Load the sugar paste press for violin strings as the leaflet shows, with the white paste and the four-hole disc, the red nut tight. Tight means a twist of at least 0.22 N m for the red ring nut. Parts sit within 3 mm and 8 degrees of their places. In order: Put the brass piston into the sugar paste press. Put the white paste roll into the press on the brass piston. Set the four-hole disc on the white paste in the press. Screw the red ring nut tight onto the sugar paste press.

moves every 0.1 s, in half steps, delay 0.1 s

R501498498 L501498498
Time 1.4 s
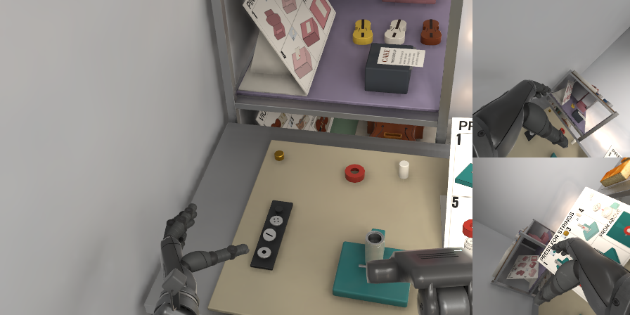C541 R599714458436496577576510564096t515488623i521606624m504606625r487607622l472604602e664769398 L467704437569514571571510430096t515512623i521394624m504394625r487393622l472396602e409763367

Lm500502500
Li498500500m500519499r500511501l500502501
Li496500500m500544485r500542494l502524507
Li495500500m502555462r502564467l506554496
Lm502542456r503552448l507562468
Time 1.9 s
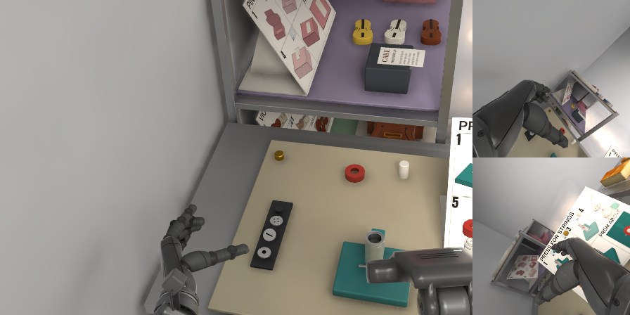C541 R599714458436496577576510564096t515488623i521606624m504606625r487607622l472604602e664769399 L467704437569514571571510430086t515512623i518395624m504427618r487422620l473410608e409763367

Li498500500m502518468r502525456l504538454
Ll502512463
Lm500501494r500500495l500500484
Lm500500496r500499495l501500494
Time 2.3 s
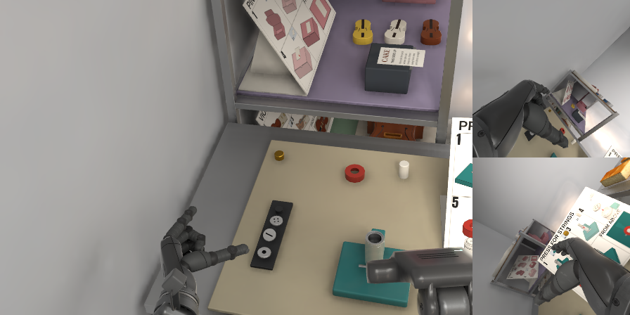C541 R599714458436496577576510564096t515488623i521606624m504606625r487607622l472604602e664769399 L467704437569514571571510430072t515512623i516395624m506456579r490461571l478461565e409763367

R500492496 L500492496r500500498l501500498e501494487
R501478494502500501500e502478486 L500480491502500501500m500500498r500500498l500499499e503478464
R500462491503500499500e504460473 L501464489503500499500r500499499e504458447
R501450489e502448468 L501452489r500499499e503442444
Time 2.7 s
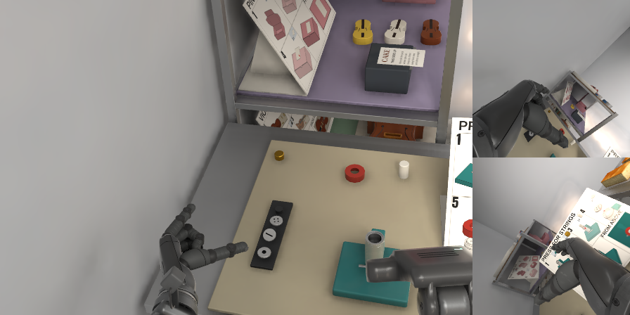C541 R598710458436495577576510564096t515488623i521606624m504606625r487607622l472604602e664766398 L467701437569514571571511430072t515512623i516395624m506456574r490461568l479461560e409761363

R499444493e499446473 L499446493r500499499e500430452
R501444498e496446474 L501444498r500500499e499428460
R502450501500500500500e496450474 L502448501e498432466
R502456501e498456475 L502456501e497438472
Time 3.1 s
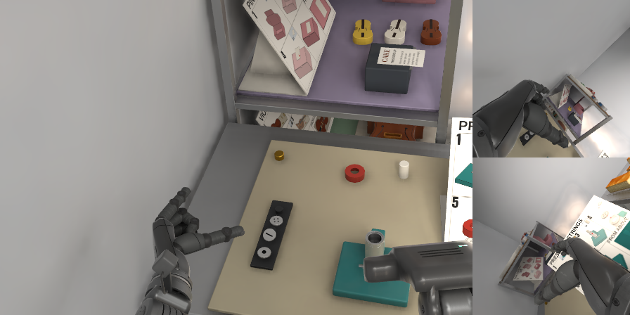C541 R598698457436495577576509564096t515488623i521606624m504606625r487607622l472604602e664755392 L467689435569513571571510430072t515512623i516395624m506456574r490460567l478461560e409746353

R503460499e496460476 L502460501e496444474
R502458501e495458478 L502456501e496440476
R502460501e497458479 L502456501e497440477
R503464503e496462480 L501462503e497444479
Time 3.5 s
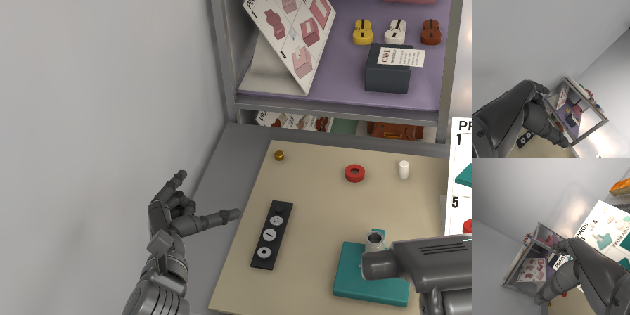C541 R598690457436495577576509564096t515488623i521606624m504606625r487607622l472604602e663745387 L467681436569513571571510430072t515512623i516395624m506456574r490460566l478461560e408733348

R503466503e495462482 L503462503e496442480
R503464503499500502500e494462484 L503462503e498440481
R503468503e494464484 L502466505499500502500e499440478
R502478505497500501500e496470480 L504474506e501444474
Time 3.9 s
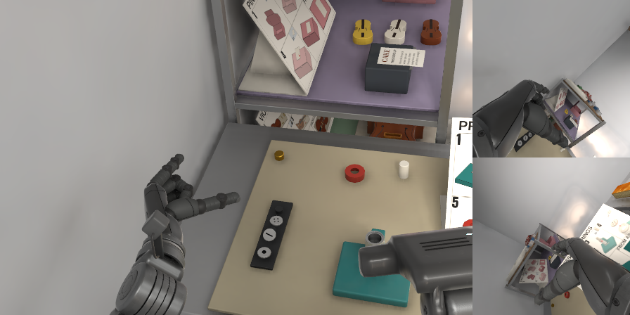C541 R598682457436495577576510564096t515488623i521606624m504606625r487607622l472604602e662737383 L467672436569513571571510430072t515512623i516395624m506456574r490460566l478461560e408720343

R504494506 L504488506e503464479
L503498503498500499500
hold
L501496503
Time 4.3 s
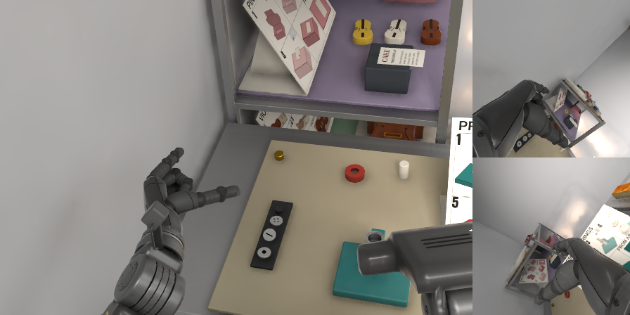C541 R599681458436496577576510564096t515488623i521606624m504606625r487607622l472604602e662733380 L467670437569514571571510430072t515512623i516395624m506456574r490460566l478461560e408713339

hold
hold
B504494499
B513482496
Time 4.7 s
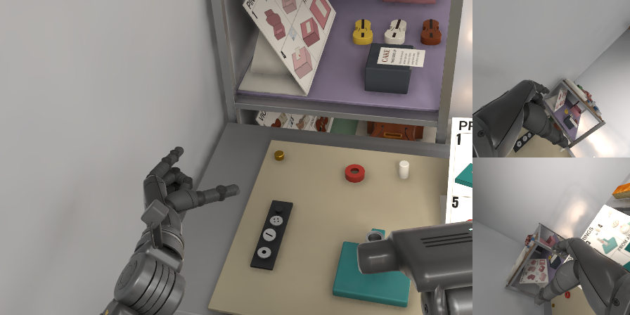C541 R599680458436496577576510564096t515488623i521606624m504606625r487607622l472604602e662733380 L467670437569514571571510430072t515512623i516395624m506456574r490460566l478461560e408713340

B521470493
B526463491
B525464491
B519473493
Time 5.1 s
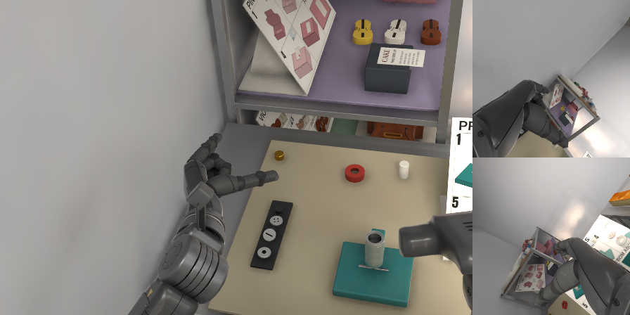C541 R614680461438496578578510562096t515488623i521606624m504606625r487607622l472604602e675734382 L482670443570514570569510428072t515512623i516395624m506456574r490460566l478461560e420712348

B509487497
hold
hold
hold
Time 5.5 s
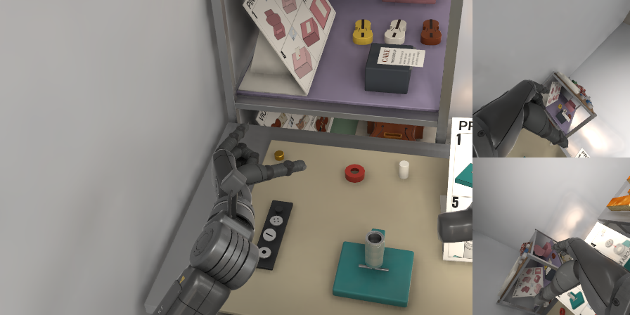C541 R624681464439496579578511562096t515488623i521606624m504606625r487607622l472604602e684733385 L492670447571514569568510428072t515512623i516395624m506456574r490460566l478461560e429713351

hold
hold
hold
hold
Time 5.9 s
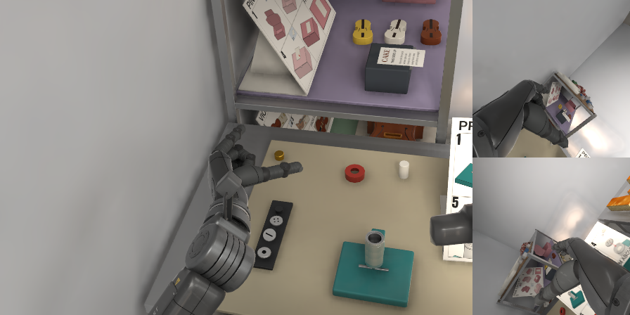C541 R623680463439496579578511561096t515488623i521606624m504606625r487607622l472604602e683733384 L491670447571514569568510428072t515512623i516395624m506456574r490460566l478461560e429712351

hold
L499504522497500501500t500496501i500504501
L500510548494500504500t500494502i500505502l501500499
L503516576490500507500t500479504i500520504m500500498r500500498l501500498
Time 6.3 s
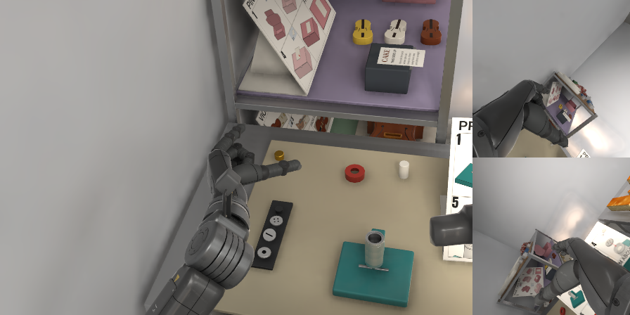C541 R623680463439496579578510561096t515488623i521606624m504606625r487607622l472604602e683733384 L491670448571515569568510428071t515512623i516396624m506456574r490460566l478461560e429712352

L501522593490500508500t500494501i500506501m501500500r500499500l501500500
R503500503 L498528605489498510500t500493499i500508499m500500501r500500501
L497534608487498509500t500497498i500503498m500500501r500500501l500500501
L497542607487498509500t500494499i500507499
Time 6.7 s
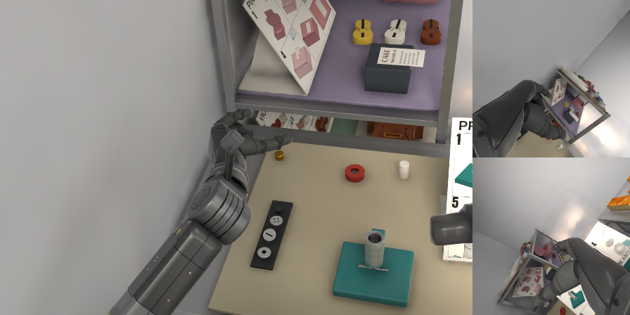C541 R623680463439496579578510561096t515488623i521606624m504606625r487607622l472604602e683733384 L490677469569526567568508427051t515499625i516409626m506456574r490460566l479461560e426705367

L499550603489498510500t500490500i500510500
L500558597489498510500t500489500i500512500
L499562594490498508500t500490500i500511500
L498566591490498508500t500491500i500505500
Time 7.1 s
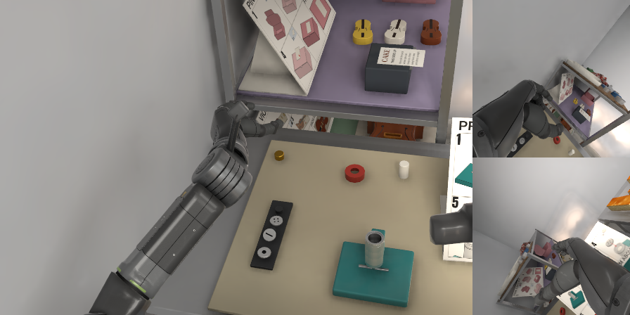C541 R623680464439496579578510561096t515488623i521606624m504606625r487607622l472604602e683733384 L490687489567536565568506427036t515489625i516419626m506456574r490460566l479461560e426705387

L499570590490498508500t500498499i500505499
L500574588490498508500t501484497i501518496m500500498r500500498l500500498
L499574583491498509500t500499500i499501500m500500501r500500499l500501500
L500576581491498509500t500491499i500507499m500500499l500500499
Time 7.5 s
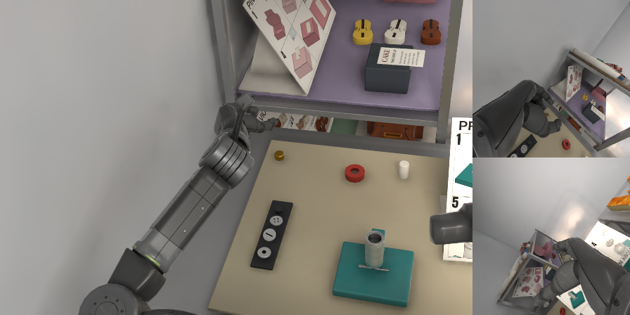C541 R623680464439496579578510561096t515488623i521606624m504606625r487607622l472604602e683733384 L489705511564546562568504427016t516476623i516435624m506456573r490460565l479461559e429712403

L499578579490498507500t499506501i499491502m500500501r500500501l500500501
L500580577490498507500
L498582576492498507500e531536552
L500582572492498507500i500497500
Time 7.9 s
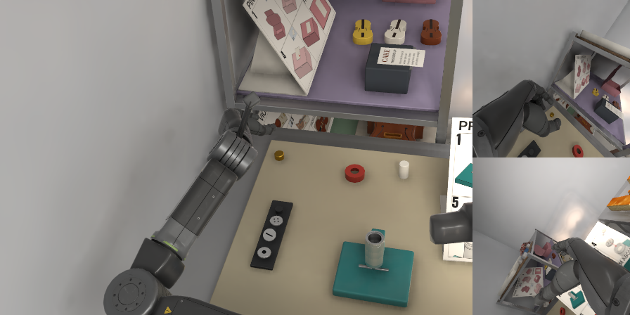C541 R623680464439496579578510561096t515488623i521606624m504606625r487607622l472604602e683733384 L489721526561553559568502427021t515478624i515429625m506456574r490460566l478461559e435722416

R502498496 L499582570492498507500
L500588568493500506500
L499590565493500506500
L498590563493498506500
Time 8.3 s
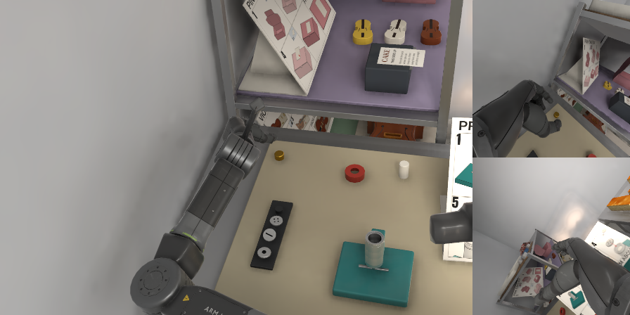C541 R623680464439496579578510561096t515488623i521606624m504606625r487607622l472604602e684733384 L488743543558560554568501426024t515481624i515426625m506456574r490460566l478461560e443729427

L499588561495498506500
L499584559495498506500e556526545
L499578555495498506500e557520544
L499560546496498505500e553514538
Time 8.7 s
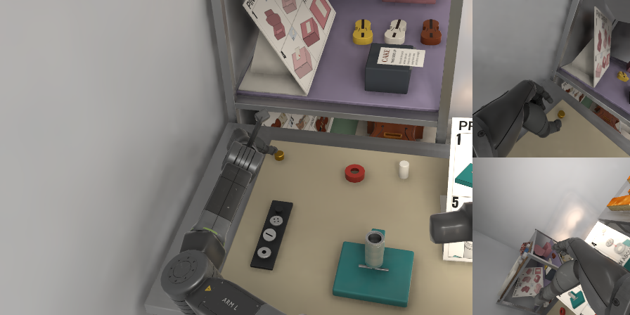C541 R623680464439496579578510561096t515488623i521606624m504606625r487607622l472604602e684733384 L488763556555566551568500427024t515481624i515426625m506456574r490460566l478461560e454737436

L498546532497498503500
L499526522499498502500
L499514511
L500502504
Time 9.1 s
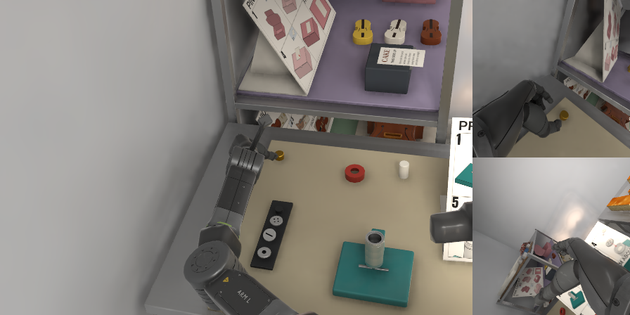C541 R623680464439496579578510561096t515488623i521606624m504606625r487607622l472604602e684733384 L488773563554568550568500427024t515481624i515426625m506456574r490460566l478461560e463739443

hold
hold
L501496498
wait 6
L502494496
hold
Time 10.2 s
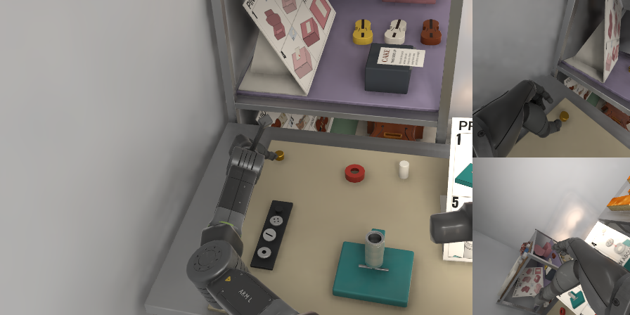C541 R623680464439496579578510561096t515488623i521606624m504606625r487607622l472604602e684733384 L488774564554568550569500427024t515481624i515426625m506456574r490460566l478461560e465740443

hold
hold
L513510506499500502500
L526524516t501499500
L532530521t500495500i500505500r500500499l501500499
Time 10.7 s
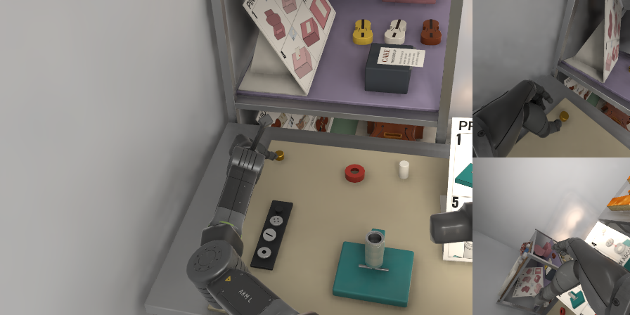C541 R623680464439496579578510561096t515488623i521606624m504606625r487607622l472604602e684733384 L488774564553568550569500427024t515481624i515426625m506456574r490460566l478461560e466740444

L526530521t500498500i500502500r500499500l501500500
L523526517t500495499i500505499r500500499
L518518513t500501500i500499500r500500501
L510508507
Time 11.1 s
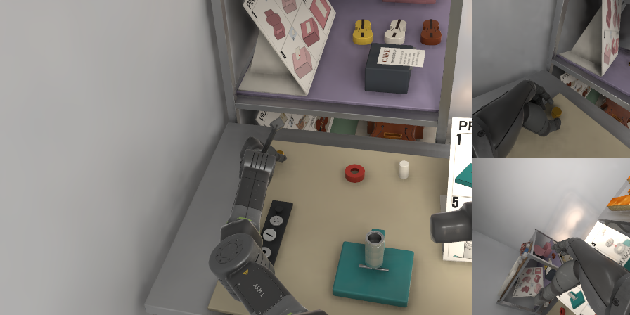C541 R623680464439496579578510561096t515488623i521606624m504606625r487607622l472604602e684733384 L494782569553569550568500427020t515477624i515429625m506456574r490460566l479461559e475742448

hold
hold
hold
L500500500
L501504503
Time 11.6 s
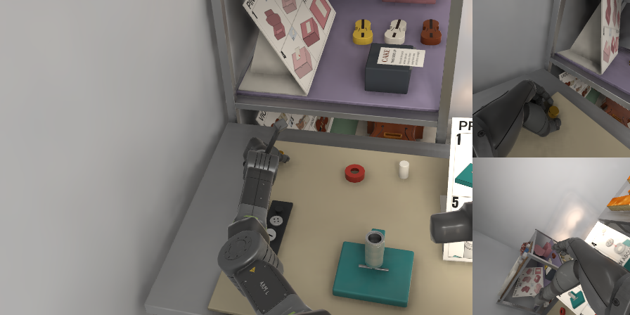C541 R623680464439496579578510561096t515488623i521606624m504606625r487607622l472604602e684733384 L495783570553568550568500427021t515478624i515428625m506456574r490460566l479461560e478742450

L504506506
L502506505
hold
hold
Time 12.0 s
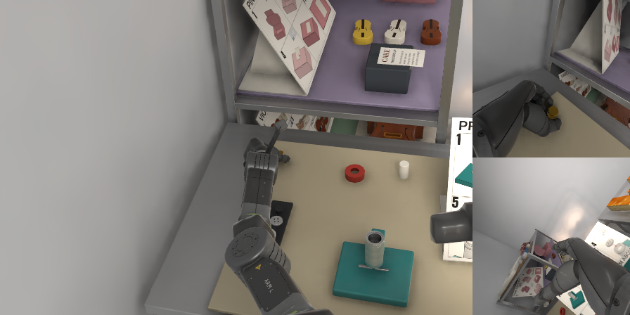C541 R623680464439496579578510561096t515488623i521606624m504606625r487607622l472604602e684733384 L495784571553568550568500427021t515479624i515428625m506456574r490460566l479461560e482741451

hold
L501492494
L498486490t499497500i500502500
L498488490t500492500i500508500
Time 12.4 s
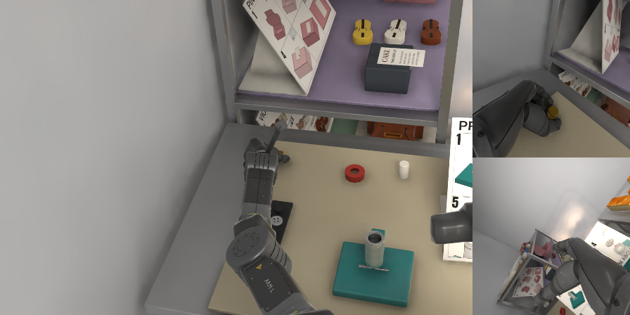C541 R623680464439496579578510561096t515488623i521606624m504606625r487607622l472604602e684733384 L495784571553568550568500427022t516479624i515428625m506456574r490460566l479461560e482741451

Lt500497500i500505500
Lt500493499i500507499m500500499r500500499l500500499
L501496498t500499500i500502500m500500501r500500499l499500500
Lt500497500i500504500r499500500l500500501
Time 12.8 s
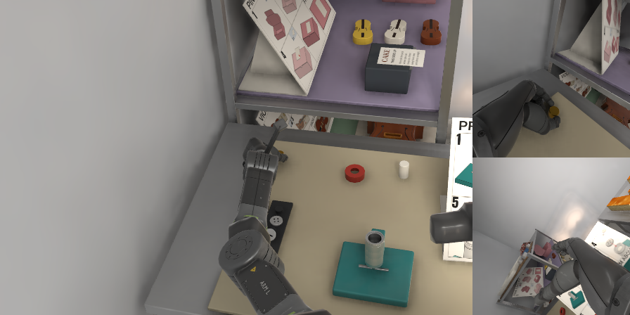C541 R623680464439496579578510561096t515488623i521606624m504606625r487607622l472604602e684733384 L495783570553569550569500427013t515473624i516434625m506456574r490460566l479461559e479742450

Lt500499500i500501500m500500501l500500501
Lt501493498i501507498m500500498r500500499l501500498
Lt501487496i502512496m500500497r501500497
Lt501486496i502513496m500500497
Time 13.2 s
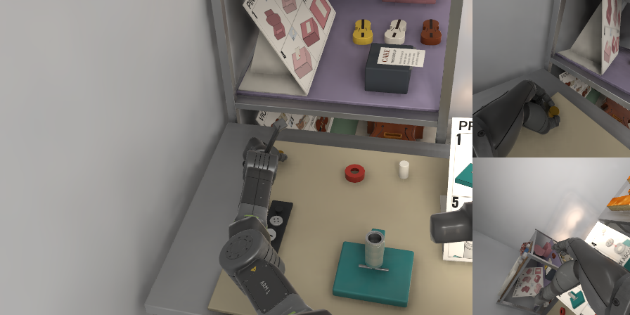C541 R623680464439496579578510561096t515488623i521606624m504606625r487607622l472604602e684733384 L495783570553569550569500427011t515472624i516435625m506456574r489460566l479461560e479742450

L502492496t501486496i502514496m500500497r500500497l501500497
L502472496m500500497r500500497
L503452493498502499500m500500497
L519454478490508498500m500500497r500500497l500500498
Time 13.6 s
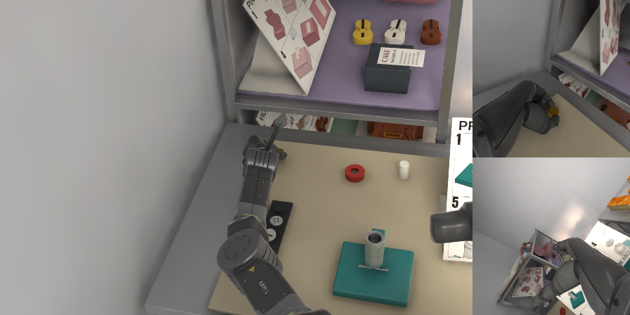C541 R623680464439496579578510561096t515488623i521606624m504606625r487607622l472604602e684733384 L495780570553569550568500427009t515471624i516437625m506456570r490460562l479461556e478741450

L538468460483518494500
L556482440476530491500m500500497r500500497l500500498e468488488
L568490423471540491500e470490489
L574482415474548490500t502486496m500500497r500499498l500499498e475492488
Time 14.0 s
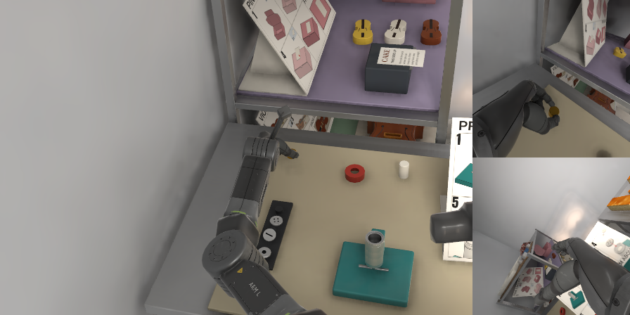C541 R623680464439496579578510561096t515488623i521606624m504606625r487607622l472604602e684733384 L504775560562572531556486418009t515471624i516437625m506456566r491460559l479461554e472739448

L571472412476554489500
L567464412482558487500
L564462408486562487500m500499498r499499499l500499499
L559458408492564488500
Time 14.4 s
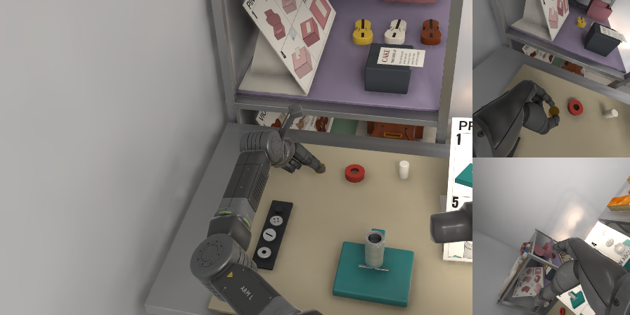C541 R623680464439496579578510561096t515488623i521606624m504606625r487607622l472604602e684733384 L519769540572569493520470407009t515471624i516437625m507456564r491459557l479460552e467737445

L556454407497566488500
L550452404502568486500r500498499l500499499
L545450402505568485500
L537452405511568485500
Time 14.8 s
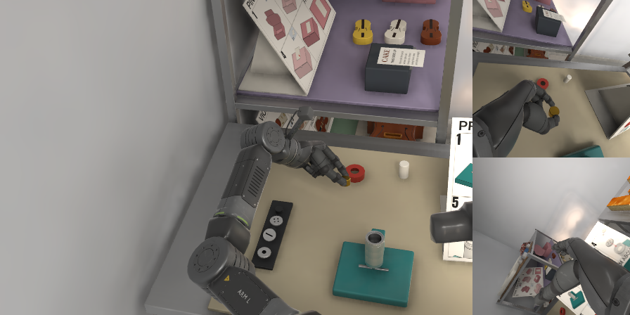C541 R623680464439496579578510561096t515488623i521606624m504606625r487607622l472604602e684733384 L531760519566562458472469409010t515471624i516437625m506455563r490458556l478458551e466738444

L532454407516568483500
L526456409519566482500e502502501
L521458411521564483500
L516462422520556485500
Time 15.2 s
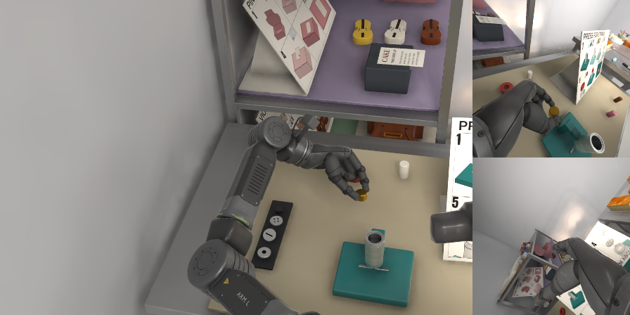C541 R623680464439496579578510561096t515488623i521606624m504606625r487607622l472604602e684733384 L536752501550562440434483427010t515471624i516437625m506455563r490457556l478458551e465739444

L512468435518546489500
L509478451515536491500
L505486469510524493500
L503492484504512495500t503486496i501513496
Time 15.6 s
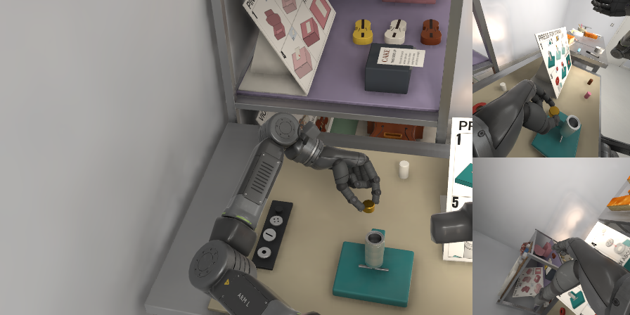C541 R623680464439496579578510561096t515488623i521606624m504606625r487607622l472604602e684733384 L537746486532568434411498455010t515471624i516437625m506455563r490457556l478458551e466740444

hold
L500496496
hold
hold
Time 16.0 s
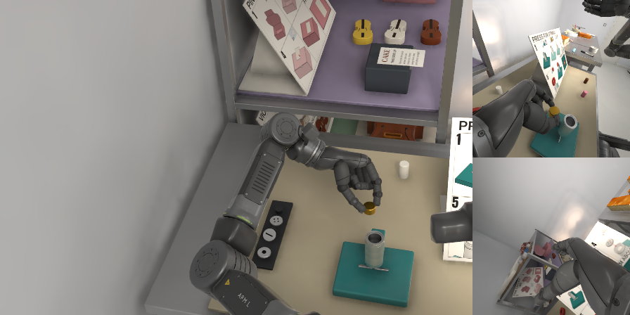C541 R623680464439496579578510561096t515488623i521606624m504606625r487607622l472604602e684733384 L537745485531568434410500457010t516471624i515437625m507455562r490457556l478458551e466740444

hold
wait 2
L502504477
L504510458
L504512449
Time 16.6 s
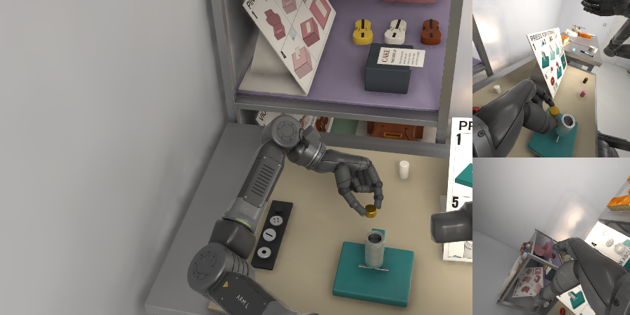C541 R623680464439496579578510561096t515488623i521606624m504606625r487607622l472604602e684733384 L538746482531568434410500457010t516471624i515437625m507455562r490457556l478458551e465741443

L503510451
L501510463
L502508477
L501508487
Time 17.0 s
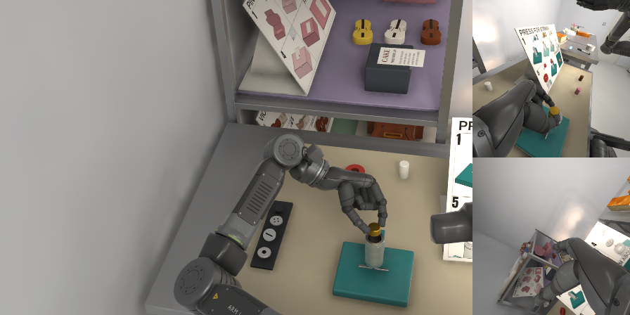C541 R623680464439496579578510561096t515488623i521606624m504606625r487607622l472604602e684733384 L538749474531568434410500457010t516471624i515437625m507455562r490457556l478458551e459743438

L502508492
L502510496
L501508498
L501504498t500486496
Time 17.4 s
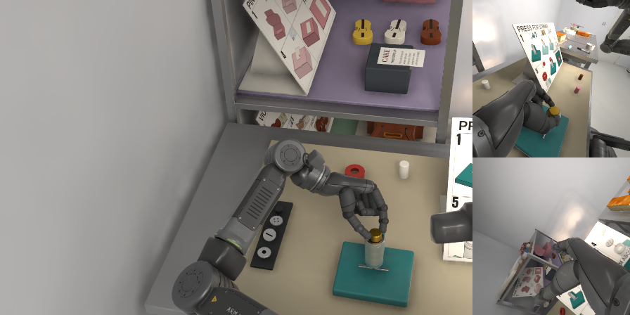C541 R623680464439496579578510561096t515488623i521606624m504606625r487607622l472604602e684733384 L538751472531568434410500457010t516471624i515437625m507455562r490457556l478458551e458744436

hold
hold
hold
L501498498t500493498i501507498
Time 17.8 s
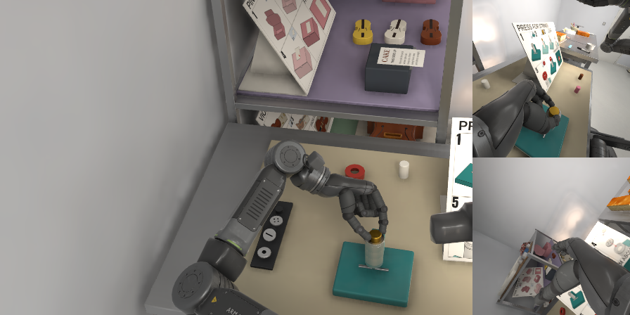C541 R623680464439496579578510561096t515488623i521606624m504606625r487607622l472604602e684733384 L538752472531568434410500457010t516471624i515437625m507455562r490457556l478458551e458745436

Lt501500500i500501500
Lt500501500i500499500
Lt500501500i500498500
Lt500502500i500498500
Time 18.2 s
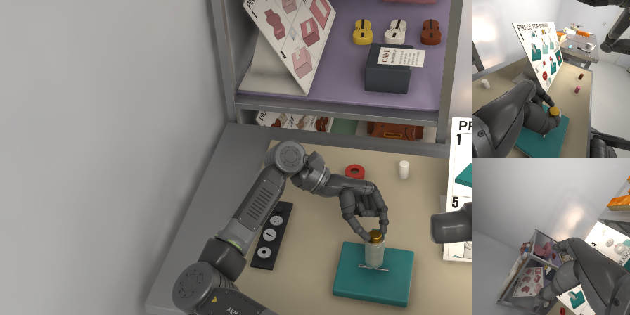C541 R623680464439496579578510561096t515488623i521606624m504606625r487607622l472604602e684733384 L539752472531568434410500457012t516473624i515436625m507455562r490457556l478458551e458745436

Lt500503500i500496500m500500502r500501502l500501501
Li500496500m500501507r500503503l501502505
Lt499502500m500502508r500502506l500501504
L497486501m500501507r500501504l501502504
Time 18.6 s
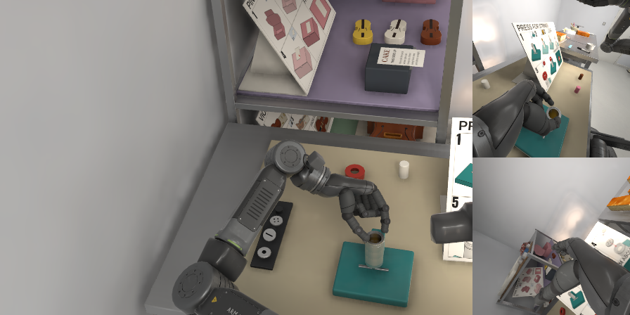C541 R623680464439496579578510561096t515488623i521606624m504606625r487607622l472604602e684733384 L539752472531568434410500457016t516475624i515432625m507456567r490459558l478460553e458745436

L495466506m500500502l500501504e501482512
L499464522498494499500t500503500i500497500m500500502r500499504l501501504
L509482539496482498500m500500502
L519506559493472497500t500504500i500496500r500500502
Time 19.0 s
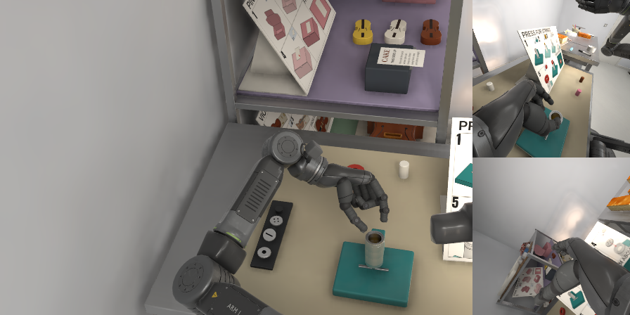C541 R623680464439496579578510561096t515488623i521606624m504606625r487607622l472604602e684733384 L538747476534567434411500454019t515477624i515429625m507457571r490459563l479461558e458742438

L527524576490462498500m500499502r500500502l500500501
L530534588488456497500r500501501
L529532595490452498500
L528530598493452497500
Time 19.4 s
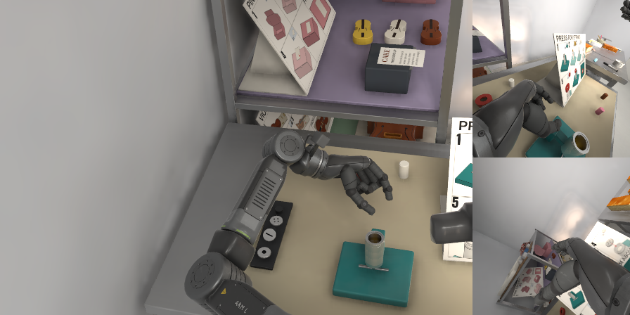C541 R623680464439496579578510561096t515488623i521606624m504606625r487607622l472604602e684733384 L544751491550562440424497435023t515480624i515426625m507456574r490459565l479461559e463744441

L526528598495452498500e530502516
L524530597496452498500
L521528600500452500500
L517528598500454500500
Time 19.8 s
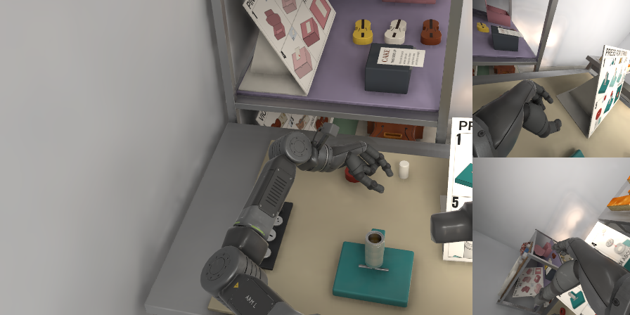C541 R623680464439496579578510561096t515488623i521606624m504606625r487607622l472604602e684733384 L551758516571558460455494411024t515480624i515426625m507456574r490460566l478461560e470745444

L515524597503454499500
L514522590507458499500
L511518577509464500500
L508512561507470499500
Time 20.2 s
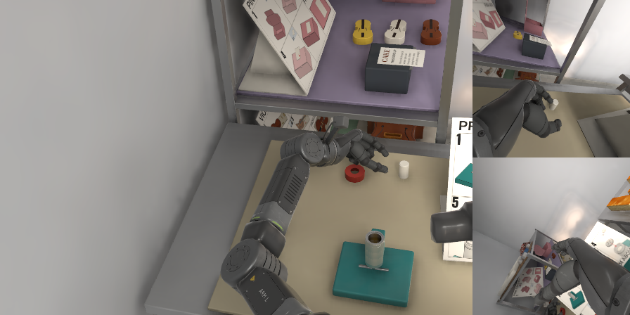C541 R623680464439496579578510561096t515488623i521606624m504606625r487607622l472604602e684733384 L554764537580558484483496401024t515480624i515426625m507456574r490460566l478461560e480746448

L504506544506478501500
L502504525504486500500
L500500509
hold
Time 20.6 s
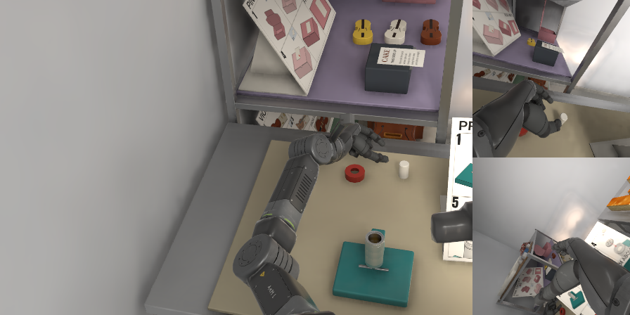C541 R623680464439496579578510561096t515488623i521606624m504606625r487607622l472604602e684733384 L555766546581558497496500400024t515480624i515426625m507456574r490460566l478461560e485746450

hold
L513510500
L526524501
L532530502501500503500
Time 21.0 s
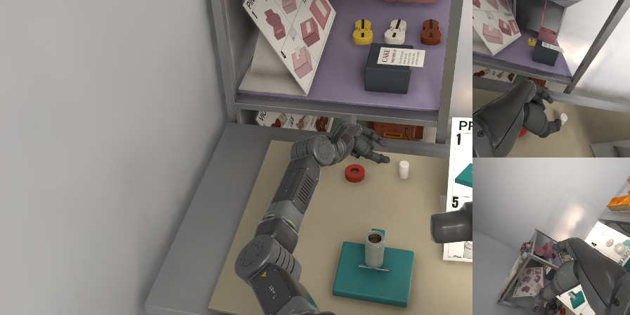C541 R623680464439496579578510561096t515488623i521606624m504606625r487607622l472604602e684733384 L557768546581558497497500400024t515480624i515426625m507456574r490460566l478461560e486746450

L530530501t500499500i500501500
L529528498t500496500i500504500
L528526497t500499500i500501500e524504505
L523520497t500497500i500502500e520502505
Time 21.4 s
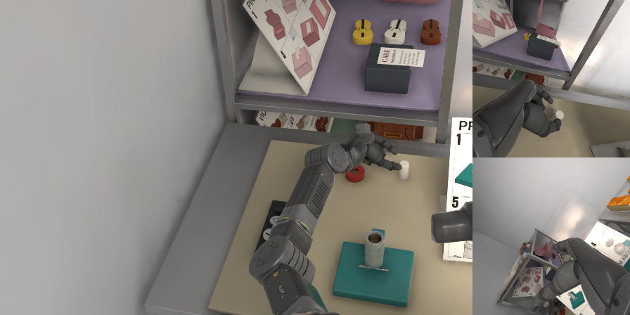C541 R623680464439496579578511561096t515488623i521606624m504606625r487607622l472604602e684733384 L564775546581559498497500400021t515478624i515428625m507456574r490460566l478461560e492748451

L519514498t500501500i499500500
L510508498
hold
hold
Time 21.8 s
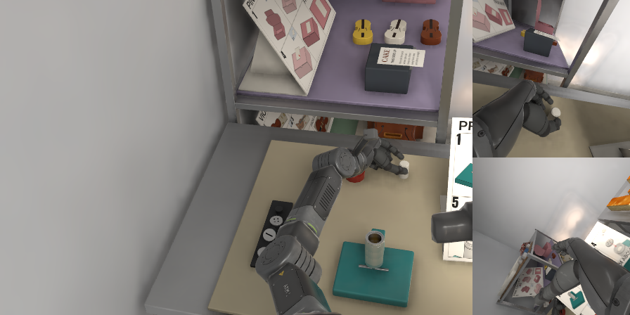C541 R623680464439496579578510561096t515488623i521606624m504606625r487607622l472604602e684733384 L567778546581559498497500400021t515478624i515428625m507456574r490460566l478461560e495749451

hold
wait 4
L498472499
L496444498i500499500
L495414498
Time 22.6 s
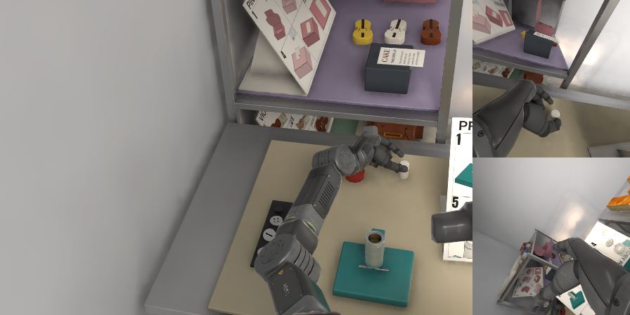C541 R623680464439496579578511561096t515488623i521606624m504606625r487607622l472604602e684733384 L567774547581559498497500400021t515479624i515428625m507456574r490460566l478461560e495748451

L493398497t500501500i500499500
L491384496
L488380497t500502500i500499500e483444514
L486380496e487442514
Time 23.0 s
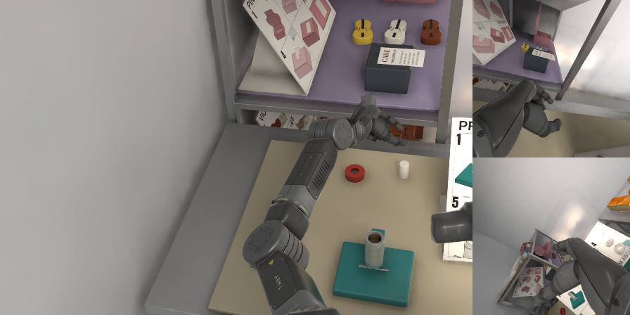C541 R623680464439496579578510561096t515488623i521606624m504606625r487607622l472604602e684733384 L565752546581559498497500400023t515479624i515427625m507456574r490460566l478461560e490740453

L482390496i500499500e491448509
L469448495e484478501
L459514494499502497500e476512491
L467574496e479540484
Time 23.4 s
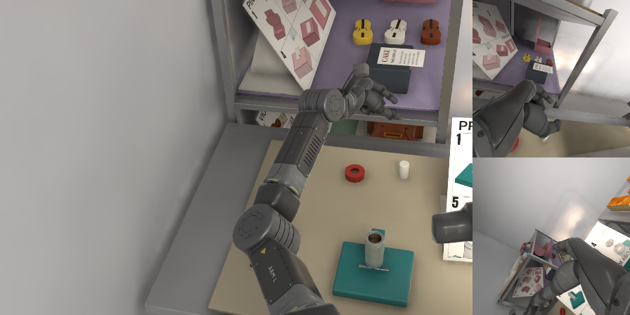C541 R624680464439496579578510561096t515488623i521606624m504606625r487607622l472604602e684733384 L561735546581559498497501400024t515480624i515426625m507456574r490460566l478461560e487731455

L481600498
L495604498
L502590496
L506570496
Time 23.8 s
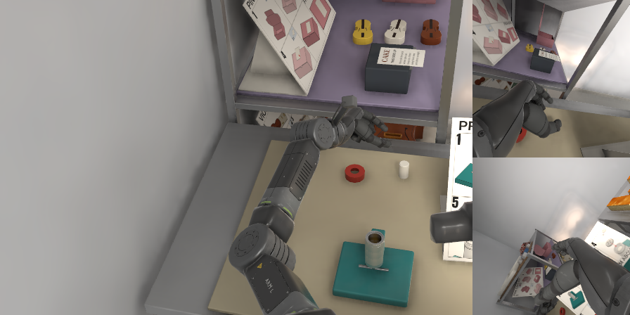C541 R623680464439496579578510561096t515488623i521606624m504606625r487607622l472604602e684733384 L556755546581558497496500400024t515480624i515426625m507456574r490460566l478461560e484740452

L511556496
L517546497t500495500i500505500
L524542496t500498500i500501500
L529536498t500496500i500504500
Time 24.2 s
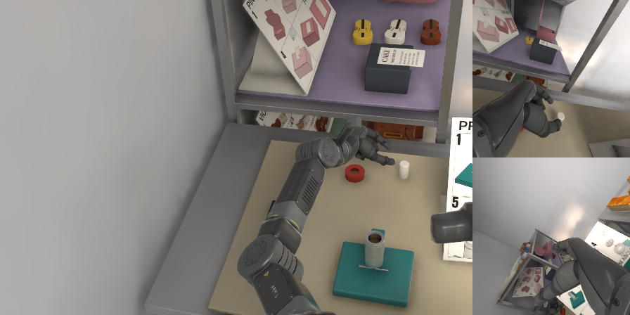C541 R623680464439496579578510561096t515488623i521606624m504606625r487607622l472604602e684733384 L559769545581558497496500400021t515478624i515428625m507456574r490460566l478461560e487747450

L534534498t500501500i500501500
L530528496i500499500
L524520496
L514510498i500499500
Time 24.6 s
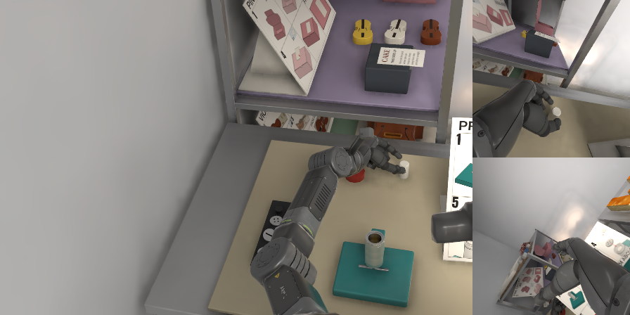C541 R623680464439496579578511561096t515488623i521606624m504606625r487607622l472604602e684733384 L566777545581558497496500400021t515478624i515429625m507456574r490460566l478461560e493749450

hold
hold
hold
L500496496
L502498495t500498500i500502500
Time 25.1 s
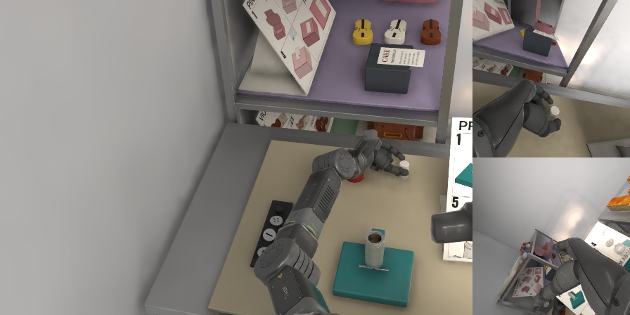C541 R623680464439496579578510561096t515488623i521606624m504606625r487607622l472604602e684733384 L567778545581558497496500400021t515479624i515428625m507456574r490460566l478461560e495750450

L502498495t500493500i500508500
Lt500494500i500506500
Li500505499l500500499
Lt500501500i500502500l501500500
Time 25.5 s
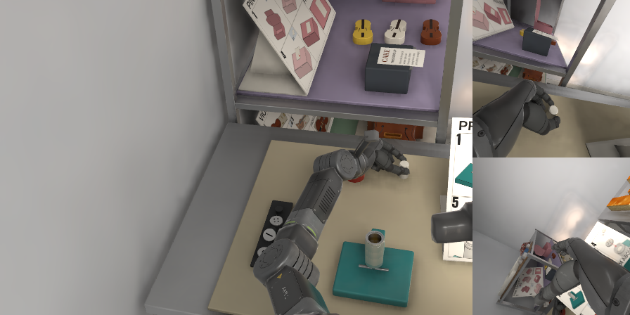C541 R623680464439496579578510561096t515488623i521606624m504606625r487607622l472604602e684733384 L568778545581558497496500400014t515474624i515434625m507456574r490460566l478461560e494750450

Lt500497500i500504500
Lr500500501
hold
Li500504499
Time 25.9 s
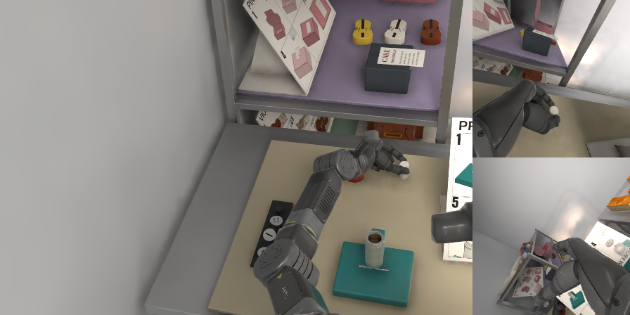C541 R623680464439496579578510561096t515488623i521606624m504606625r487607622l472604602e684733384 L568778545581558497496500400011t515472624i515436626m507456574r490460566l479461559e494750450

Lt501493498i502509497m500500498r500500498l500500498
Lt501487496i502515495m500500497r500500497
Lt501485495m500500497l500500497
L499494497i502514496m500500497r500500497l501500497
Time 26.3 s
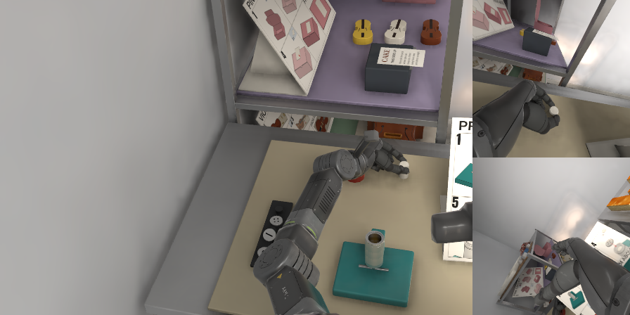C541 R623680464439496579578510561096t515488623i521606624m504606625r487607622l472604602e684733384 L568778545581558497496500400008t515470624i515439625m507456572r490460564l479461558e494750450

L499476497t501486496m500500497r500500497
L498456495m500500497r500500497l501499498
L493450481498508499500t501488497m500500497r500500497l500500498e476478504
L488454464493518497500
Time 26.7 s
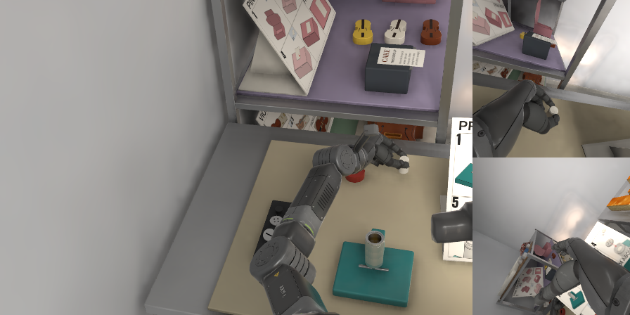C541 R623680464439496579578510561096t515488623i521606624m504606625r487607622l472604602e684733384 L567772544581558497496500400007t515469623i515439625m507456568r491460561l480460555e492749451

L478458442489528495500m500500497r500500497l500500498
L473460424487538494500
L468458415489544495500t501487496m500500497r499499498l500499498
L465452414492548494500
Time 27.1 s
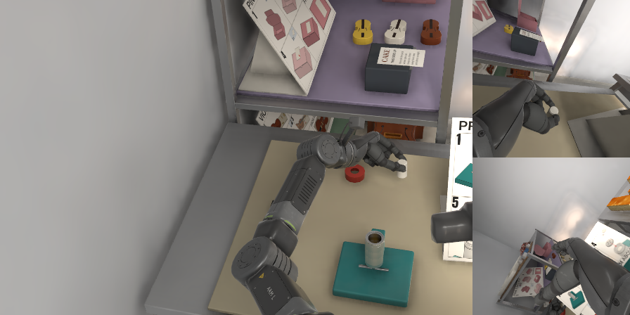C541 R623680464439496579578510561096t515488623i521606624m504606625r487607622l472604602e684733384 L563764530580555474474492404007t515470624i515439625m507456565r491460558l479460553e484747449

L463448413496548494500
L460448414500548496500m500499499r500499499l500499499
L456448414502548496500
L452448417503546497500e469482495
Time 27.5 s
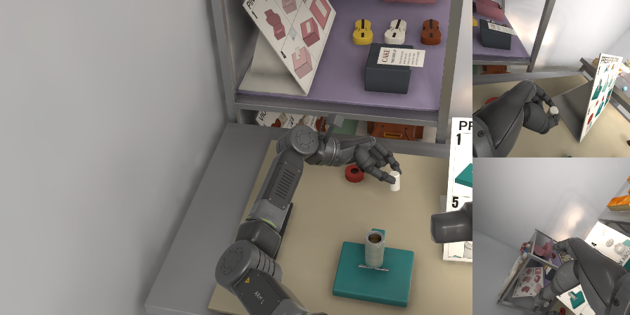C541 R623680464439496579578510561096t515488623i521606624m504606625r487607622l472604602e684733384 L554753511568552448443492418007t515470624i515439625m507455563r490459557l478459551e477745447

L450452418508546497500r500498499l500499500e468482492
L451456420512544499500
L455462429511538501500
L461470441509532500500
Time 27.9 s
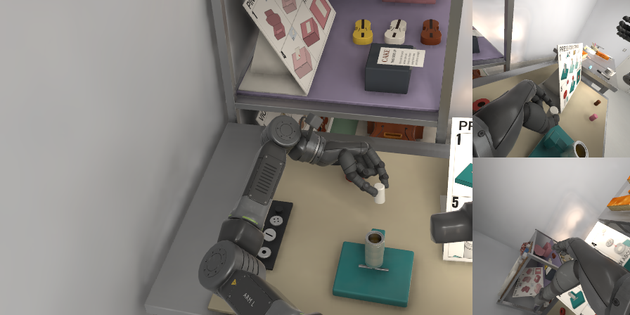C541 R623680464439496579578510561096t515488623i521606624m504606625r487607622l472604602e684733384 L543744494550555433421497439008t515470624i515439625m507455563r490457556l478458551e470742445

L472478456507524499500
L480484471506518501500
L491490485
hold
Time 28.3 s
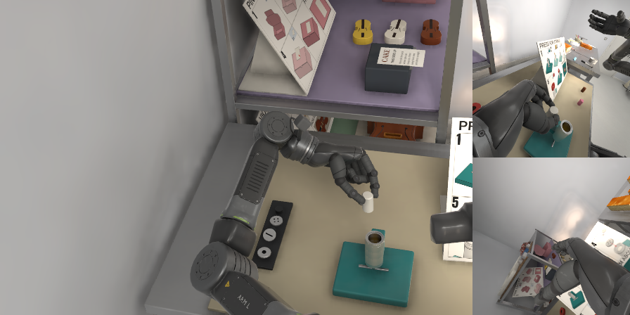C541 R623680464439496579578510561096t515488623i521606624m504606625r487607622l472604602e684733384 L537740486538559429412500452008t515470624i515439625m507455563r490457556l478458551e466741444

hold
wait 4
L502498496
hold
hold
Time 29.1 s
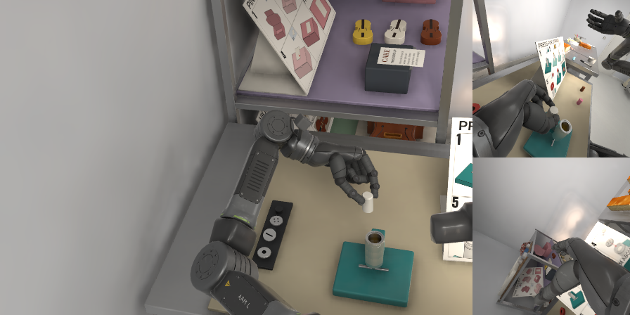C541 R623680464439496579578510561096t515488623i521606624m504606625r487607622l472604602e684733384 L537740486538559429412500453008t515470624i515439625m507455563r490457556l478458551e467741444

hold
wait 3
L502504477
L504510453
L506514443t502487496i502514495
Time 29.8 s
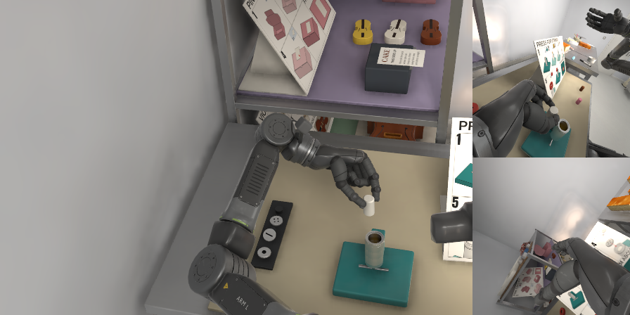C541 R623680464439496579578510561096t515488623i521606624m504606625r487607622l472604602e684733384 L537741483538559429412500453008t515470624i515439625m507455563r490457556l478458551e465741443

L506514448
L504518462
L503520475
L501522487
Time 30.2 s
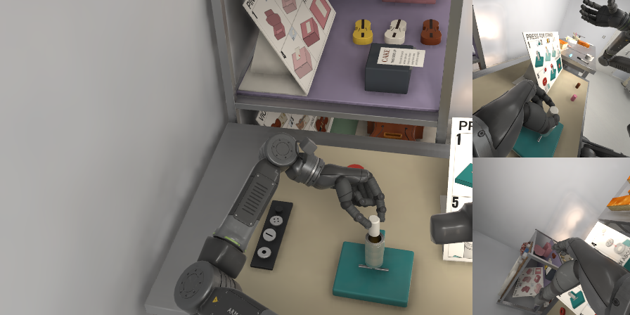C541 R623680464439496579578510561096t515488623i521606624m504606625r487607622l472604602e684733384 L538745473538559429412500452008t515470624i515439625m507455563r490457556l478458551e459745437

L501524494
L499530497e496504494
L500528500
L497518501
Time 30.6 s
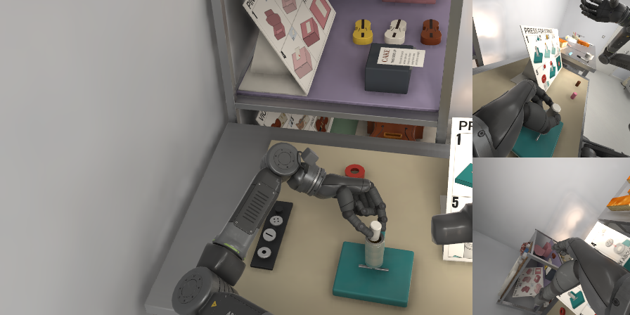C541 R623680464439496579578510561096t515488623i521606624m504606625r487607622l472604602e684733384 L539749472538559429412500453007t518470624i516440625m507455563r490457556l478458551e458747435

Lt496487496i502512496
hold
hold
L497494503
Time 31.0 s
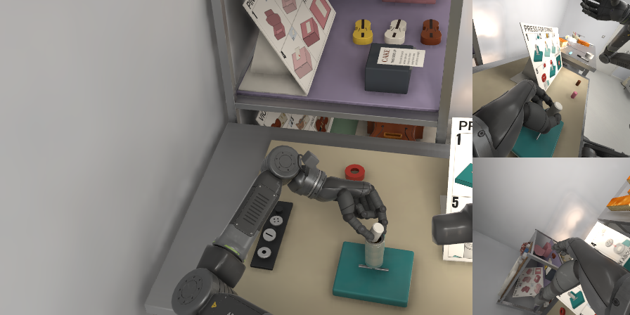C541 R624680463439496579578510561096t515488623i521606624m504606625r487607622l472604602e684733384 L539751471538558428412500453007t520470624i516440625m507455563r490457556l478458551e457747434

L497482503500500500500
L498476504499500497500
L499474506497500497500
L499476513493502492500i502514495
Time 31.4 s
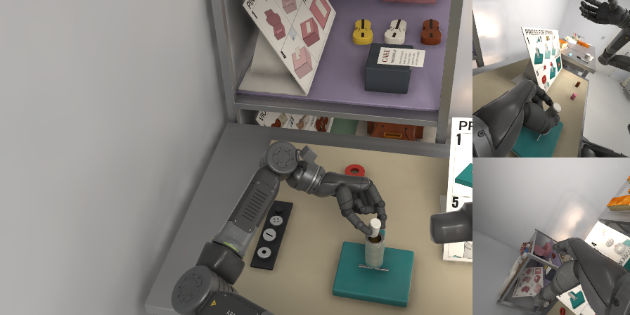C541 R623680464439496579578510561096t515488623i521606624m504606625r487607622l472604602e684733384 L538748472539558428412500453007t515469623i516439625m507455563r490457556l478458551e457746435

L498480523489502486500
L496490533484500482500
L496496538481500478500
L496496533484500482500
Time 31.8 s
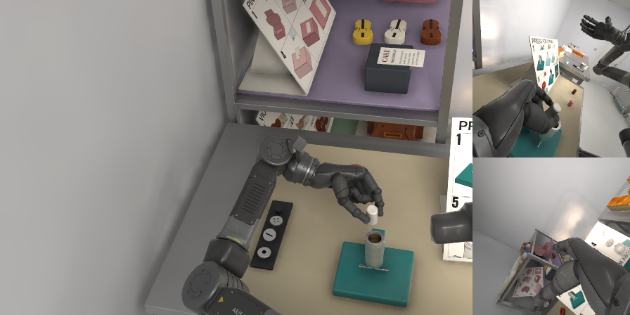C541 R623680464439496579578510561096t515488623i521606624m504606625r487607622l472604602e684733384 L538744478544546423412505453007t515469623i516440625m507455563r490457556l478458551e462747438

L498496523488500488500
L498498510494500493500
L500498500
hold
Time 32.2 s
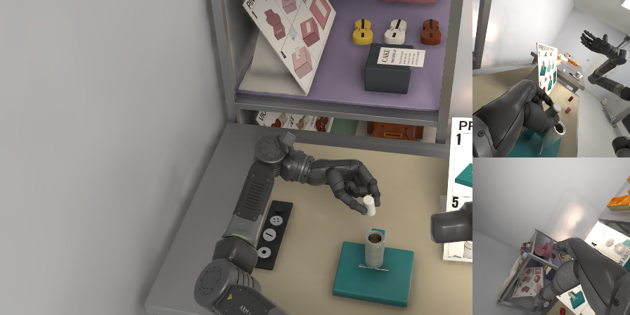C541 R623680464439496579578510561096t515488623i521606624m504606625r487607622l472604602e684733384 L538744483548536420413509452007t515469623i516440625m507455563r490457556l478458551e467749440

hold
hold
L503502479494500504500
L505504460488500508500
L506504454487500509500
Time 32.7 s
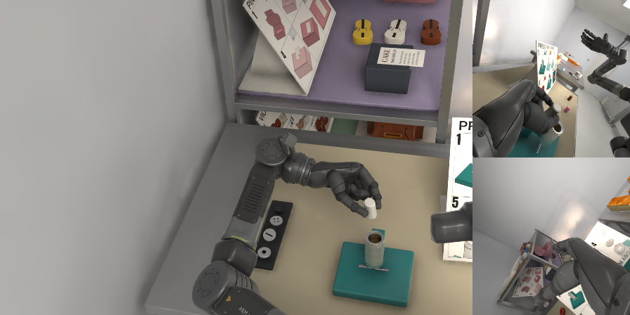C541 R623680464439496579578510561096t515488623i521606624m504606625r487607622l472604602e684733384 L538744480547535419412506452007t515469623i516440625m507455563r490457556l478458551e466749440

L505504456487500509500
L504506467489500506500
L503508479494500504500
L502510490497500503500
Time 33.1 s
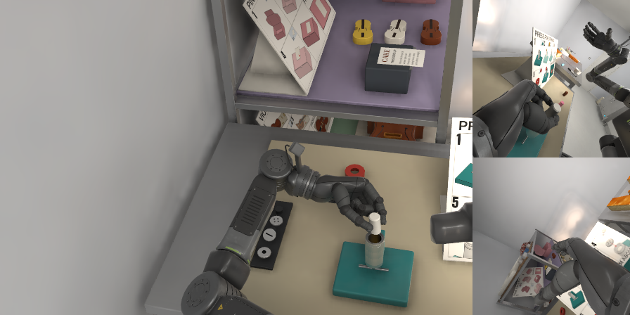C541 R623680464439496579578510561096t515488623i521606624m504606625r487607622l472604602e684733384 L539746472545530416412497452007t515469623i516440625m507455563r490457556l478458551e461751435

L500512496t502487496
hold
hold
hold
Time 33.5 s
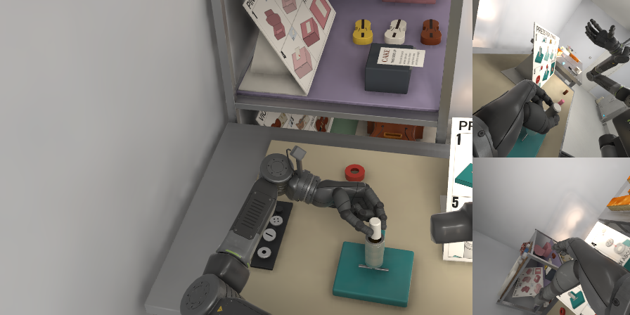C541 R623680464439496579578510561096t515488623i521606624m504606625r487607622l472604602e684733384 L539748472545529416412496452007t515469623i516440625m507455563r490457556l478458551e461752434

L502498496
L502500496
L502504496
L501506498e495498498
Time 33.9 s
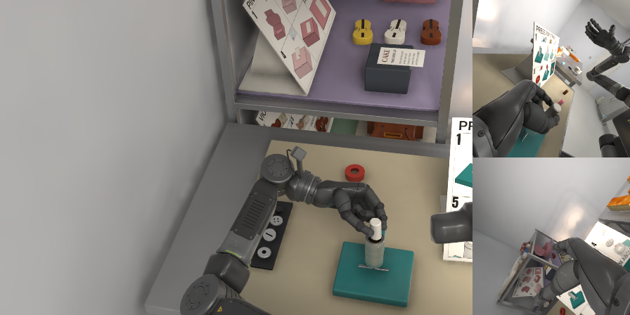C541 R623680464439496579578510561096t515488623i521606624m504606625r487607622l472604602e684733384 L539748471545529416412496452007t515469623i516440625m507455563r490457556l478458551e460752434

L501506498
L498506499
L501506498501500498500
L501508498
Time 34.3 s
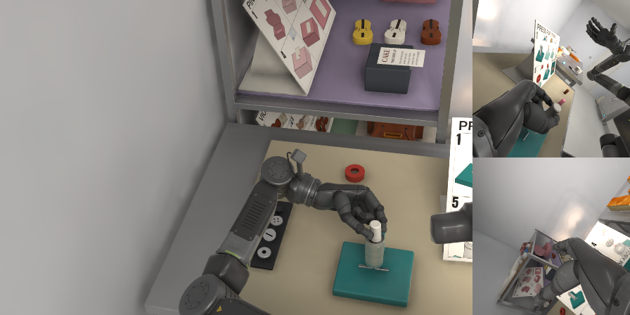C541 R623680464439496579578510561096t515488623i521606624m504606625r487607622l472604602e684733384 L539750471545529416412496452007t515469623i516440625m507455563r490457556l478458551e460752434

L501504498
hold
hold
Lt501487497i502513496
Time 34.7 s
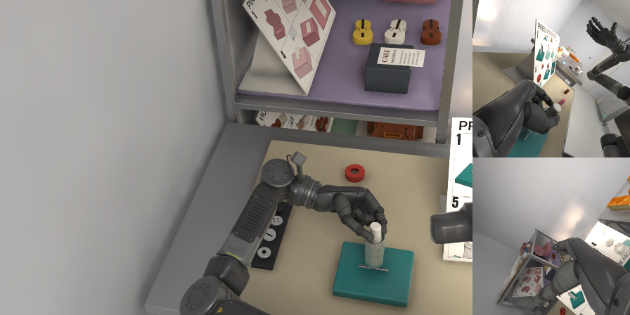C541 R623680464439496579578510561096t515488623i521606624m504606625r487607622l472604602e684733384 L539751471545529416412497452007t515469623i516440625m507455563r490457556l478458551e460752434

Lt501493499i501505499
Lt500506502i499486503m499501503r500501502
Lt499528502i498473502m499501504r500503503l500501501
Lt498536501i498464500m500501505r500501505l501502505
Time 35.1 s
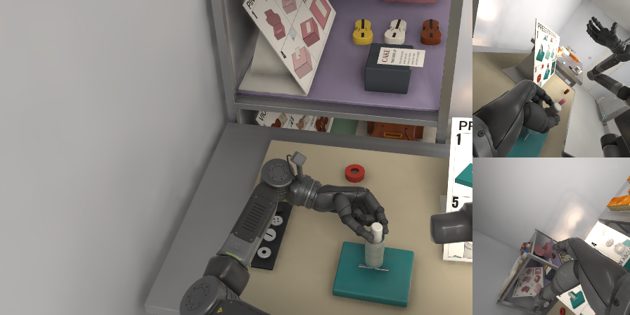C541 R623680464439496579578510561096t515488623i521606624m504606625r487607622l472604602e684733384 L539751471545529416412497452009t516470624i515437626m507455564r490457556l478458551e460752434

Lt500532499i500470497m500501508r500501507
Li502481496m500501507l501502507
Lt501510497m500500505r500501505
Lr500500502
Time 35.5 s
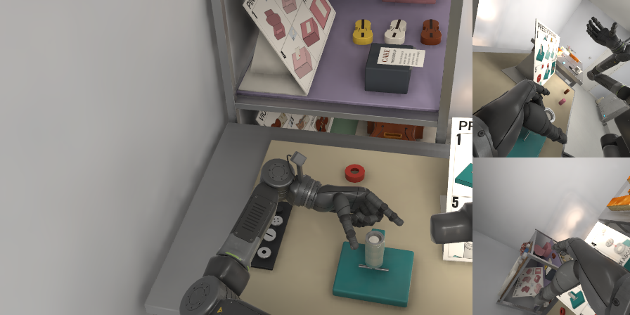C541 R623680464439496579578510561096t515488623i521606624m504606625r487607622l472604602e684733384 L539751471545529416412497452064t515507625i514399625m506457572r490459563l479460556e460752434

Lt500504499i500497499r500500502
hold
hold
hold
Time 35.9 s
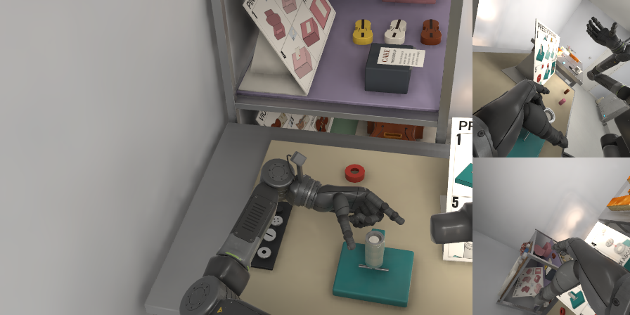C541 R623680464439496579578510561096t515488623i521606624m504606625r487607622l472604602e684733384 L539751471545529416412497452072t515513623i515395624m506456574r490460566l479461559e460752434

L495478506502500501500
L488466517506500501500t500497501i500503501
L482494520525502503500t500492501i500508501
L478534519543506507500t500489501i500512501
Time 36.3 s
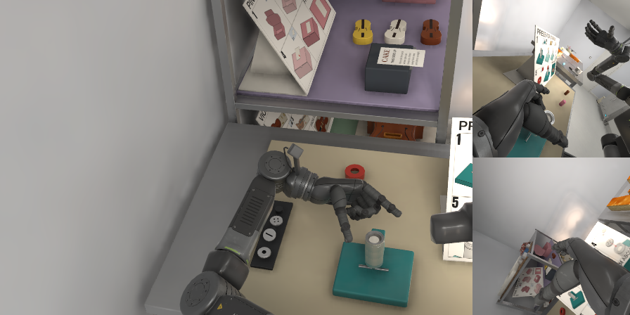C541 R623680464439496579578510561096t515488623i521606624m504606625r487607622l472604602e684733384 L537748474545533417412498452069t515511623i515397625m506456574r490460566l479461559e461751435

L467542529556510508500t500488500i500511500
L451530544561514510500t500490498
L439516551564516514500t500489492i500507491
L431510554566518515500t501487483i500511483
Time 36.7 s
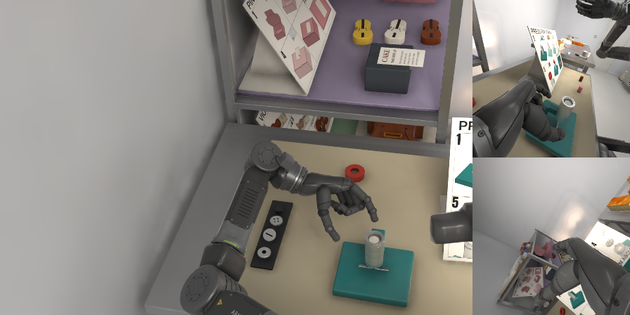C541 R623680464439496579578510561096t515488623i521606624m504606625r487607622l472604602e684733384 L528757483535567435408511461048t515496623i515410625m506456574r490460566l479461559e461748437

L420504554563522516500t501490485i501511484
L414500553560524518500t500491490i501509490e489458510
L409494551557524519500t499499499i500501500r500500499
L406488547553524520500t500494498i500504498m500500498r500500498l500499498
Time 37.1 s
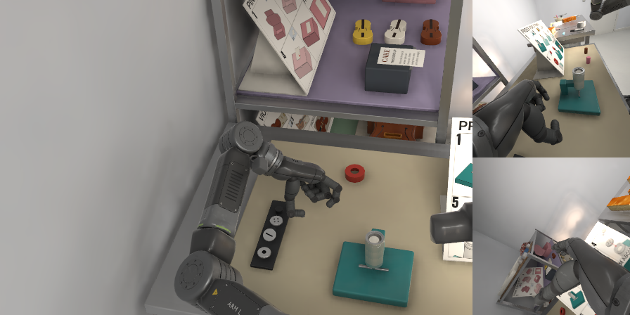C541 R623680464439496579578510561096t515488623i521606624m504606625r487607622l472604602e684733384 L510759496518593468402512482027t516483607i516424608m506456574r490460566l479461559e459741439

L415484538544522520500t500498499i500502499m500500501r499500500l500499500
L428484529534518518500t501496498i501506497m500500499r500500499l500500499
L447488520525514513500t501500500i500501500m500500501r500500501l500500501
L464490512516510507500t500499500i500502500
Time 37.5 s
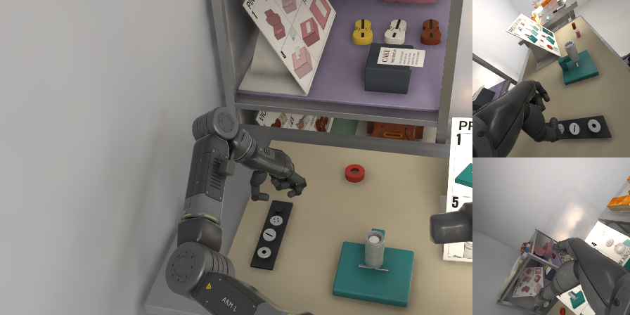C541 R623680464439496579578510561096t515488623i521606624m504606625r487607622l472604602e684733384 L492757505503600495400503499022t516480606i517428607m506456573r490460565l479461559e457734440

L482494505509504504500i500498501
hold
hold
L502496496
hold
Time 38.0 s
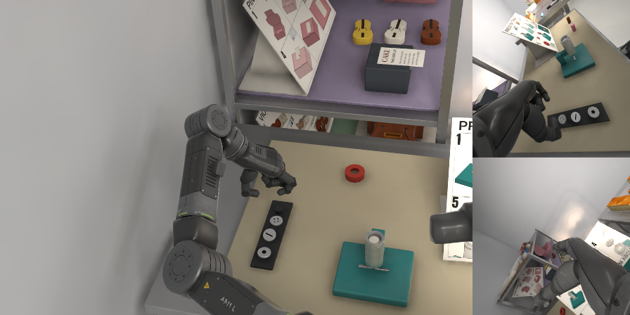C541 R623680464439496579578510561096t515488623i521606624m504606625r487607622l472604602e684733384 L488756507500600500400500502022t516479606i517427608m506456574r490460566l479461559e456732439

hold
L503512508504500502500
L506528520506500501500
L509546528
L509554528504500502500
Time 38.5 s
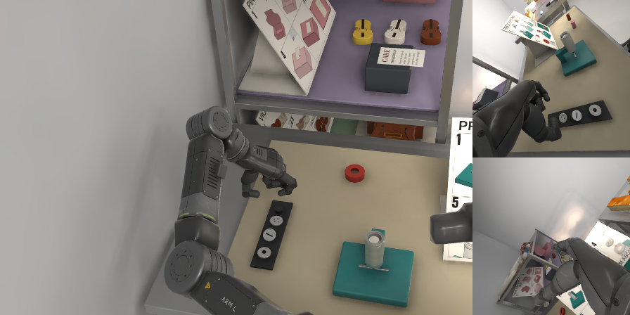C541 R623680464439496579578510561096t515488623i521606624m504606625r487607622l472604602e684733384 L489759509500600502400499502022t516479606i517427608m506456574r490460566l479461559e457733440

L511554525500500500500
L510548518498500499500
L508536510496502500500
L506524505
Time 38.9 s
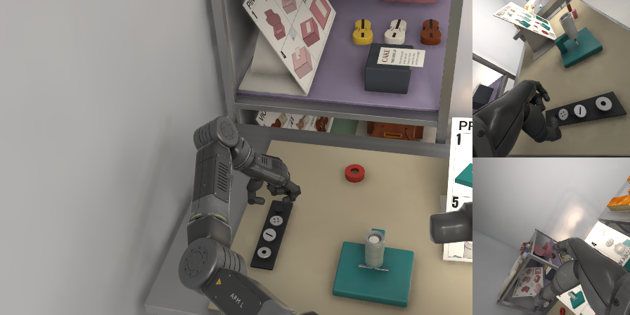C541 R623680464439496579578510561096t515488623i521606624m504606625r487607622l472604602e684733384 L491771515500600502400500502022t516479606i517427608m506456574r490460566l479461559e463736443

L505510502
L503504499500500500500
hold
hold
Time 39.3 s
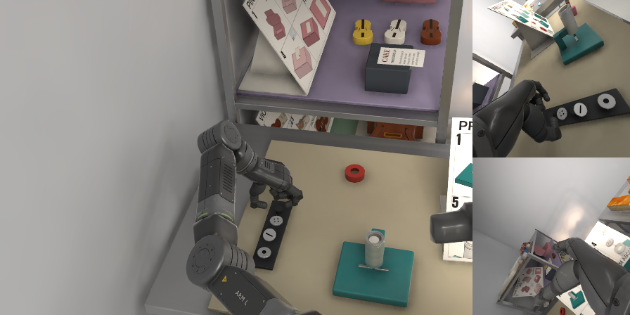C541 R623680464439496579578510561096t515488623i521606624m504606625r487607622l472604602e684733384 L492775516500600500400500503022t516479606i517427608m506456574r490460566l479461559e465737445

hold
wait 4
L501514498
L501532498i500501500
L501538498
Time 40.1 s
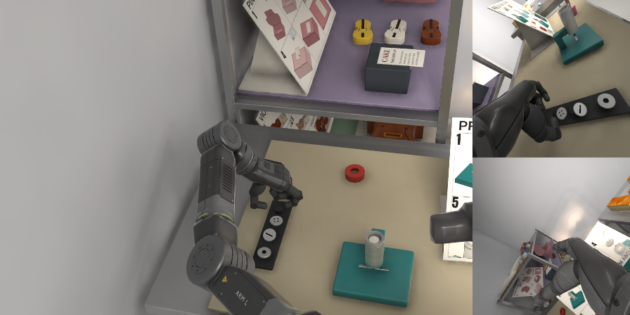C541 R623680464439496579578510561096t515488623i521606624m504606625r487607622l472604602e684733384 L492776516500600500400500503022t516479606i517427608m506456574r490460566l479461559e465737445

L499532497500500500500
L499528497
L501522498
L503512497
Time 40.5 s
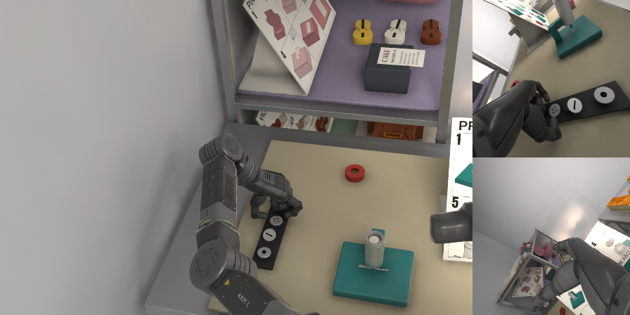C541 R623680464439496579578510561096t515488623i521606624m504606625r487607622l472604602e684733384 L491784516500600500400500503022t516479606i517428608m506456574r490460566l479461559e466740444

hold
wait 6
L501498498
Lt501497500i500503500
L501498498t501495500i500505500
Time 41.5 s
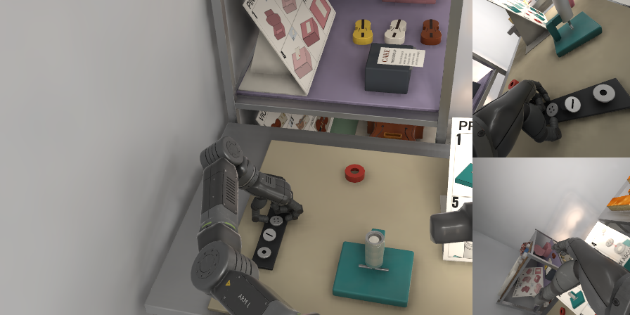C541 R623680464439496579578510561096t515488623i521606624m504606625r487607622l472604602e684733384 L491786516500600500400500503022t516479606i517428608m506456574r490460566l479461559e467741444

hold
Li501505500
Lt500498500
Li500503500
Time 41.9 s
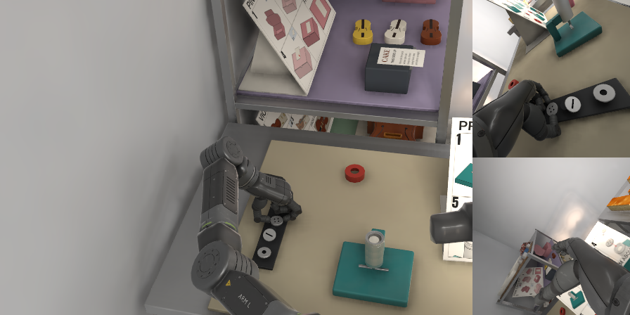C541 R623680464439496579578510561096t515488623i521606624m504606625r487607622l472604602e684733384 L491787516500600500400500503015t517474606i517433608m506456574r490460566l479461559e467741444

Lt500502500i500501500
Lt500499499i500503499m500500498r500500498l500500499
L501496498i501504498m500500497r500500497l501500497
L501488498t501496499i501505498m500500497
L501478498m500500497r500500497
L499468497m500500497r500500497l500500498
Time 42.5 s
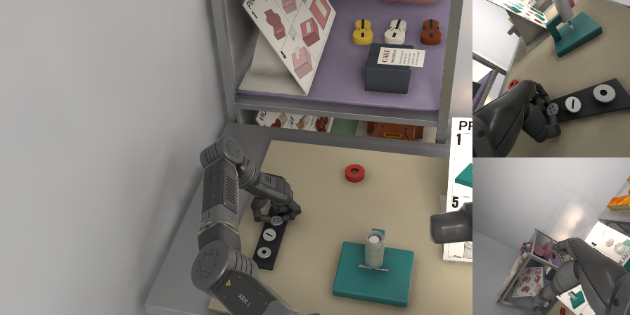C541 R623680464439496579578510561096t515488623i521606624m504606625r487607622l472604602e684733384 L491786516500600500400500503013t517474607i518435607m507456571r490460563l479461557e467741444

L504466495t500496498m500500497l500500498e495484502
L526472492499502497500m500500497r500500497l500500498e499490502
L551480488499504497500t499497498m500500497l500499498e504502502
L577476480499508497500
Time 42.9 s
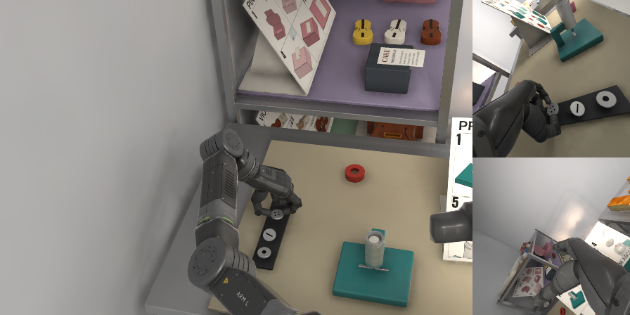C541 R623680464439496579578510561096t515488623i521606624m504606625r487607622l472604602e684733384 L493780515501600500400501503013t518473607i518435608m507456568r490460560l479460555e466738444

L594462473499510497500m500499498r500499498l500499498
L598444463499510497500
L593436455499510497500
L588432446499510497500r499499499
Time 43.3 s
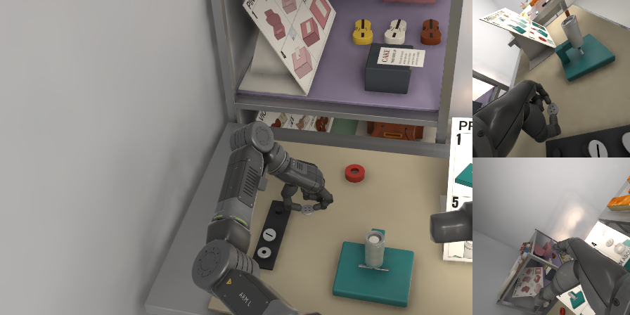C541 R623680464439496579578510561096t515488623i521606624m504606625r487607622l472604602e684733384 L512773510502600499401502510013t517473607i518435608m507455565r490459558l478459552e467740445

L584434437498510499500
L578438430500510500500
L572440425502510501500e504492506
L561448424501510503500
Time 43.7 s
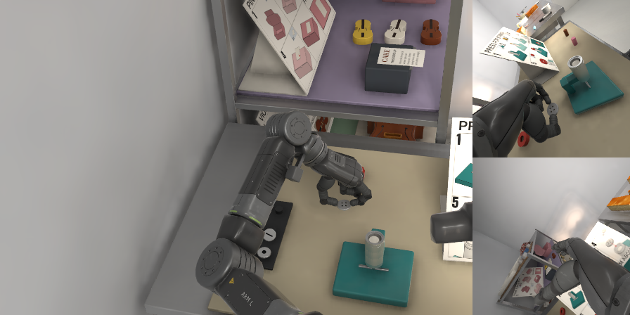C541 R623680464439496579578510561096t515488623i521606624m504606625r487607622l472604602e684733384 L528761499502600499401502516013t517473607i518435608m507455565r490458557l478459552e469740445

L547456431501508503500
L533470447
L521478463500504500500
L511488481
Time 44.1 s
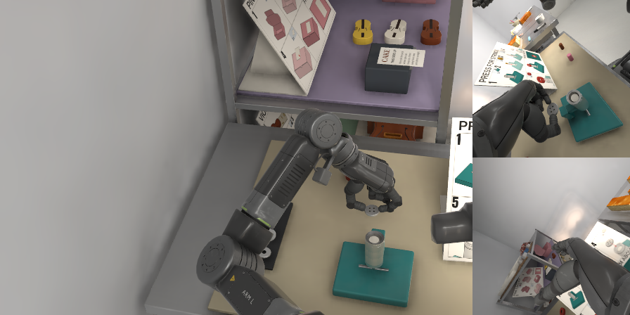C541 R623680464439496579578510561096t515488623i521606624m504606625r487607622l472604602e684733384 L540750484500600500403500523013t517473607i518435608m507455565r490458557l478459552e469739446

hold
hold
L498498499
hold
hold
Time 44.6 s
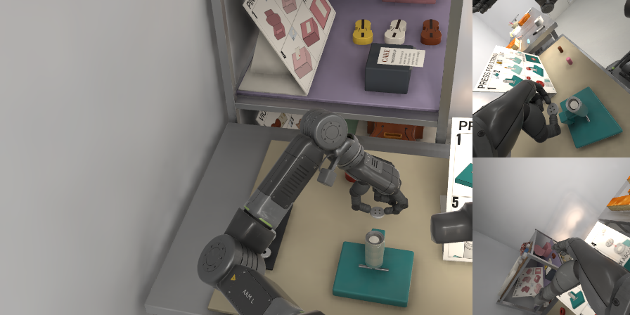C541 R623680464439496579578510561096t515488623i521606624m504606625r487607622l472604602e684733384 L542749481500600500403500524013t517473607i518435608m507455565r490458557l478459552e470739446

L498498499
hold
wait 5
L494508480
L489518462
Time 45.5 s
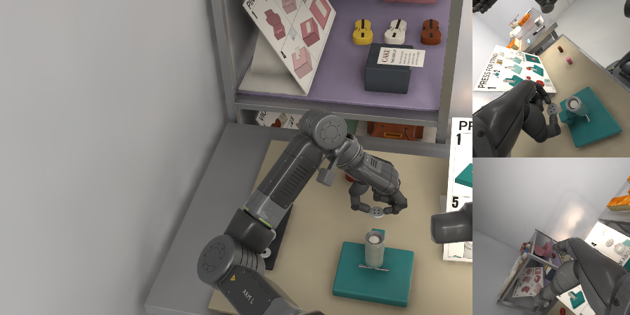C541 R623680464439496579578510561096t515488623i521606624m504606625r487607622l472604602e684733384 L541749481500600500403500524013t517473607i518435608m507455565r490458557l478459552e470739446

L488522455
L488518459
L491514472
L496510485
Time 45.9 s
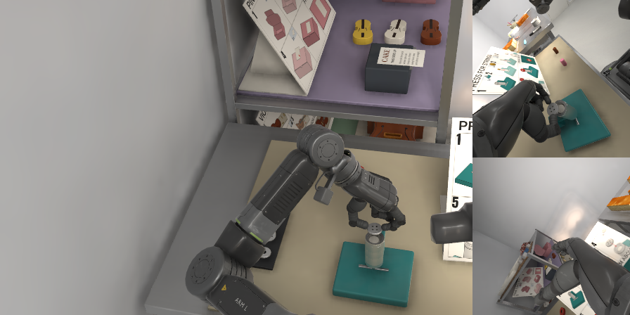C541 R623680464439496579578510561096t515488623i521606624m504606625r487607622l472604602e684733384 L539753474500600500403500524013t517473607i518435608m507455565r490458557l478459552e463742441

L499508493
L499508497
L501506498
hold
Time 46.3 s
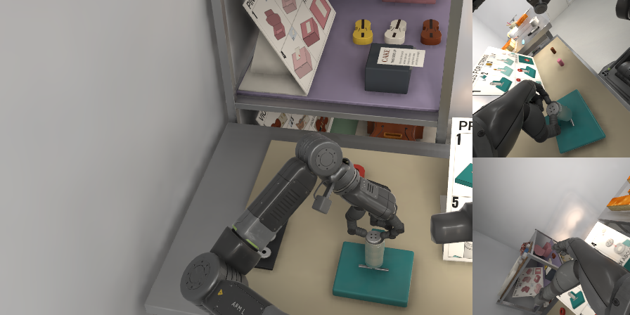C541 R623680464439496579578510561096t515488623i521606624m504606625r487607622l472604602e684733384 L538756472500600500403500524013t517473607i518434608m507455565r490458557l478459552e462743440

hold
hold
L501498498
L501496498
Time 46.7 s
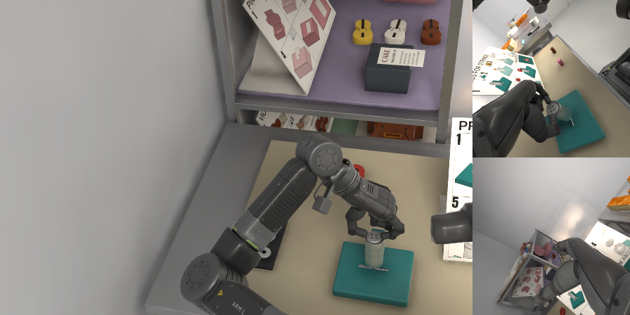C541 R623680464439496579578510561096t515488623i521606624m504606625r487607622l472604602e684733384 L538756472500600500403500524013t517473606i518434608m507455565r490458557l478459552e462743440

L503496499
L503498497
hold
L501500498
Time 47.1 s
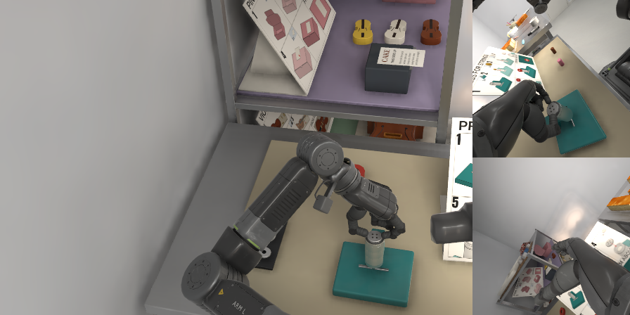C541 R623680464439496579578510561096t515488623i521606624m504606625r487607622l472604602e684733384 L539756472500600500403500524013t517473607i518434608m507455565r490458557l478459552e462743440

hold
hold
Lt500498499i501504499
Lt500499500i500501500
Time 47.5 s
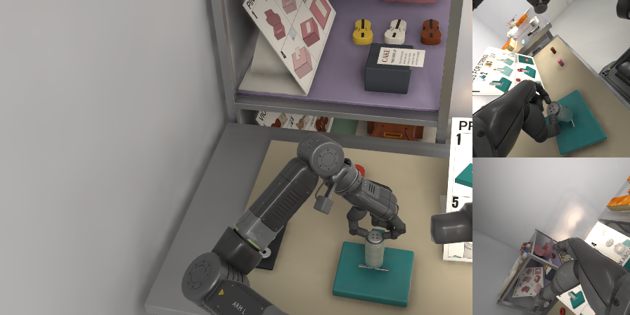C541 R623680464439496579578510561096t515488623i521606624m504606625r487607622l472604602e684733384 L539756472500600500403500524013t517473607i518434608m507455565r490458557l478459552e462743440

L499500497t500501500i500499500
Lt500502500
Lt500503500i500497500
Lt500503500i500496500
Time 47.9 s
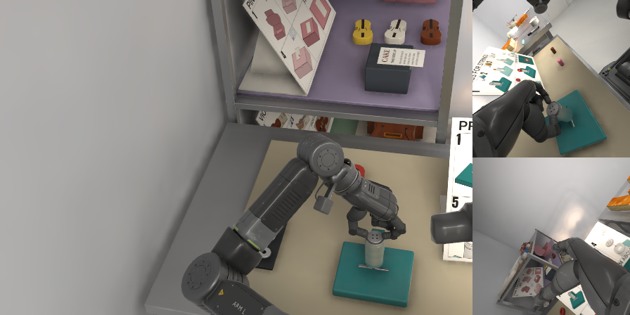C541 R623680464439496579578510561096t515488623i521606624m504606625r487607622l472604602e684733384 L539756472500600500403500524015t517474607i518434607m507455565r490458557l478459552e462743440

Lt499504500i499495500
Li499495501
L500496500m500500501r500500501l500500501
L501482503t500499500i500499500m500501505r500501504l500501504
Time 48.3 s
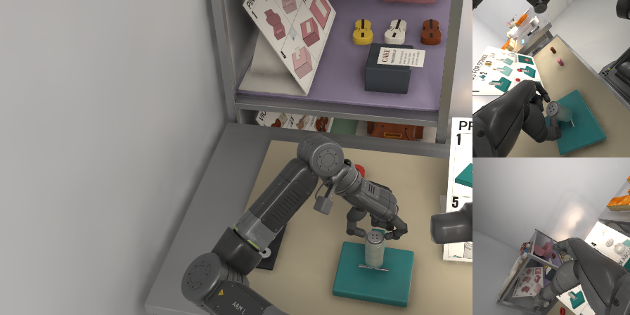C541 R623680464439496579578510561096t515488623i521606624m504606625r487607622l472604602e684733384 L539756472500600500403500524022t516478607i517428608m507455565r490458557l478459552e462743440

L502468505i500501500m500501507l500501503
L506466520m500501507
L509472533i500501500r500500502l501501503
L508480535m500500503r500500502
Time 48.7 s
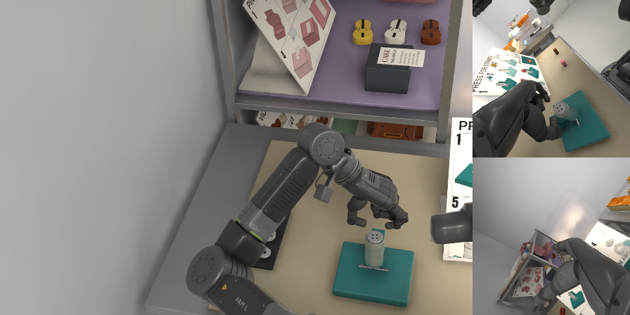C541 R623680464439496579578510561096t515488623i521606624m504606625r487607622l472604602e684733384 L540751475500600500403500524020t516477607i517429608m507457572r490459561l478460555e464741442

L507486527l501501503
L504492515r500500502
Lr500500502l500500502
Lr500500502
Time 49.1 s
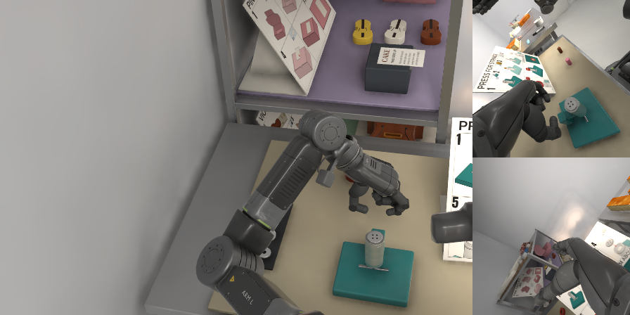C541 R623680464439496579578511561096t515488623i521606624m504606625r487607622l472604602e684733384 L541749480500600500403500524019t516477607i517429608m507457574r490459563l479461558e469739446

Lr500500502
hold
Lt501502504i500496506m499500504
Lt501511513i501486514m499495522
Lt502524517i501473516m498472544
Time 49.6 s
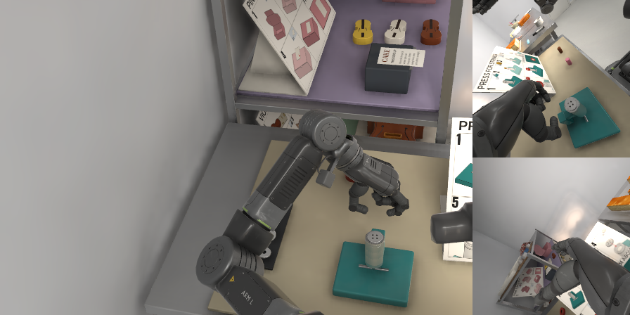C541 R623680464439496579578510561096t515488623i521606624m504606625r487607622l472604602e684733384 L541749480500600500403500524022t517478609i517426612m506457577r490459566l478461560e469739446

Lt498531512i504471509m499448544
Lt499524504i505484503m500449527
Lt498511499i506494499m503463507
Lt499504499i504498500m502482501
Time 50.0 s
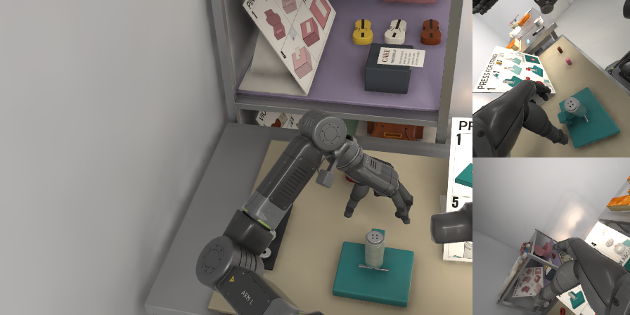C541 R623680464439496579578510561096t515488623i521606624m504606625r487607622l472604602e684733384 L541749480500600500403500524094t516510624i521396625m505406625r490459566l478461560e469739446

Lm501491500
hold
L503498508500494500500t500491502i500505501m500507500
L507502527498482499500t500490501i500508501m500511500
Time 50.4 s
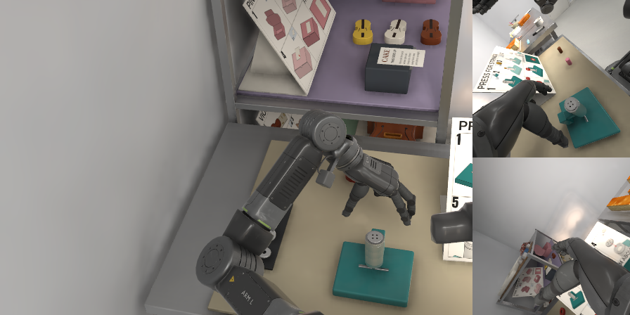C541 R623680464439496579578510561096t515488623i521606624m504606625r487607622l472604602e684733384 L541749480500600500403500524096t515512623i524395624m506394625r490459566l478461560e469739446

L513506552496466500500t500488501i500512501m500511500
L518512576496452500500t499489500i500512500m500511500
L518516592496444500500t499496500i500504500m500501500
L516520600496440500500t500495500i500501500m500503500r500500499l501500499
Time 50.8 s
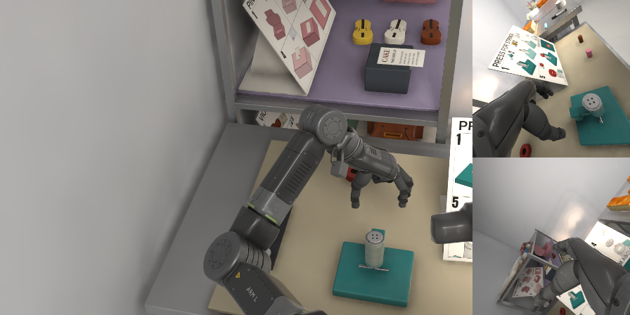C541 R623680464439496579578510561096t515488623i521606624m504606625r487607622l472604602e684733384 L544751493501600496400501496073t515497625i524409626m506408626r490459566l478461560e472739448

L512524604496436500500t500499500i500501500m500502500r500501500l501500500
L506526606497434501500t500497500i500504500m500505500
L501530604499434502500t500498500m500505500r500500501e535488516
L495532603501434503500t500499500i499500500m500501500e535486516
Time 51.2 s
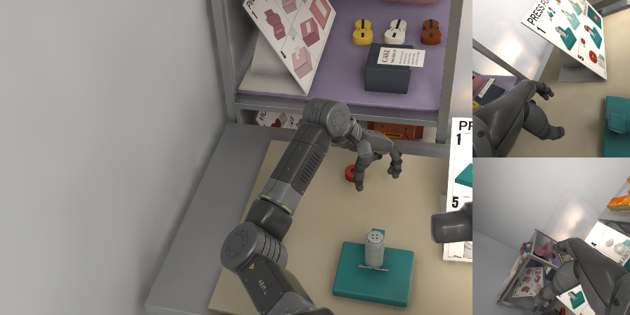C541 R623680464439496579578510561096t515488623i521606624m504606625r487607622l472604602e684733384 L547757516502600492413498451069t515495625i524411626m506411626r490460566l479461560e480738451

L489536601503434503500t500494500i500502500m500503500r500499498l500499498
L485538596505434504500t500501500i500499500m500501500r500500499l500499500
L481536586506440505500t500497500i500502500m500503500r500500499l500500499
L478530571508448506500t500502500m500500499r500500501l500500501
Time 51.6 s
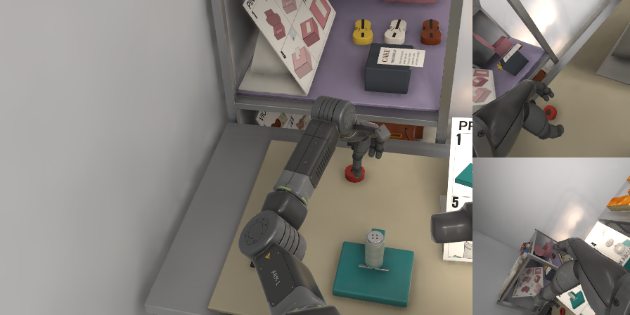C541 R623680464439496579578510561096t515488623i521606624m504606625r487607622l472604602e684733384 L544765537503600494445497417064t515492625i524412626m506413626r490460565l479460559e489735455

L480524554508458506500r500500501
L484516539508470506500m500499500l500500501
L489510524507482503500
L496502509504492502500
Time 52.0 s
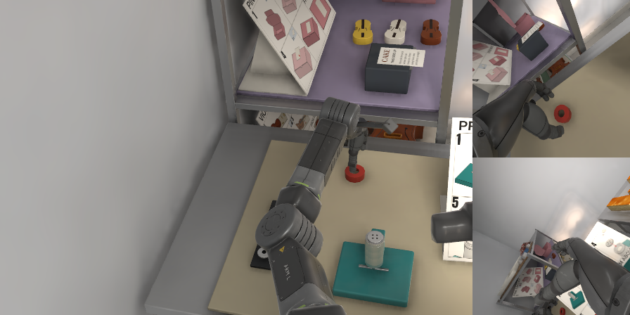C541 R623680464439496579578510561096t515488623i521606624m504606625r487607622l472604602e684733384 L541771548500600499469499405064t515493625i523413626m506413625r490460566l479461560e497733457

hold
hold
hold
L497516501
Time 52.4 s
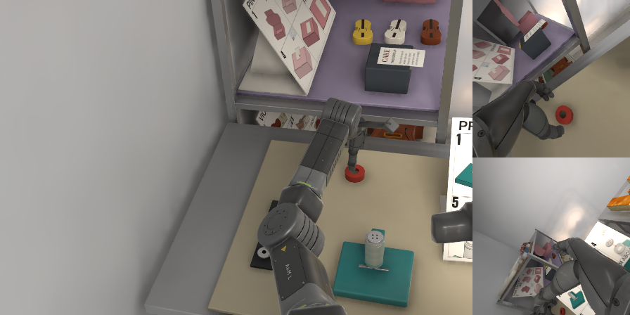C541 R623680464439496579578510561096t515488623i521606624m504606625r487607622l472604602e684733384 L540771549500600500471500404065t515493625i523413626m506413625r490460566l478461560e498733457

L498536504t500499500i500501500m500501500
L499544502t500497500m500502500r500500499l500500499
L500542500t500499500r500501500l501500500
L498534499t500499500r500501500
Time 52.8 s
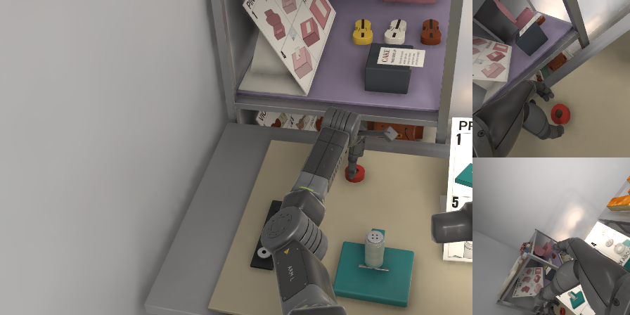C541 R623680464439496579578511561096t515488623i521606624m504606625r487607622l472604602e684733384 L540778550500600500471499404062t515492625i523414626m506415625r490460566l478461559e499736456

L499526497t500494500i500503500m500503500r500500498l500500498
L499514497t500500499i500499500m500501500r500499500l500501500
Lt500496500i500502500m500503500r500499499l500500499
Lt500502500m500499500r500500501l500500501
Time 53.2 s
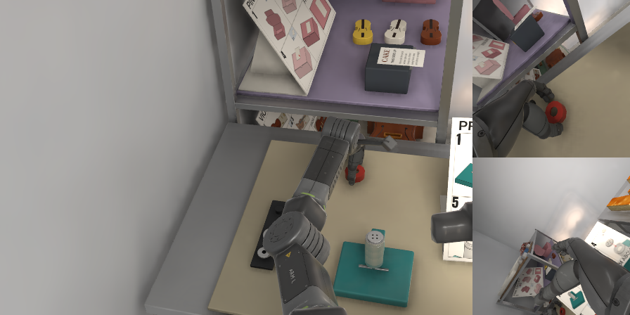C541 R623680464439496579578510561096t515488623i521606624m504606625r487607622l472604602e684733384 L540784550500600500471500404058t515489624i523415626m506417625r490460565l479461559e500738456

Li500501500r500500501
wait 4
L500496496
L501496494t500498500i500502500m500503500
L501498494t500492500i500508500m500508500
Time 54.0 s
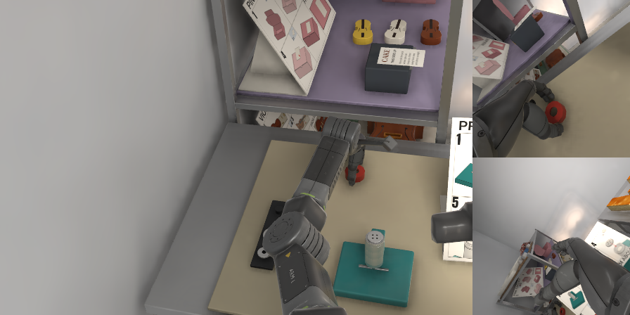C541 R623680464439496579578510561096t515488623i521606624m504606625r487607622l472604602e684733384 L540783550500600500471500404059t515490625i523416626m506416625r490460566l478461559e500738456

Lt500489500i500511500m500512500
Lt500497500i500501500m500501500
Lt501492499i500503499m500504499r500500498l501500499
Lt501486497i500506499m500505498r500500497l501500497
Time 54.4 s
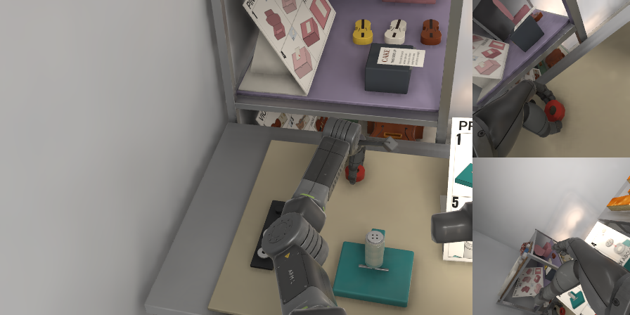C541 R623680464439496579578510561096t515488623i521606624m504606625r487607622l472604602e684733384 L540783549500600500471500404045t515483625i523423626m506423626r490460566l478461559e499739455

L501494498t501482497i499509499m500509498
L501472498501498498500i499509499r500500497l501500497
L499450493t501484497i499510498m500510498r500500497l501499498
L496438480500494500500l501499498
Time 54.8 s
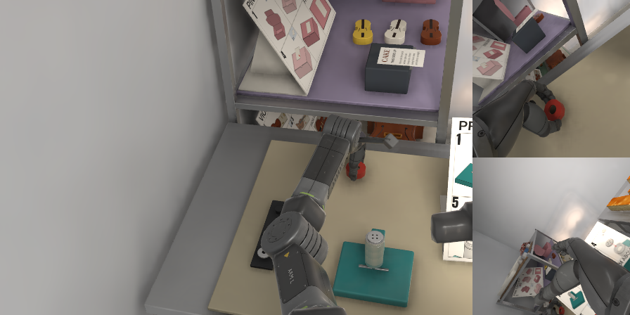C541 R623680464439496579578511561096t515488623i521606624m504606625r487607622l472604602e684733384 L541780549500600500472500404041t515480624i524424625m506425625r490460562l479461556e499738456

L495438463500488500500m500509498r500500497l500500498
L493434442500480500500e447494491
L489432423500472500500r500499497l500500498
L490432407498468499500
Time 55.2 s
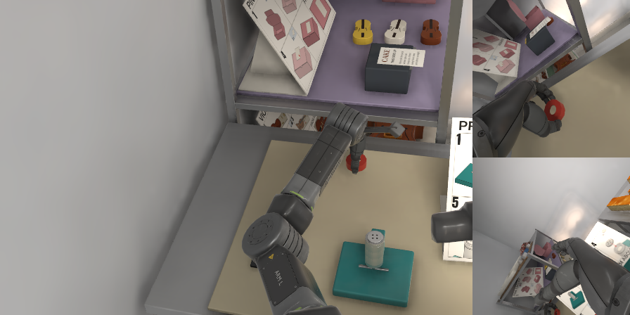C541 R623680464439496579578510561096t515488623i521606624m504606625r487607622l472604602e684733384 L539767540500600501483501401040t515480624i524425625m506425625r490460559l479461554e490737455

L489436398497466501500
L489440394497464501500r500499498l500499499
L489444389497460501500
L488450387498460499500e484490497
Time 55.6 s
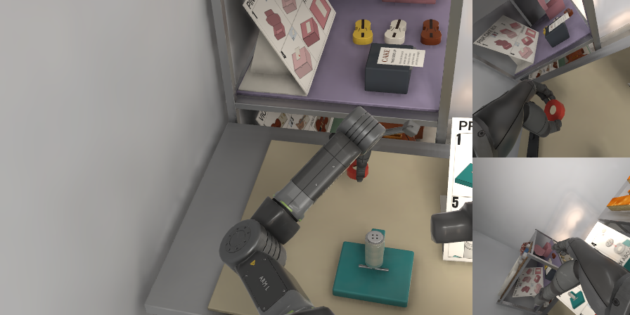C541 R623680464439496579578510561096t515488623i521606624m504606625r487607622l472604602e684733384 L537754519500600501509501400040t515480624i524425625m506425625r490459557l479460552e480737452

L490458388498460499500r499499499l500499499e482470501
L491464390497462501500e472434503
L492470397497464501500e460390501
L490480397496464500500e465360495
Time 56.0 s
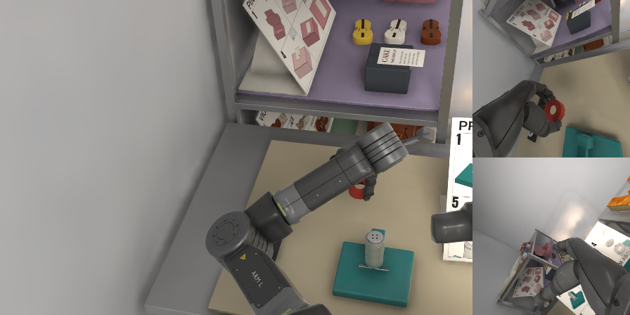C541 R623680464439496579578510561096t515488623i521606624m504606625r487607622l472604602e684733384 L535745496501600502536502407040t515480624i524425625m506425625r490458556l478458551e474730451

L485488388496460500500e475356487
L485492392496460500500e491380485
Re500500500 L488498406496466500500e506408487
L492500430496474500500e509432489
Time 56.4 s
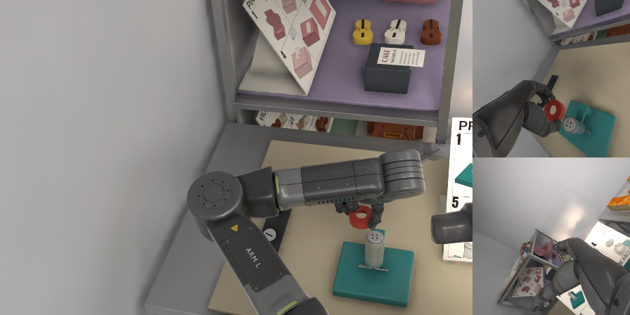C541 R623680464439496579578510561096t515488623i521606624m504606625r487607622l472604602e684733384 L533743476500600502558501419040t515480624i524425625m506425625r490458556l478458551e469703449

L494500451497482501500e508454493
L497500472498490499500e507472494
L500500487e505490498
Le500498500
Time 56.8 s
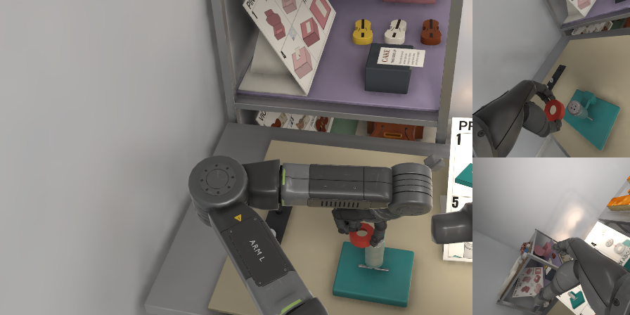C541 R623681464439496579578511561096t515488623i521606624m504606625r487607622l472604602e684733384 L531744465500600501569500427040t515480624i524425625m506425625r490458556l478458551e470692447

hold
hold
hold
hold
hold
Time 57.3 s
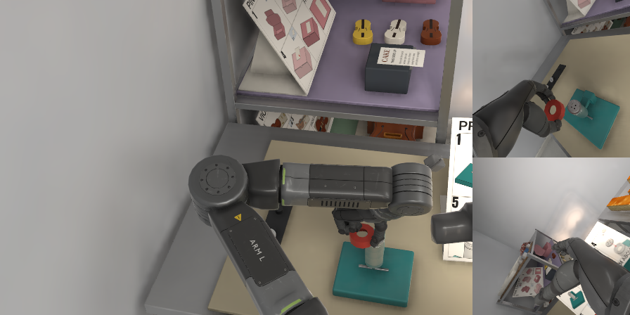C541 R623680464439496579578510561096t515488623i521606624m504606625r487607622l472604602e684733384 L531744464501600500569500428040t515480624i524425625m506425625r490458556l478458551e471692447

L514506508e514490504
L527514519e530480507
L529518522e534476507
L526516521500500500500e531478505
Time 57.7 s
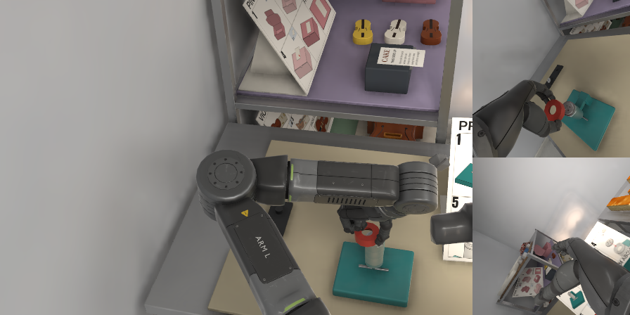C541 R623680464439496579578510561096t515488623i521606624m504606625r487607622l472604602e684733384 L534746467500600500569500428040t515480624i524425625m506425625r490458556l478458551e474690448

L517512512e523480502
L508508506e515488500
L504506502e507490499
L502506501e507492499
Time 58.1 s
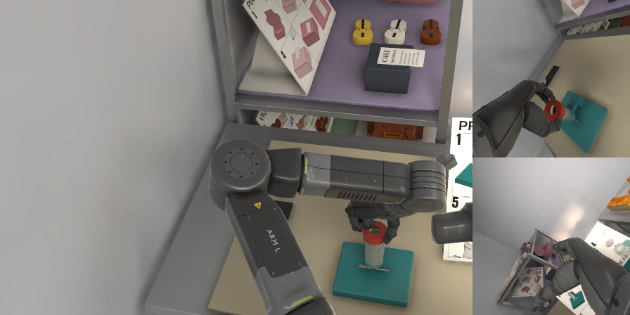C541 R623680464439496579578510561096t515488623i521606624m504606625r487607622l472604602e684733384 L538749470500600500569500428040t515480624i524425625m506425625r490458556l478458551e479686448

L502506501e508486497
L501508498e508488497
L499508497e506486496
L499508497e505492498
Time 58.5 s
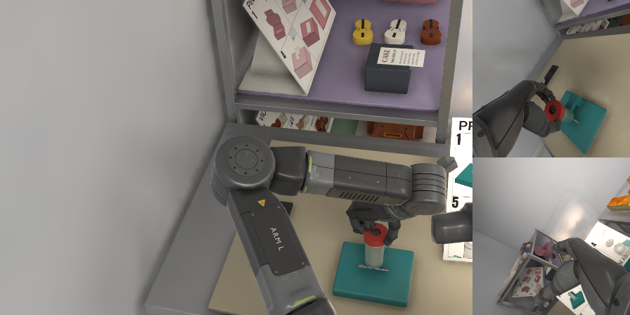C541 R623680464439496579578510561096t515488623i521606624m504606625r487607622l472604602e684733384 L539751470500600500569500428040t515480624i524425625m506425625r490458556l478458551e480683448

Lt502483496i499508499r500499500e504496500
hold
hold
hold
L499502497
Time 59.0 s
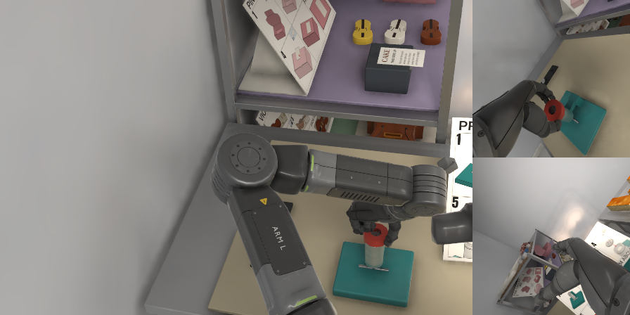C541 R623680464439496579578510561096t515488623i521606624m504606625r487607622l472604602e684733384 L539751470500600501569500428040t515480624i524425625m506426625r490457556l478458551e481682447

L498500499
L498500499
hold
L498502499
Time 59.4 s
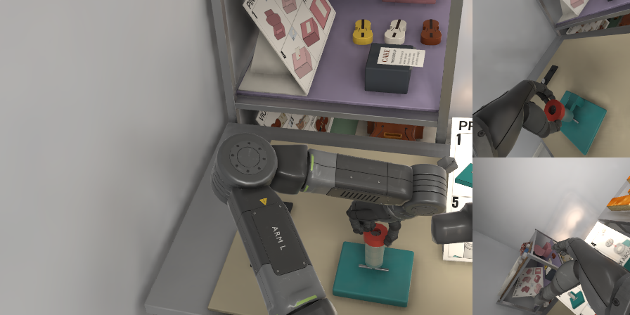C541 R623680464439496579578511561096t515488623i521606624m504606625r487607622l472604602e684733384 L539751471500600500569500428040t515480624i524425625m506426625r490457556l478458551e481682447

L498506499
hold
hold
hold
L498502499
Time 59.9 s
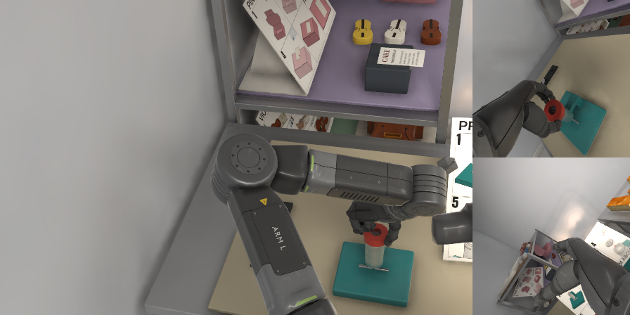C541 R623680464439496579578510561096t515488623i521606624m504606625r487607622l472604602e684733384 L539751471500600501569500428040t515481624i524425625m506426625r490457556l478458551e481682447

L498498499
hold
L497500501
L497504501
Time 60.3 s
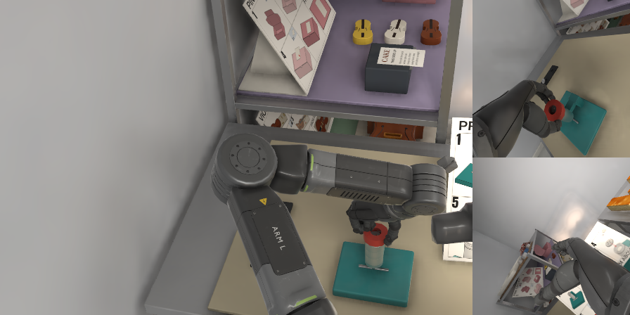C541 R623680464439496579578511561096t515488623i521606624m504606625r487607622l472604602e684733384 L539751471500600500569500428040t516481624i524425625m506426625r490457556l478458551e481682447

L498506499
hold
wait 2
L497500497
L497496497
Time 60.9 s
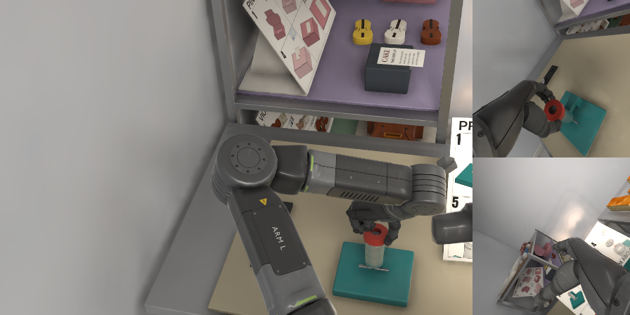C541 R623680464439496579578510561096t515488623i521606624m504606625r487607622l472604602e684733384 L539752471500600500569500428040t516481624i524425625m506426625r490457556l478458551e481682448

hold
L497500497
L497502497
L498504499
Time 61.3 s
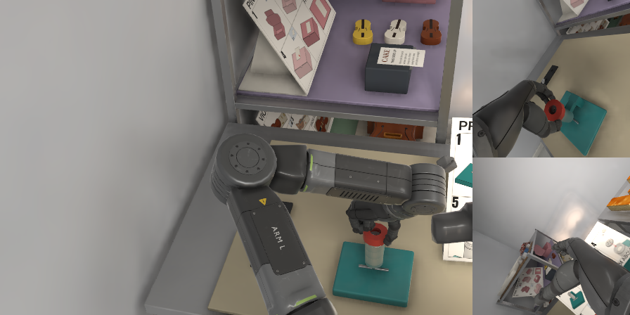C541 R623680464439496579578511561096t515488623i521606624m504606625r487607622l472604602e684733384 L539751471500600500569500428040t516481624i524425625m506426625r490457556l478458551e481682447

L498502499
hold
hold
L498500499500524500500
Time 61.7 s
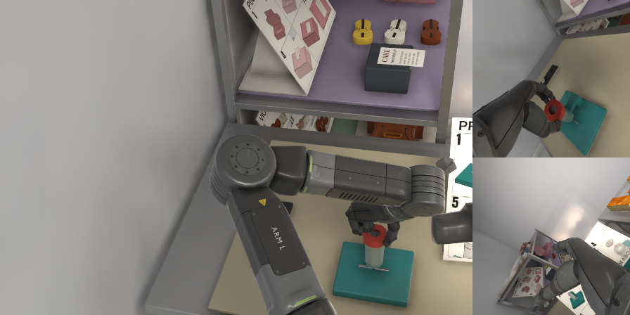C541 R623680464439496579578510561096t515488623i521606624m504606625r487607622l472604602e684733384 L538752471500600500569500428040t516481624i524425625m506426625r490457556l478458551e480682448

L498500499500552500500
L498500499500580500500e429512472
L498500499501598498500
L498500499501608498500e393538449
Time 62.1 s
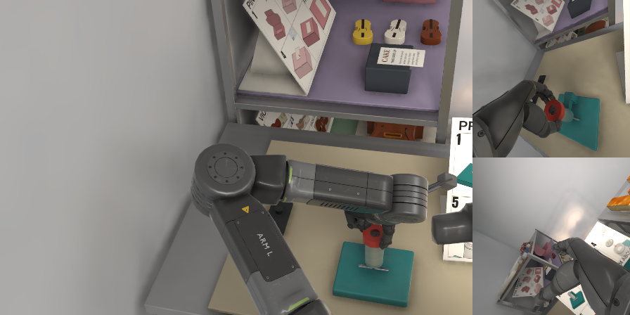C541 R624680464439496579578510561096t515488623i521606624m504606625r487607622l472604602e684733384 L538752471500600500541500409040t516481624i524425625m506426625r490457556l478458551e472684445

L500498500500610500500
L500498500500604500500
L500500500501598498500
L500500500501588498500e455530464
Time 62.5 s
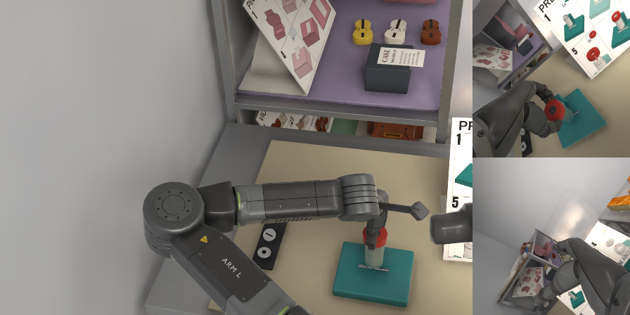C541 R623680464439496579578510561096t515488623i521606624m504606625r487607622l472604602e684733384 L538752471499600499466498406040t516481624i524425625m506426625r490457556l478458551e452693434

L501498498501582498500t500482497m500507498
L501498498501580498500
L500500500501580498500
L500500500501582498500
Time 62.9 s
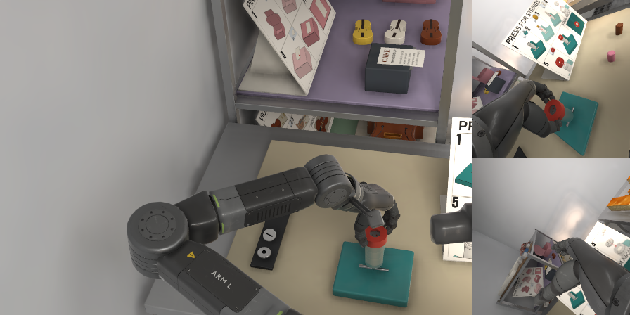C541 R623680464439496579578510561096t515488623i521606624m504606625r487607622l472604602e684733384 L538752471499600499418499443040t516480624i524425625m506426625r490457556l478458551e446698429

L501500498500582500500
L501500498500590500500
L501500498500596500500
L501500498500604500500e557504553
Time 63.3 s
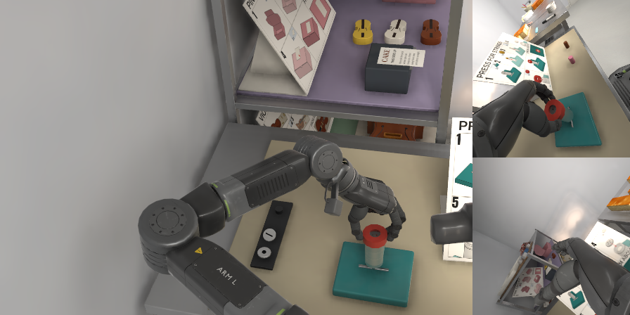C541 R623680464439496579578510561096t515488623i521606624m504606625r487607622l472604602e684733384 L538752471500600499401500511040t516480624i524424625m506425625r490457556l478458551e449702434

L501500498500608500500
L501500498500610500500t499484496i499509499m500508498
L501500498499610502500e586498552
L499500497499610502500
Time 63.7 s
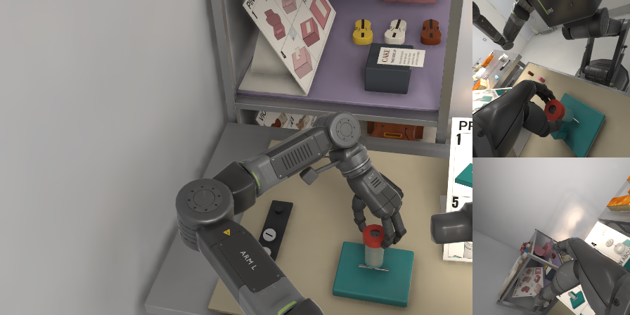C541 R623680464439496579578510561096t515488623i521606624m504606625r487607622l472604602e684733384 L539752471500600500430500571040t516480624i524424625m506425625r490457556l478458551e463703446

L499498497501608503500
L501498498501588503500e567498526
L499500497501566503500t501487498i499507499m500507499
L499498497501538503500t500495499i500503499m500503499
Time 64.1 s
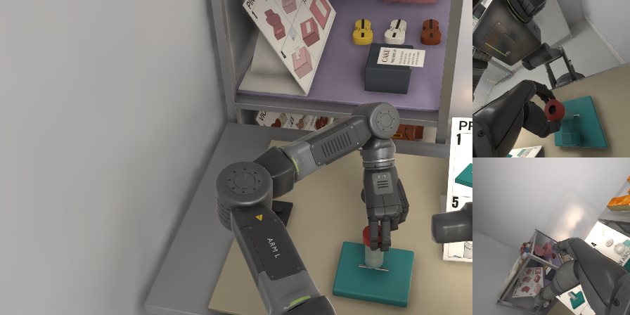C541 R623680464439496579578511561096t515488623i521606624m504606625r487607622l472604602e684733384 L539752471500600499502501600040t515480624i524424626m506425625r490457556l478458551e479703453

Lt500501500i500499500m500499500
L497500497502486501500i500498500m500498500
L496498494502460501500t499501500i500498500m500498500e470494489
L498498495500430500500t500501500i500497500m500497500
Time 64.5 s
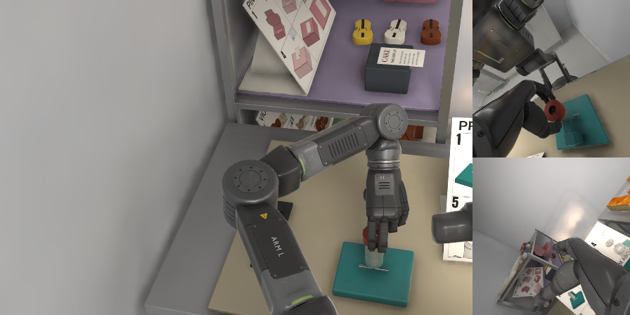C541 R623680464439496579578510561096t515488623i521606624m504606625r487607622l472604602e684733384 L539752471499600500509500600044t515482624i524423625m506424625r490457556l478458551e482703454

L499498497500404500500t501504500i500496500m500496500r500501501l500500501
L499498497500392500500r500502503l500502504e417502460
L498498499500388500500t501503500m500498500r500503504l500501503
L500496500501386498500t501501500r500501506l501502505e417496447
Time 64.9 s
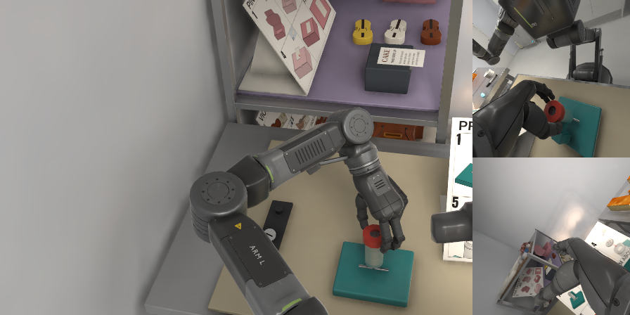C541 R623680464439496579578510561096t515488623i521606624m504606625r487607622l472604602e684733384 L539753471499600500440499580052t514487624i524419625m506420625r490459558l478460553e469703449

L500498500501388498500l501500503
L500496500501390498500r500500503l500500503
L500496500501394498500r500500502l500500502e446484445
L500496500501404498500r500500502
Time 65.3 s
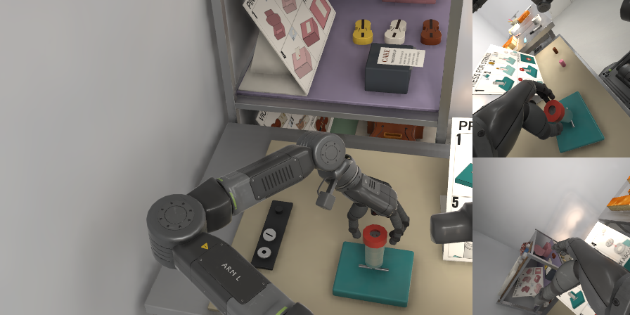C541 R623680464439496579578510561096t515488623i521606624m504606625r487607622l472604602e684733384 L539753471499600499401499511053t515487624i524419625m506420625r490459563l478460557e452702437

L503496499501414498500r500500502
L501498498500420500500r500500502l501500501e488478479
L501498498500420500500
L501496498502420501500e505496504
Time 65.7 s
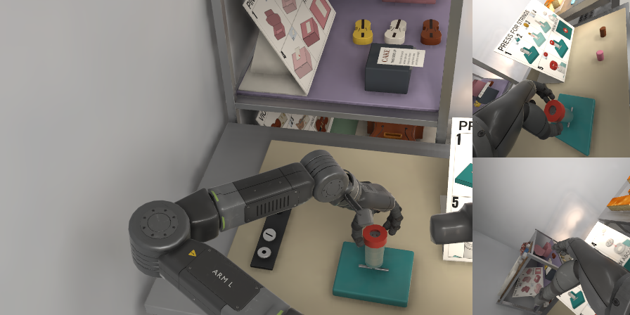C541 R623680464439496579578510561096t515488623i521606624m504606625r487607622l472604602e684733384 L539753471500600499414499450053t515487624i524419625m506420625r490460566l479460559e446698430

L501496498502418501500e512518521
L498498499500410500500e530516536
L499498502500402500500t500499500
L500498500502394501500i500501500m500501500
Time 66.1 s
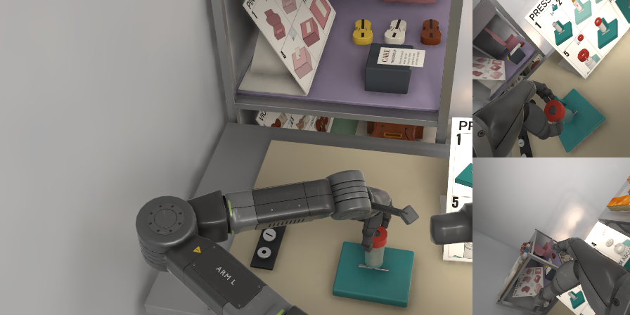C541 R623680464439496579578510561096t515488623i521606624m504606625r487607622l472604602e684733384 L538753471500600499460499408053t515487624i524419625m506420625r490459566l479460559e449699433

L501496498502390501500
L499498497500388500500
L499498497499394502500t500498500i500502500m500501500e598472549
L499498497498414504500t500495500i500502500m500502500e587462531
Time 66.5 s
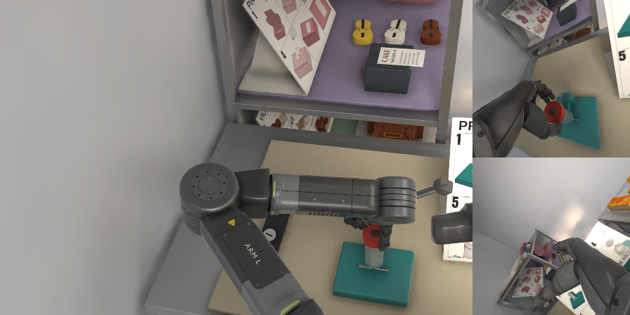C541 R623680464439496579578511561096t515488623i521606624m504606625r487607622l472604602e684733384 L538752472502600500538499407051t515487624i524420625m506420625r490459566l479460559e466694445

L497498497498440504500t500500501i500502500m500502500e565456512
L497498497499468502500t500501500i500505500m500505500
Li500505500m500505500
Li500505500m500505500
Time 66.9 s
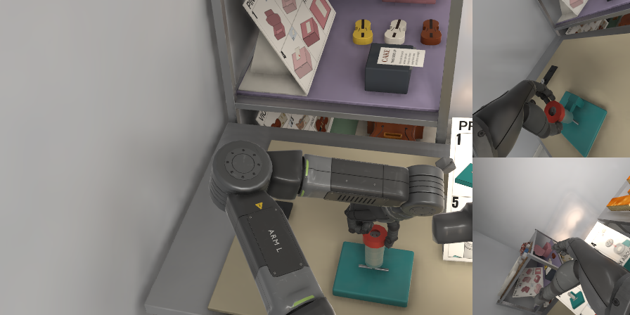C541 R624680464439496579578511561096t515488623i521606624m504606625r487607622l472604602e684733384 L538752471501600500569500428047t515486625i524424625m506424625r490459566l479460559e479687449

Lt500495500i500501500m500501500
Lt501489499i500503499m500503499r500500498l500500499
Lt501483498i499506499m500506498r500500497l500500497
Lt501482497i499507499m500508498
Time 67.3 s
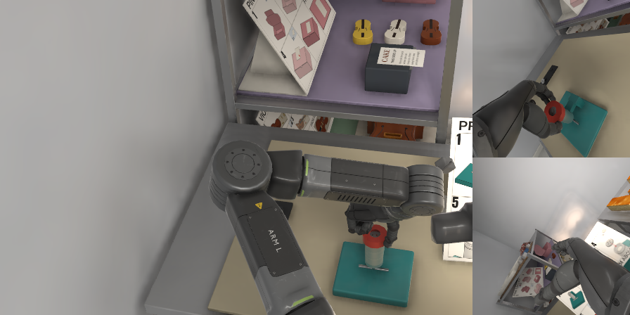C541 R623680464439496579578510561096t515488623i521606624m504606625r487607622l472604602e684733384 L538752471500600500569500427043t515484624i524426625m506426625r490459566l479460559e479687449

L498498499500502500500t501482497i499509499m500509498r500500497
L498498499500524500500m500510498r500500497l501499498
L498498499500550500500l501499498e459502484
L500500500501578498500t501485498i499507499m500508498r500500497l501499498
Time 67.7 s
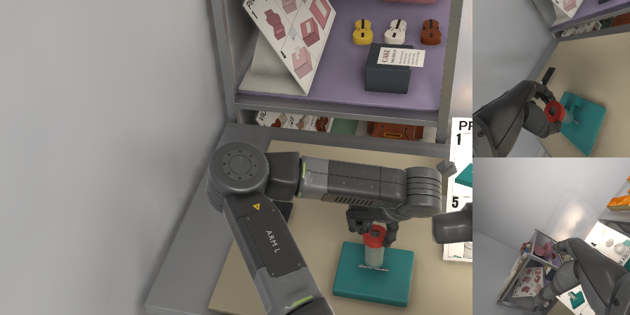C541 R624680464439496579578511561096t515488623i521606624m504606625r487607622l472604602e684733384 L538752471500600500559500420041t515483624i524428625m506427625r490460561l479460555e478687448

L500500500501596498500t501487498i500505499m500506498l500500498e411522459
L501498498500606500500t501486498r500499497l500500498
L501500498500608500500t500484498i500506499m500507498l500500498
L501500498501604498500t500482497i499508499m500508498r500499498l500499498e418538443
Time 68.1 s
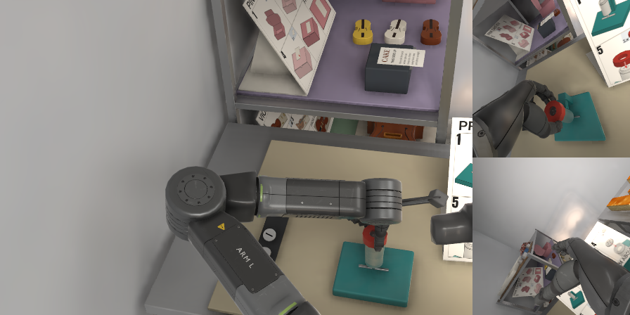C541 R623680464439496579578510561096t515488623i521606624m504606625r487607622l472604602e684733384 L539752471500600499493499400041t516483624i524427625m506427625r490459558l479459553e461691441

L501498498499598497500i499508498r500499498
L501498498498590499500
L501500498501584498500m499509497r499499499
L501498498501582498500
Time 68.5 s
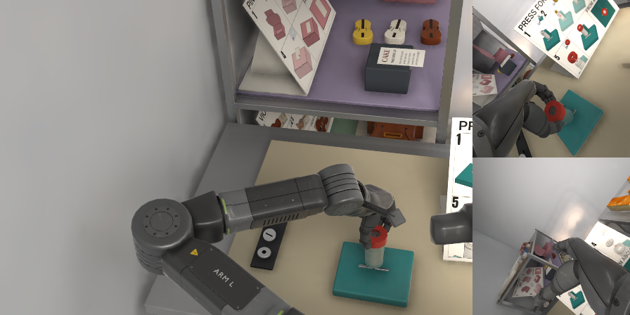C541 R623680464439496579578510561096t515488623i521606624m504606625r487607622l472604602e684733384 L539753471499600499430499429040t516483625i524428625m506427625r490458556l478458551e447698431

L499498497498582499500
L499498497498582499500
L499498497498582499500
L499498497498590499500
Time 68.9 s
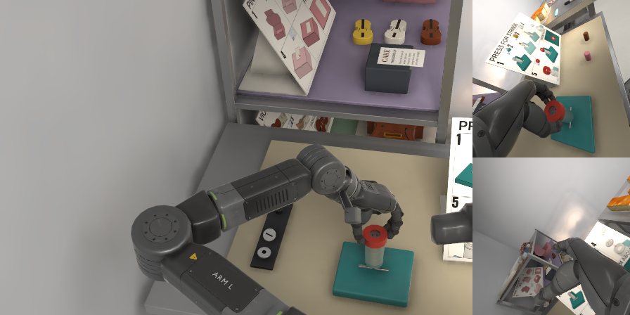C541 R623680464439496579578510561096t515488623i521606624m504606625r487607622l472604602e684733384 L539753471499600500402499481040t516482625i524427625m506427625r490458556l478458551e446702431

L500498496498598499500
L500498496498604499500e561504554
L500498496498608499500t498483497r500499500
L500498496500610500500
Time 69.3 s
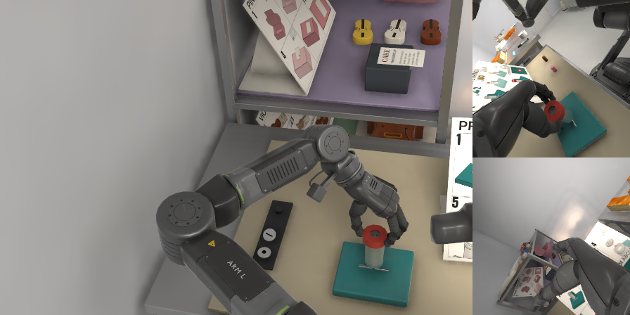C541 R623680464439496579578510561096t515488623i521606624m504606625r487607622l472604602e684733384 L539753471499600500414500550040t516482625i524427625m505427625r490458556l478458551e455705440

L497498497500610500500e588498553
L497498497499608502500
L499498497499604502500e584496538
L499498497499586502500t500489498i499506499m501507498
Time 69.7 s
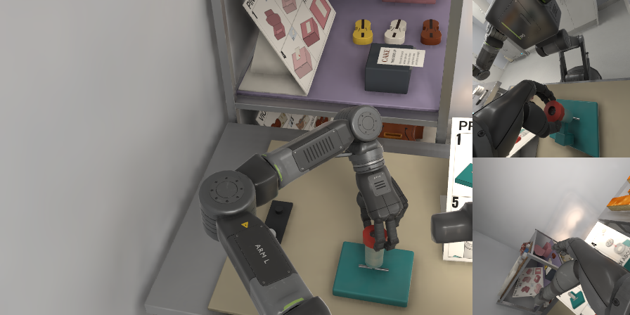C541 R623680464439496579578510561096t515488623i521606624m504606625r487607622l472604602e684733384 L538753471500600500467500594040t514482624i524427625m505426625r490457556l478458551e472705451

L499498497500560500500t501486497i499506499m501508498
L499498497500532500500t501484497i499507499m501509498
Lt500488498i499505499m500507498
L499498497t500487498
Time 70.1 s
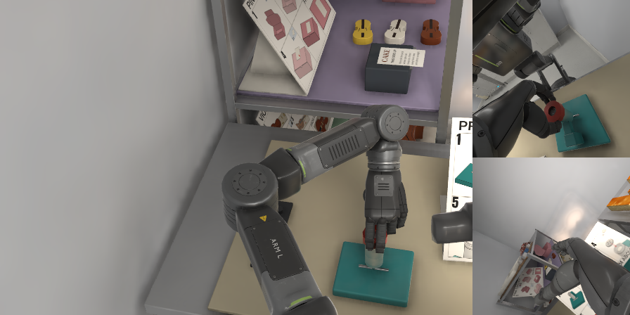C541 R623680464439496579578510561096t515488623i521606624m504606625r487607622l472604602e684733384 L538753471499600499514501599041t514483624i524428625m506427625r490457556l478458551e482705455

hold
Lt500491499i500504500m500504499e501490498
Lt500497500i500501500m500501500
L501498498502496501500t500501500i500499500m500499500
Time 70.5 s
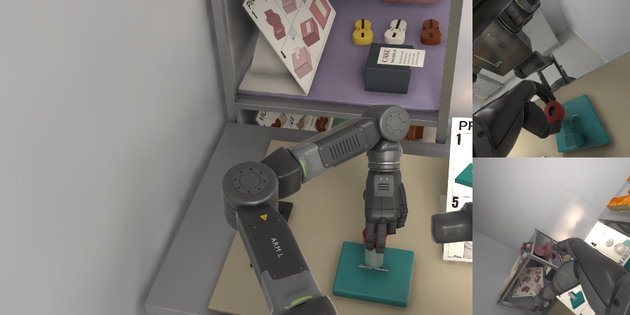C541 R623680464439496579578510561096t515488623i521606624m504606625r487607622l472604602e684733384 L538753471499600500514500599041t514483624i524427625m506427625r490457556l478458551e482704455

L501498498500478500500t500501500i500498500m500499500e491492496
L501498498500454500500t500502500i500498500m500498500
L501498498500424500500t500502500i500498500m500497500
L499498497501402498500t501505500i500494500m500494500r500501502l500501501e426502469
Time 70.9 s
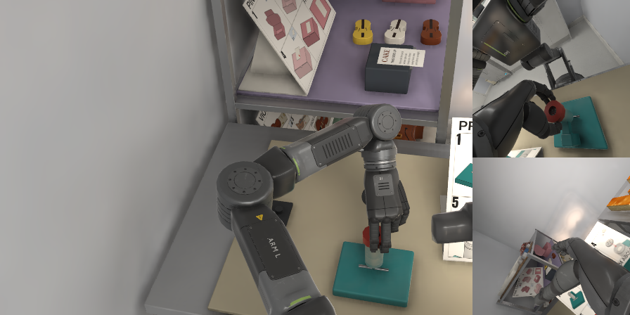C541 R623680464439496579578510561096t515488623i521606624m504606625r487607622l472604602e684733384 L539753471499600500497500600045t514485624i524425625m506425625r490457556l478458551e479703453

L498498499501392498500t501503500r500502503
L500496500500388500500t501501500r500503504l501502505
L500498500500388500500t500499500r500501506l501501504e418500447
L500498500503390499500
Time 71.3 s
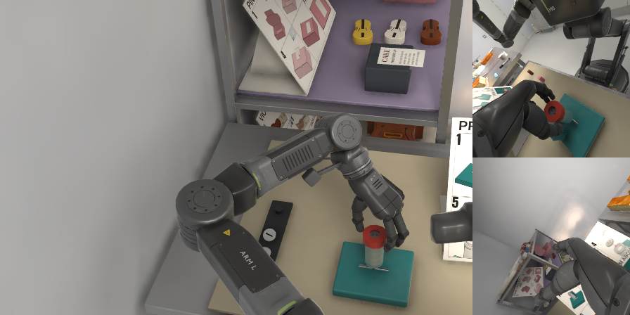C541 R623680464439496579578510561096t515488623i521606624m504606625r487607622l472604602e684733384 L539753471498600499422499562054t515489624i524419625m506419625r490460560l478460554e463704446

L500498500503392499500t500499500r500500504l500500502
L501494498501394498500l500500502e448482445
L501496498501406498500r500500502
L501496498501416498500l500500502
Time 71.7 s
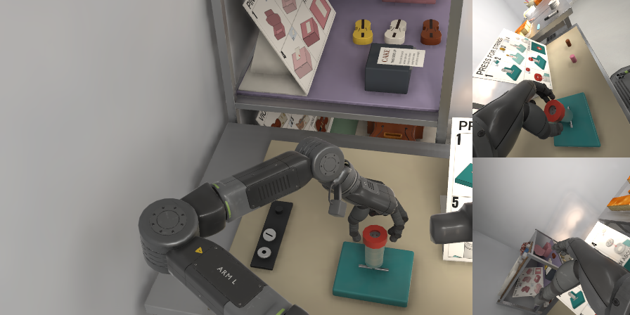C541 R623680464439496579578510561096t515488623i521606624m504606625r487607622l472604602e684733384 L539753471499600499401499489053t515488624i524419625m506419625r490460565l478460557e449702434

L501498498501420498500r500500501e488478479
L501498498503420499500
L501496498502422501500l501500501e506492505
L500498500500418500500e518512524
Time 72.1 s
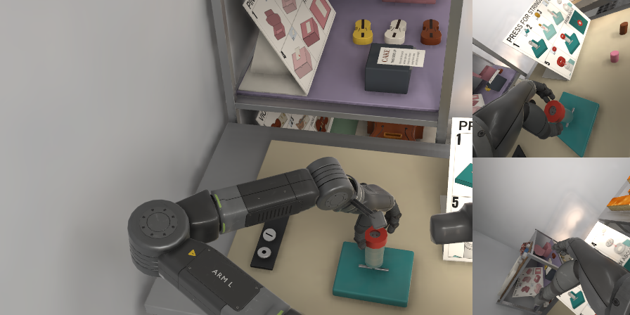C541 R623680464439496579578510561096t515488623i521606624m504606625r487607622l472604602e684733384 L539753471500600499424500435053t515488624i524419625m506419625r490460566l478461559e446697429

L500498500500408500500e534518542
L500498500500400500500t500498500i499501500m500501500
L498498499500394500500t500493500i499503500m500503500r500500499l500500499
L498498499499390502500t500499500i500501500m500501500r500500501l500501500
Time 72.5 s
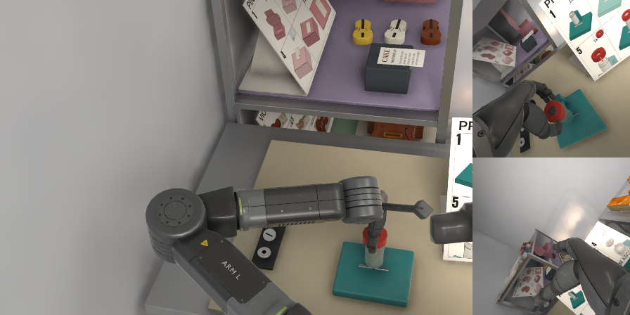C541 R623680464439496579578510561096t515488623i521606624m504606625r487607622l472604602e684733384 L538753471501600499482499402052t515487624i524420625m506420625r490460566l479461559e453699437

L499498497499388502500r500500501
L501498498501396503500t501500500i501500500m501500500l500500501e600462546
L499498497501418503500m500501500e581450524
L497496497499446502500t500496500i500504500m500504500r500500499e558452507
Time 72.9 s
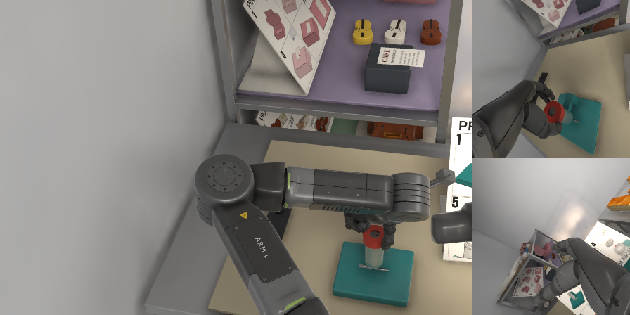C541 R623681464439496579578511561096t515488623i521606624m504606625r487607622l472604602e684733384 L538753472501600501555500417050t515486624i524421625m507421625r490460567l479461560e472693448

L497496497499474502500t500499500i499505500m500505500
L499498497499492502500i499505500m500505500
Lt500498500i500501500m500501500
Lt501493499i500501499m500501499r500500499l500500499
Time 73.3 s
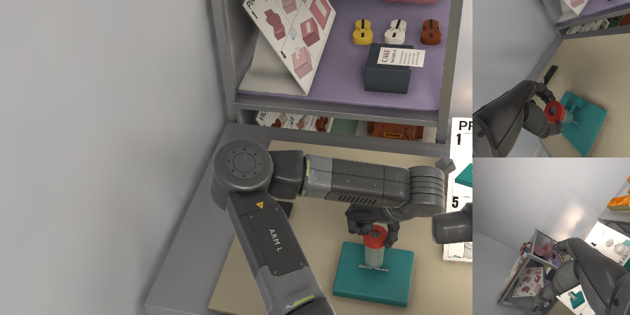C541 R623680464439496579578510561096t515488623i521606624m504606625r487607622l472604602e684733384 L538753471500600501569500428045t515486625i523426625m506426625r490460566l479461560e479686449

Lt501486498i500504499m500504498r500500497l501500497
Lt501482497i499507499m500507498
Lr500500497
L498498499500506500500t501482497i499508499m499508498r500500497l501500497
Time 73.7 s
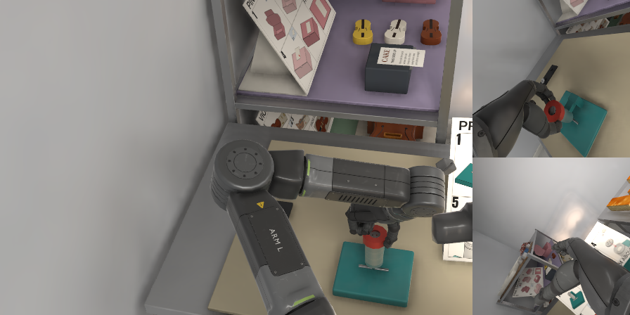C541 R624680464439496579578511561096t515488623i521606624m504606625r487607622l472604602e684733384 L538753471500600500569500428042t515483624i524426625m507426625r490460564l479461558e480686449

L497498501500528500500
L497498501500556500500m500508498r500500497
L498498499501582498500r500499497l500500498e425512468
L498498499499600497500
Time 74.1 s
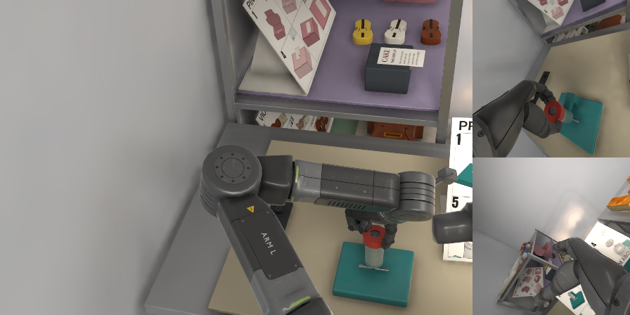C541 R624680464439496579578511561096t515488623i521606624m504606625r487607622l472604602e684733384 L539753471500600500546500411041t515483624i523427625m506427625r490460560l479461555e475687447

L500498500500608500500r500499497l500500498
L500498500500610500500e405542443
L501498498501604498500
L501498498501598498500r499499499l500499499
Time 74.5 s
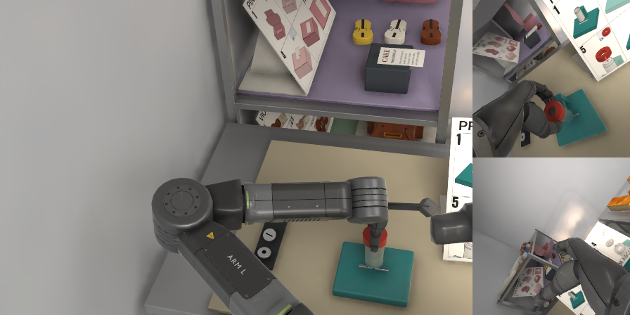C541 R623680464439496579578510561096t515488623i521606624m504606625r487607622l472604602e684733384 L539753471499600499470499405041t516483624i523427625m506427625r490459557l479461552e455694437

L501498498501590498500
L501498498501584498500e475518478
L501498498499582497500t499481497r500498499l500499499
L501498498499582497500
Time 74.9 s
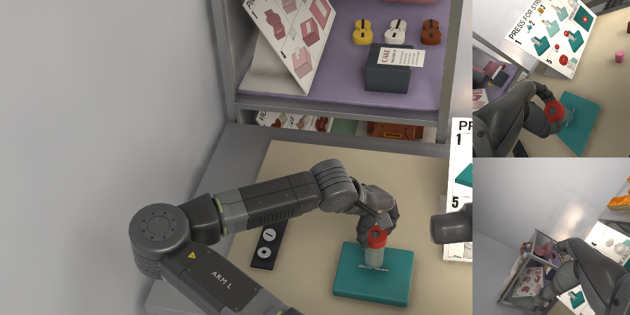C541 R623680464439496579578510561096t515488623i521606624m504606625r487607622l472604602e684733384 L539753471499600499418499442041t516483624i523427625m506427625r490458556l478460552e446700430

L501498498499582497500
L501498498500584500500
L501498498500592500500
L501498498498600499500
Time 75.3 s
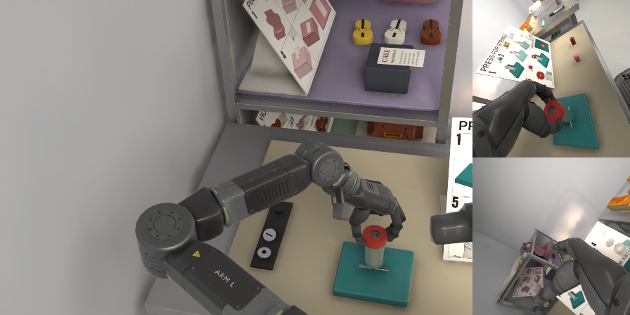C541 R623680464439496579578510561096t515488623i521606624m504606625r487607622l472604602e684733384 L539753471499600499400499491041t515482625i524427625m506427625r490457556l478459551e448703433

L502498496498606499500e563506555
L500498496498610499500
L500498496498610499500e582500555
L500498496500610500500
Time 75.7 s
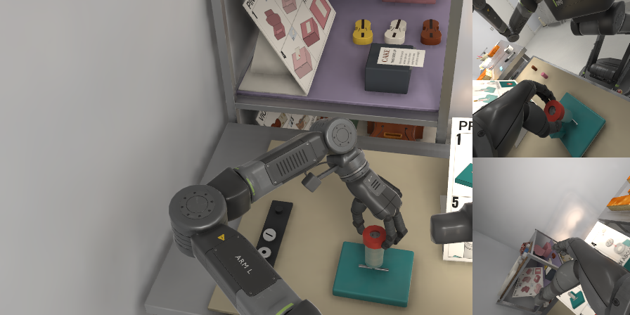C541 R623680464439496579578511561096t515488623i521606624m504606625r487607622l472604602e684733384 L539753471499600500422499562041t515482625i524427625m506426625r490457556l478459551e460705444

L500498496500610500500e586498544
L500498496499602502500
L500498496499580502500
L500498496499554502500e540496514
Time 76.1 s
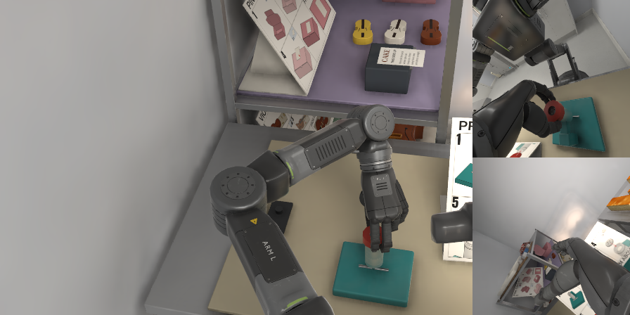C541 R623681464439496579578511561096t515488623i521606624m504606625r487607622l472604602e684733384 L538753471499600500496500600041t514482625i524427625m506426625r490457556l478459551e477705453

L500498496499528502500
hold
hold
Lt501485497i500506499m500506499
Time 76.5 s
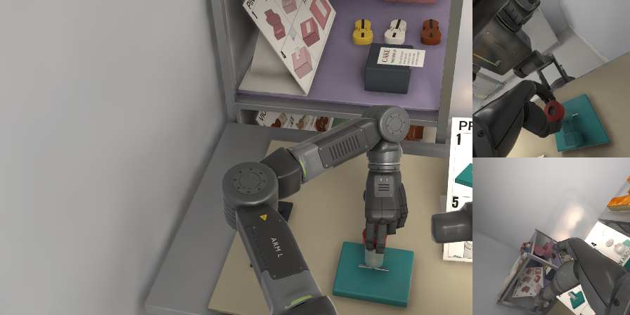C541 R623680464439496579578510561096t515488623i521606624m504606625r487607622l472604602e684733384 L538753471499600500513500599041t514483625i523427625m506427625r490457556l478459551e482704455

L500498496500498500500t500494499i500503499m500503499
L502498496500482500500t500501500i500499500m500499500
L502498496500458500500t500501500
L501498498500426500500t500501500i499498500m500498500e455502484
L501498498500402500500t500501500i500497500m500497500
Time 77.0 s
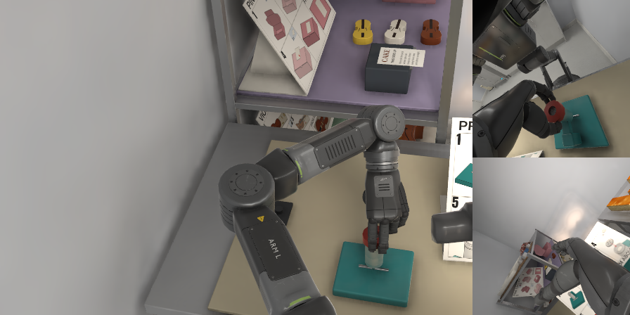C541 R623680464439496579578510561096t515488623i521606624m504606625r487607622l472604602e684733384 L539753470499600500499500600044t514485625i524426625m507426625r490457556l478459551e479705454

L500496500501392498500t501504500i500495500m500495500e419500461
L498496499501390498500i500495500m500495500r500501502l501502502
L498496499501388498500t501502500i500496500r500502506l501502505e414494443
L501498498501388498500r500502504l500501504
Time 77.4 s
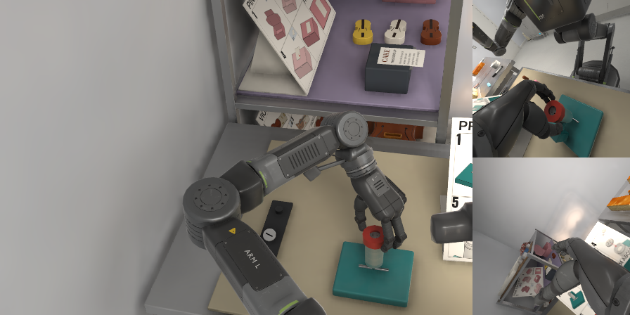C541 R623680464439496579578510561096t515488623i521606624m504606625r487607622l472604602e684733384 L539753471498600500438499579050t514487625i524422625m507422625r490457556l478459551e463705446

L503498499501390498500t500499500r500502506l500500503
Re499500502 L502498501501394498500r500501505l500499503e445488446
L500496500501402498500
L501496498501412498500l500500503e472478465
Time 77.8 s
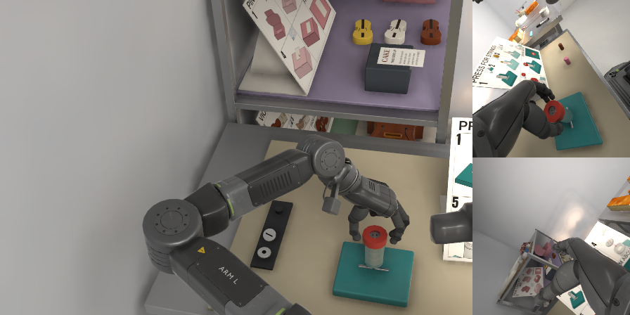C541 R623680464439496579578510561096t515488623i521606624m504606625r487607622l472604602e684733384 L539753471499600499400499500053t515488625i524419625m507419625r490460563l478460556e449703435

L501496498501418498500r500500501
L501496498502420501500r500500501
L501498498500420500500
L500498500500416500500l501501501e517502521
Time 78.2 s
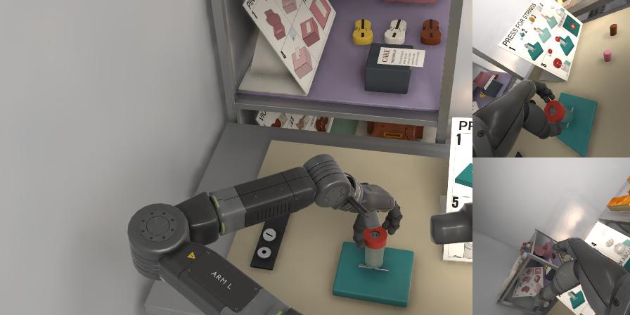C541 R623680464439496579578510561096t515488623i521606624m504606625r487607622l472604602e684733384 L539753471500600499419499441053t515488625i524419625m507419625r490460566l478460559e446699430

L498498499500406500500e533514539
L500498500502398501500t500499500i500501500
L500498500502394501500t500494499i500503500m500502500r500500499l500500499
L500496500500390500500t500499500i500501500m499500500r500499500l500499500e595464561
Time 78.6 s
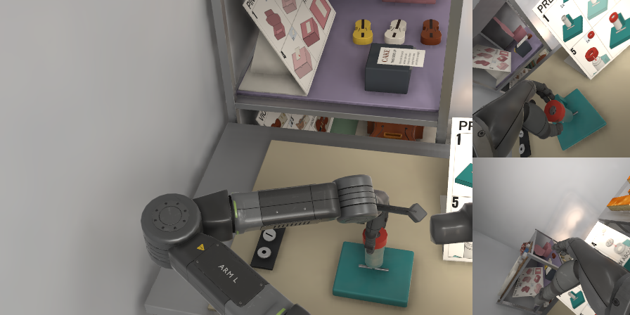C541 R623680464439496579578510561096t515488623i521606624m504606625r487607622l472604602e684733384 L538753471501600499473499404053t515488625i524420625m507419625r490460566l479461560e453699437

L499498497499388502500r500499500
L499498497499396502500t501500500m500501500r500500501e601460544
L500498496498420504500t501499500i500501500e581452524
L497496497500446504500t500496500i500504500m501503500e558454509
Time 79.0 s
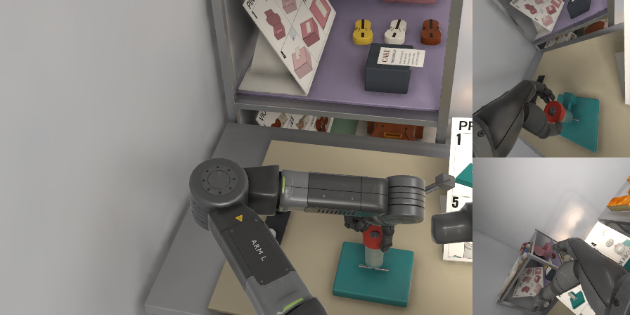C541 R623680464439496579578510561096t515488623i521606624m504606625r487607622l472604602e684733384 L538753471502600500541499409051t515487625i524421625m506420625r490459566l479461560e472692448

L497496497499472502500t500495500i500505500m500505500l500501500
Lt500499500i500505500
Lt500501500i500504500m500505500
Lt500495500i500501500m500501500r500500499
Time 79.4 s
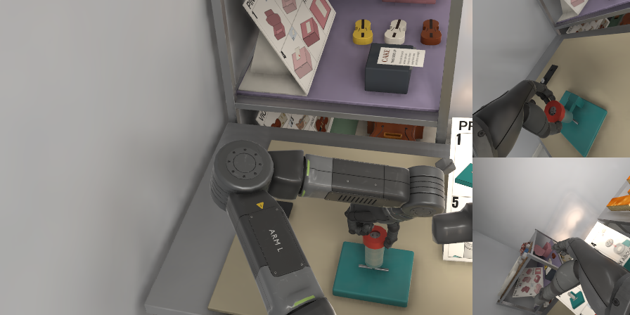C541 R624680464439496579578511561096t515488623i521606624m504606625r487607622l472604602e684733384 L538753471500600500569500428045t515484625i524425625m506424625r490460567l479461560e479687449

Lt501487498i500503499m500503499r500500497l501499498
Lt501481497i499505499m500505498
Lt501482496i499507499m500506498r500500497l501499497
L498498499500508500500t501481497i499509499m500508498r500500497
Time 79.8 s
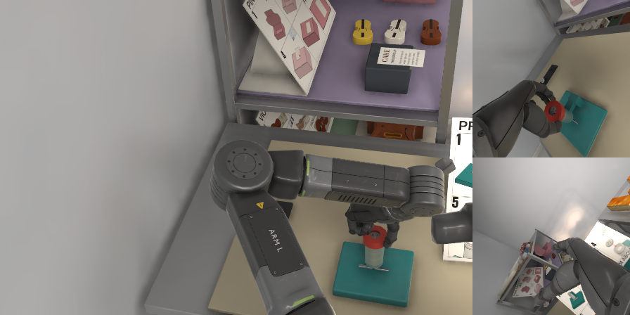C541 R624680464439496579578510561096t515488623i521606624m504606625r487607622l472604602e684733384 L538753471500600500569500428041t515482624i524426625m506426625r490460564l479461558e479687449

L498498499500530500500r500500497l500500498
L497498501500556500500t501482497r500500497l500500498e454502481
L499498502501582498500r500500497l500500498
L500498500501598498500e407524458
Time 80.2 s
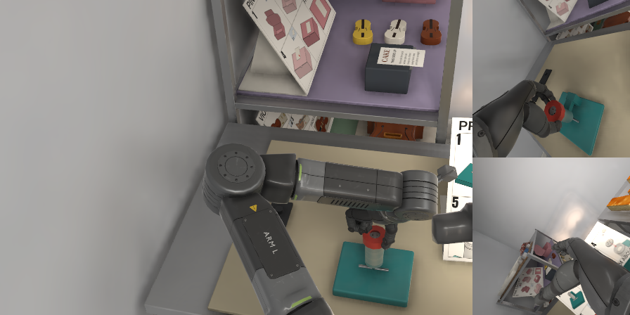C541 R624680464439496579578511561096t515488623i521606624m504606625r487607622l472604602e684733384 L538753471500600500552500414040t515482625i524427625m506427625r490460561l479460556e475687447

L500498500501608498500t502481496r500499497l500499498
L501500498500608500500
L501498498500602500500e419538446
L501498498501596498500r499499498l500499498
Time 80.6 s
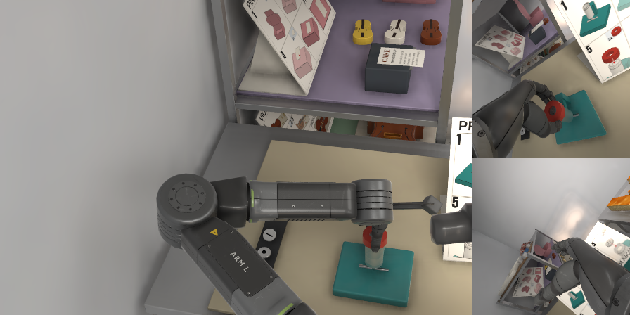C541 R623680464439496579578510561096t515488623i521606624m504606625r487607622l472604602e684733384 L539753471500600499488499401040t515482625i524427625m506427625r490459558l479460553e455694437

L501498498499590497500
L501498498499584497500
L502498496499582497500t500482496r500498499
L502498496500582500500
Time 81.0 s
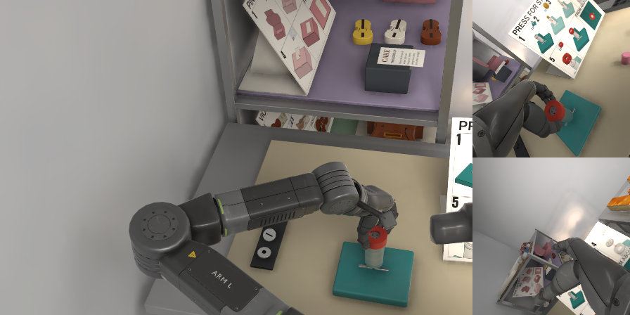C541 R623680464439496579578510561096t515488623i521606624m504606625r487607622l472604602e684733384 L539753471500600499423499436040t515482624i524426625m506427625r490458556l478458551e446700430

L502498496500582500500
L502498496500584500500
L502498496500592500500
L500498496500598500500e547504546
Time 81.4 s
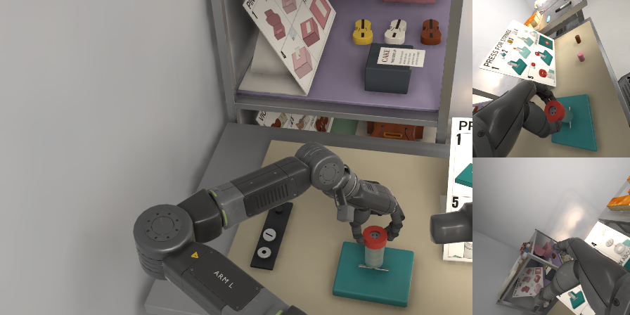C541 R623680464439496579578510561096t515488623i521606624m504606625r487607622l472604602e684733384 L539753471499600499401499484040t515482624i524426625m506427625r490457556l478458551e448703433

L500498496500604500500
L500498496500608500500
L500498496500610500500e581500554
L500498496500610500500
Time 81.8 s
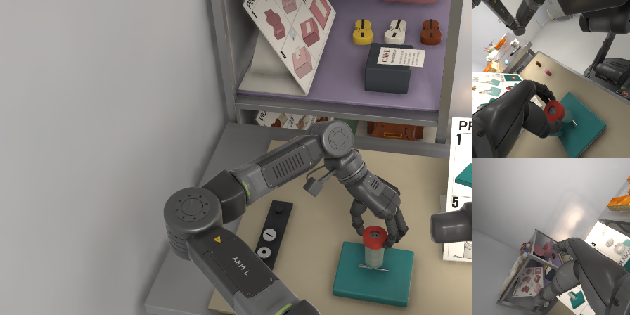C541 R623680464439496579578510561096t515488623i521606624m504606625r487607622l472604602e684733384 L539753471499600499416500554040t514482624i524426625m506427625r490457556l478458551e460705444

L500498496502610501500e587496544
L498498495502602501500
L498498495501580503500
L499498497501554503500e542496515
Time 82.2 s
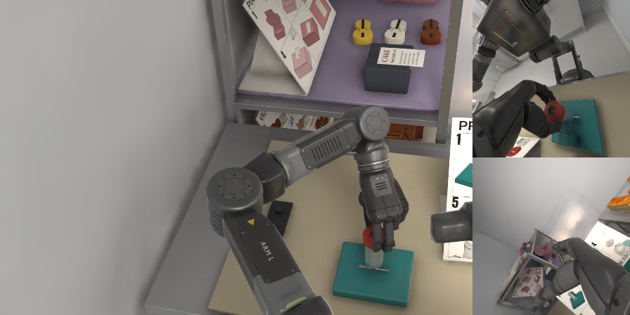C541 R623680464439496579578510561096t515488623i521606624m504606625r487607622l472604602e684733384 L539753471500600500489500599040t514483624i524427625m506427625r490457556l478458551e477705453

L499498497502526501500
L497498497502508501500
hold
L499498497
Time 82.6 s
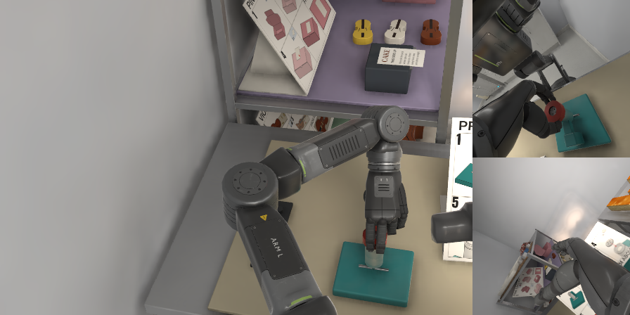C541 R623680464439496579578510561096t515488623i521606624m504606625r487607622l472604602e684733384 L539753470500600499513501599040t515483624i524427625m506428625r490457556l478458551e482704455

L499498497500500500500
hold
hold
hold
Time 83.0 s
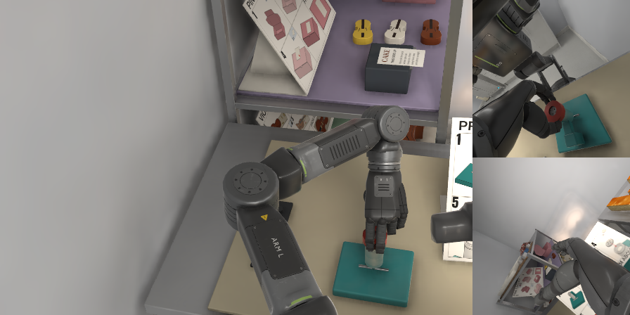C541 R623680464439496579578510561096t515488623i521606624m504606625r487607622l472604602e684733384 L539753470500600498514502599040t515483624i524427625m506428625r490457556l478458551e482705455

Lt501486498i499505499m500504499
L499498497504496502500t500496500i500502500m500501500
L499498497504478502500t500501500i500499500m500499500
L501498498502456501500t500501500i500499500m500499500
L500498500502426501500t500501500i500498500m500498500e453502483
L498500499502402501500t501502500i500497500m500497500
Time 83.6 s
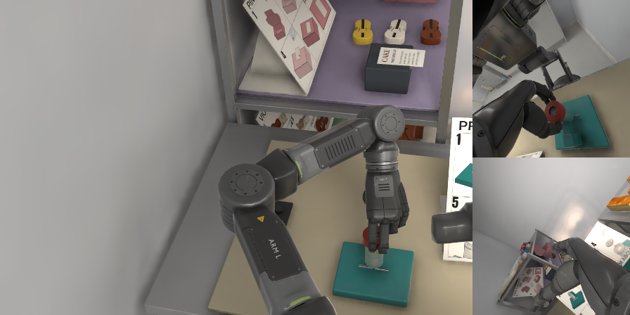C541 R623680464439496579578510561096t515488623i521606624m504606625r487607622l472604602e684733384 L539753470499600499499501600044t514485624i524426625m507427625r490457556l478458551e479705454

L498498499500390500500t501504500i500493500m500494500r500501502l500501501e417500460
L498498499500388500500t501503500r500502504l501502503
L499498502503388499500t500501500i500496500m500496500r500503505l501502505
L500498500503388499500t500499500i500499500r500501506l500500504e418494438
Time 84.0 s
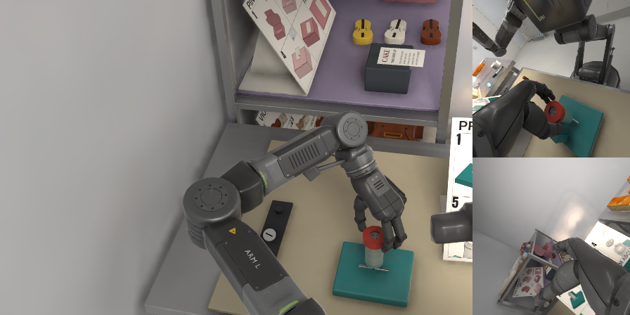C541 R623680464439496579578510561096t515488623i521606624m504606625r487607622l472604602e684733384 L539753471498600499431500572053t515488624i524420625m507421625r490458557l478459552e464705446

L500496500501390498500l500500502
Re501500498 L500496500501392498500r500500504l500500502e445482446
L500498500501400498500r500500502
L502496501503412499500r500500502l500500502
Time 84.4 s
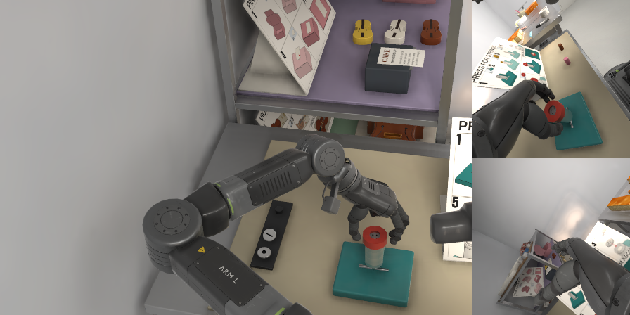C541 R623680464439496579578510561096t515488623i521606624m504606625r487607622l472604602e684733383 L539753471499600498400499510053t515488624i524419625m507420625r490459563l478460556e449703435

L503498499503418499500l500500502
L501498498503420499500e496480489
L501496498501420498500
L501496498500416500500l501501501e517502521
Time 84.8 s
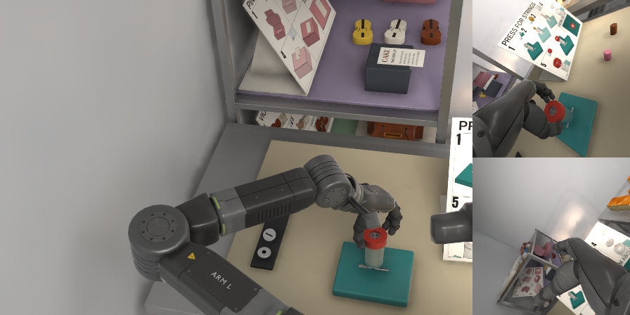C541 R623680464439496579578510561096t515488623i521606624m504606625r487607622l472604602e684733384 L539754471500600499415499448053t515488624i524419625m507419625r490459565l478460559e446700430

L498496499500408500500e535510538
L498498499500400500500t500498500i500501500m500501500
L500498500500394500500t500493500i500503500m500503500r500500499l500500499
L501498498501392503500t500498500i500501500m500501500r500500501l500499500
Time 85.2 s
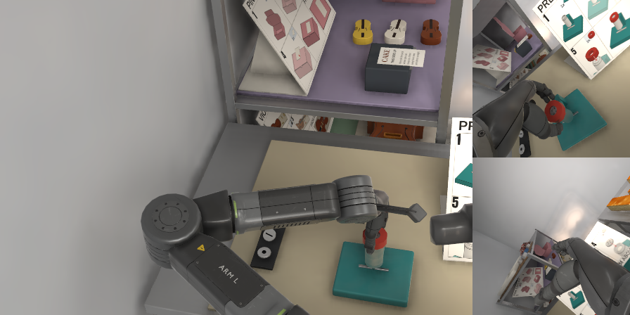C541 R623680464439496579578510561096t515488623i521606624m504606625r487607622l472604602e684733384 L538753471501600499464499407053t515488624i524419625m507419625r490459566l479461560e453699437

L499498497501388503500t500501500
L501498498499394502500t501500500i500501500e600462546
L499500497499420502500t501499500i500501500e582448522
L497498497499446502500t501500500i500504500m500504500l500501500e558452507
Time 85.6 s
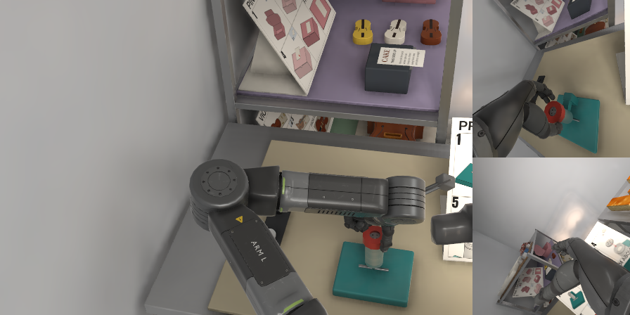C541 R623680464439496579578511561096t515488623i521606624m504606625r487607622l472604602e684733384 L538753472501600500549499413051t515486625i524421625m507421625r490459566l479460560e472693448

L497496497499472502500i500505500m500505500
L499498497i500505500
Lt500499500i500501500m500501500
Lt500491499i500503499m500502499r500500499l500500499
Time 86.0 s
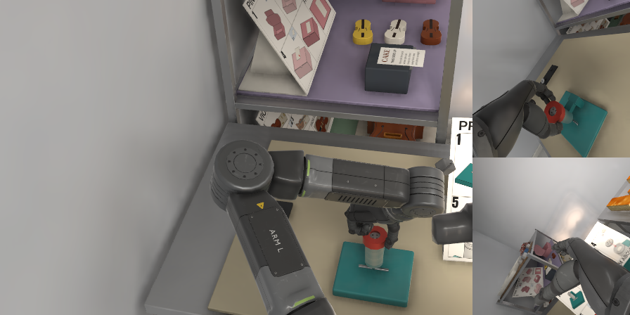C541 R623680464439496579578510561096t515488623i521606624m504606625r487607622l472604602e684733384 L538753471500600501569500428046t515486625i524426626m507425625r490459566l478461560e480687449

Lt500497500i500502500m500503500
Lt500497500m500501500
Lt500489498i499506499m500505499r500500498l501499499
Lt501479496i499510498m499509498r500500497l501499497
Lt502475495i499512498m499511497
L498498499500508500500i499511498r500500497
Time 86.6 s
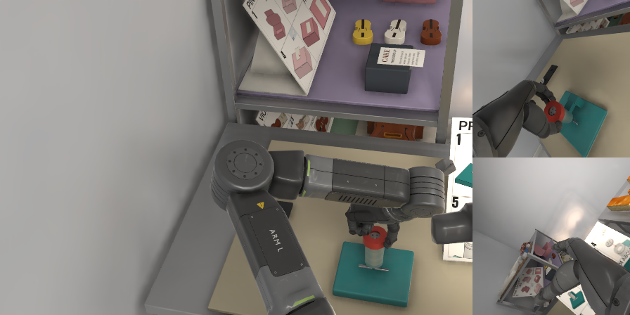C541 R623680464439496579578510561096t515488623i521606624m504606625r487607622l472604602e684733384 L538753471500600500569500428041t515483624i524428625m507426625r490459565l479461558e480687449

L498498499500528500500t502475494i498513497m500512496r500500497l500500498
L498498499500556500500m500512497l500500498
L498498499498584499500t501477495i499512497m500511497r500500497l500499498e420512468
L500498500499604497500t500478495m500510497l500499498
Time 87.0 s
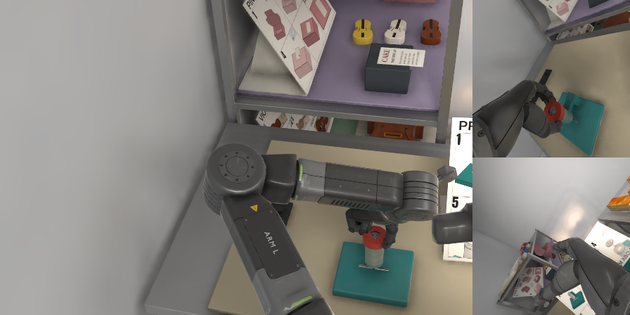C541 R624680464439496579578510561096t515488623i521606624m504606625r487607622l472604602e684733384 L538753471500600500552500414040t516483624i523428625m506427625r490459561l479460555e475688447

L501498498501612498500t500479496i499510498r500499497l500499498e398534445
L499498497501612498500t500480496i499509498m500508498l500499498
L501498498501604498500t500482496l500499498
L499498497501596498500t499483497i499509498r499499498
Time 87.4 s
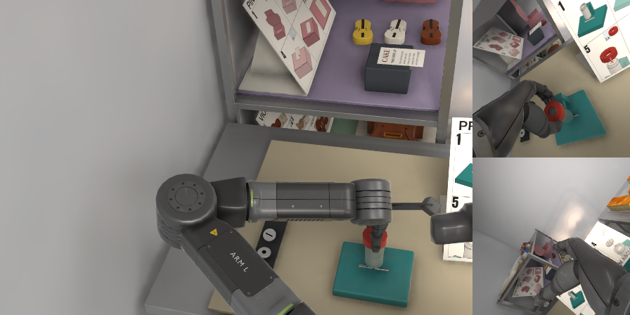C541 R623680464439496579578510561096t515488623i521606624m504606625r487607622l472604602e684733384 L539753471500600499476499403040t516483624i524428625m506428625r490459558l478459552e455694437

L499498497501590498500m500507498
L501498498499586497500m500508498r500499499e480518482
L499498497498582499500t499482497
L499498497500582500500
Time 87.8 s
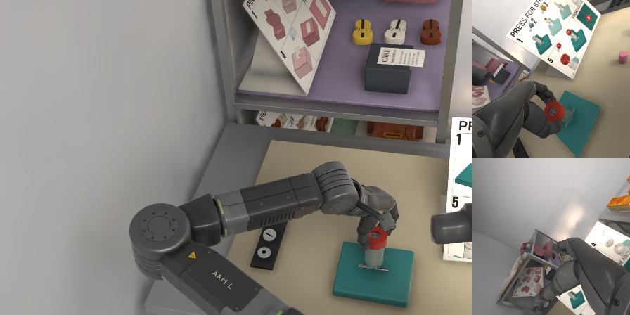C541 R623680464439496579578510561096t515488623i521606624m504606625r487607622l472604602e684733384 L539753471499600499421499439040t516483624i524428625m506427625r490458556l478458551e446700430

Re502500501 L500498500500582500500e512538521
L500498500498584499500e524552535
L498498499498594499500
L499498497498600499500
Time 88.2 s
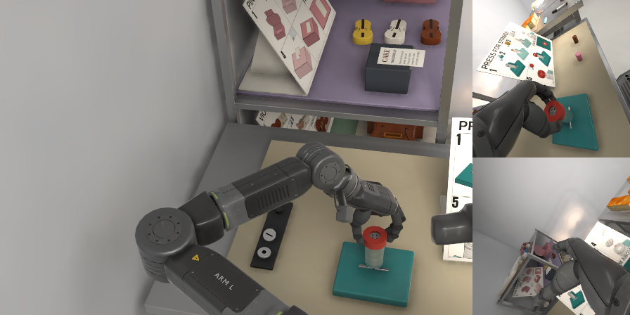C541 R623680464439496579578510561096t515488623i521606624m504606625r487607622l472604602e684733384 L539754471499600500400499495040t516483625i524428625m506427625r490458556l478458551e448707434

L499498497498588499500
L501498498498564499500t499484497r499499500
L501498498498536499500
Le514492508
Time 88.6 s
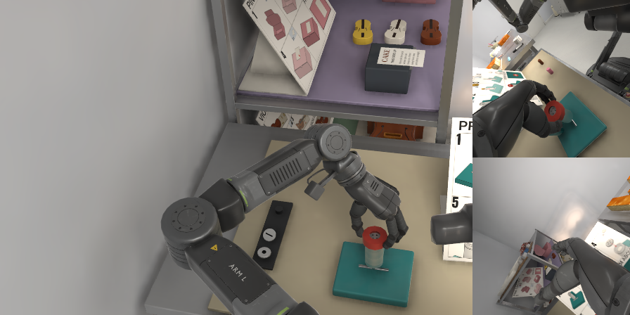C541 R623680464439496579578510561096t515488623i521606624m504606625r487607622l472604602e684733384 L539754471500600500415500553040t516482625i524428625m506427625r490457556l478458551e458710443

L501498498499502502500
hold
L501498498500502500500
L501496498500514500500
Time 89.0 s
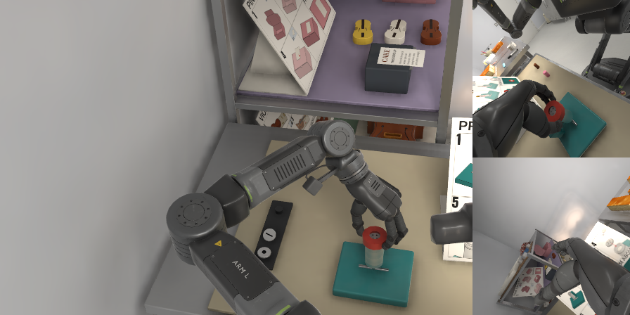C541 R623680464439496579578510561096t515488623i521606624m504606625r487607622l472604602e684733384 L539754471499600499419500558040t516483625i524428625m506427625r490457556l478458551e459709444

L501498498500526500500
L501498498500532500500
L501498498500534500500
L501498498500534500500t497483497
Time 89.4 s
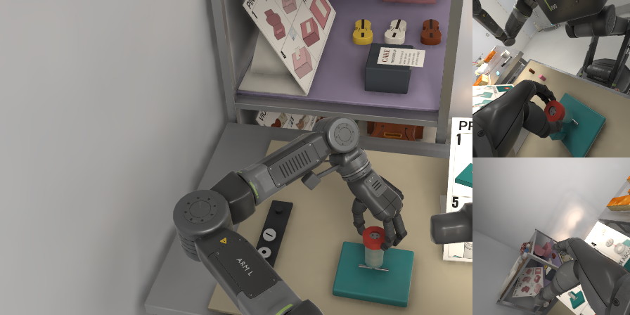C541 R623680464439496579578510561096t515488623i521606624m504606625r487607622l472604602e684733384 L539754471499600499426500568040t516483625i524428625m506427625r490457556l478458551e462710446

L501498498500534500500
L499498497500534500500
L499498497499534502500
L501498498499536502500e529492513
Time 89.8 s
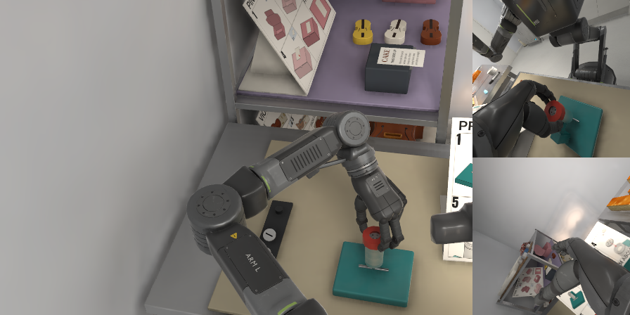C541 R623680464439496579578510561096t515488623i521606624m504606625r487607622l472604602e684733384 L539754471500600499448500585040t517483625i524428625m506427625r490457556l478458551e468710449

L501498498500534500500t494483497
L499498497500526500500
L501498498500518500500t491484497
L501498498500514500500
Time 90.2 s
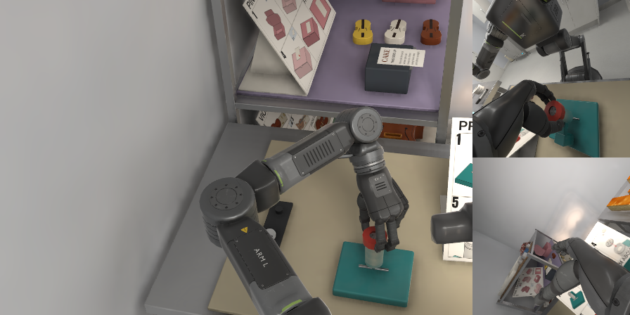C541 R623680464439496579578510561096t515488623i521606624m504606625r487607622l472604602e684733384 L539754470499600499467500595040t519483625i524428625m506428625r490457556l478458551e473709452

L499498497500496500500
Lt489484496i499509498
L501498498500496500500
hold
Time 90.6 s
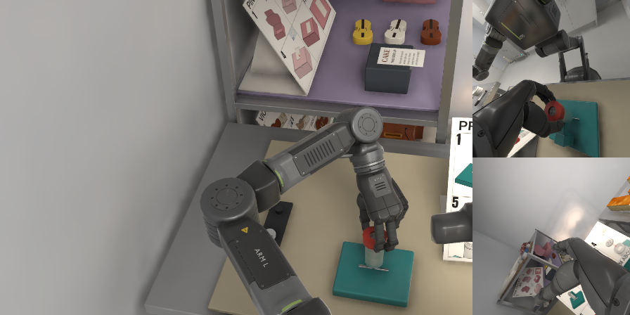C541 R623680464439496579578510561096t515488623i521606624m504606625r487607622l472604602e684733384 L538754470499600499467501595040t518483625i524428625m506428625r490457556l478458551e473710452

hold
Lt495492499i500504500m501504499
Lt500500501i500500501m500501500
Lt500501500i500499500m500499500
Lt499501500i500498500m500498500
Lt499501499i500498499m500497500
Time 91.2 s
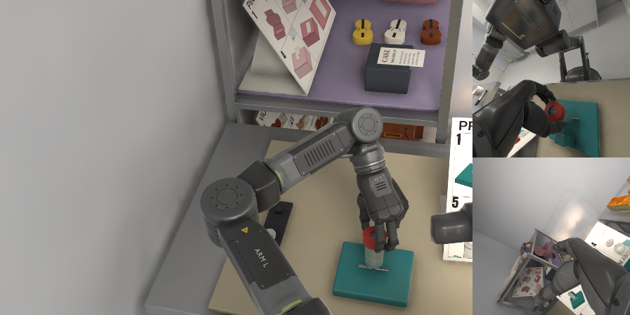C541 R623680464439496579578510561096t515488623i521606624m504606625r487607622l472604602e684733384 L539753470499600499467501595043t519485625i524427626m506427625r490457556l478458551e473710452

Lt499502500i500497500m500497500
Lt499504500i500497500m500497500
Lt499503500
Lt499500500i500497500m500497500r500500503l500500502
Lt498498500r500502506l500501504
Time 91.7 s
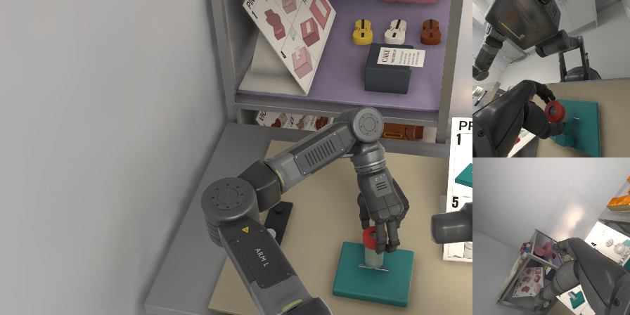C541 R623680464439496579578510561096t515488623i521606624m504606625r487607622l472604602e684733384 L539754470499600499468501595051t517489625i524423626m506423625r490457556l478458551e473710452

L498486499t498500500i500496500m500496500r500501504l501503505
L499464497r500502506l501502505
L488450492t499504500i500495500m500495500l500500503
L471450482l500500503
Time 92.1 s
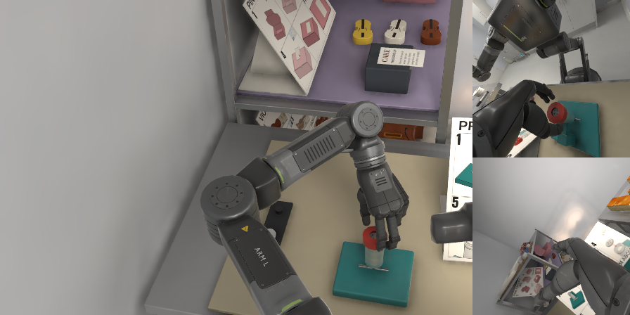C541 R623680464439496579578510561096t515488623i521606624m504606625r487607622l472604602e684733384 L539749470499600499468501595054t515488625i524419626m506419625r490459563l478461557e473709452

L448462470t500503500i500496500m500496500r500500502e454484475
L424476459i500498500e432492460
L416486453e425504453
L423490456e435508455
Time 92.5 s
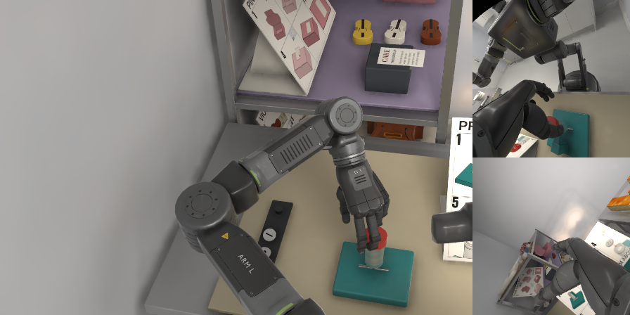C541 R623680464439496579578510561096t515488623i521606624m504606625r487607622l472604602e684733384 L528743465499600500468500595061t515491625i524415626m506415625r490460566l478461559e463706446

L441494466e453502463
L458496476
L476494485
hold
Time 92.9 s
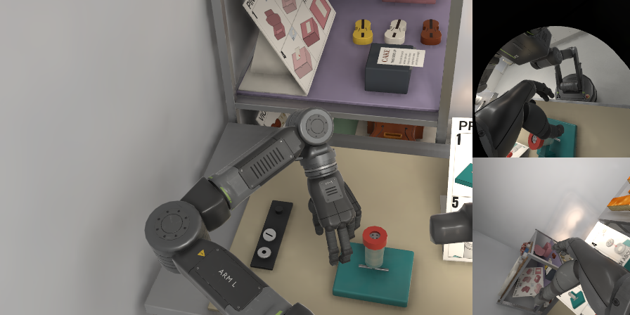C541 R623680464439496579578510561096t515488623i521606624m504606625r487607622l472604602e684733384 L514741458499600499468500595062t515491625i524415626m506414625r490459566l478461559e452707438

hold
hold
hold
hold
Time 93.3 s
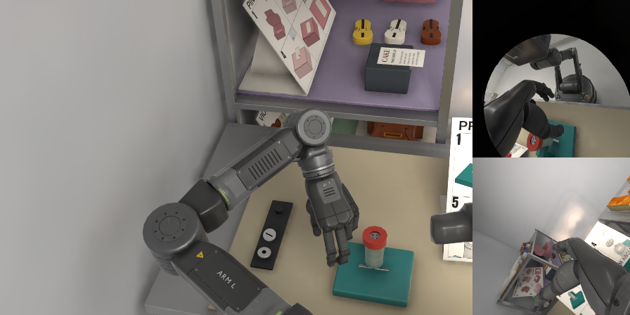C541 R623680464439496579578511561096t515488623i521606624m504606625r487607622l472604602e684733384 L514741457499600499468501595062t515491625i524415626m506414625r490459566l478461559e451707437

hold
hold
hold
hold
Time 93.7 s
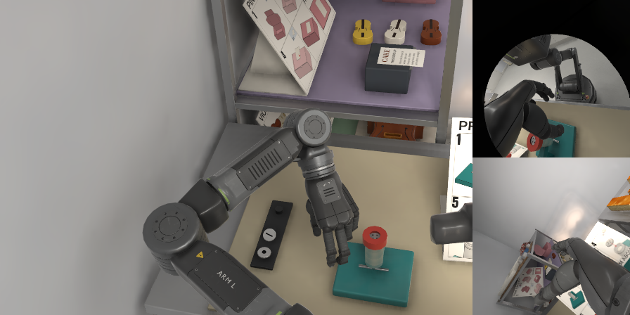C541 R623680464439496579578510561096t515488623i521606624m504606625r487607622l472604602e684733384 L514741457499600499468501595062t515491625i524415626m506414625r490459566l478461559e451707437

hold
hold
hold
hold
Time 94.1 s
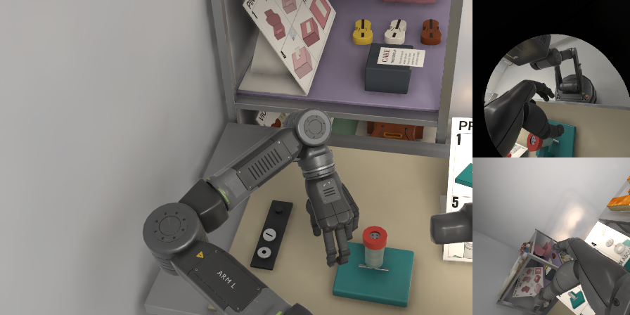C541 R623680464439496579578510561096t515488623i521606624m504606625r487607622l472604602e684733384 L514741457499600499468501595062t515491625i524415626m506414625r490459566l478461559e451707437

done
